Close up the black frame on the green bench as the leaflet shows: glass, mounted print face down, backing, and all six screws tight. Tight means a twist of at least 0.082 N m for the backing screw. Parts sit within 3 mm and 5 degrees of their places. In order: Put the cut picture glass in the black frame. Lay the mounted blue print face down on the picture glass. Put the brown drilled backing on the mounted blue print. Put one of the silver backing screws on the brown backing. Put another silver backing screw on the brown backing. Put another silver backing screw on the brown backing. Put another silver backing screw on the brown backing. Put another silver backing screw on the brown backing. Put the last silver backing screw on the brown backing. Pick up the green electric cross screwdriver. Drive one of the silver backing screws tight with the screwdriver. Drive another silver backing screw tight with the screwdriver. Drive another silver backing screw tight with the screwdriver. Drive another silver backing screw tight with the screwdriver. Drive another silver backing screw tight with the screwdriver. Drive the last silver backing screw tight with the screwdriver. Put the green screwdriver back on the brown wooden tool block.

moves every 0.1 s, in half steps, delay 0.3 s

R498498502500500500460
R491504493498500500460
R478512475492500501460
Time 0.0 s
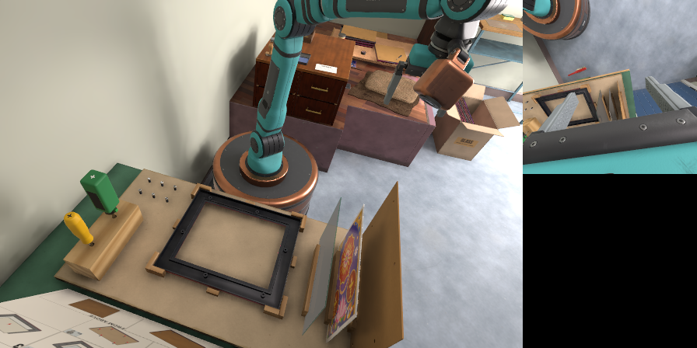C547 R592588392500600500596500471110

R459526450487500504470
R441540425481500505500
R430550408477500506500
R424554401475500506500
R422554402475500508500
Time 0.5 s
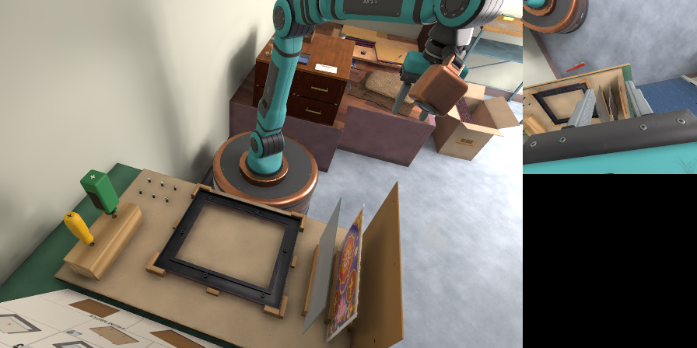C547 R588592387498600495596500471050

R422554400475500508500
R422554400473500509500
R422552400473500507500
R422552400473500509500
R424554399473500509500
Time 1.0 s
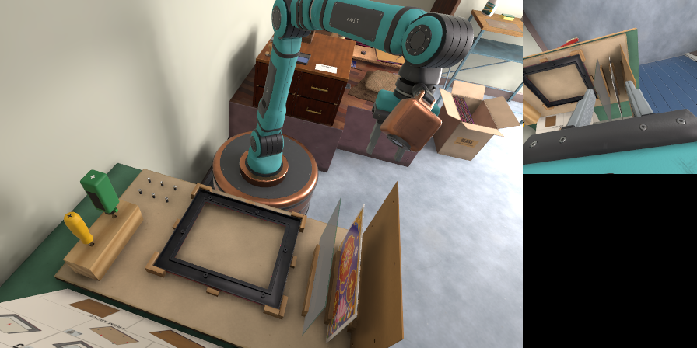C547 R571604364493597478596500472050

R426554399475500508500
R429556405475500506500
R441556417479500506500
R454558431485500505500
R469558446
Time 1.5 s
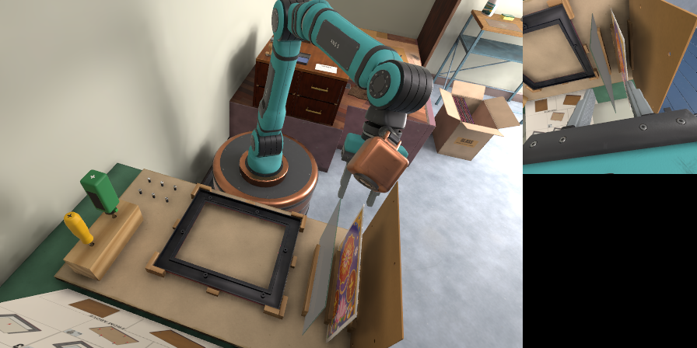C547 R553618339488590459596500472050

R479556457494500501500
R486550468
R489546473
R491534483
R494518491
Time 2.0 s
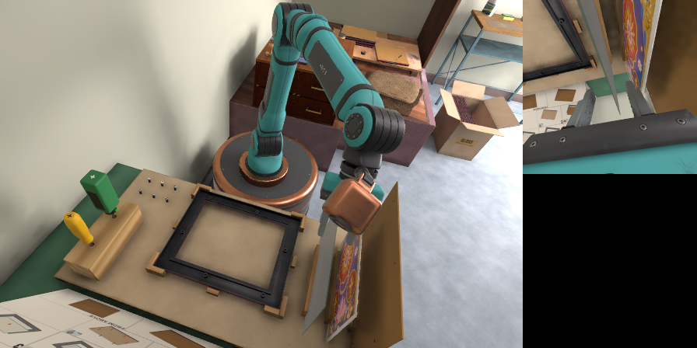C547 R546631327486587452596500472050

hold
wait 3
R499494504
hold
hold
hold
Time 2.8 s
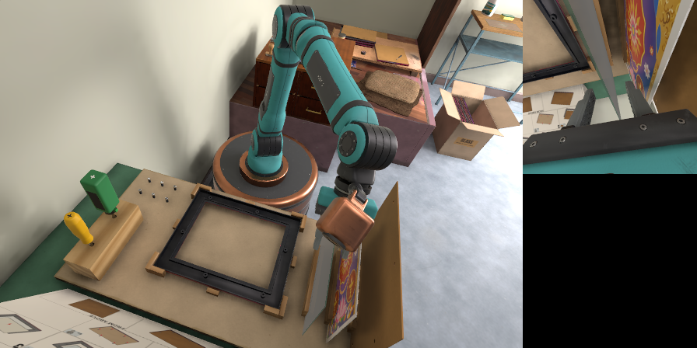C547 R545636324486587452596500472050

R498496502500500500460
R498496502500500500460
R498496502500500500460
R498496502500500500476
hold
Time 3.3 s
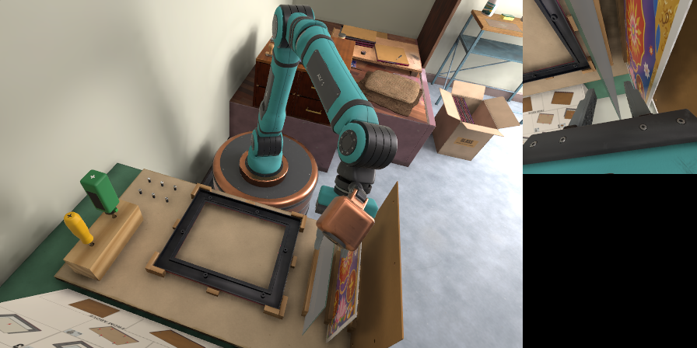C547 R545635324486587452596500472024

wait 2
R499484504
R499462504
R499434504
R498412502
R491406506496506499500
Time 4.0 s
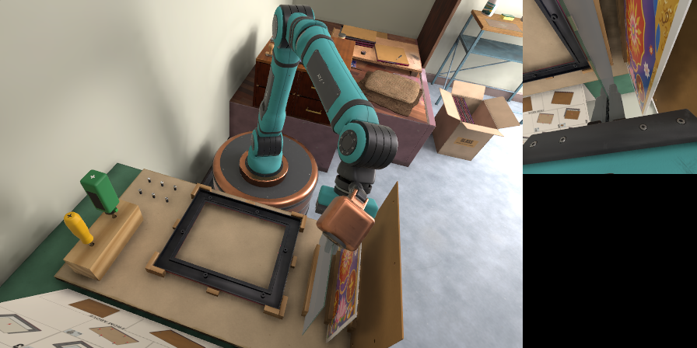C547 R545635324486587452596500472002

R482412511493514497500
R469438519487524494500
R460470525485532492500
R452494528482538491500
R450506529482540491500
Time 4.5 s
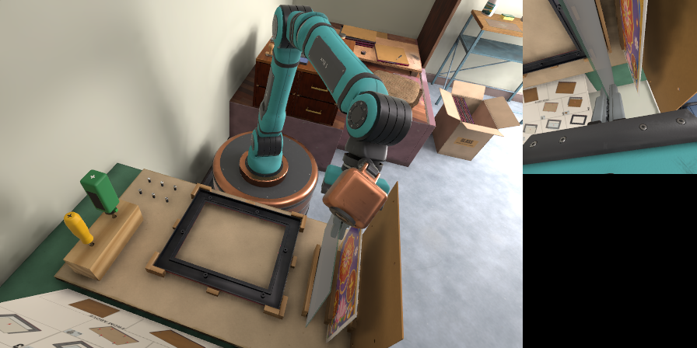C547 R544619325485586452595499468002

R450506529482540491500
R450508531482540491500
R450508531482540491500
R450506531482540491500
R450506531482540491500
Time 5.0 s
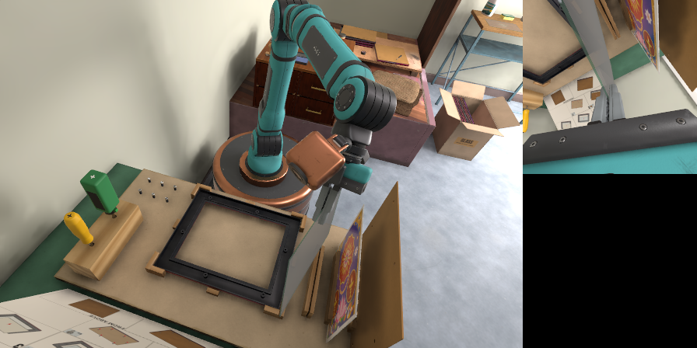C547 R533617331475580445580485442002

R450506531484540491500
R450508531482538489500
R450506531482538489500
R451506533482540491500
R451506533482540491500
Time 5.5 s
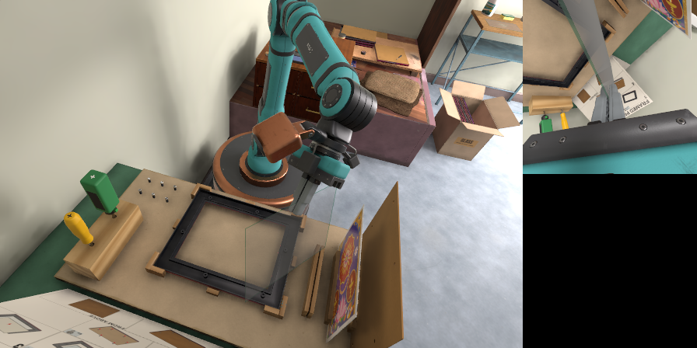C547 R522619337463575445557471423002

R451508533482540491500
R451506533482540491500
R451506535482540491500
R453508532482540491500
R451508533482538491500
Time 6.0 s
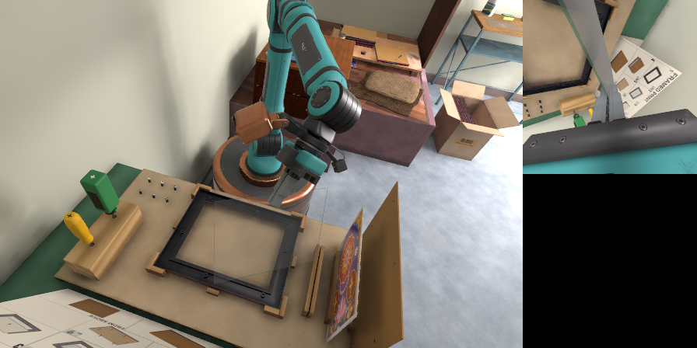C547 R511622344452570447529456415002

R451508533482538491500
R451510533482540491500
R453514534482540491500
R460530529484534491500
R469552523489526494500
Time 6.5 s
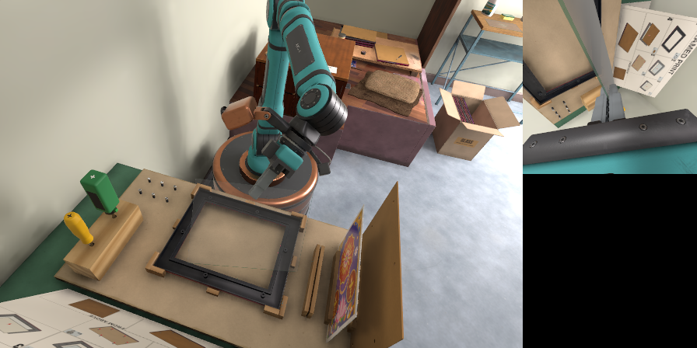C547 R501624350443567453502444417002

R480566516493516495500
R491564508
R497542505
R501520504
hold
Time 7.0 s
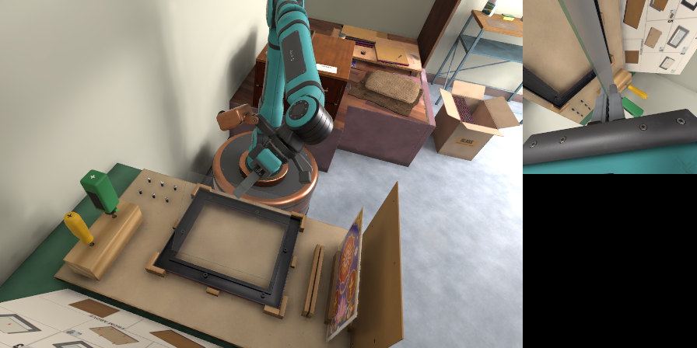C547 R493635355436567461478436426002

hold
hold
R500502498498500502500
R501510496
R501514494496500503500
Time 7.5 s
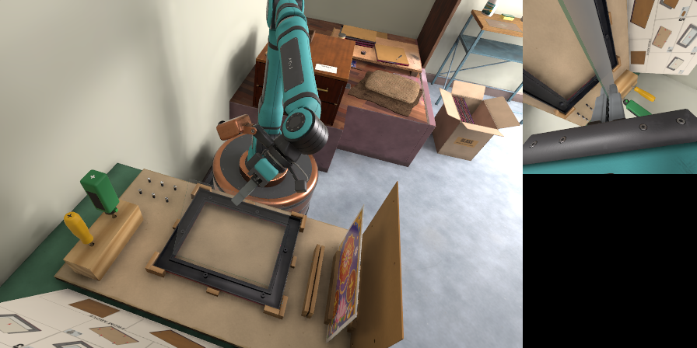C547 R493639356437567461478436426002

R501512494
R499508494
R499504494
hold
hold
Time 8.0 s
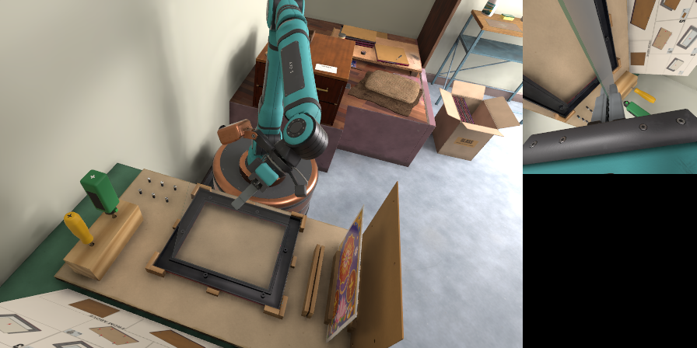C547 R493642354436566461479435427002

hold
R498498500500500500540
R498498500500500500540
R498498500500500500538
hold
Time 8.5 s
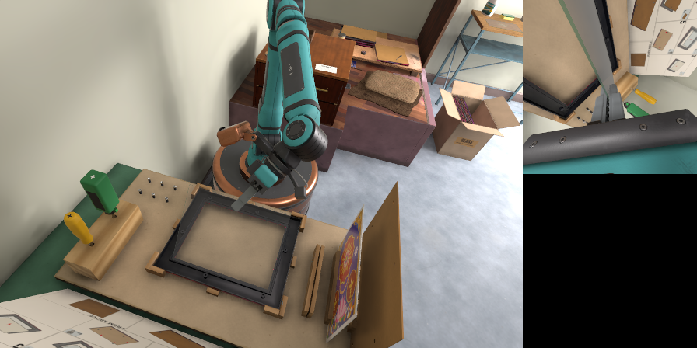C547 R493642353436566461478435427012

hold
hold
R502506510
R506520523
R510540537
R512556547
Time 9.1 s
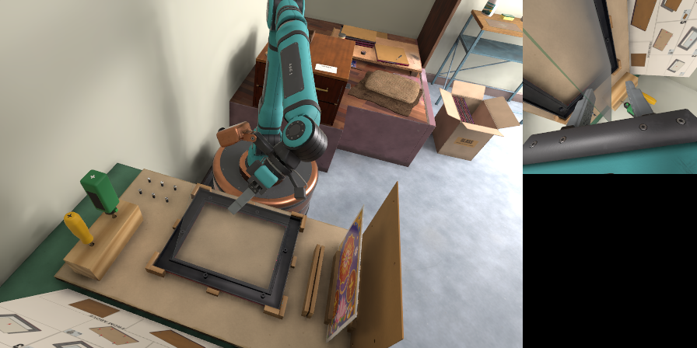C547 R493642353436566461478436427051

R513566551
R512570549
R511570541
R510566533
R506556525
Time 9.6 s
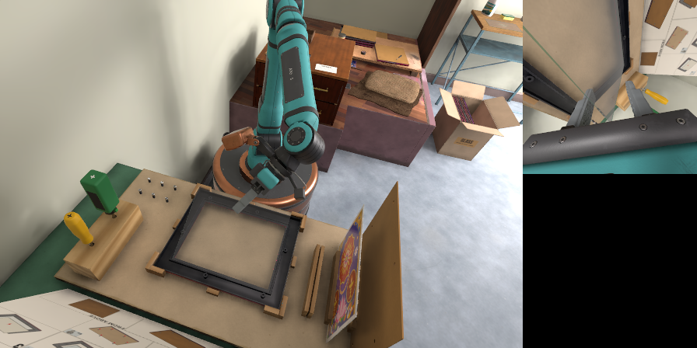C547 R495653361436566460478435427051

R506546521
R505532519
R505520519
R505506519
R504498522
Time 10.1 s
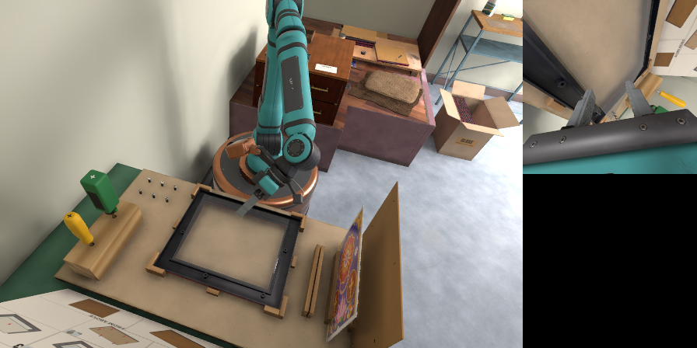C547 R497668368436566461478435427051

R506490523
R506478525
R506474521
R504480513
hold
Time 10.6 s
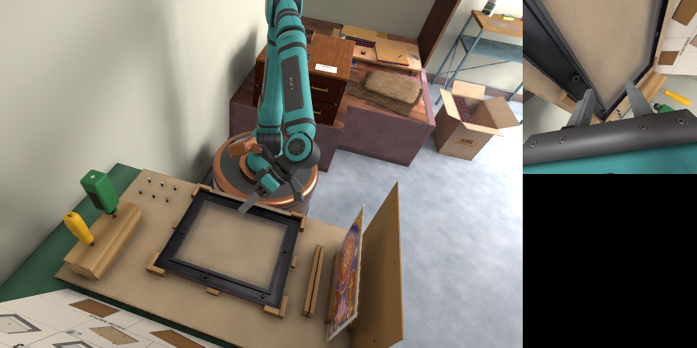C547 R498668372436566461478435427050

R500498502
hold
hold
hold
R504488497502494500500
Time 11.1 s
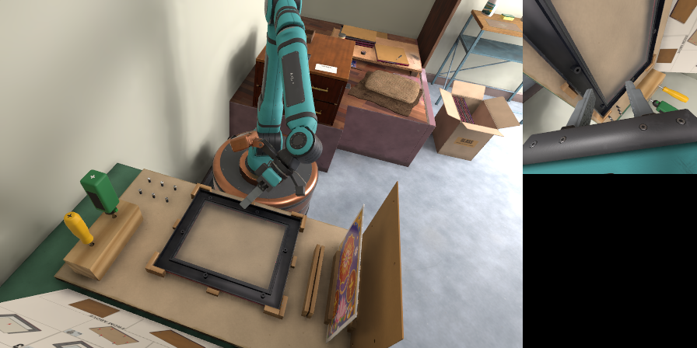C547 R499666374436566461478436427050

R511476492508486499500
R517462483514476498500
R523454478518468499500
R524448474520464499500
R526444475522462496500
R528442475522460496500
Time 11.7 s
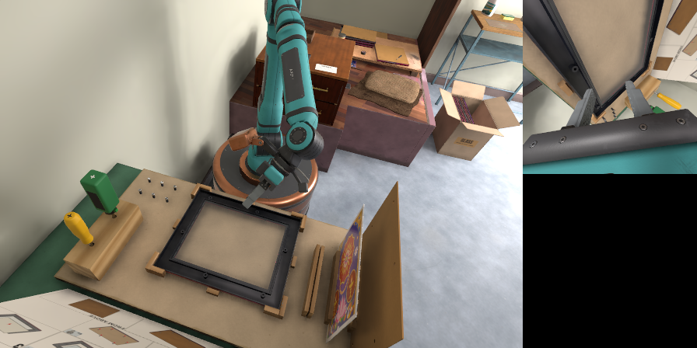C547 R501662372440569459485440421050

R528444475522460496500
R528444475522460496500
R528446473524462496500
R531446470522460496500
R537450469522460496500
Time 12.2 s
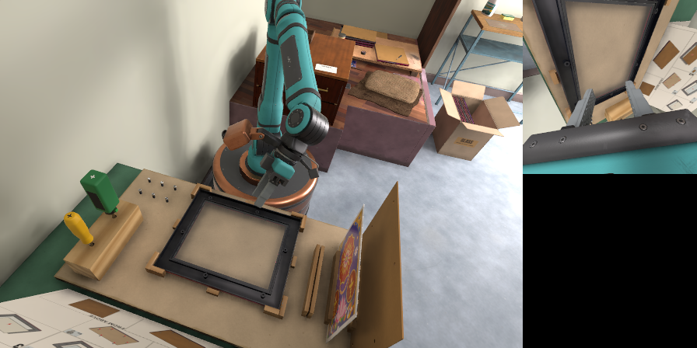C547 R507648365457578456512456411050

R543452464522460496500
R548458461522462496500
R553462454522462496500
R559464453522462496500
R562466449522460496500
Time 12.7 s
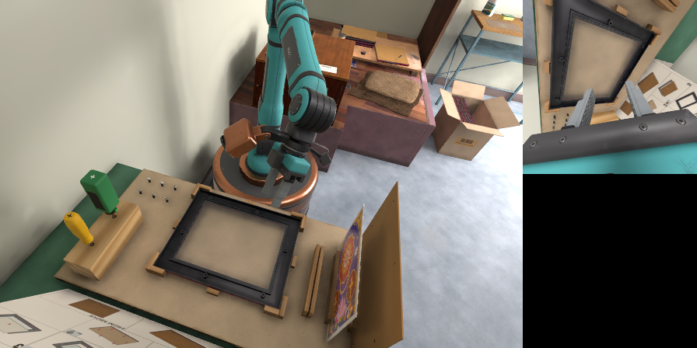C547 R516638357472587460539472412050

R566470448522460496500
R566470446522460496500
R566468448522462496500
R564468449524462496500
R564468449524462496500
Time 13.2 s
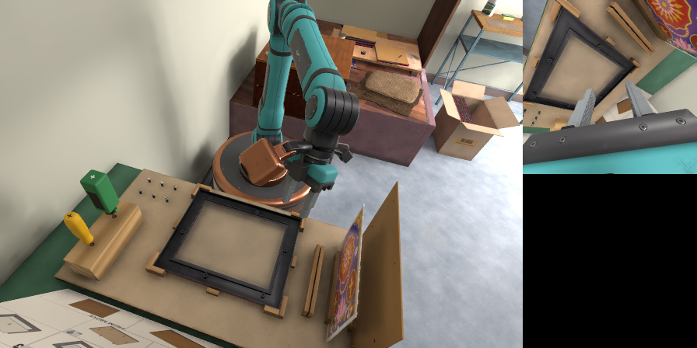C547 R529632347484593468561484423050

R564470447524460496500
R564470447522460496500
R564468449521460494500
R563470451521462494500
R559484453522464496500
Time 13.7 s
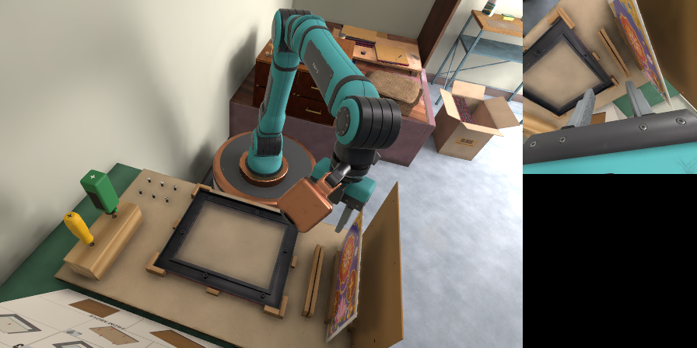C547 R545624333494599484584496445050

R553504456520468497500
R537530469514476498500
R522548484508486499500
R506554497
R500550502
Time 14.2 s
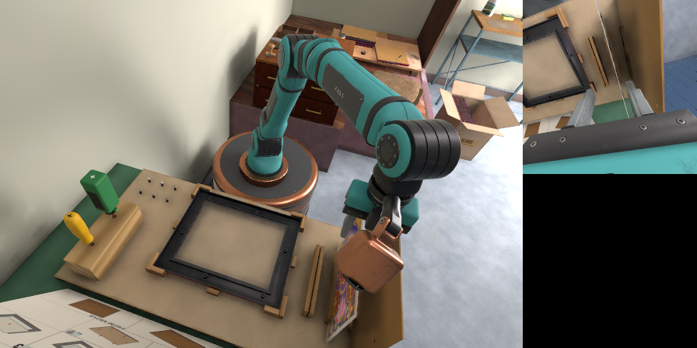C547 R557622323499600498595500468050

R498532502
R498514502
hold
hold
R498498502500500498460
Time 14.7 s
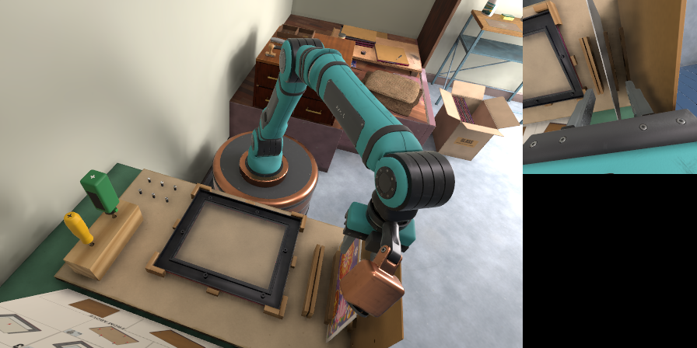C547 R559633322499600500596501472050

R498498502500500498460
R498498502500500500460
R498496502
hold
hold
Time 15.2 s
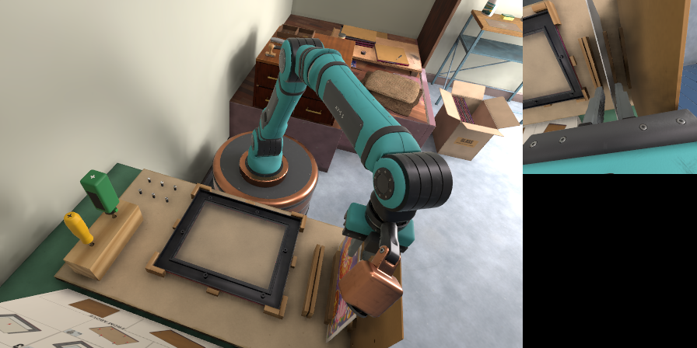C547 R559633322500600500596500472007

R498494502
R499474504
R499452504
R499424504
R496412503500502498500
R485412509495510497500
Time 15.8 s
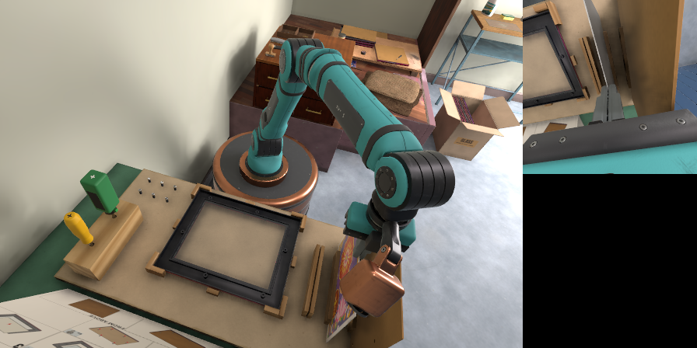C547 R559630322500600500596500472000

R472424517491518495500
R458452527487528494500
R449480533485534492500
R443504534482538491500
R441510534482540489500
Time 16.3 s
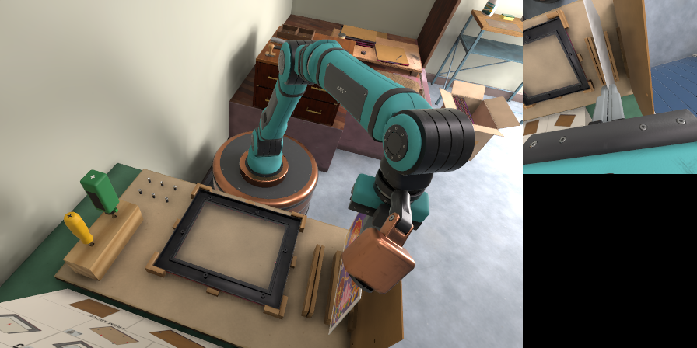C547 R555613324502600495593497463000

R443508534480540489500
R441508532480540491500
R443508534480540491500
R441508534482540491500
R441508534482540491500
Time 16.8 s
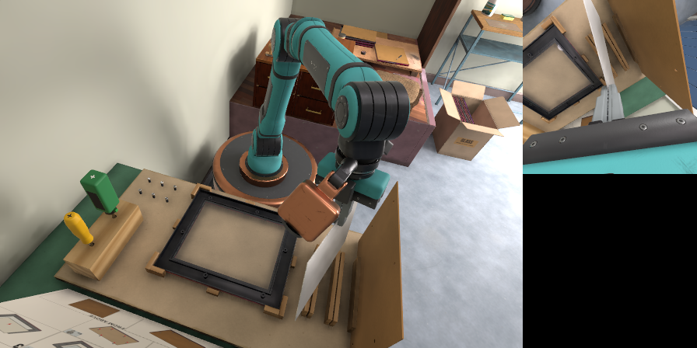C547 R544615330506598482578484440000

R439506535482540491500
R439508535482540491500
R439506535482540491500
R439508535482540491500
R439508535480540491500
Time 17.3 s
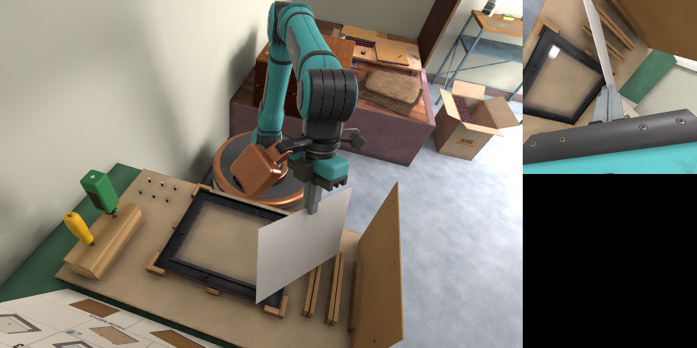C547 R531618337505594467555469422000

R439508535480540491500
R439506535482540491500
R439506535482538491500
R439508535482538491500
R439508537482540491500
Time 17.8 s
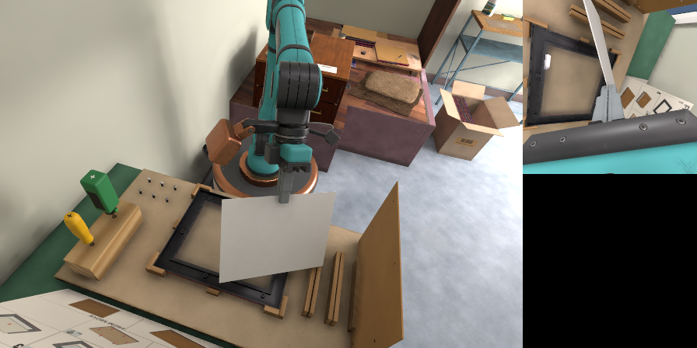C547 R516620345499587451523453415000

R437508537482540491500
R437512535482540491500
R439518535483538493500
R452540528487532494500
R467558522489522496500
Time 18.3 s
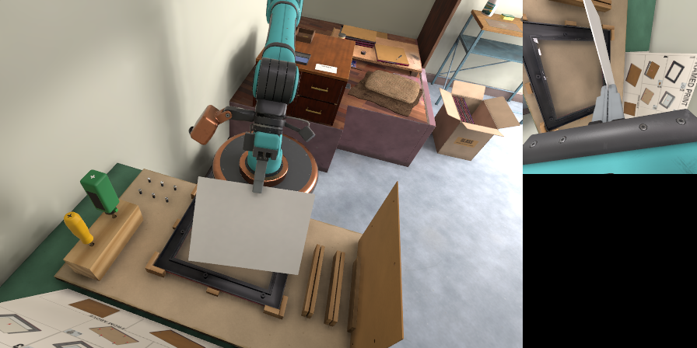C547 R503622352490581443496442419000

R482566511496512499500
R491558506498506500500
R499534504
R501516504500500500500
hold
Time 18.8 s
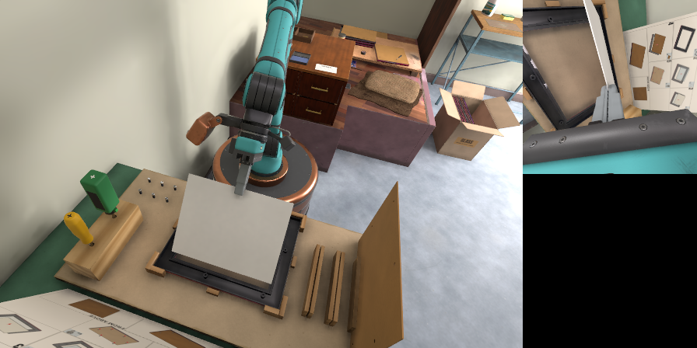C547 R495634356481577438478436427000

hold
hold
R502502500
R502510498
R501514496
R499514496
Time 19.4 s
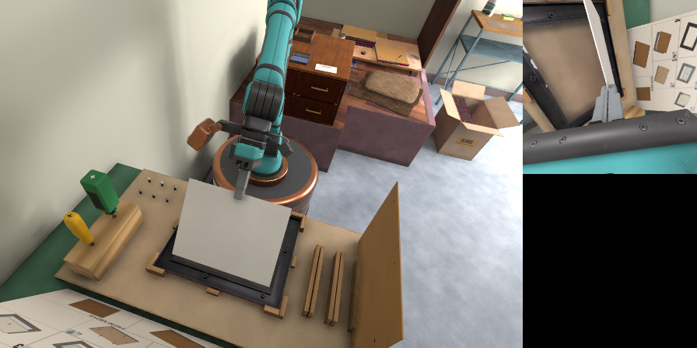C547 R495637356481577439478436426000

R499508494
R499504494
hold
hold
hold
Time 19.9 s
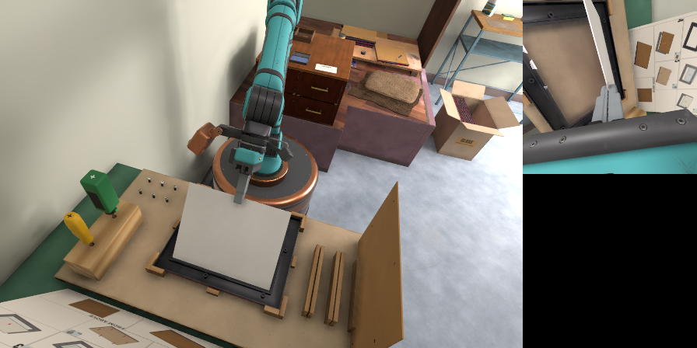C547 R495640355481577439478436426000

hold
hold
R500498502
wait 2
R500498502500500500540
R500498502500500500540
R500498502500500500540
R500498502500500500524
hold
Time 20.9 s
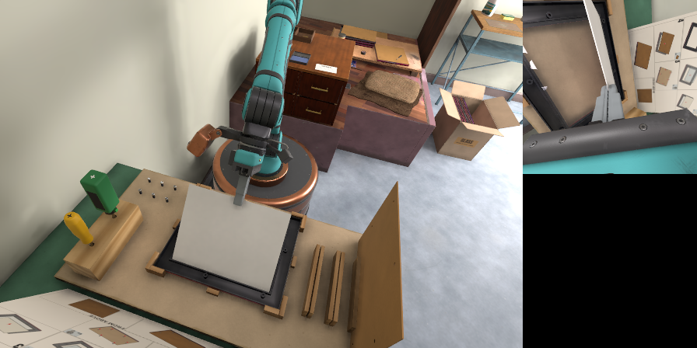C547 R495640355482577439478436427015

hold
R501506508
R505520519
R509538531
R511552541
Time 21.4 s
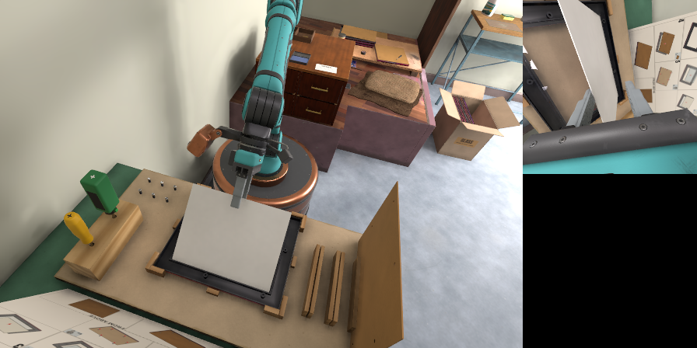C547 R495640355482577439478436426050

R512564545
R511570543
R510570537
R509568531500500500500
R506562525
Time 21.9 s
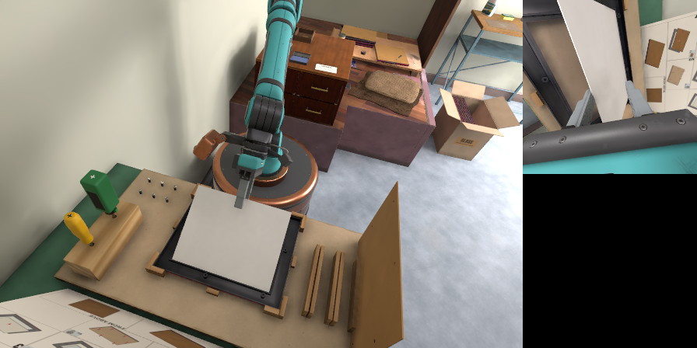C547 R497650362481577438478436427050

R505556519
R505546515
R504538513
R505524515
R505512519
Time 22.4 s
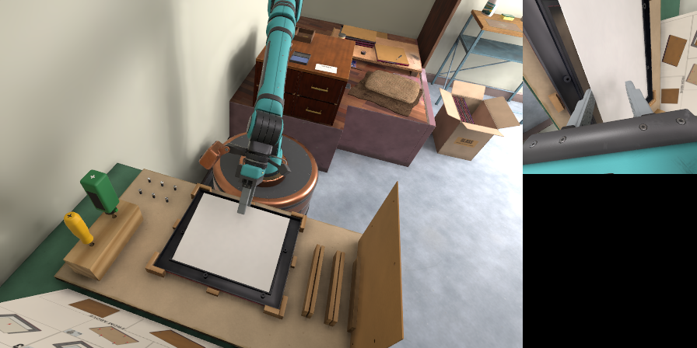C547 R498665367481576438478436427050

R506494521
R508478525
R508474521
hold
hold
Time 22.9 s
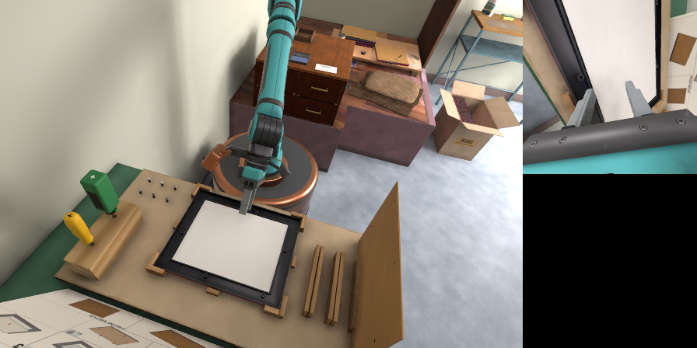C547 R499669371481576438478436427050

hold
hold
hold
R506480497501494504500
R512462490504486510500
R521436480507476515500
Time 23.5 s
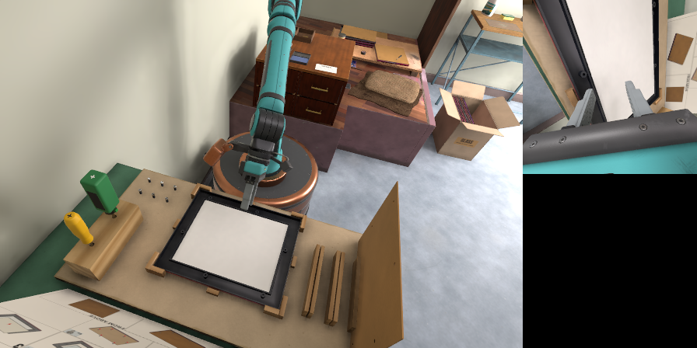C547 R500667373481577438478436427050

R528418473509470519500
R531406470510466523500
R533400470510464525500
R535400468510462525500
R537402467510462523500
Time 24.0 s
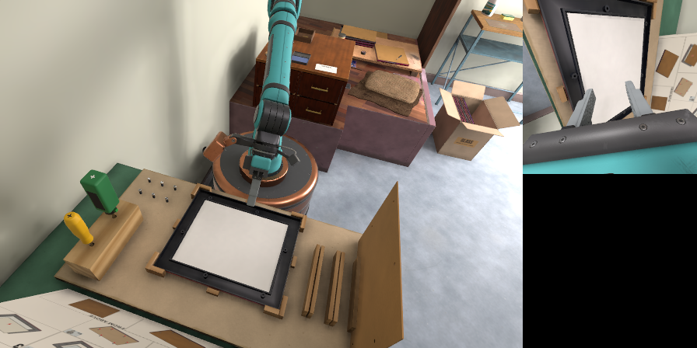C547 R505653368483578440499439421050

R543408464512462522500
R551414463510462523500
R560422457510462523500
R570432456510464523500
R581442450510464523500
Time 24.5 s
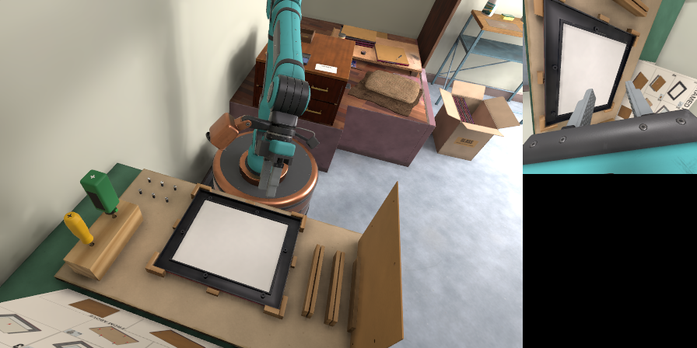C547 R512634361486580442530448420050

R590450446510464523500
R598456443510462523500
R602460442512462522500
R604462442512462522500
R604462442510462523500
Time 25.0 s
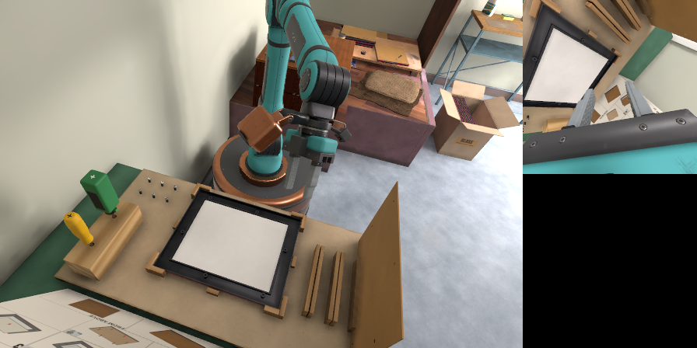C547 R532620349487583445563464431050

R604462442510462523500
R604462442510462523500
R604462442510464523500
R599468441510464523500
R581486442509468519500
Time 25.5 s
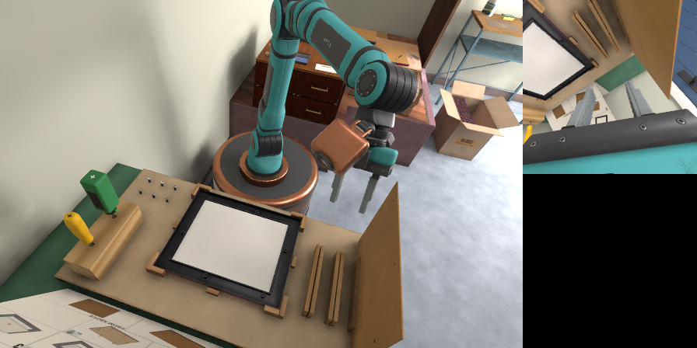C547 R555612335487585449585484451050

R561512441507474515500
R530534448
R509546460501492504500
R495546470500498500500
R492542477
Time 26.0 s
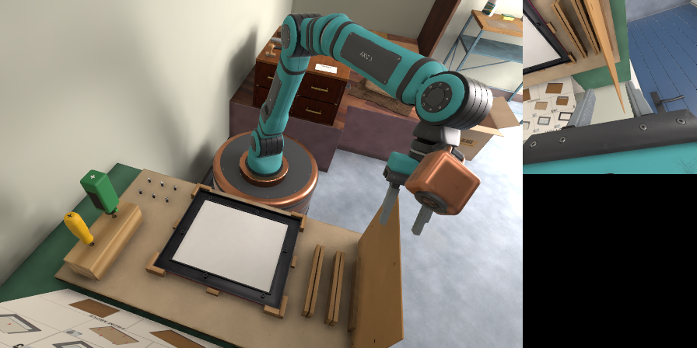C547 R572611321485587452596500470050

R495526485
R497512494
hold
hold
hold
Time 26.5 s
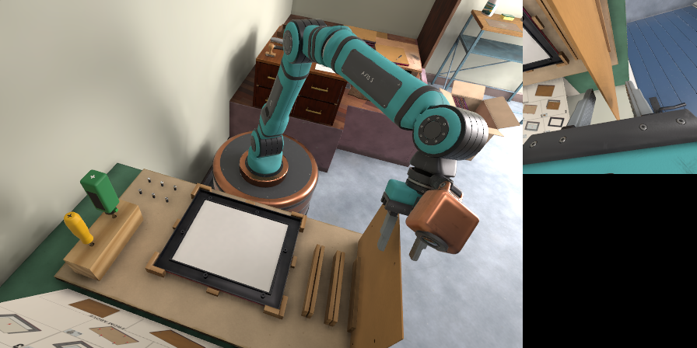C547 R572619316485587452596500471050

hold
hold
R496496503
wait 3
R498496502500500500460
R498496502500500500460
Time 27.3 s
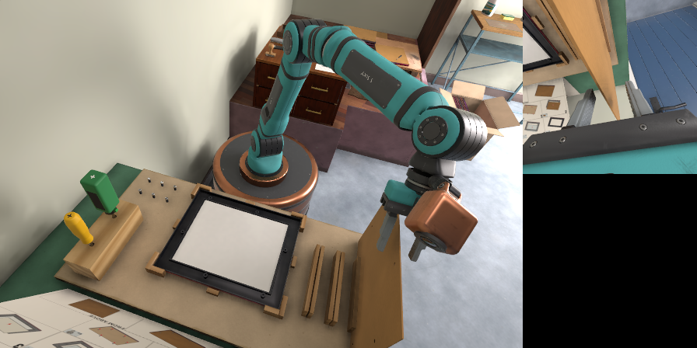C547 R571619316485587452596500471050

R498496502500500500463
hold
hold
hold
R499494504
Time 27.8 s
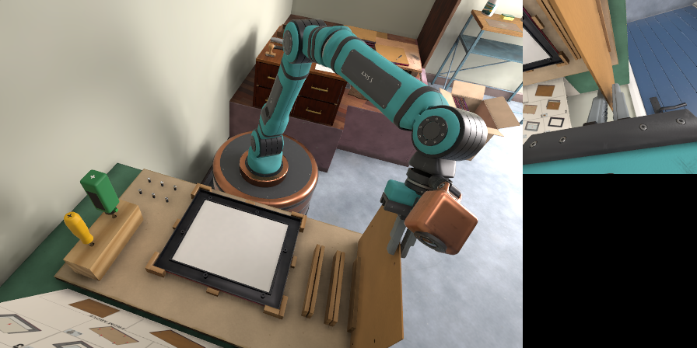C547 R571619316485587452596500471006

R499476504
R499454504
R498428502
R498410502
R495400505498498500500
R487402508496494503500
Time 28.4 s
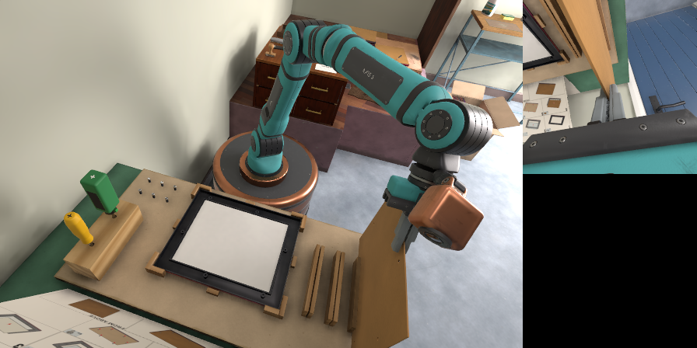C547 R571613316485587453596500471002

R468430518493484507500
R448462527492472514500
R435488535491464516500
R429500538491462516500
R431510538491462516500
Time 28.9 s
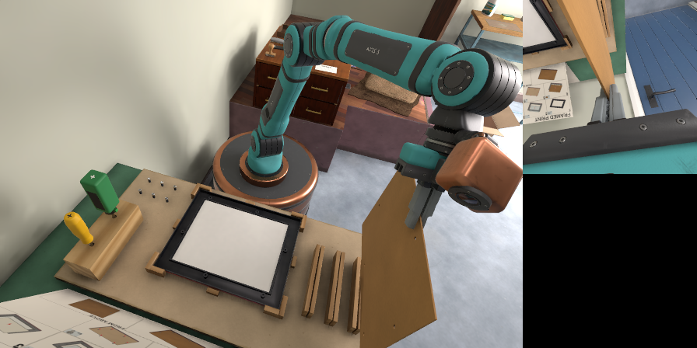C547 R567597318486585449598504480002

R431512536491462518500
R431512538491462518500
R431510538491462518500
R429512538491462516500
R430512540491462516500
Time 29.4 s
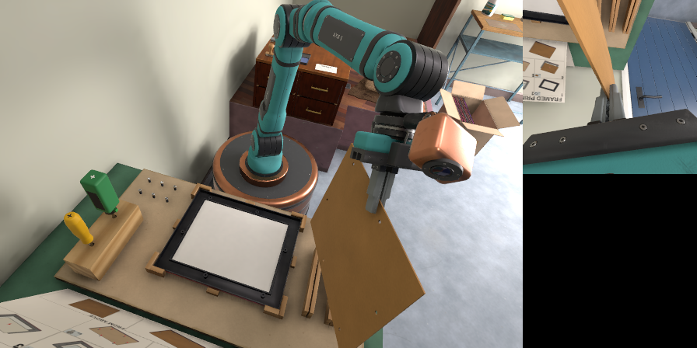C547 R552599326492579439598517509002

R432512540491462516500
R432510540491464518500
R431512538491464518500
R431512538491462518500
R431512538491462518500
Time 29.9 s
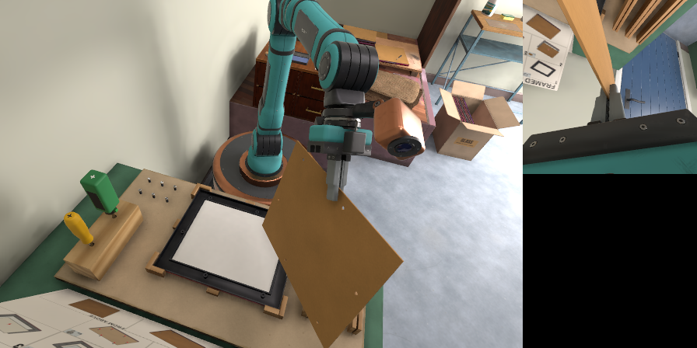C547 R537602334502574432588531536002

R432512540491462518500
R432512540491464518500
R432512540491464518500
R434512540491462520500
R434514540491462520500
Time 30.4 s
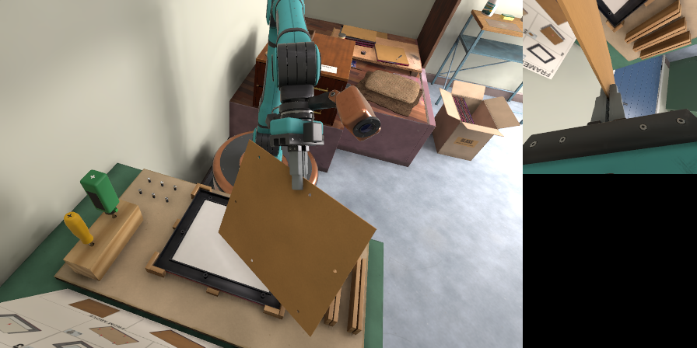C547 R522606342513569429569545556002

R434514540491462520500
R434516540491462518500
R434518540491462518500
R436528539493464517500
R450546531494472515500
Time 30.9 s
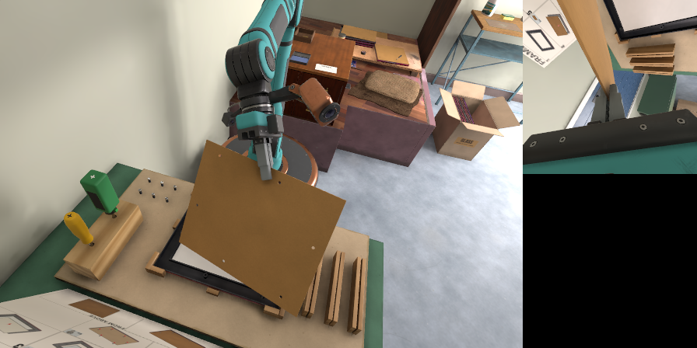C547 R508609349523567429545557569002

R467562522495482509500
R484566511
R493556505498498502500
R498532502500500502500
hold
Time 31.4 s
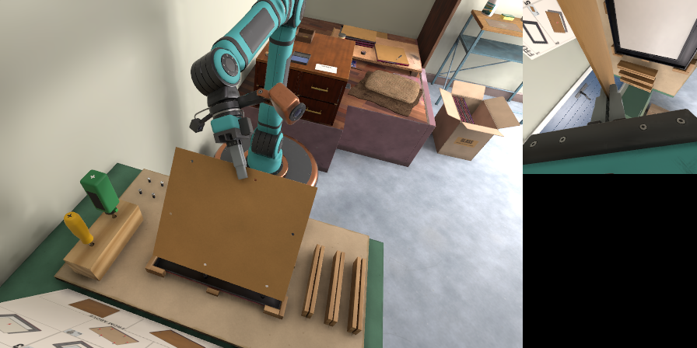C547 R497620356532566432523564573002

hold
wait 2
R500498502498500500500
R500502502
R500508500496498501500
R500514500
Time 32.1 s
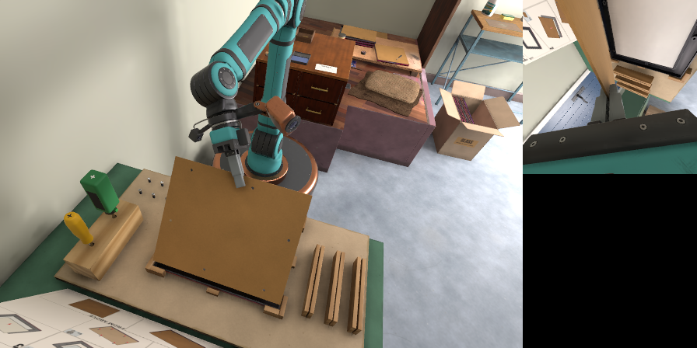C547 R496625356532567433522564574002

R500518498
R500514498498500500500
R499508494
hold
hold
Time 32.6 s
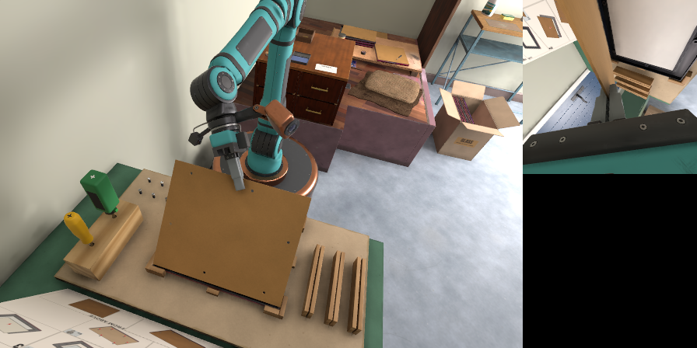C547 R496628356532566432521565573002

R500498498
hold
hold
R500500500498500500540
R500500500498500500540
R502500500498500500537
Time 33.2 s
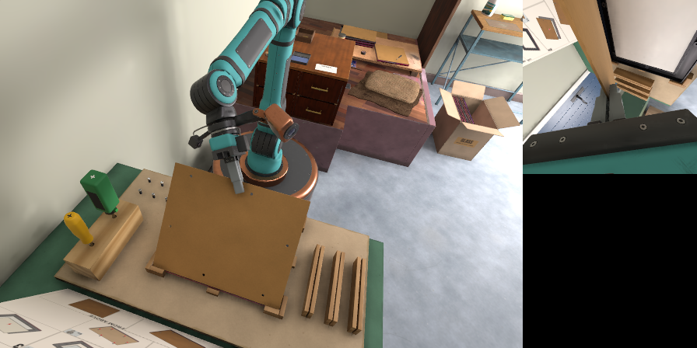C547 R496629355532566432522565573002

R502496502
hold
hold
R502506510
R506522523
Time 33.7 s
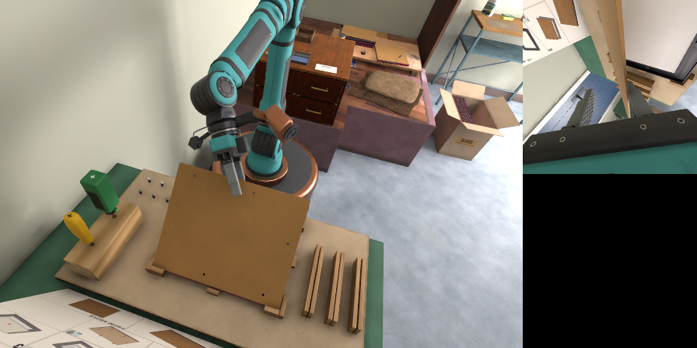C547 R496629355532565431522565572050

R511540539
R515556550
R515566554
R515572554
R515574550
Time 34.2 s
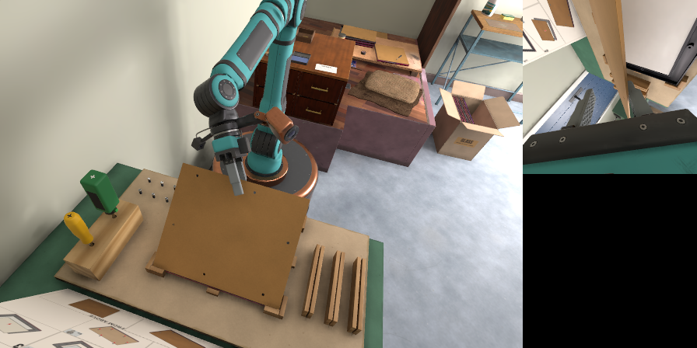C547 R498635360532565431522566572050

R514576544
R513576538
R509572531
R508566525
R505558519
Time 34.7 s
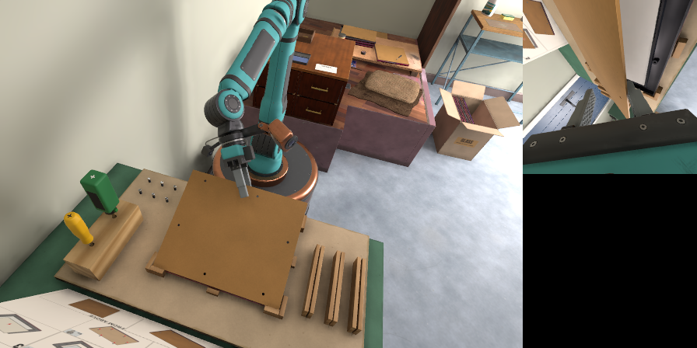C547 R501652370532565431522566572050

R505552517
R505546515
R505536515
R505522517
R505510519
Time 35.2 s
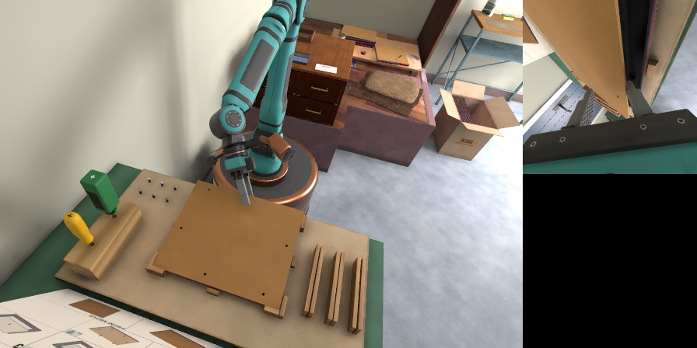C547 R502665374532565431522566572050

R506500521
R506490523
R506478525
R506474523
hold
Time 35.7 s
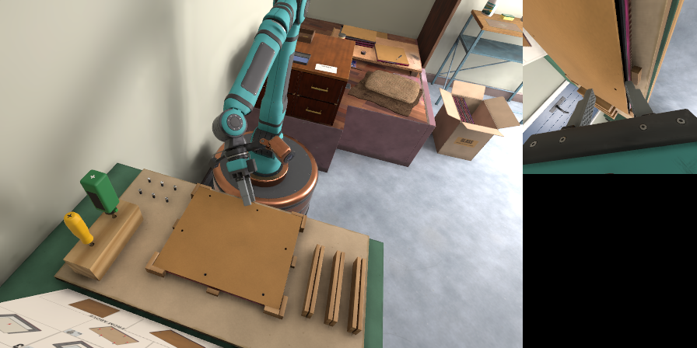C547 R503669378532565431522566572050

R503490506
hold
hold
R500498502
hold
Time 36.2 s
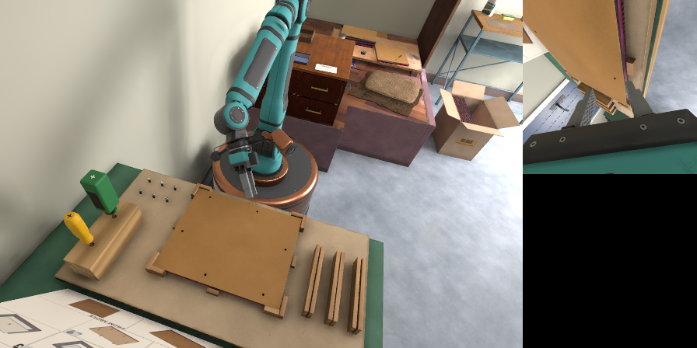C547 R504666381532565431522566572050

hold
hold
R502500502
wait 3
R494494501501506496470
R486492502503514493500
R474488504506524487500
R467486508508532485500
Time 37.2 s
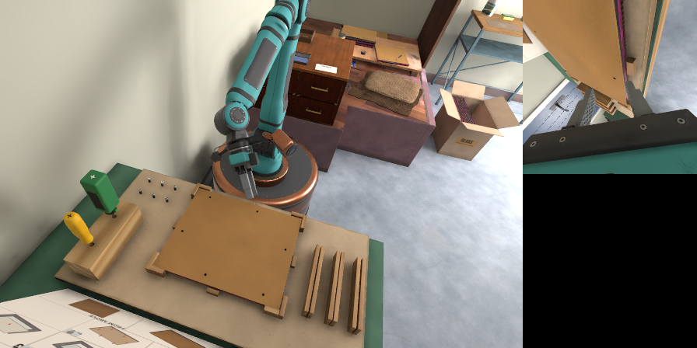C547 R504666381532565431522565572050

R463484508509538482500
R461484507509540482500
R461482507509540482500
R461482507507540481500
R459484507507540481500
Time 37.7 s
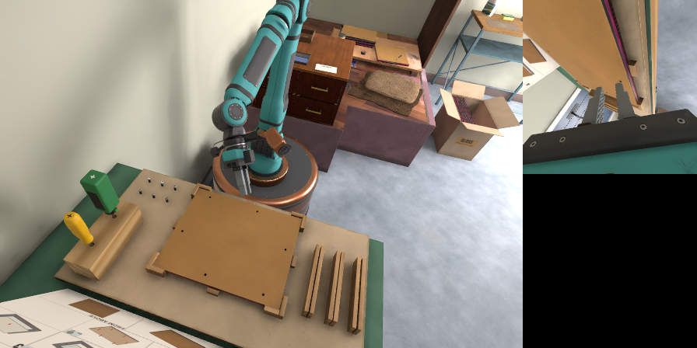C547 R498663382524566429544558569020

R457488507507540483500
R448492505509540482500
R444496503509540482500
R437502501509540482500
R431506500509540482500
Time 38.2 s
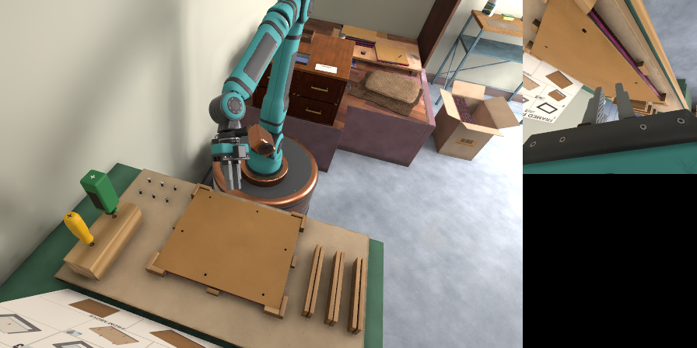C547 R489661383513568428569546556020

R427508498509540482500
R424510497509540482500
R424512497509540482500
R427510498507542483500
R427510498507542483500
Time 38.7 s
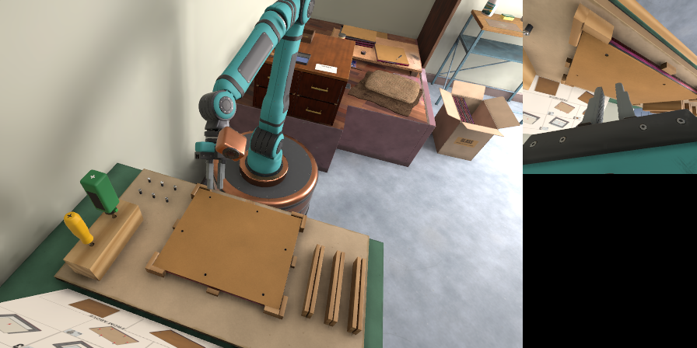C547 R473662383501573431590529532020

R427510498509540482500
R427512498509540482500
R427510498509540482500
R429510500509540482500
R429512500509538482500
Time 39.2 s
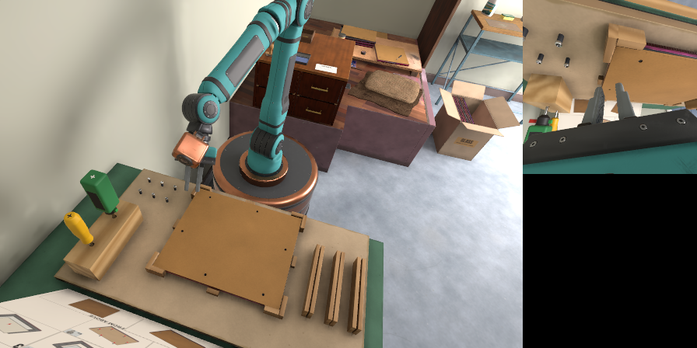C547 R458664382492577437599515506020

R441526500508532486500
R457540499505524491500
R478546500503514495500
R492544501
R500526502
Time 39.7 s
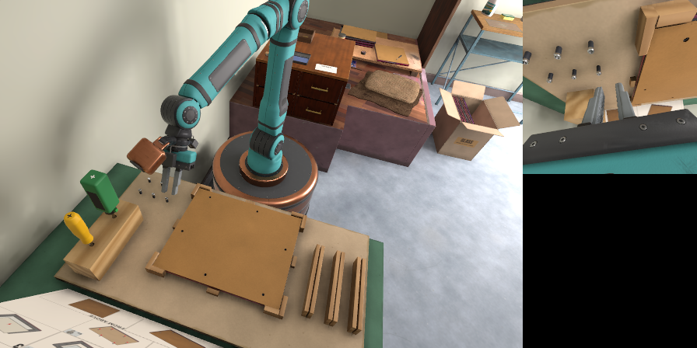C547 R442668381486583446597501477020

hold
hold
hold
hold
hold
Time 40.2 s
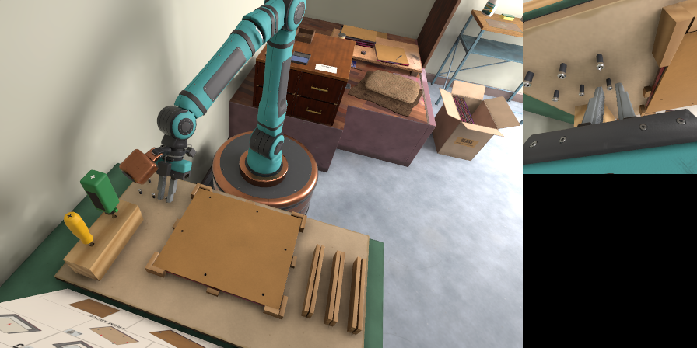C547 R439676381485584448596500471020

hold
R502498502
hold
hold
R502498500500500500480
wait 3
R502486502
R502466502
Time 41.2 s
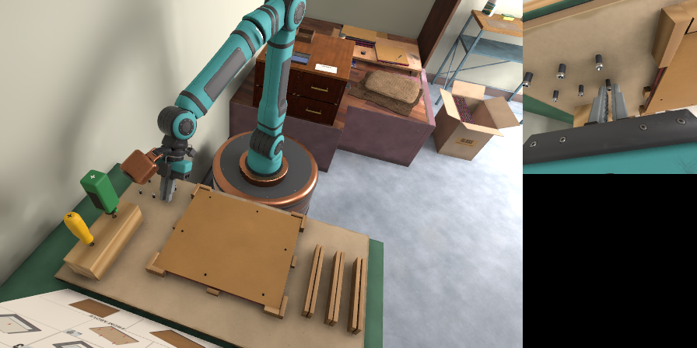C547 R440676381485584448596500471008

R515450495
R541444481
R568456460
R587474439
R592490421
R593498413
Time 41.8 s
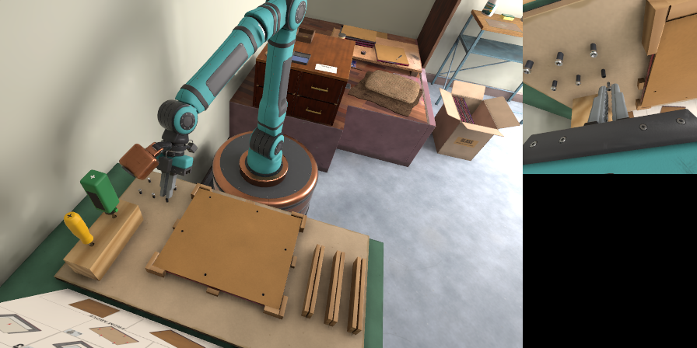C547 R442670380485584448596500471008

R594498411
R594498411
R594498411
R592498411
R592496411
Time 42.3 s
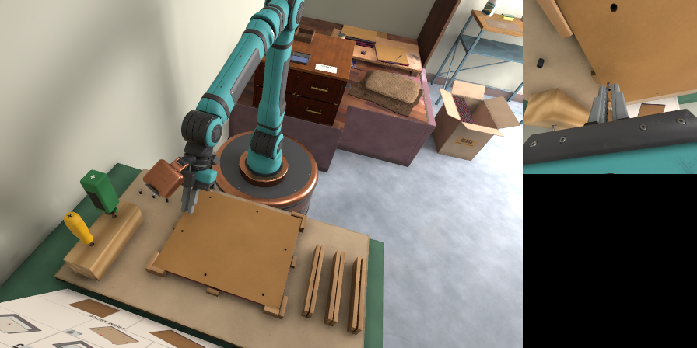C547 R462667363484584448596500471008

R592496411
R593498413
R593498413
R592496411
R592498411
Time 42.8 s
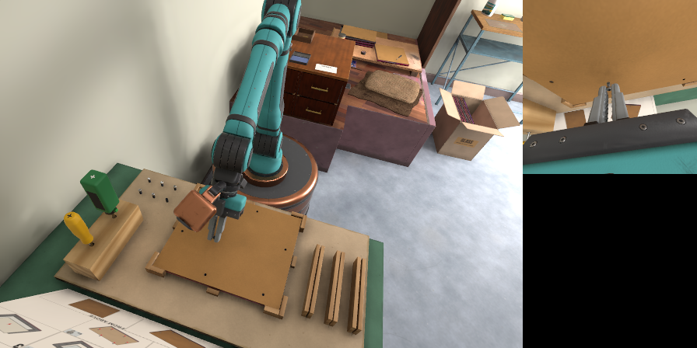C547 R482667343484584448596500471008

R591498414
R587500416
R573508431
R547524455
R523526480
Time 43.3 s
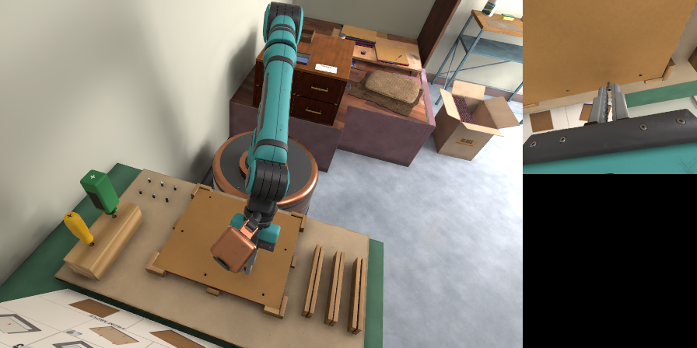C547 R503667323484584448596500471008

R506516497
hold
hold
R498498502
hold
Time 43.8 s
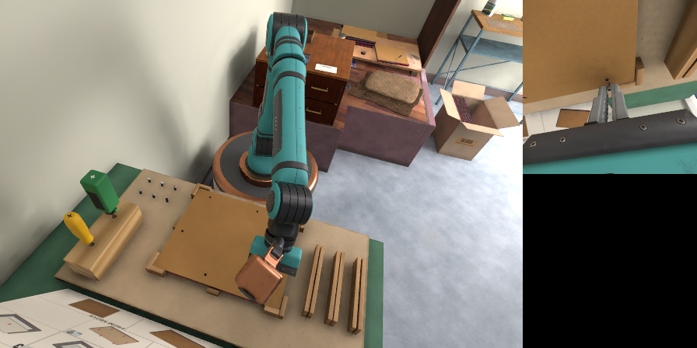C547 R513671313485584448596500471008

hold
hold
R496496503
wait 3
R498502502
R498506502
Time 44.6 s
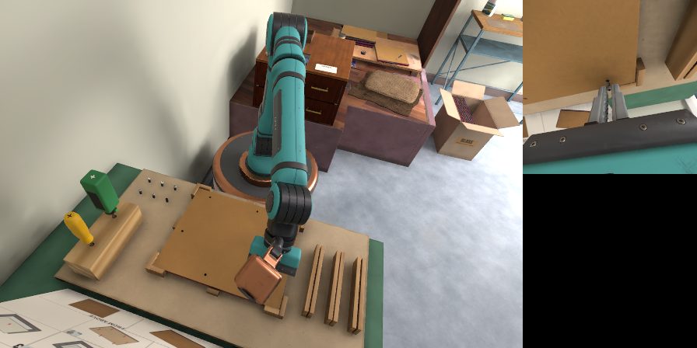C547 R513671313485584448596500471008

R498510500
R498508500
R498506502
hold
hold
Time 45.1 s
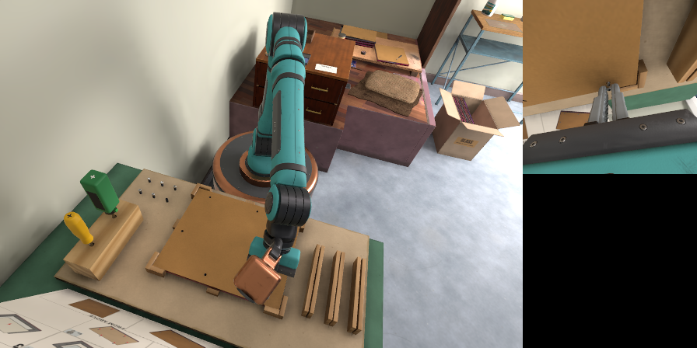C547 R513673313485584448596500471008

R498498502500500500512
hold
hold
hold
R500494502
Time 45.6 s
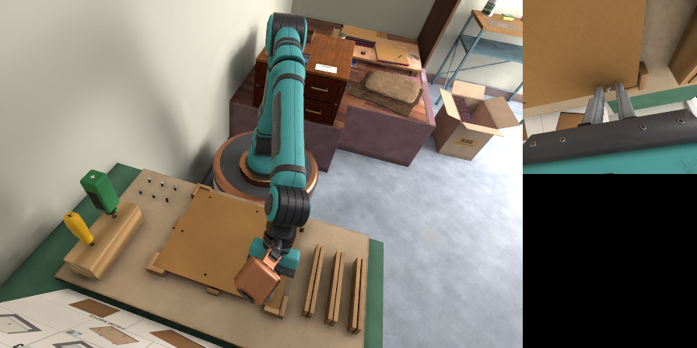C547 R513673313485584448596500471020

R499476504
R492458512
R464456537
R434470566498500500500
R413484586
R406492593
R405496595
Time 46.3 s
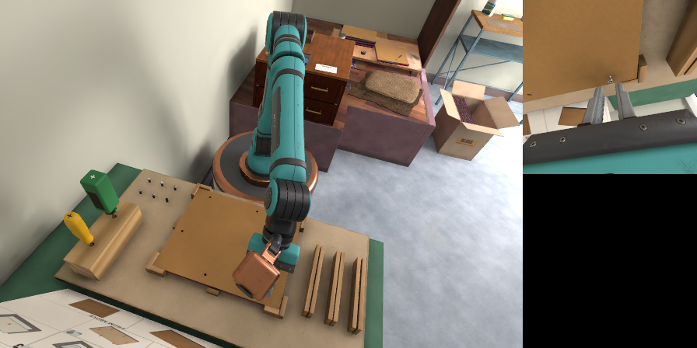C547 R509668316485584448596500471020

R405498595
R405498595
R407498595
R404498593
R405496595
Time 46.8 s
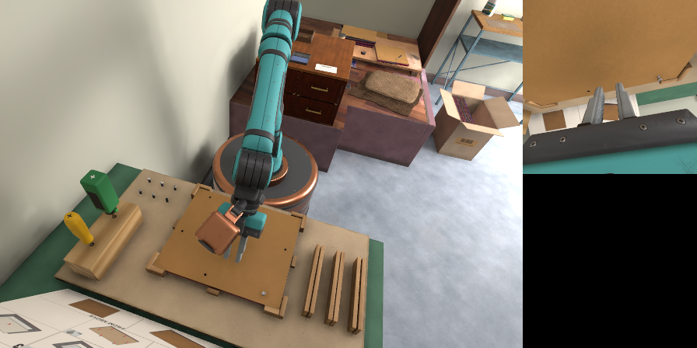C547 R489667337485583447596499472020

R405498595498500502500
R407498595
R407498595
R406498593
R402498590
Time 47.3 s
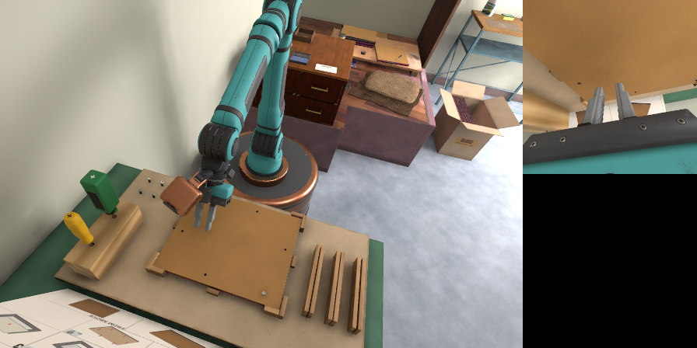C547 R467667358485583446596499472020

R397500584
R388500572
R388504558
R405520540
R431536526
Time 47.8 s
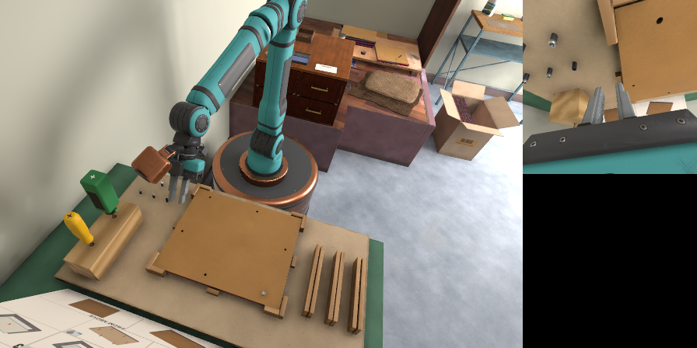C547 R445667377485583446596500472020

R464544512
R485542505
R498528502
hold
hold
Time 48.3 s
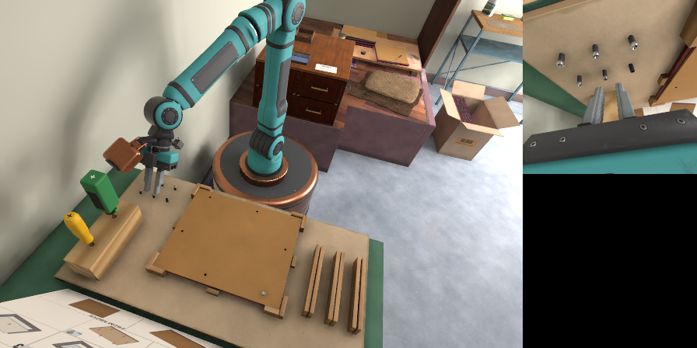C547 R429673384485583446596500472020

hold
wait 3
R504498499
hold
hold
hold
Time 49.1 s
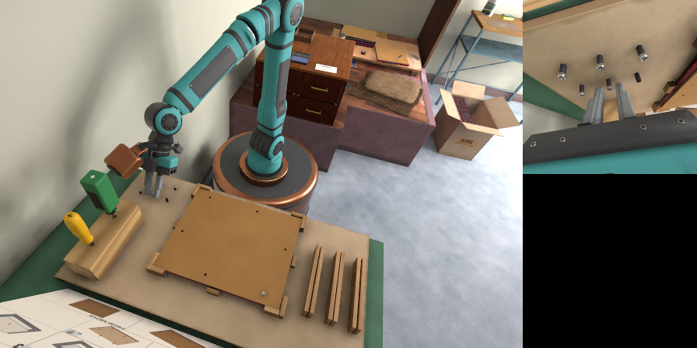C547 R429676385484583446596500472020

R500496502500500500480
hold
hold
R502498502
R502494502
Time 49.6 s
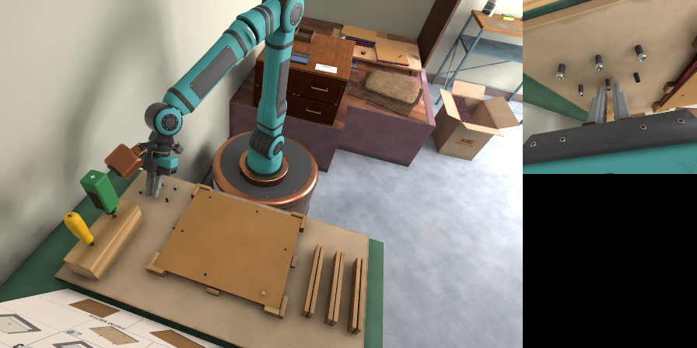C547 R429676384484583446596500472008

R502476502
R508456499
R533446490
R563450479
R593466460
R604482442
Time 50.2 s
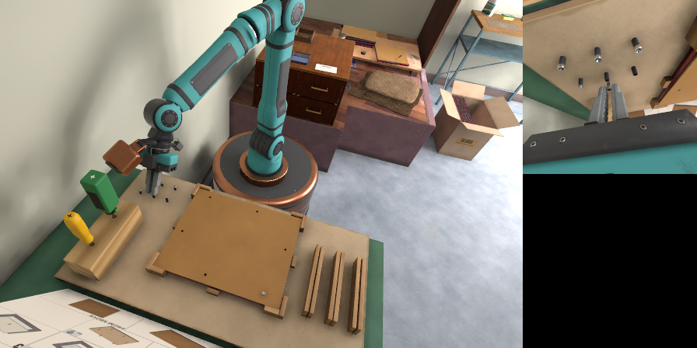C547 R429672384484583446596500472008

R598494420
R587498404
R575500392
R568500387
R566498385
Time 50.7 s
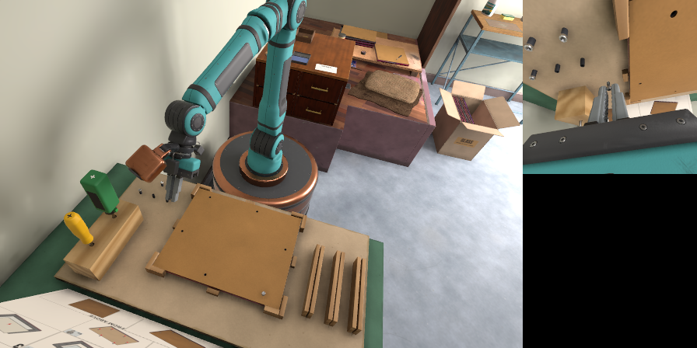C547 R450666370484583447596501471008

R566496385
R566496387
R566498387
R564500390
R560504397
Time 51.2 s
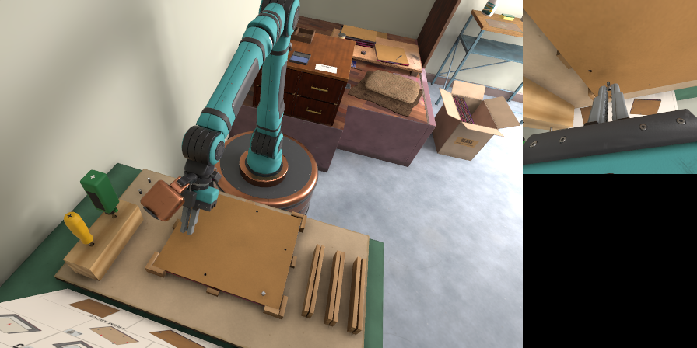C547 R465666344484583447596501471008

R542516426
R525528457
R509522484
R503512495
hold
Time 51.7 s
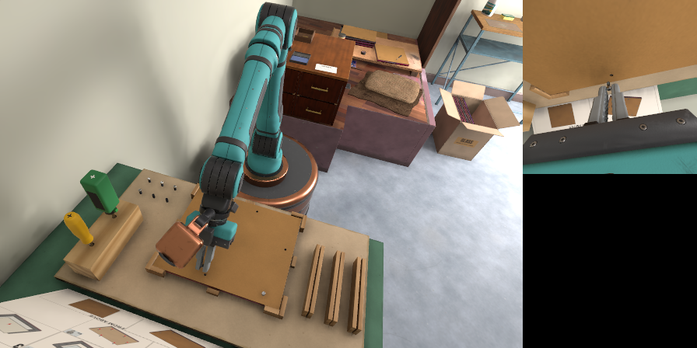C547 R476669325484583447596501472008

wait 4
R499496504
hold
hold
R498498502
hold
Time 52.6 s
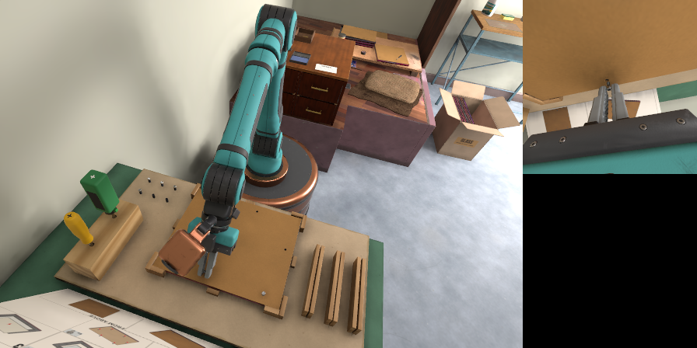C547 R477671324484583446596500472008

hold
R500502502
R500506500
R500510500
R500510500
hold
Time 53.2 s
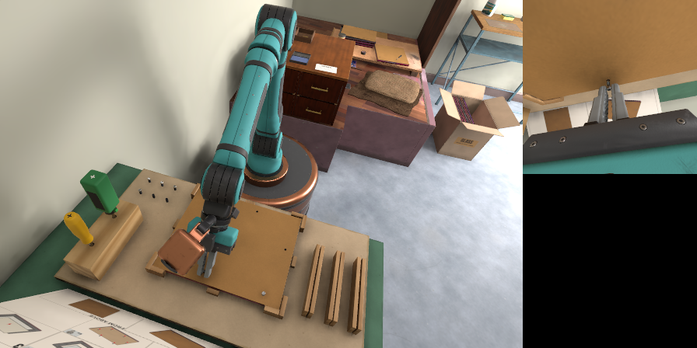C547 R476672324484583446596500472008

hold
hold
R500500502500500500512
hold
hold
hold
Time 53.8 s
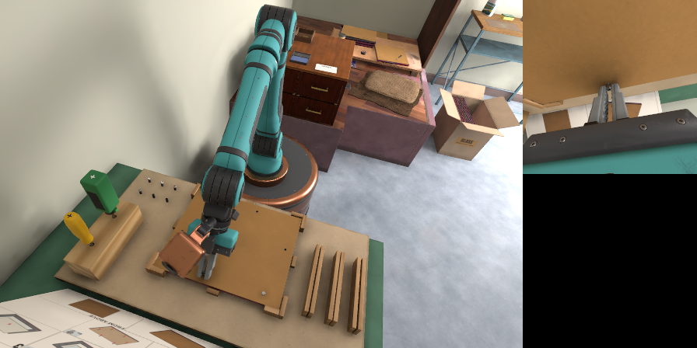C547 R477673324484583446596500472008

R500486502
R499468504
R488456522
R471462556
R454476587
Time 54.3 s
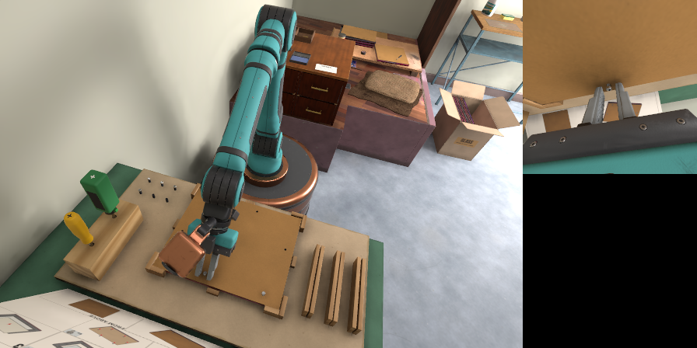C547 R476672324484583447596500472020

R445488605
R439494610
R439498610
R439498610
R442498611
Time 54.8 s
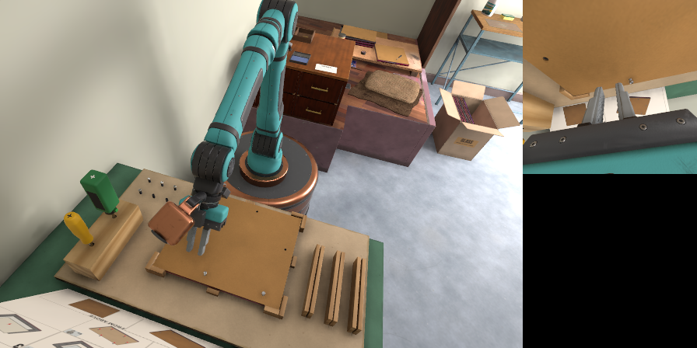C547 R467667341484583446596500472020

R439498610
R439498610
R433498605
R423498596
R410498582
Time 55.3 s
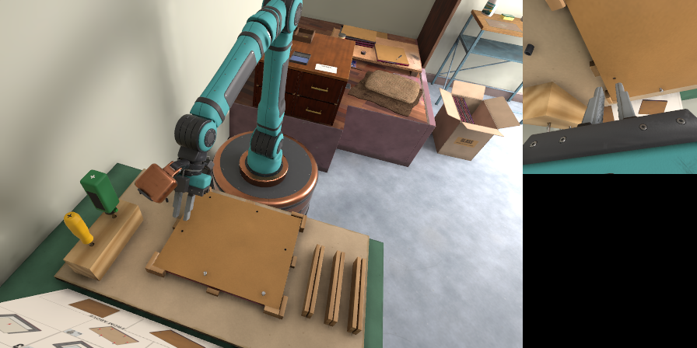C547 R455667363484583446596500472020

R398502566
R389502553
R386504544
R400512535
R427528525
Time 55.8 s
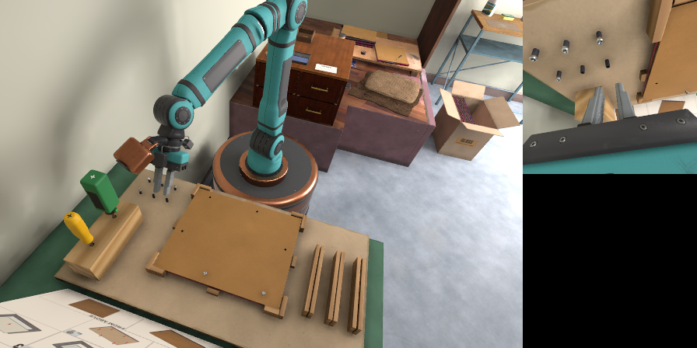C547 R433667383485583446596500472020

R458540513
R483542507
R496534503
hold
hold
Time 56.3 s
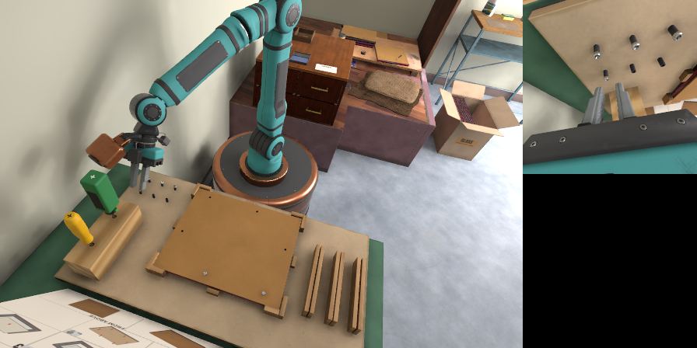C547 R418673388485583446596500472020

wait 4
R504498501
hold
hold
R502496500
hold
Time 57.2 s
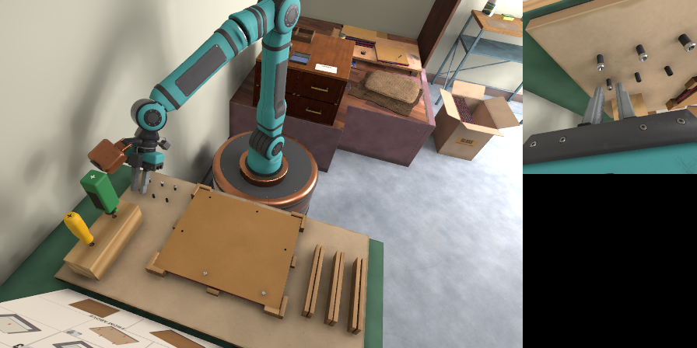C547 R418676388484583447596500472020

hold
R502498502500500500480
hold
hold
hold
R502494502
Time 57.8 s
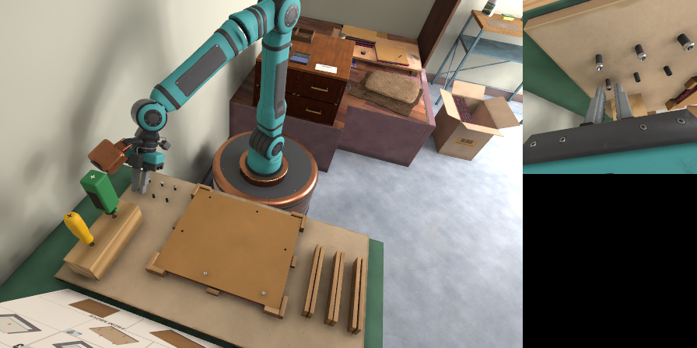C547 R418676388484583447596500472008

R502476502
R508454499
R537444490
R570450480
R603468470
R620484463
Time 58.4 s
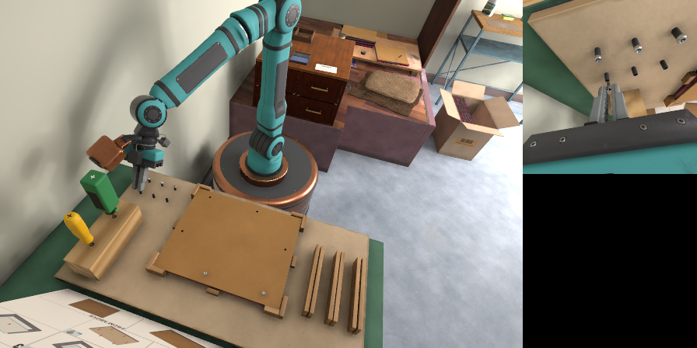C547 R419672387484583447596500472008

R627494458
R628498456
R628496454
R628498452
R625498450
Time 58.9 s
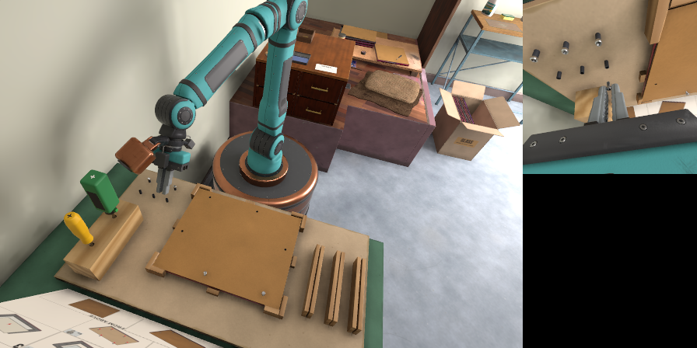C547 R444667379483583447596501471008

R625498448
R625498448
R625498448
R625498448
R625498448
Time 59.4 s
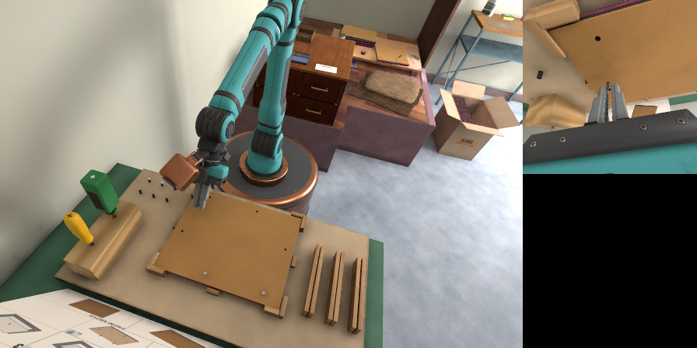C547 R472666367483583447596501471008

R625498448
R625498448
R625498448
R625498448
R621500449
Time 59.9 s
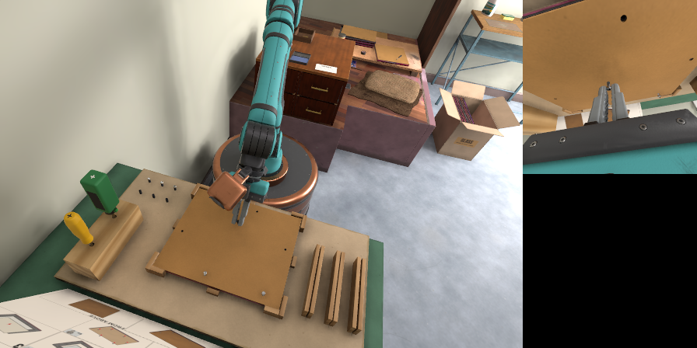C547 R497666357483583447596501471008

R614504452
R583516466
R550528481
R519524493
R506512499
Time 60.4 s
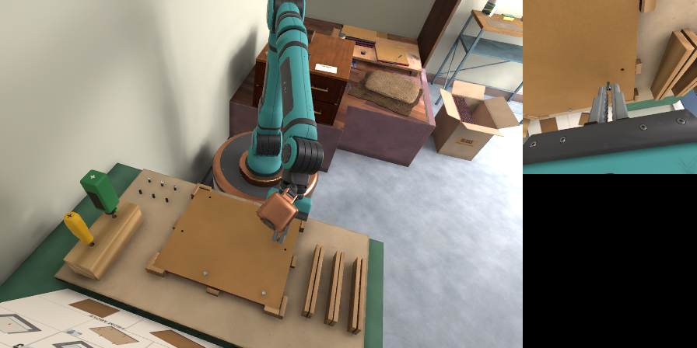C547 R526668344484583447596501472008

hold
hold
hold
hold
hold
R496498503
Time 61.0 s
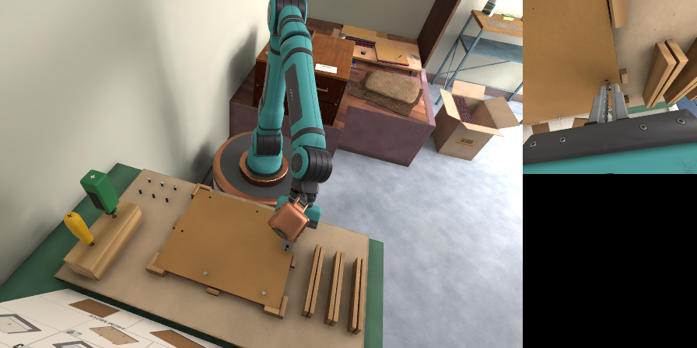C547 R529671343484583447596500472008

R494498503
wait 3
R498502502
R498506502
R498508502
R500508502
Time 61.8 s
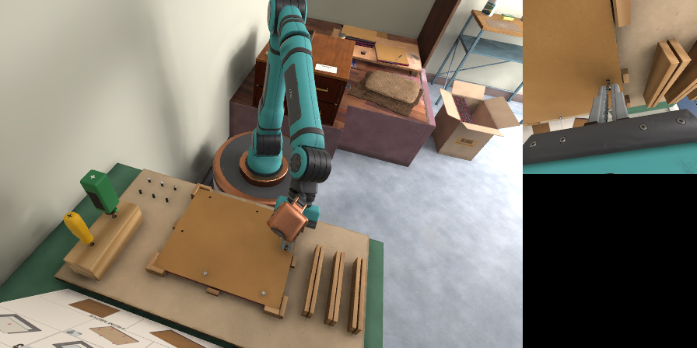C547 R528671343484583447596500472008

hold
hold
hold
R498498502500500500512
hold
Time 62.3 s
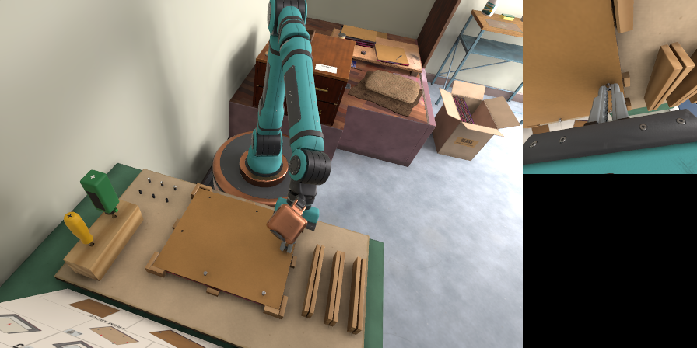C547 R528673343484583447596500472008

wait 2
R498494502
R496474503
R487456508
R453456522502500500500
R413472539
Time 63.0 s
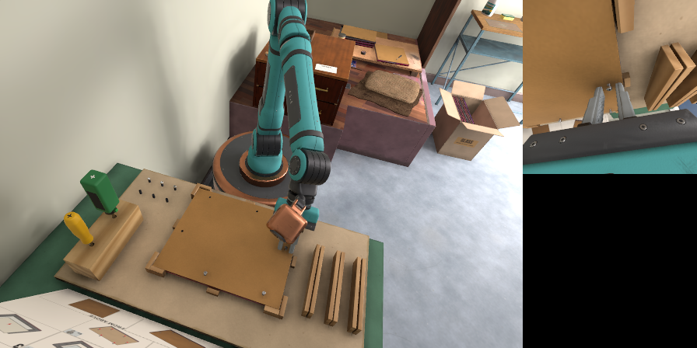C547 R528673344484583447596500472020

R385488550504500497500
R376494556504500497500
R376496556504500499500
R376498556504502499500
R376498556504502499500
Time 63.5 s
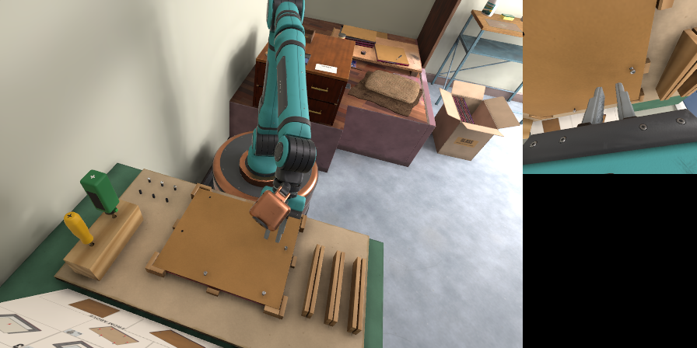C547 R515667349485584448596500472020

R374498556504502499500
R374498556504500501500
R374498556506500501500
R376498556
R376498556504502499500
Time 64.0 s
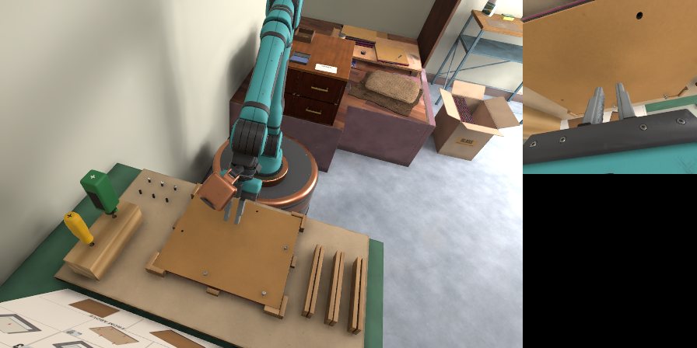C547 R485667362486586450596499472020

R378500559504502499500
R381500565
R398502582504500501500
R419506597504500501500
R451520592
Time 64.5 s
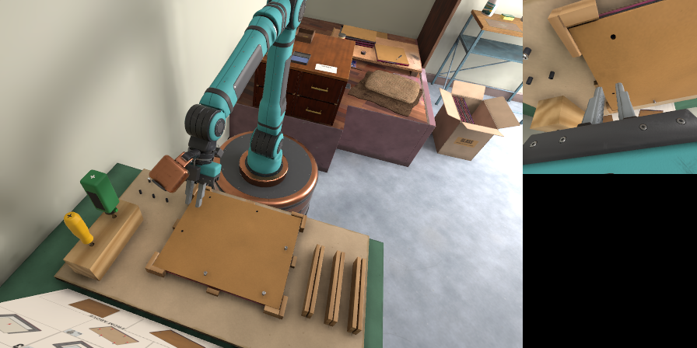C547 R457667375487587453596499471020

R474534571
R491546540
R497544519
R499530506
R500512502
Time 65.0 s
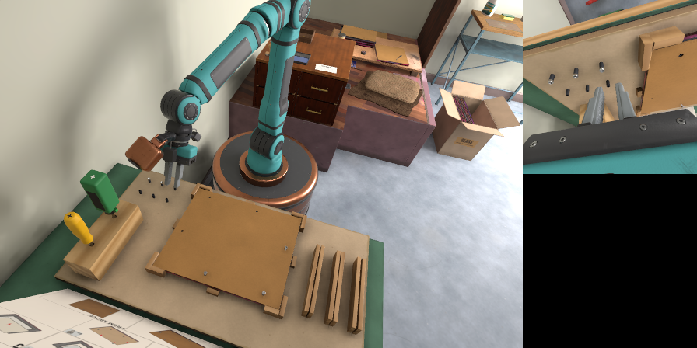C547 R443671392487588454596499472020

hold
hold
hold
hold
R502498502
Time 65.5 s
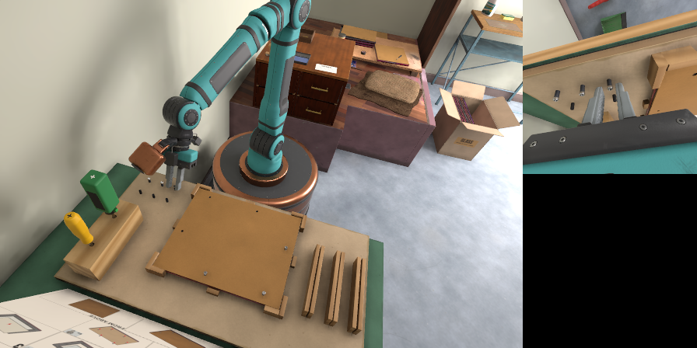C547 R443676393487588455596500471020

R504498501
hold
hold
hold
R500498502500500500480
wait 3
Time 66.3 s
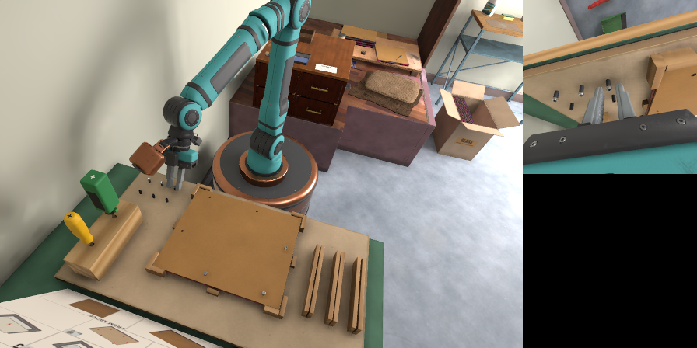C547 R443676393487588455596500471020

R502494500
R502476500
R508456499
R533446492
R564450483
R597466473
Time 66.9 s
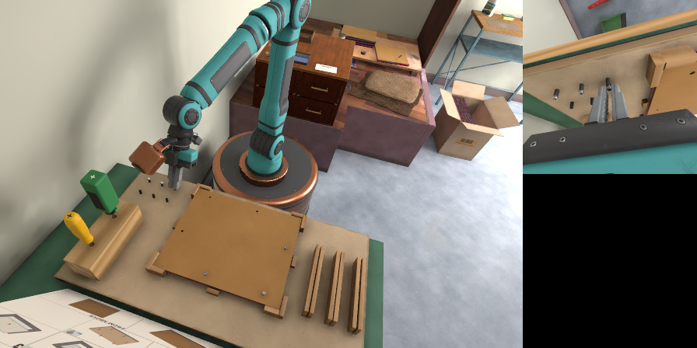C547 R443674393487588455596500471008

R614482466
R624494463
R627498462
R628498464
R628498464
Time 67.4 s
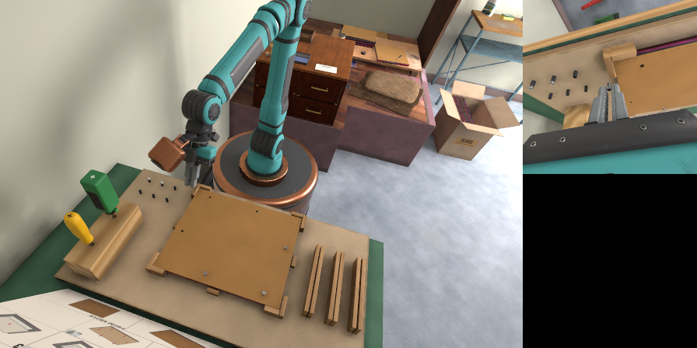C547 R463667387486588455596501471008

R627498462
R627498462
R625500462
R616504466
R585518475
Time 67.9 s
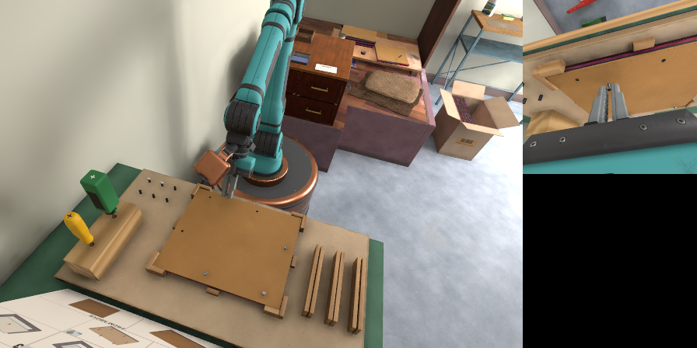C547 R488667380486588455596501471008

R550528485
R520526497
R506512499
hold
R500498502
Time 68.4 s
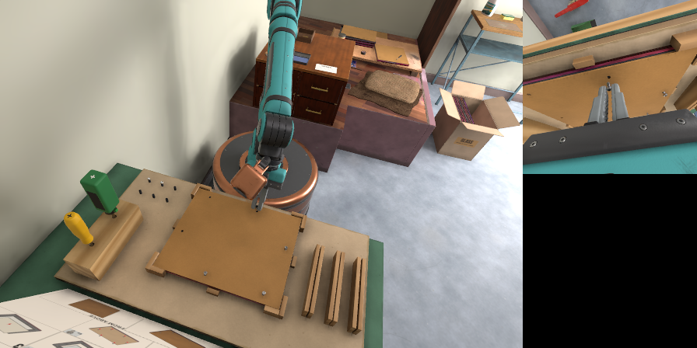C547 R508671373486588455596500471008

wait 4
R498498502
hold
hold
hold
R500502502
R500506502
R500510502
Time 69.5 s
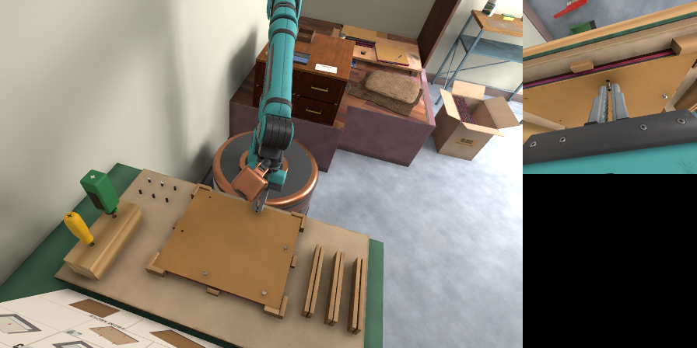C547 R508671373487588455596500471008

R500510502
hold
hold
hold
R498500502500500500512
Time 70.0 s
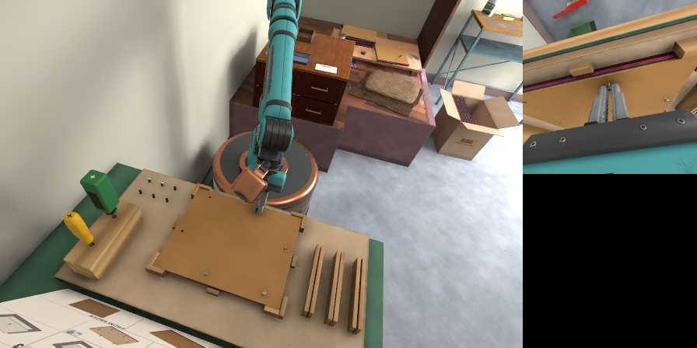C547 R508673373487588455596500471008

hold
hold
hold
R500486502
R498468502
R479458508
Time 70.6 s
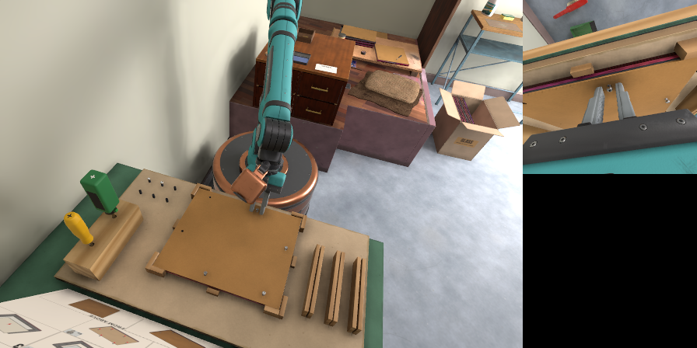C547 R508674374487588455596500471020

R442464518
R410478530
R390488535
R385494538
R380498537
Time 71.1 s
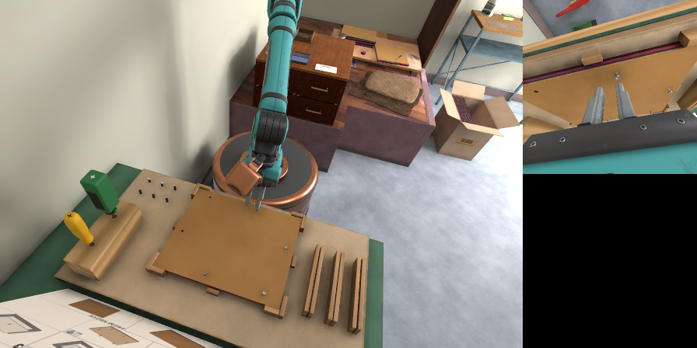C547 R502668375487588455596500471020

R381500538
R381500538
R383500538
R382500536
R382500536
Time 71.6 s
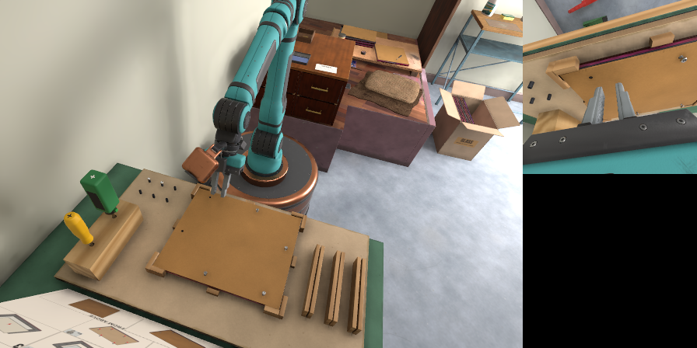C547 R474667384487588455596499472020

R380500537
R383500538
R383502538
R400512533
R427526523
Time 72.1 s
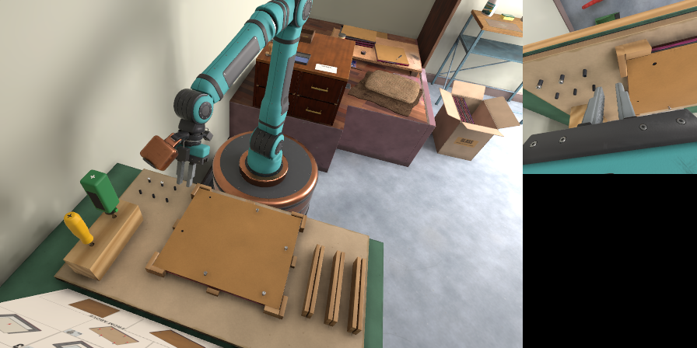C547 R447667392487588455596499472020

R460540513
R483544507
R496532503
R500518502
R502506502
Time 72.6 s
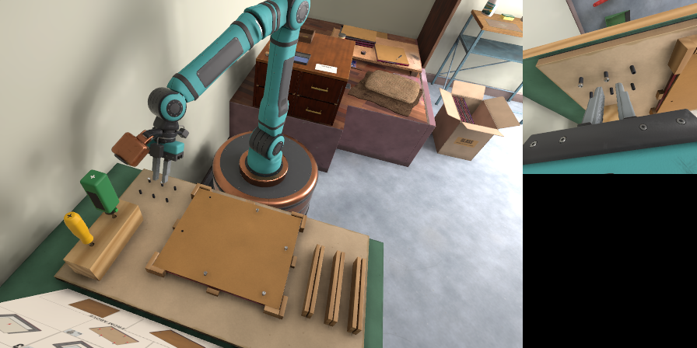C547 R432673396487588455596499472020

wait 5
R502496500
hold
hold
R502498502
hold
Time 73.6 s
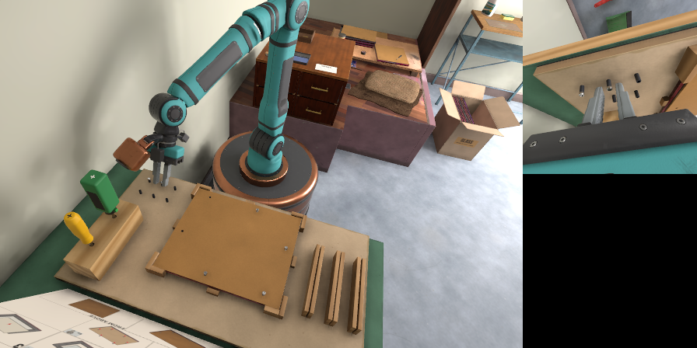C547 R432676396487588455596500471020

hold
R502498502500500500480
hold
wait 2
R502486502
R502468502
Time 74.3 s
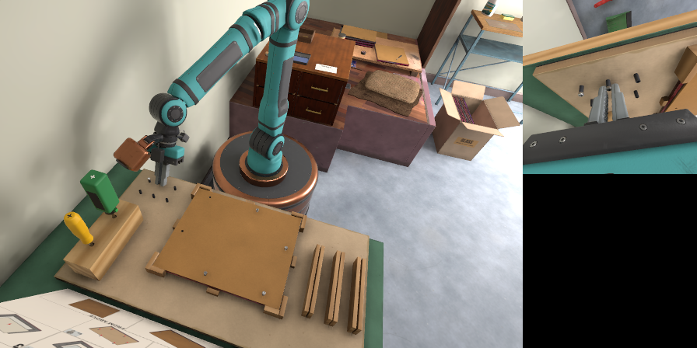C547 R432676397487588455596500471008

R516450497
R543446489
R573454477
R601472471
R614490466
R622496463
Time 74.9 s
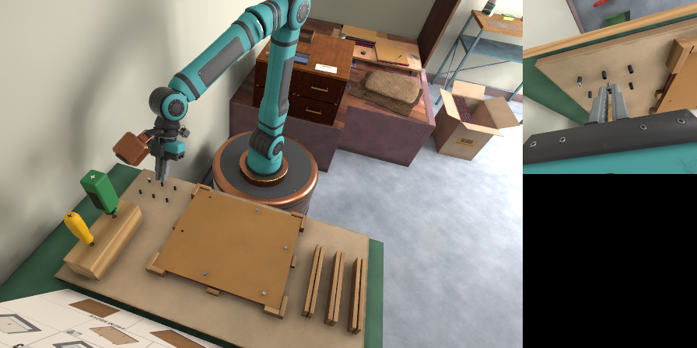C547 R436669395487588455596500471008

R620498463
R616502466
R595510474
R562524483
R531528491
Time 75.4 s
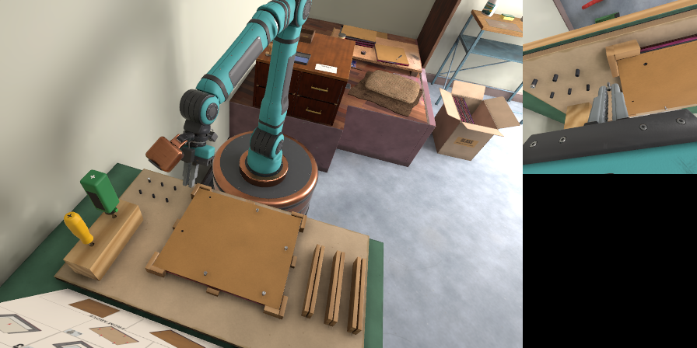C547 R461667387486588456596501471008

hold
hold
R500498502
hold
hold
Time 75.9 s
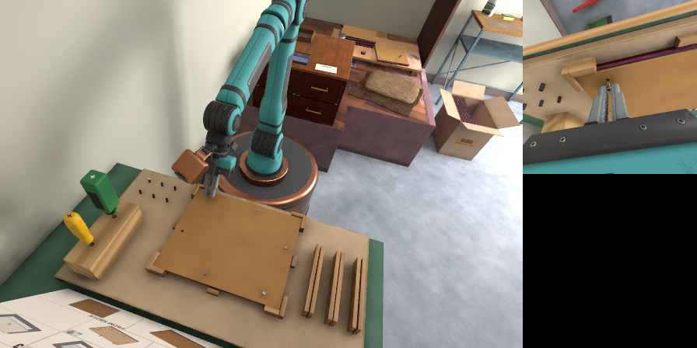C547 R472671384487588455596500471008

R500502502
R499508504
R499512504
R498510502
R500506502
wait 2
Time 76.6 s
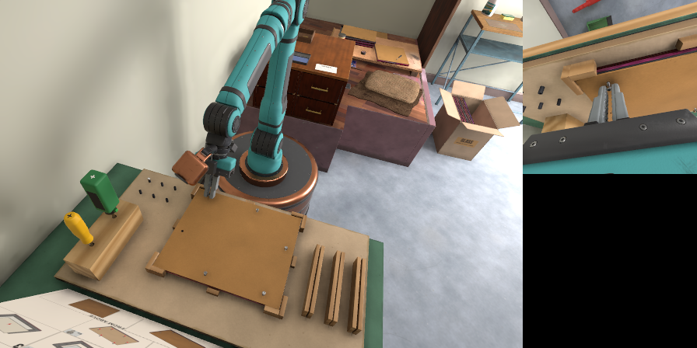C547 R472673384487588455596500471008

R500500502500500500512
hold
hold
hold
R500486502
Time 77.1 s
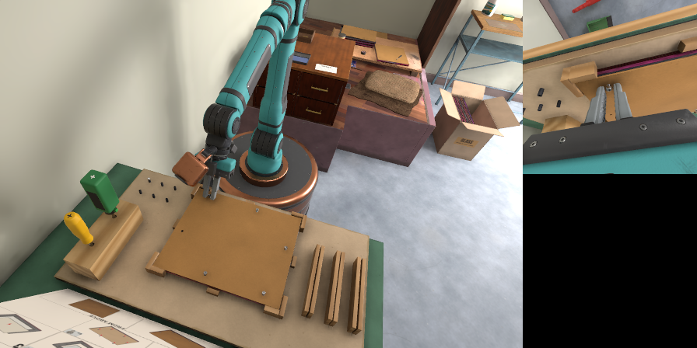C547 R472674384487588455596500471020

R496466503
R473456511498500500500
R435464523
R398480534498500500500
R379494539498500500500
R373498540496500503500
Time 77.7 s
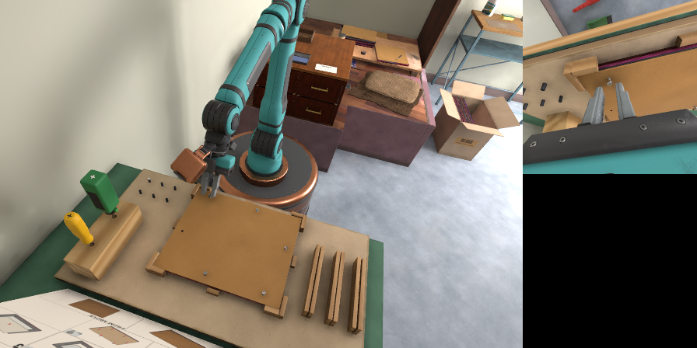C547 R469669385487588455596500471020

R373500542
R371500542496500503500
R371500540
R386508536
R414524529498502502500
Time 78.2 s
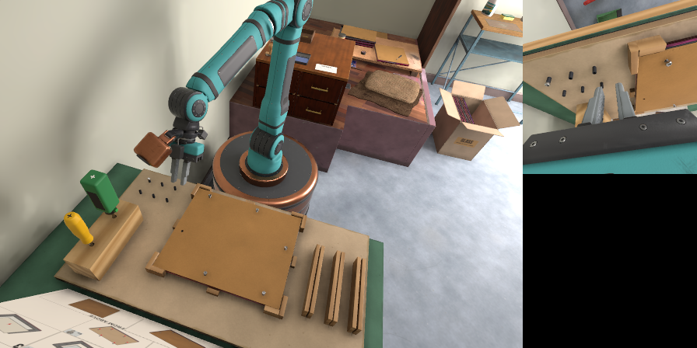C547 R443667393487587453596500472020

R446540519
R475546510
R492536503
R502520502
hold
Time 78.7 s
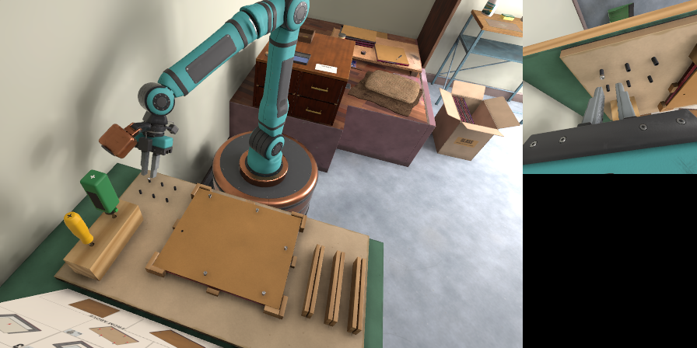C547 R423671400486586451596499471020

hold
hold
R502498500500500500480
hold
hold
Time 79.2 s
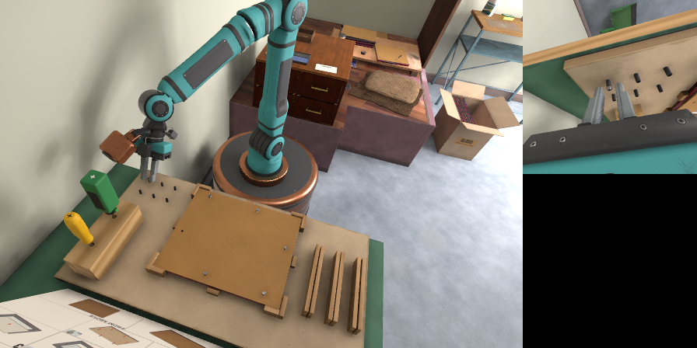C547 R422676400486586451596500471020

hold
R502494502
R502474502
R506454497
R529444479
R555450454
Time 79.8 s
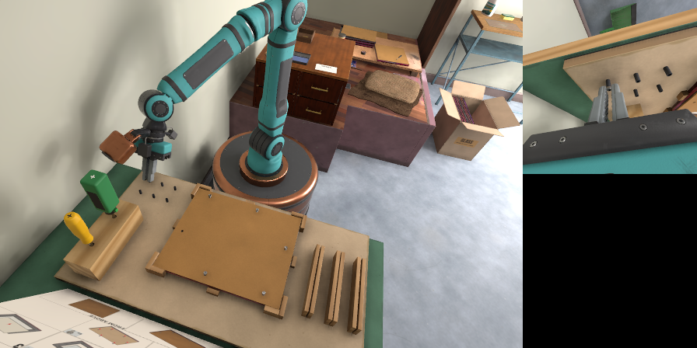C547 R422676400486586452596500471008

R582470433
R596484419
R598494410
R595496403
R586498394
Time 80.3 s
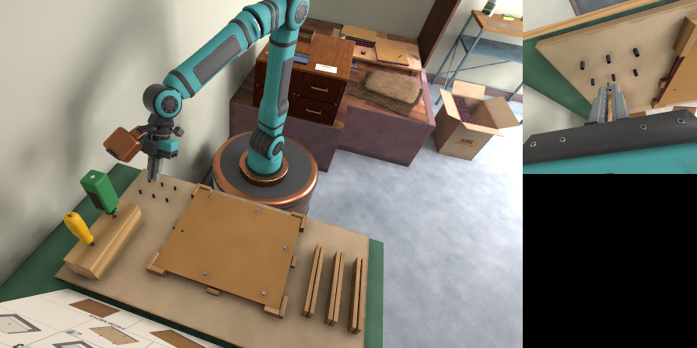C547 R431667391485586452596500471008

R574500388
R563500384
R554504387
R539516416
R524528451
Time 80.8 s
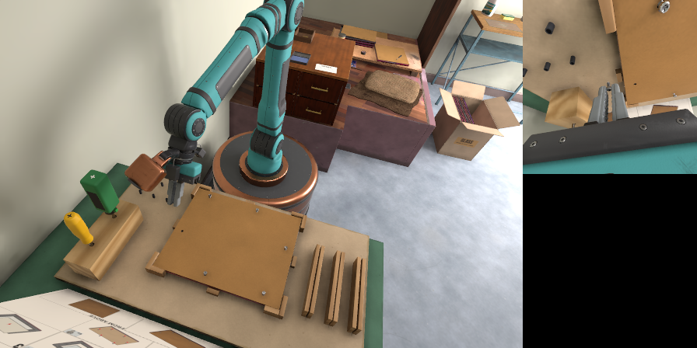C547 R452667366485586452596500471008

R511524482
hold
R500502500
hold
hold
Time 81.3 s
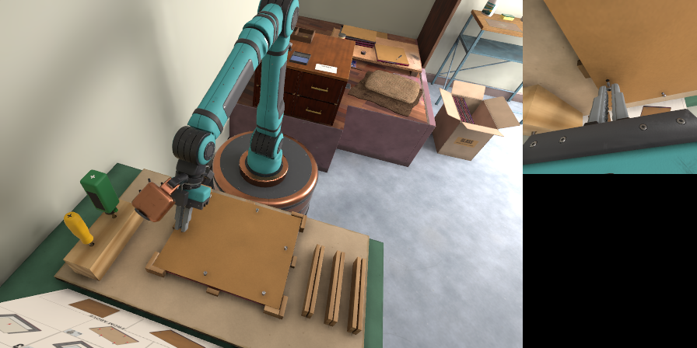C547 R457671354485586451596500471008

hold
R500502502
R498506502
R498508502
R500508502
hold
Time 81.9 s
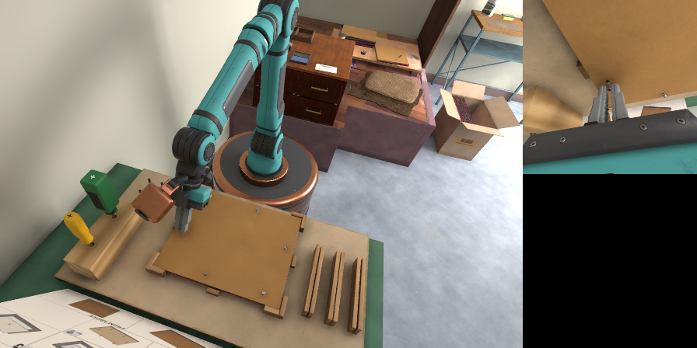C547 R457672354486586451596500471008

hold
hold
R500498502500500500540
R500498502500500500540
R500498502500500500540
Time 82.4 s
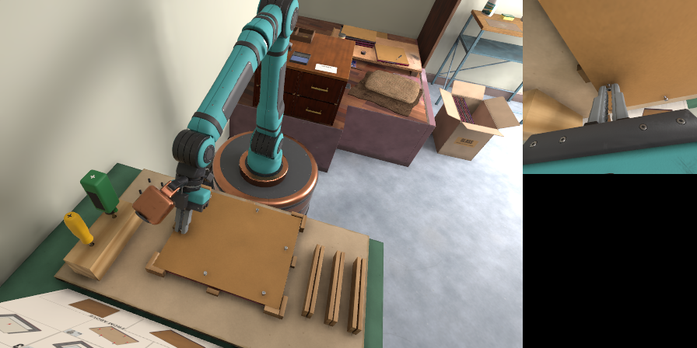C547 R457673354486586451596500471008

R500498500500500500528
hold
hold
R502494502
R503476504
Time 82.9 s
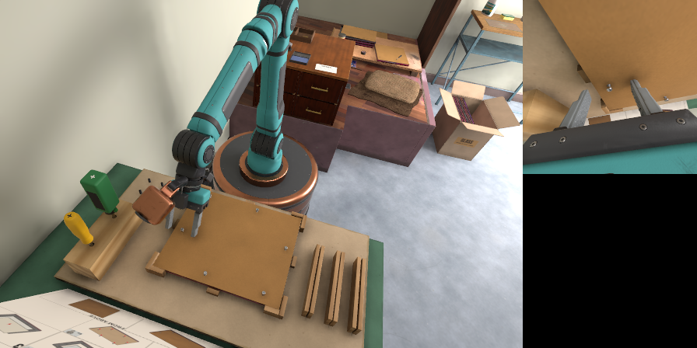C547 R457673354486586452596500471072

R501452504
R495422509502500500500
R489402516504500499500
R482386523506500499500
R475380531508500499500
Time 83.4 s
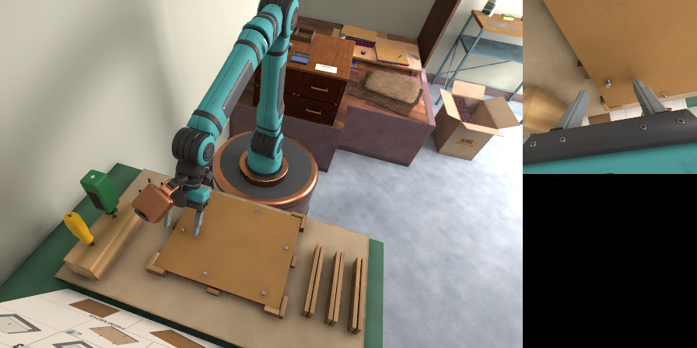C547 R457670354486586452596500471072

R469378532510500496500
R461382531511500496500
R445390525511500496500
R428400518510500498500
R408416509510500498500
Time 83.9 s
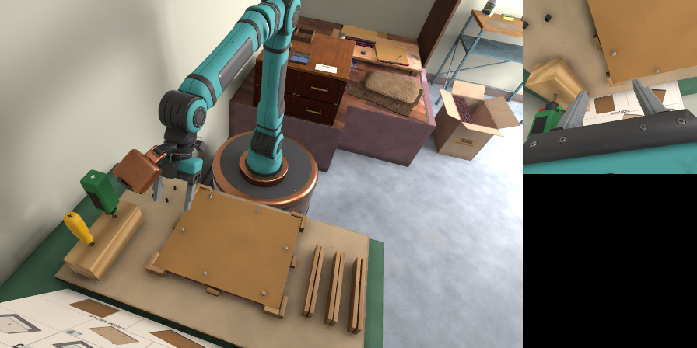C547 R453646359487589456596500471072

R397432501510500498500
R388448497508500499500
R390456494508500499500
R406466496
R430474496504500499500
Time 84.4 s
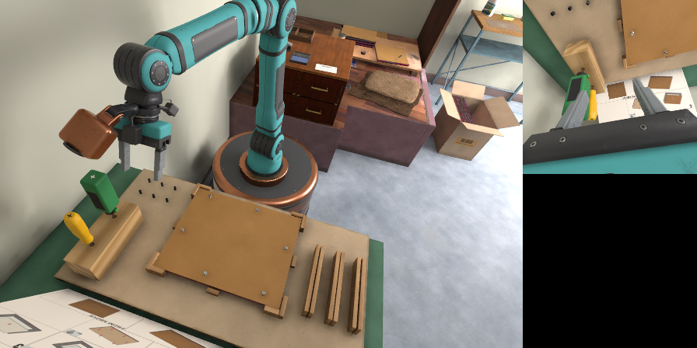C547 R433624362489593464596500471072

R461484498
hold
hold
hold
hold
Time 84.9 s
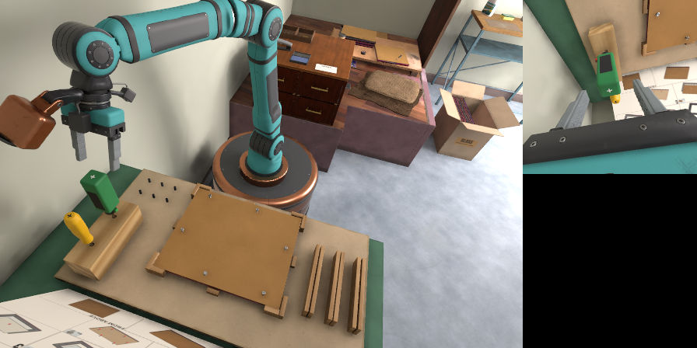C547 R416618361491594467596500472072

R501518494
R498538486
R496560478502500498500
R496566476
R496564478
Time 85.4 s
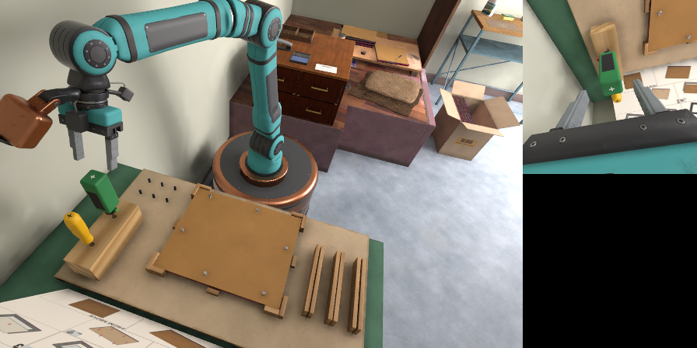C547 R416619361490594467596500471072

R497558480
R497552482
R497544484
R500528490
hold
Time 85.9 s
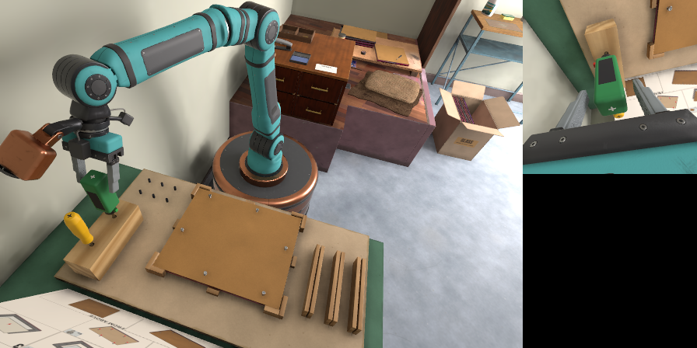C547 R414634355491594468596499471072

hold
hold
R502498502
R502498502500500500460
R502498502500500500460
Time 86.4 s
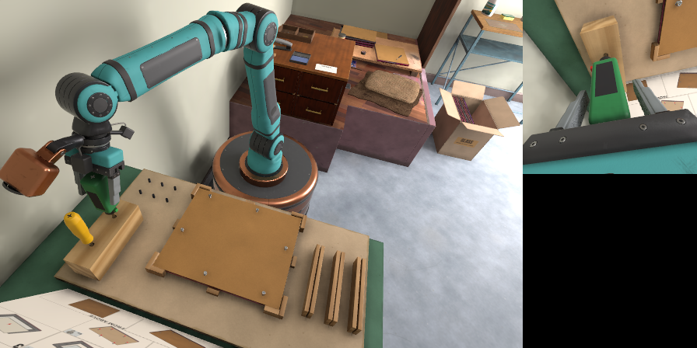C547 R414639353491594467596499471072

R502496502500500500460
R502496502500500500460
R502496502500500500490
R502496502500500500490
R502492502498500500490
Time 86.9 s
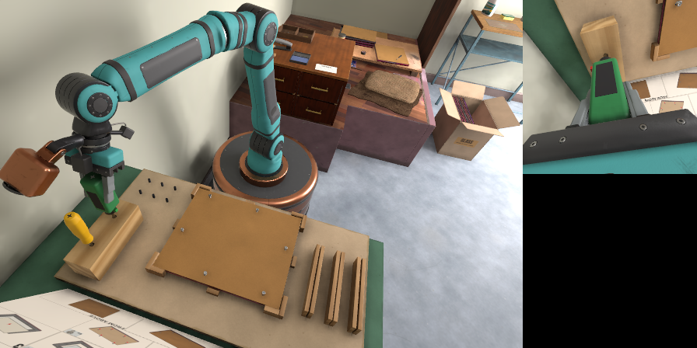C547 R414640353491594468596499471042

R502474502
R502450502
R502424502
R502408502
R504400501
R516400501
R553426501500500502500
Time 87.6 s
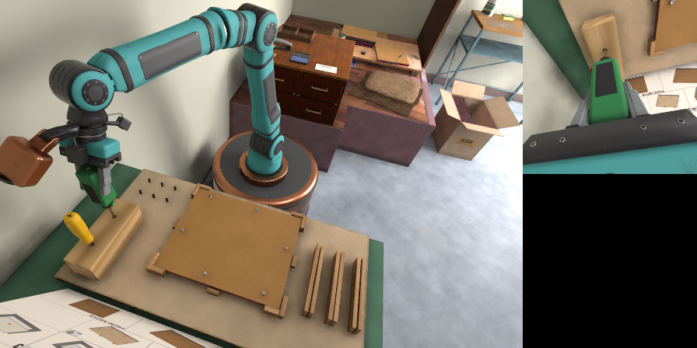C547 R414629353491594467596499471042

R593458500
R622488500
R628504503
R622522502
R614536501
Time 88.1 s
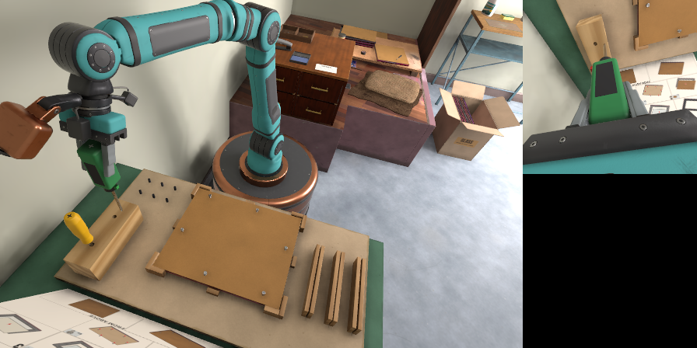C547 R427616353490594467596500471042

R604546501
R591552501
R567550503
R541546501
R517528503
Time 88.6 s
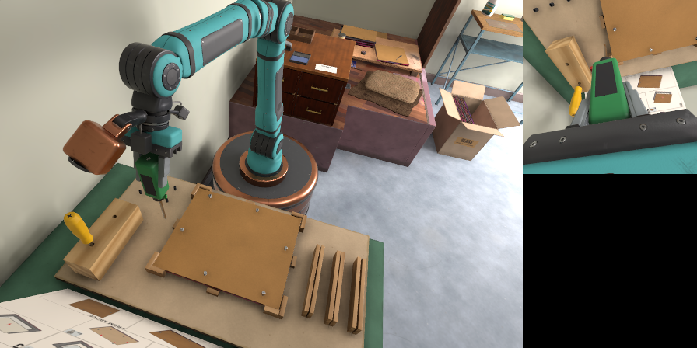C547 R451624353490594467596500471042

hold
hold
hold
hold
R502504502
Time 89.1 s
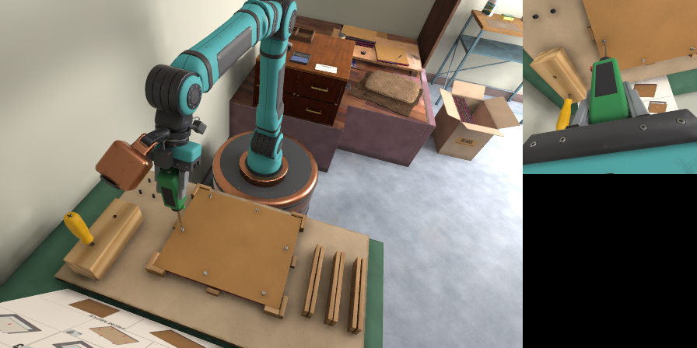C547 R456631353491594467596500471042

R502510502
R500514502
R500514502
R500514502
R502516502
R500514502
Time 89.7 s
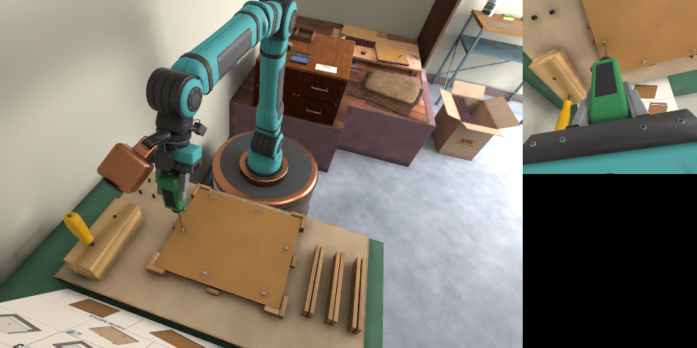C547 R457633353491594467596500471042

R500516500
hold
hold
hold
hold
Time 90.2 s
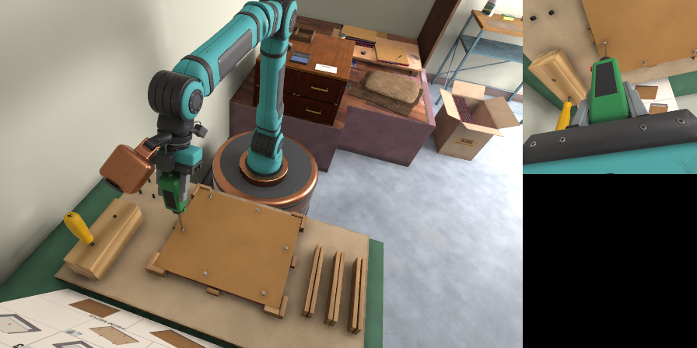C547 R457634353490594467596500471042

hold
R500516500
hold
hold
hold
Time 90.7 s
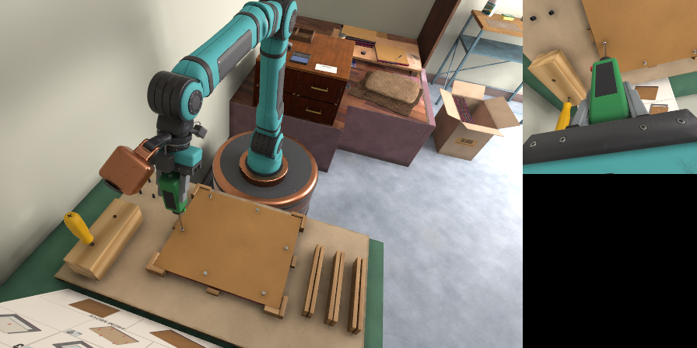C547 R457635353490594467596500471042

R502514500
hold
R500514500
R500514500
hold
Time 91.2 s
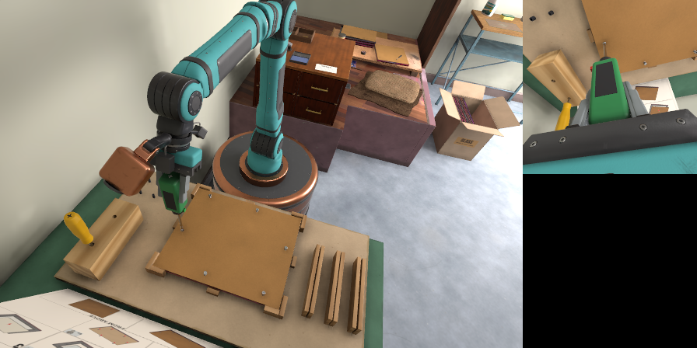C547 R456635353491594467596500471042

hold
hold
hold
R500512500
hold
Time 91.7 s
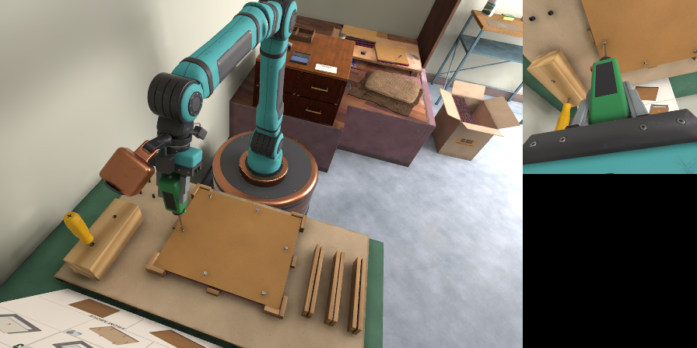C547 R456636353490594467596500471042

hold
hold
hold
hold
hold
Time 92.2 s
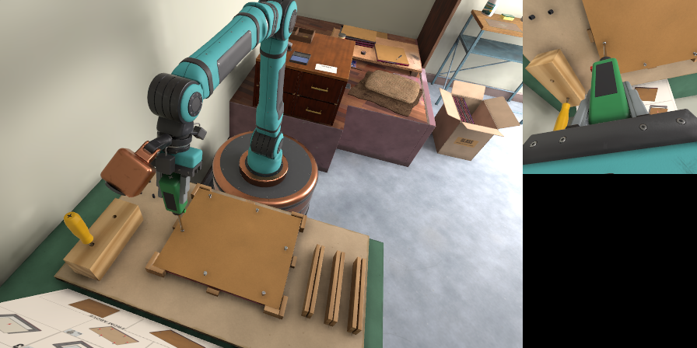C547 R457636353491594467596500473042

hold
R500504500
R500498500
R502496500500498500500
R502492502500494500500
R502478502500492500500
R506460497
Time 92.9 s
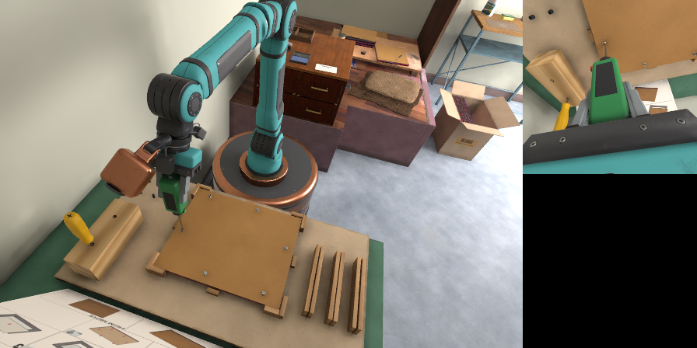C547 R456636353491594467596500473042

R522454472498500500500
R543464440500504500500
R560482413500504500500
R566490401500504500500
R568494401498504500500
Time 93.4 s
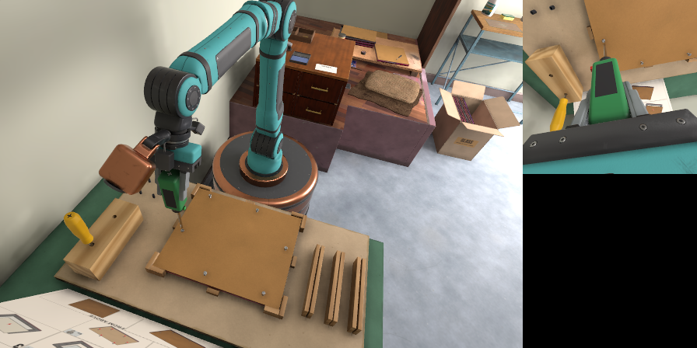C547 R457631352492594467597500476042

R567496405498506500500
R554506424
R540514447
R520512472
R509504490
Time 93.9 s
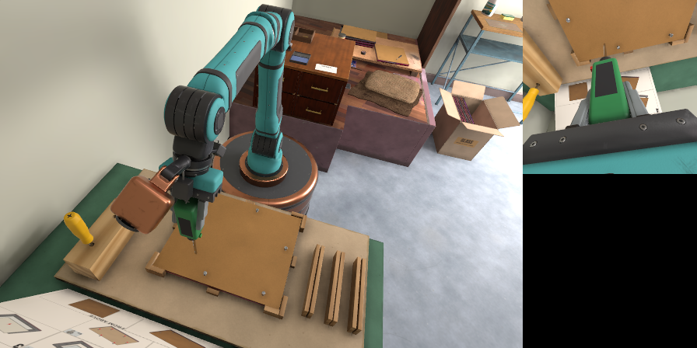C547 R471629330491594467596500473042

R502498500500500500500
hold
hold
hold
hold
R499496504
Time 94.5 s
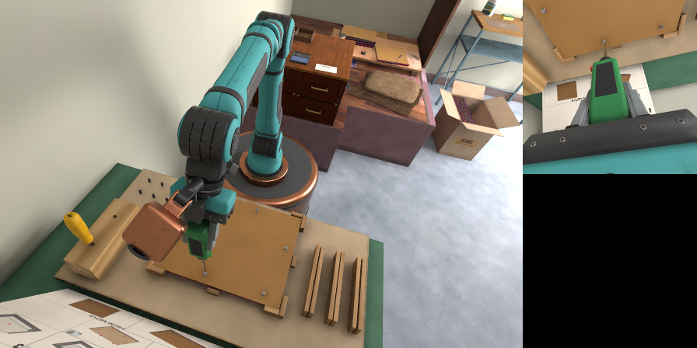C547 R477632323490594467596500472042

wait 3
R498500502
R498504502
R500508502
R500510502
R500514502
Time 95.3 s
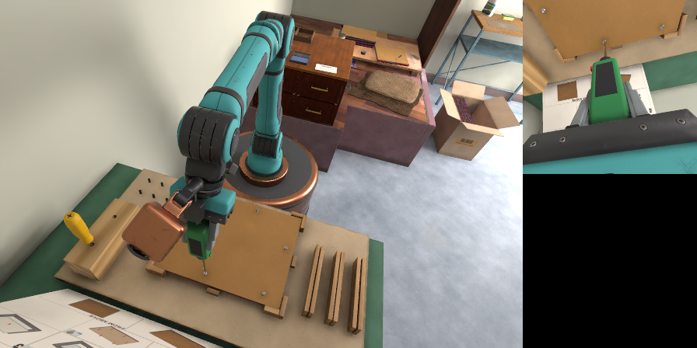C547 R476632323490594467596500472042

R500516502
R500516502
hold
hold
hold
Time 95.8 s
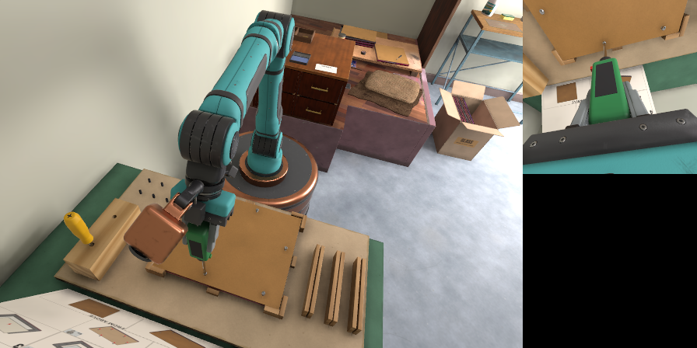C547 R476634323490594466596500472042

R498516500
hold
R498516500
R500516500
hold
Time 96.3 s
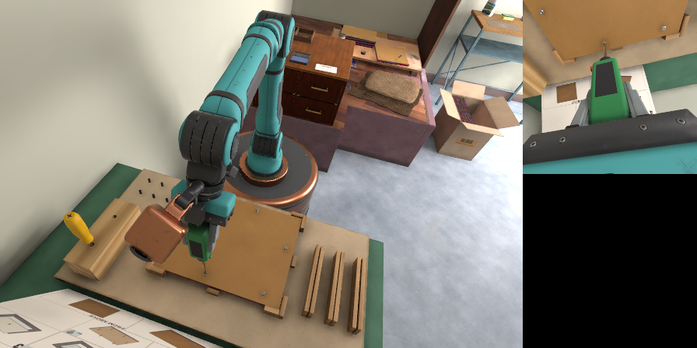C547 R476634323490594467596500472042

hold
hold
hold
R500514500
hold
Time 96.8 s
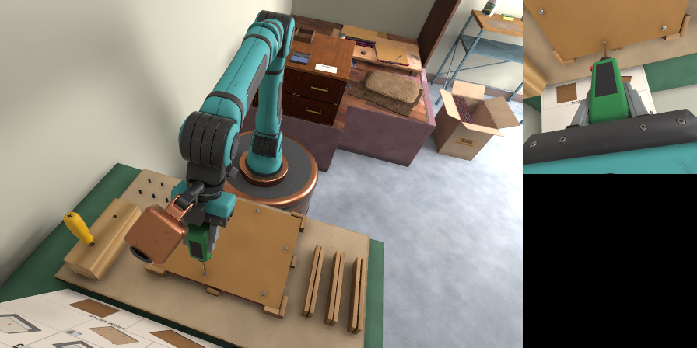C547 R476635323490594467596500472042

R498514500
hold
hold
R500514502
hold
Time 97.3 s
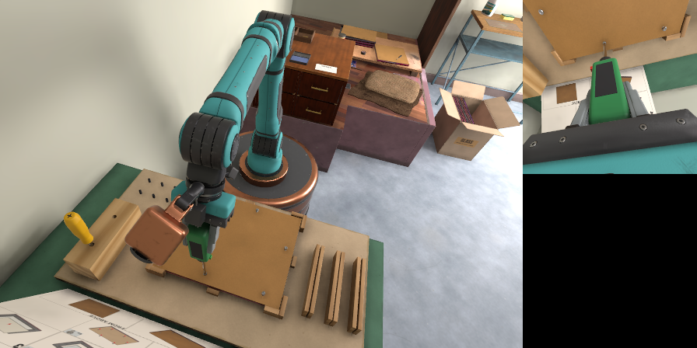C547 R476635323490594467596500472042

hold
hold
hold
R498510500502502500500
hold
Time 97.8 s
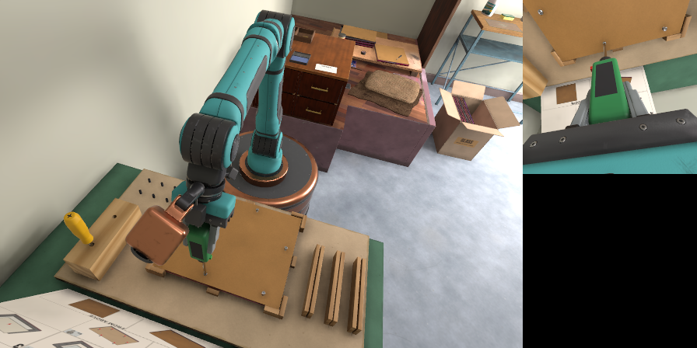C547 R476636323490594466596500472042

hold
hold
hold
hold
hold
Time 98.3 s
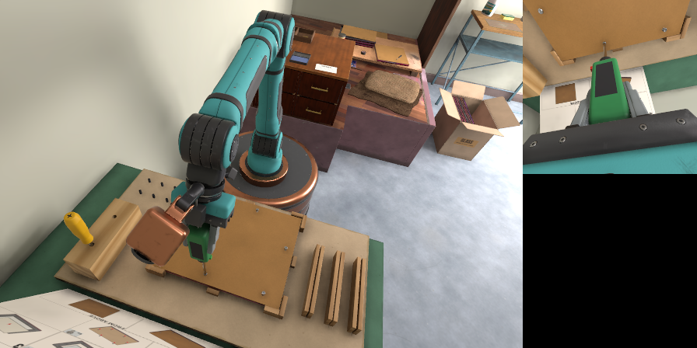C547 R476636323491594467596500473042

R500504500
R500498500
R500496502502498500500
R500492502500494500500
R501476504500492500500
R508458501
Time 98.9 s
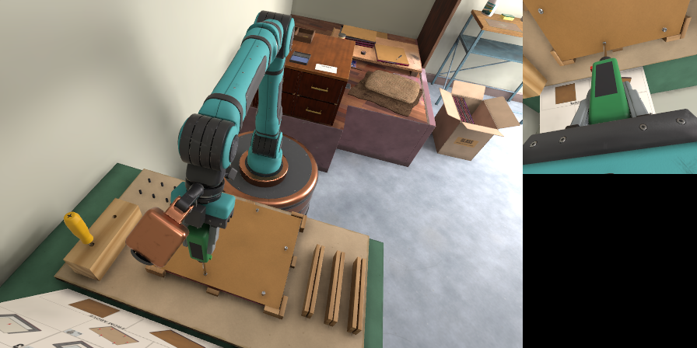C547 R476636323491594467596500473042

R539452491500500500500
R578464479500504500500
R606482470
R618490468498504500500
R622494467498504500500
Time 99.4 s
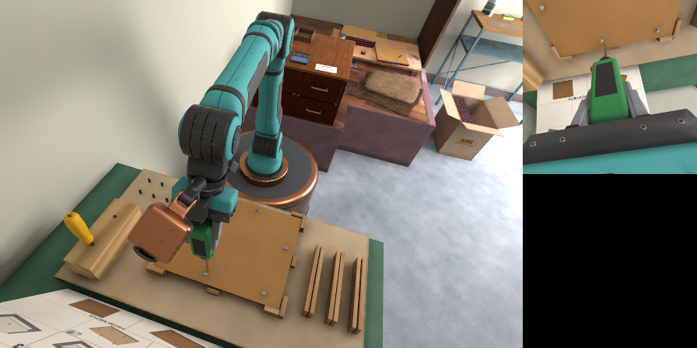C547 R482630321492594467597500475042

R619498470500506500500
R597506473
R568516482
R535512492
R514504500
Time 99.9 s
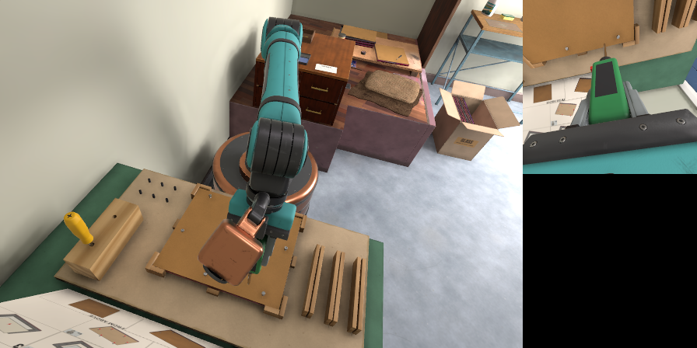C547 R506629314490594468596501472042

hold
hold
R498500502
R498506502
R498510502
R498510502
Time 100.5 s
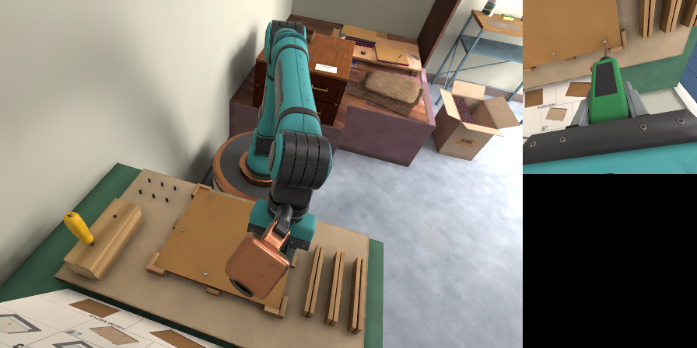C547 R513632312490594468596500472042

R498512502
R498516502
R498516502
hold
hold
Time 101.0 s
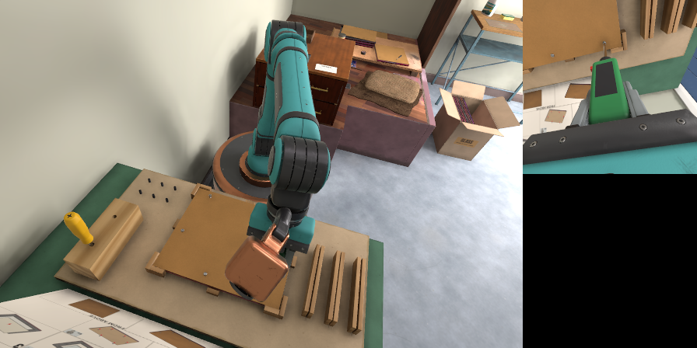C547 R513634312490594467596500472042

hold
R498518500
hold
hold
R498516500502502500500
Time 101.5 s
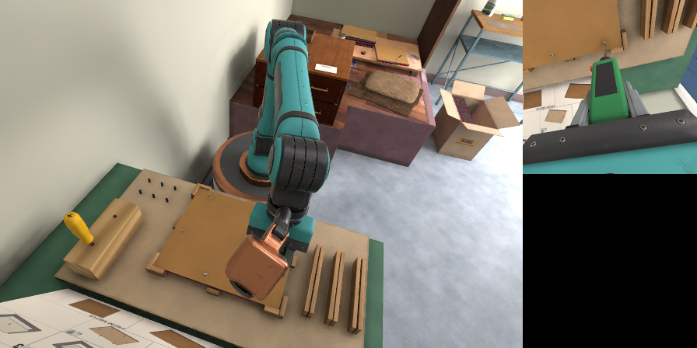C547 R513634312490594467596500472042

R500516500
R500516500
hold
hold
R498516500
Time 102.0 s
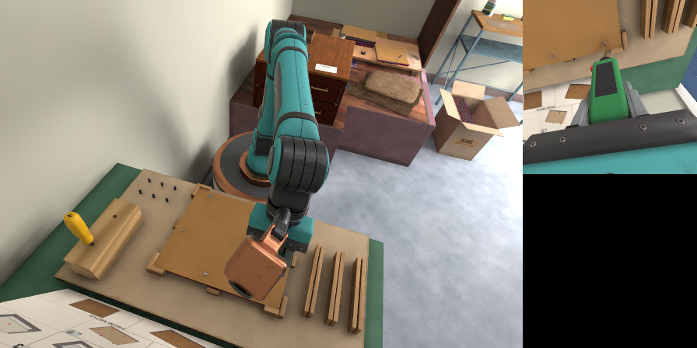C547 R513635312490594467596500471042

hold
hold
hold
hold
R500514502
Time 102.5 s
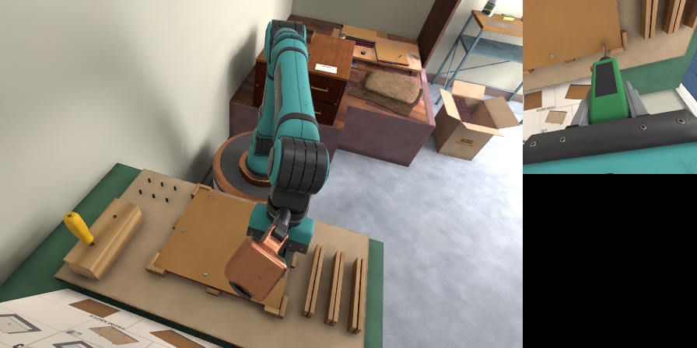C547 R513635312490594467596500471042

hold
hold
hold
R498510500
hold
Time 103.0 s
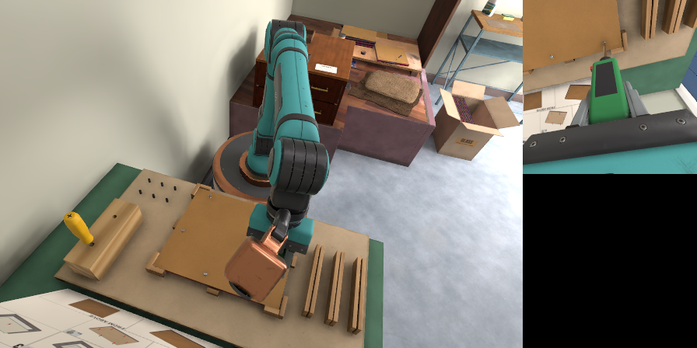C547 R513635312490594467596500471042

hold
hold
hold
hold
R498504500
R498498500500502500500
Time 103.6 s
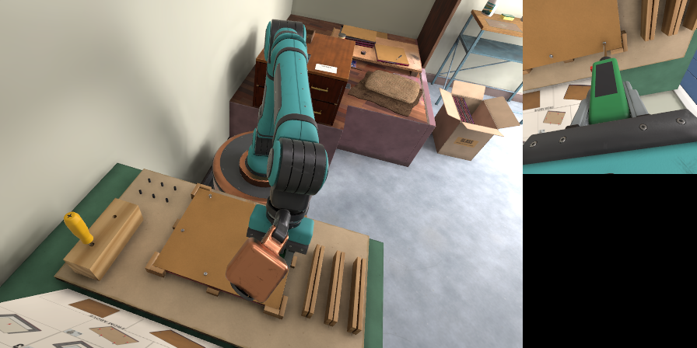C547 R513636312491594467596500473042

R498496500500498500500
R498492502500492500500
R501478504
R502462510
R514454536
R529462564498502500500
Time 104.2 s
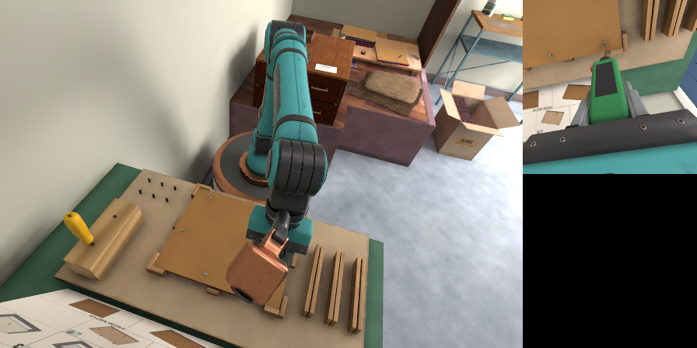C547 R513635312492594468597500476042

R542474592498504500500
R548486605500506500500
R551494609
R548498603502504500500
R539508585500504500500
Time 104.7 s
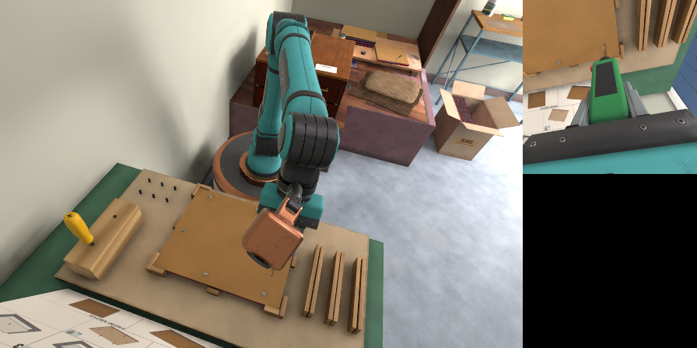C547 R519629326491594466597500474042

R526516560
R514516534
hold
hold
R500494502
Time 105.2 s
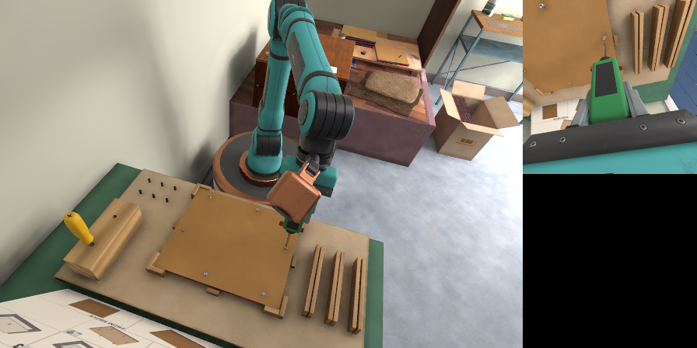C547 R527631342490594467596500471042

hold
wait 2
R499500504
R499504504
R499508504
R498510502
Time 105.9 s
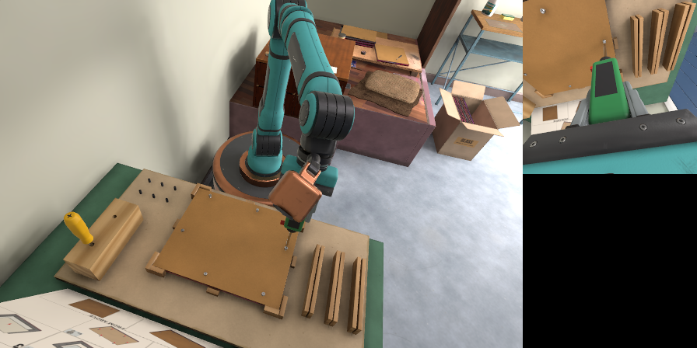C547 R528632343490594467596500472042

R498514502
R498516502
R498516502
hold
hold
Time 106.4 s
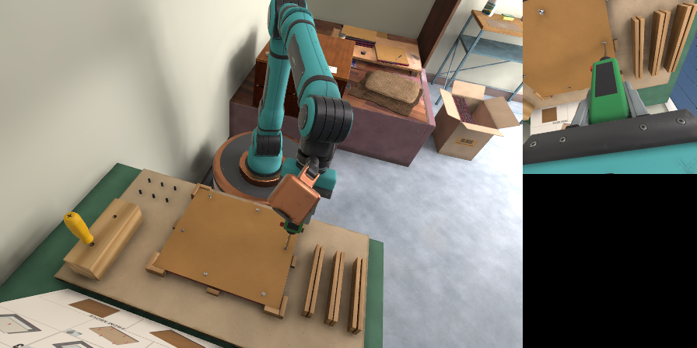C547 R528634343490594467596500472042

hold
R500516500
hold
hold
R498516500
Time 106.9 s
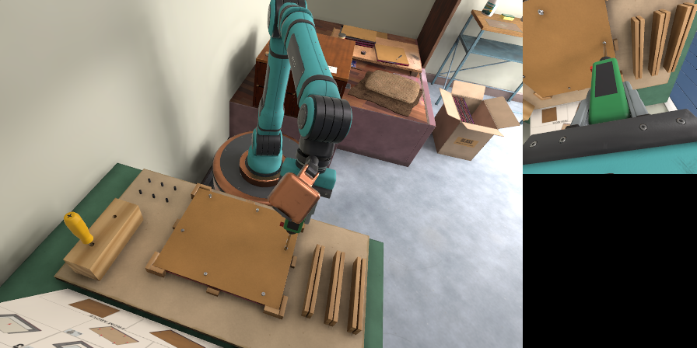C547 R528634343490594466596500472042

hold
hold
hold
hold
R500514500
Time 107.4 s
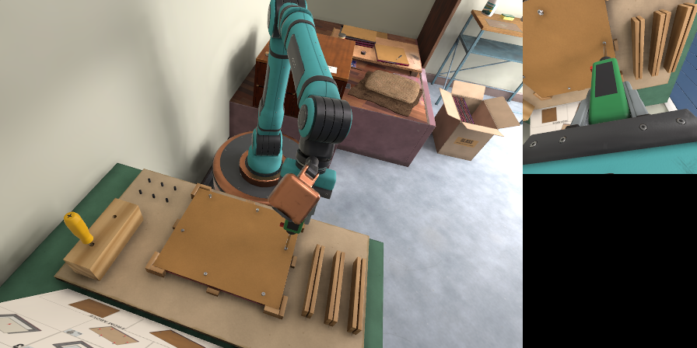C547 R528635343490594466596500472042

hold
hold
R498514500
hold
hold
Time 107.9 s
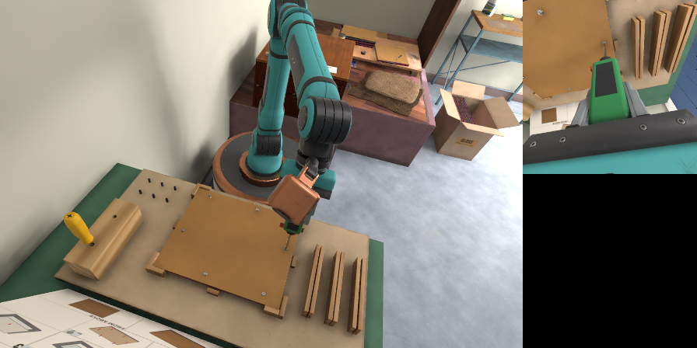C547 R528635343490594466596500472042

hold
hold
hold
R498510502502502500500
hold
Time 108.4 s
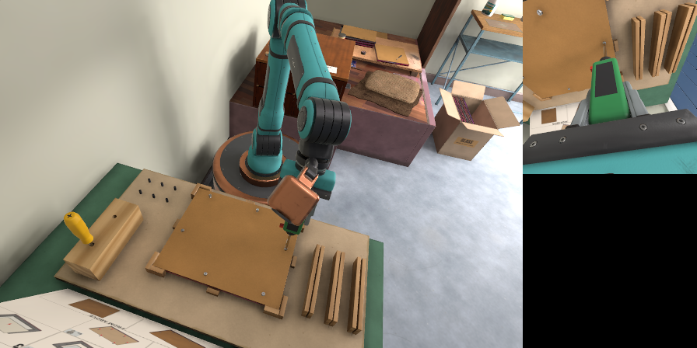C547 R528635343490594467596500472042

hold
hold
hold
R498510502502502500500
hold
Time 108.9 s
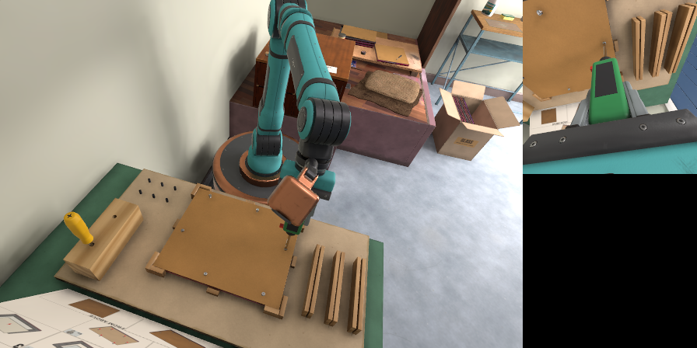C547 R528636343490594466596500472042

R498510502
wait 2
R498504502
R498498502
R500496502502498500500
R500492502502492500500
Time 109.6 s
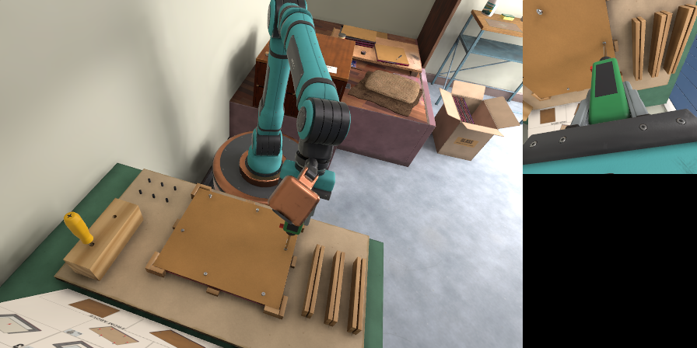C547 R528636343491594466596500473042

R500478502
R495460509
R478454536
R456464566500502500500
R440478591498504500500
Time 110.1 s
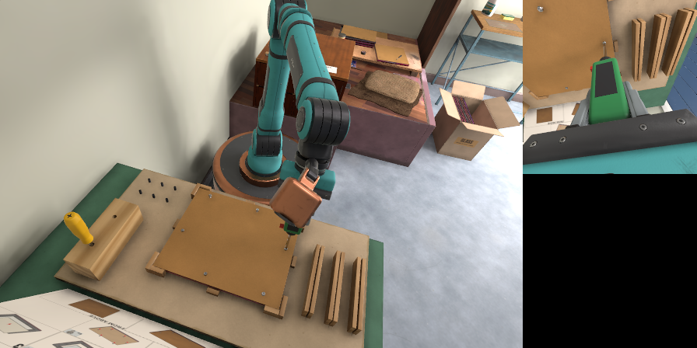C547 R528633343492594467597500476042

R434488600498506500500
R430494603500506500500
R434498600500506500500
R445506582
R461514559500504502500
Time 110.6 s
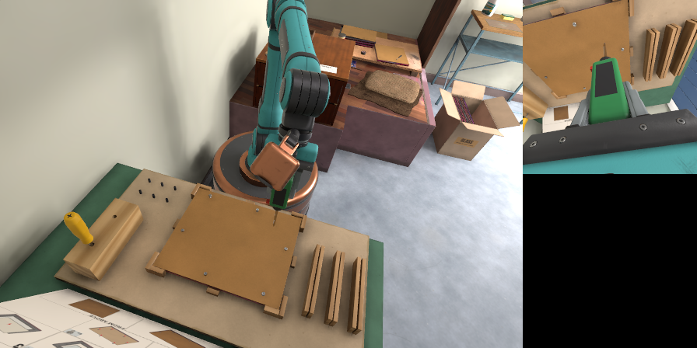C547 R516629361491594466596500473042

R479514532
hold
hold
hold
R503500504
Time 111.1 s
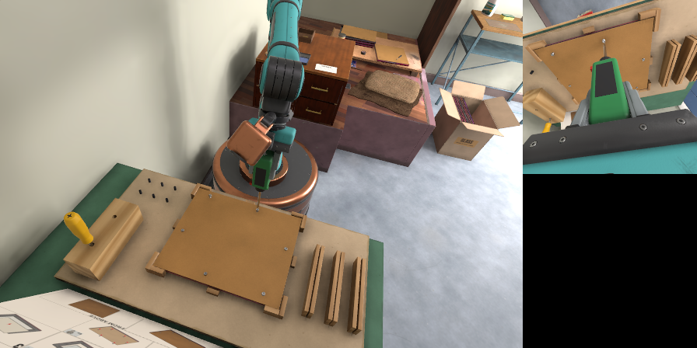C547 R508632373490594467596500471042

R503504504
R503508504
R500510502
R500514502
R500516502
R500516502
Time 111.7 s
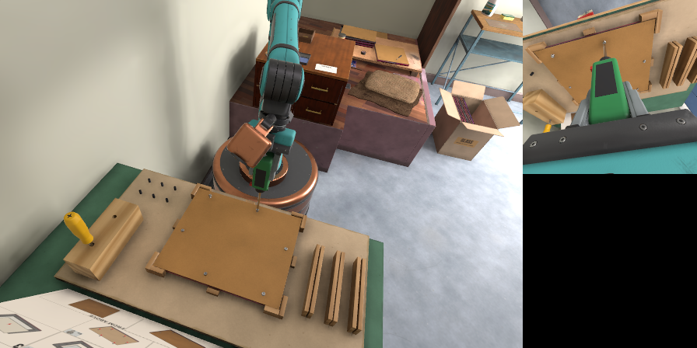C547 R508634373490594467596500471042

hold
hold
R500516500
hold
hold
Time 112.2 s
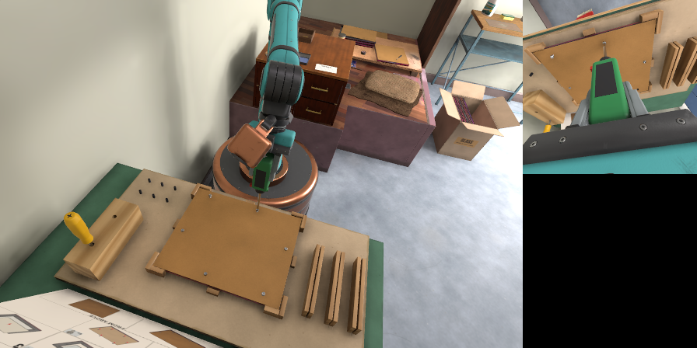C547 R508634373490594466596500471042

hold
R500516502
hold
hold
hold
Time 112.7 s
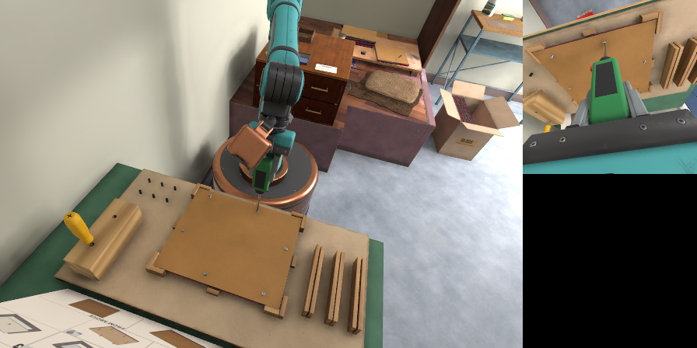C547 R508635373490594467596500471042

R500514500
R500514500
hold
hold
R500514502
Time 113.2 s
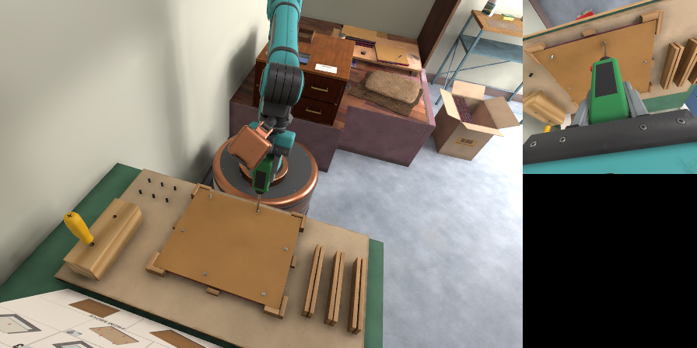C547 R508635373490594467596500471042

hold
hold
hold
R500512500
R500512500502500498500
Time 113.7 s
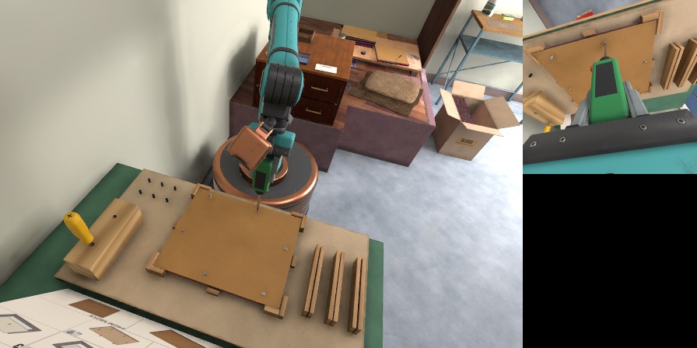C547 R508635373489594466596500471042

hold
hold
hold
hold
hold
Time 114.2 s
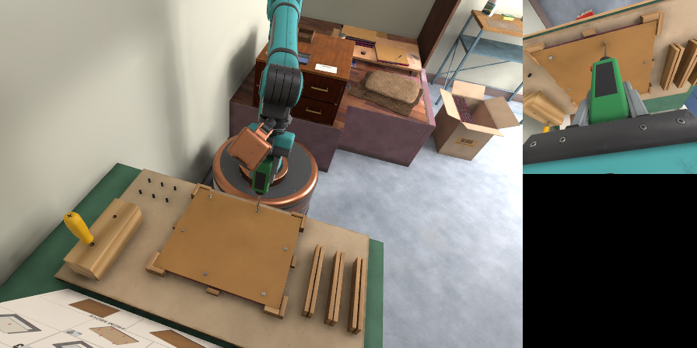C547 R508636373490594467596500472042

hold
hold
R500504502
R500498502
R500496502502498500500
R500492502502494500500
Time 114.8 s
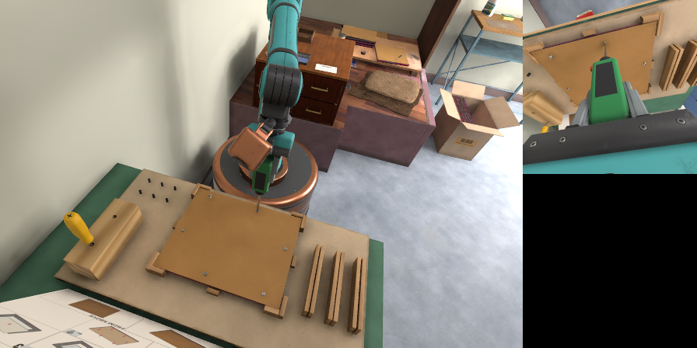C547 R508636373490594466596500473042

R500476502500492500500
R493458505500496500500
R460454517500500500500
R423466525500504498500
R392482535
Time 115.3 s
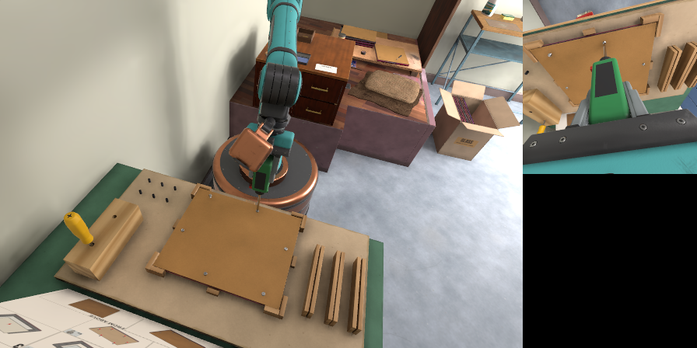C547 R508633373491594467597500476042

R380490537500506500500
R377496539
R380500537500506502500
R402508531
R429516524500504502500
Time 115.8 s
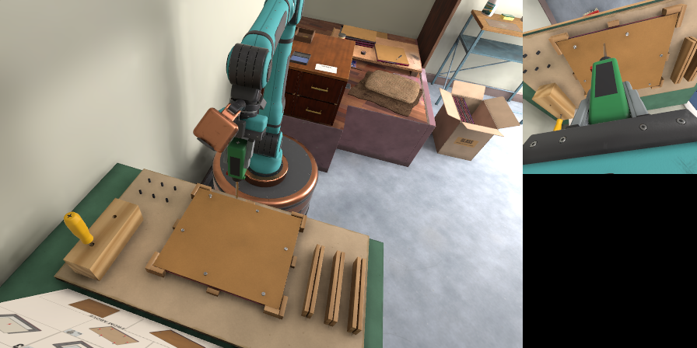C547 R489629378492594467596499473042

R464514514
hold
R498500502
hold
hold
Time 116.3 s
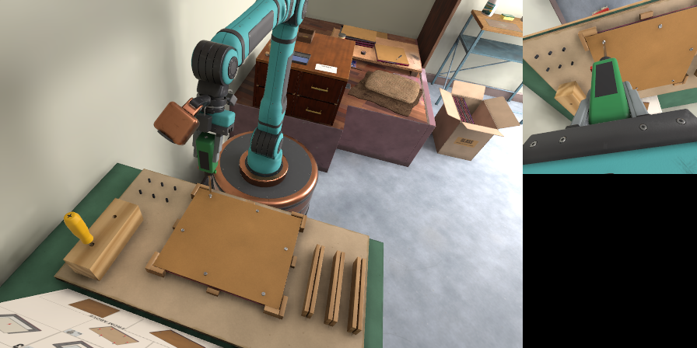C547 R472632384490594467596500471042

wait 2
R502498500
R502504500
R502508500
R500512502
R500514502
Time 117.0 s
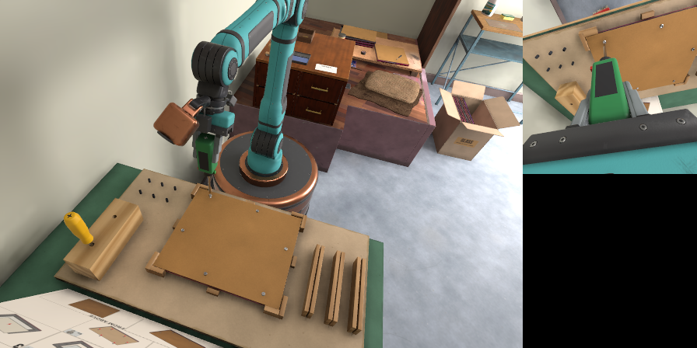C547 R472632383490594467596500471042

R500516502
R500516502
R500516500
hold
hold
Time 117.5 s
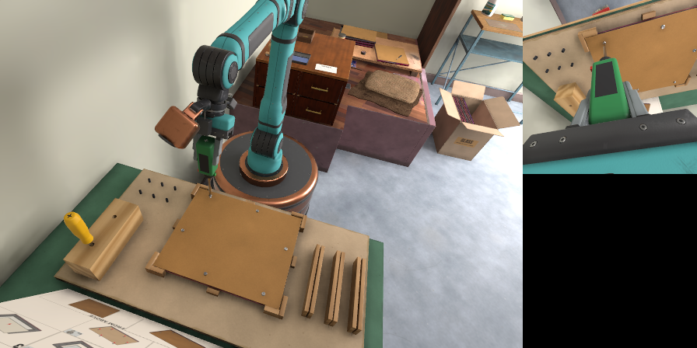C547 R472634384490594467596500471042

hold
R500516500
hold
hold
R500516500
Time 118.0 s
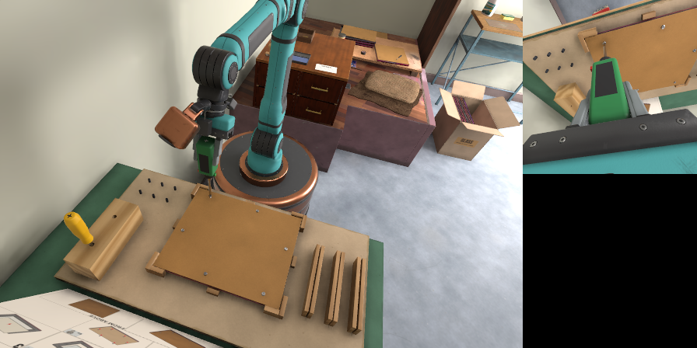C547 R472634383490594467596500471042

hold
hold
hold
R500514500
hold
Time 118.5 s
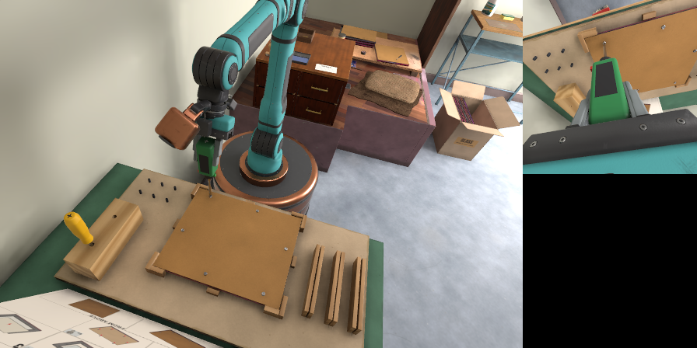C547 R472635383490594467596500471042

R500514500
hold
hold
hold
R500512500
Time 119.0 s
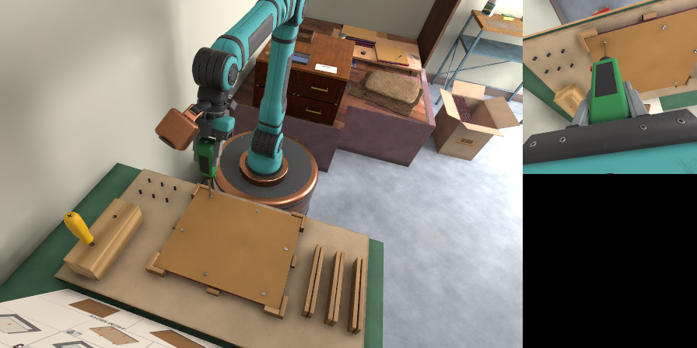C547 R472635383490594467596500471042

hold
hold
R500510502
hold
hold
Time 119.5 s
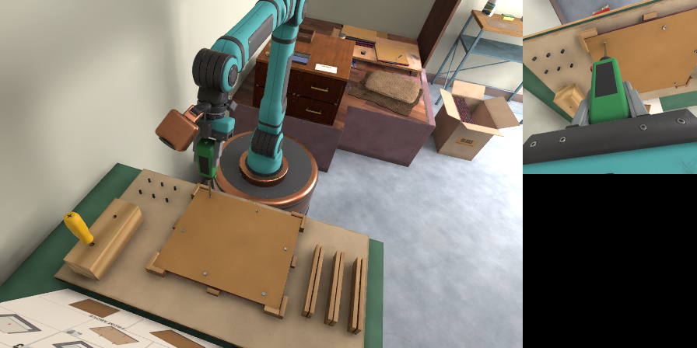C547 R472636383490594467596500471042

hold
hold
hold
hold
R500504500
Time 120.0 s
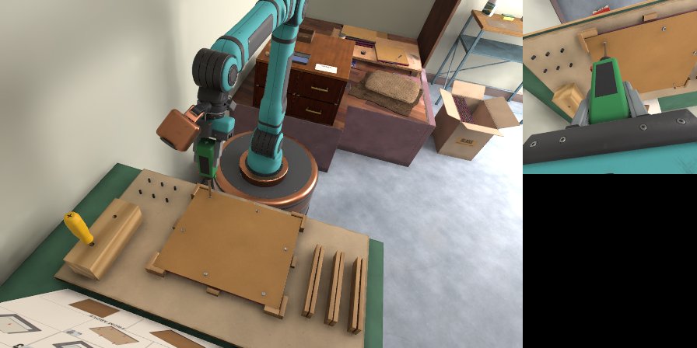C547 R472636383491594467596500473042

R500498500
R500496500500498500500
R500492502500494500500
R500476502500492500500
R496456499
R472438489498500500500
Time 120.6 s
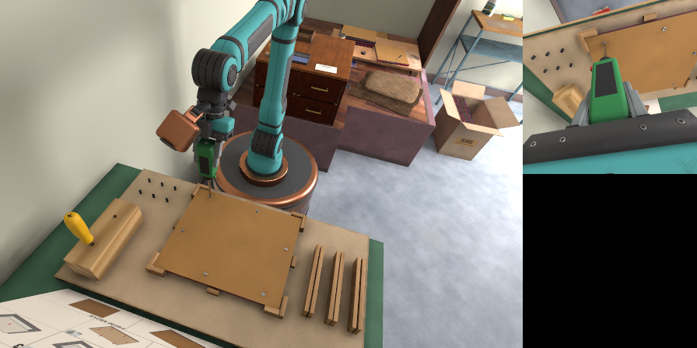C547 R472636383491594467597500474042

R445436473498504500500
R418442459500506500500
R405448451500506500500
R398456448500506500500
R394460449
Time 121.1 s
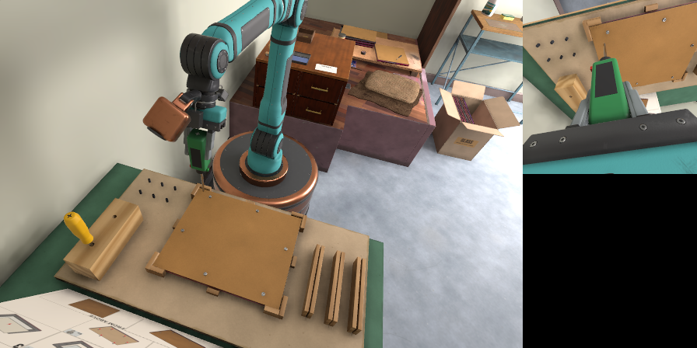C547 R464625379491594467597500474042

R394470447
R394478447498502502500
R391488445
R391492445
R394496447
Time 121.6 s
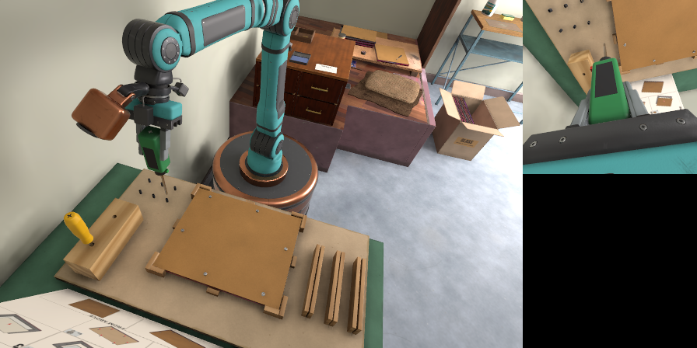C547 R440618367491594467596499472042

R400500450500500500500
R425508462
R451516476
R480514489
hold
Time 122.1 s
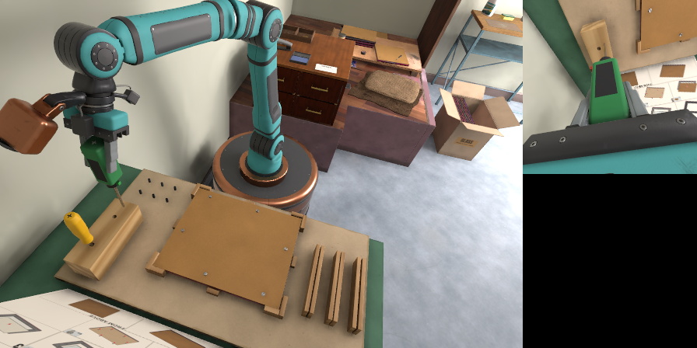C547 R419617356491594467596499471042

hold
R502496502
hold
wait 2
R504496501
R506494501
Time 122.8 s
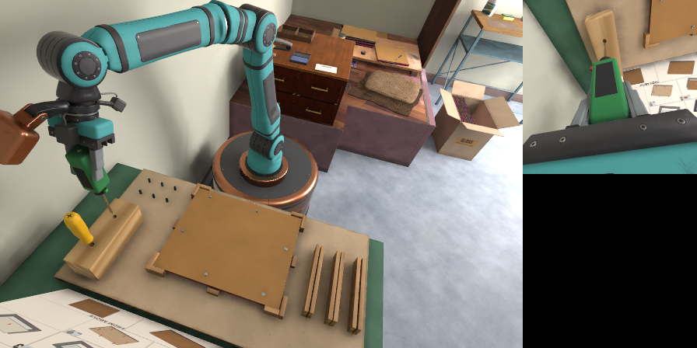C547 R414620354490594467596500471042

hold
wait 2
R502506502
R502516502
R502526502
R502528502
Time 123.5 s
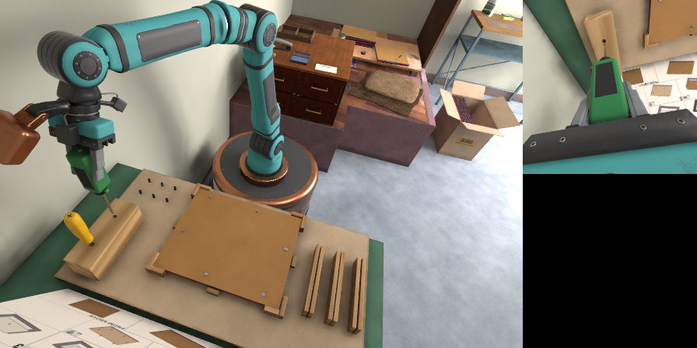C547 R414620353490594467596500471042

R503540504
R505552503
R504558501
R504556501
R502544502
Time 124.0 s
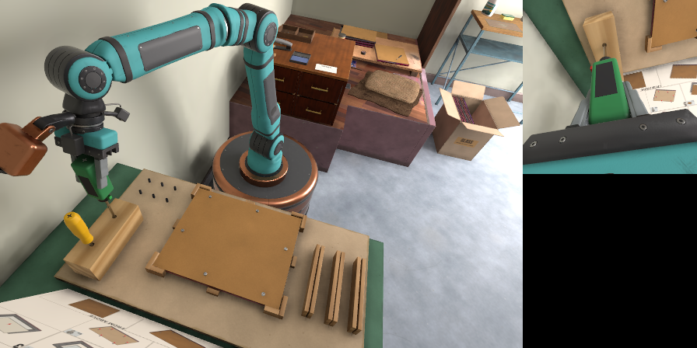C547 R414628353490594467596500471042

R503530504
R503514504
hold
hold
hold
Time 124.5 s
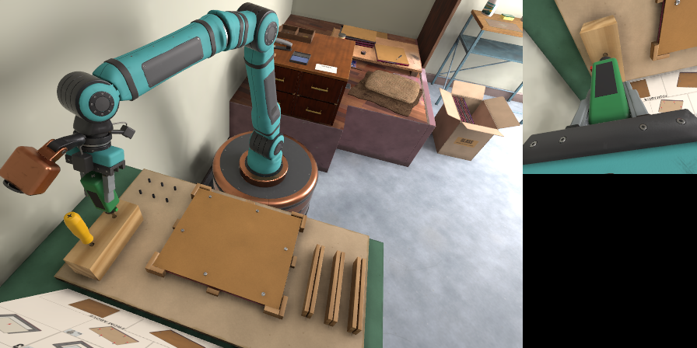C547 R414639353491594467596500471042

hold
hold
hold
R502498500500500500530
hold
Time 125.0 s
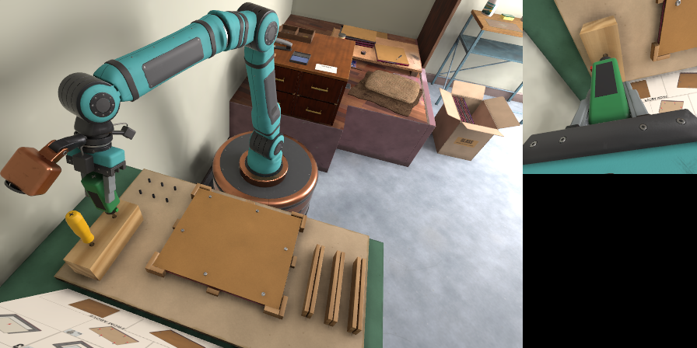C547 R414640354490594467596500471042

hold
hold
R503488506
R506472511
R507452517
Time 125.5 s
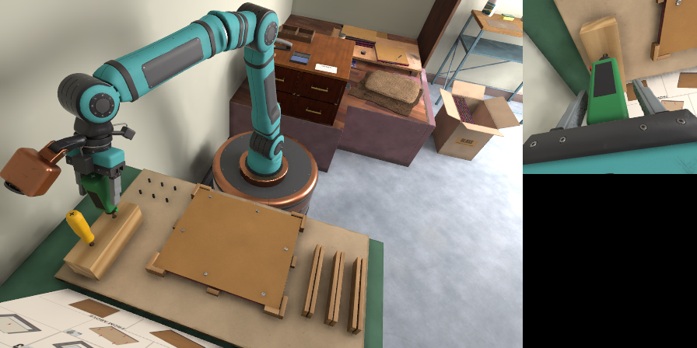C547 R414640353491594467596500471072

R510436523
R509424527
R511414531
R511404531
R512398533
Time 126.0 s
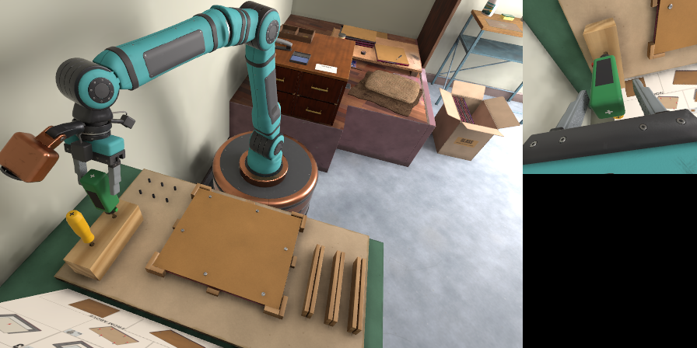C547 R415630357491594467596500471072

R511404529
R508422525
R507450515
R504474510
hold
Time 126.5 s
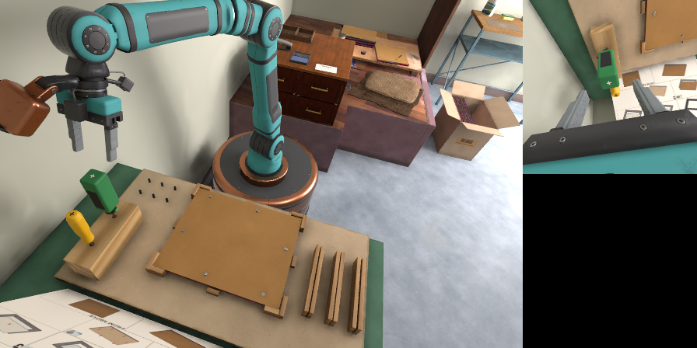C547 R417610363490594467596500471072

hold
hold
R504498501
hold
hold
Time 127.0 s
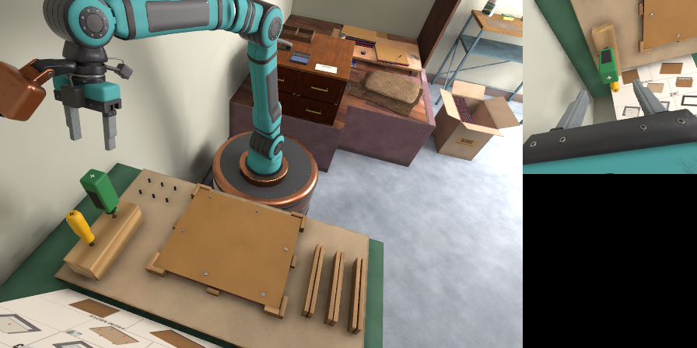C547 R417607364491594467596500471072

hold
hold
hold
hold
hold
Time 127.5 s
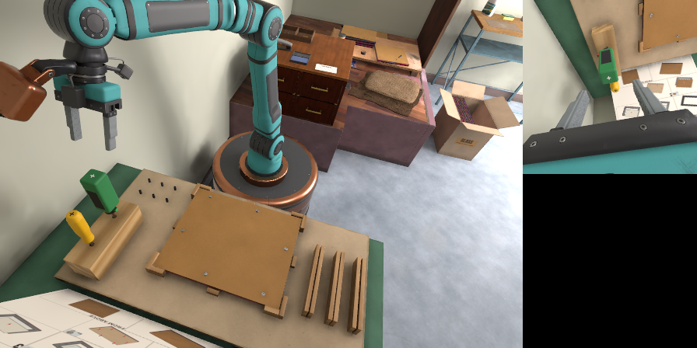C547 R417607364491594467596500471072

done
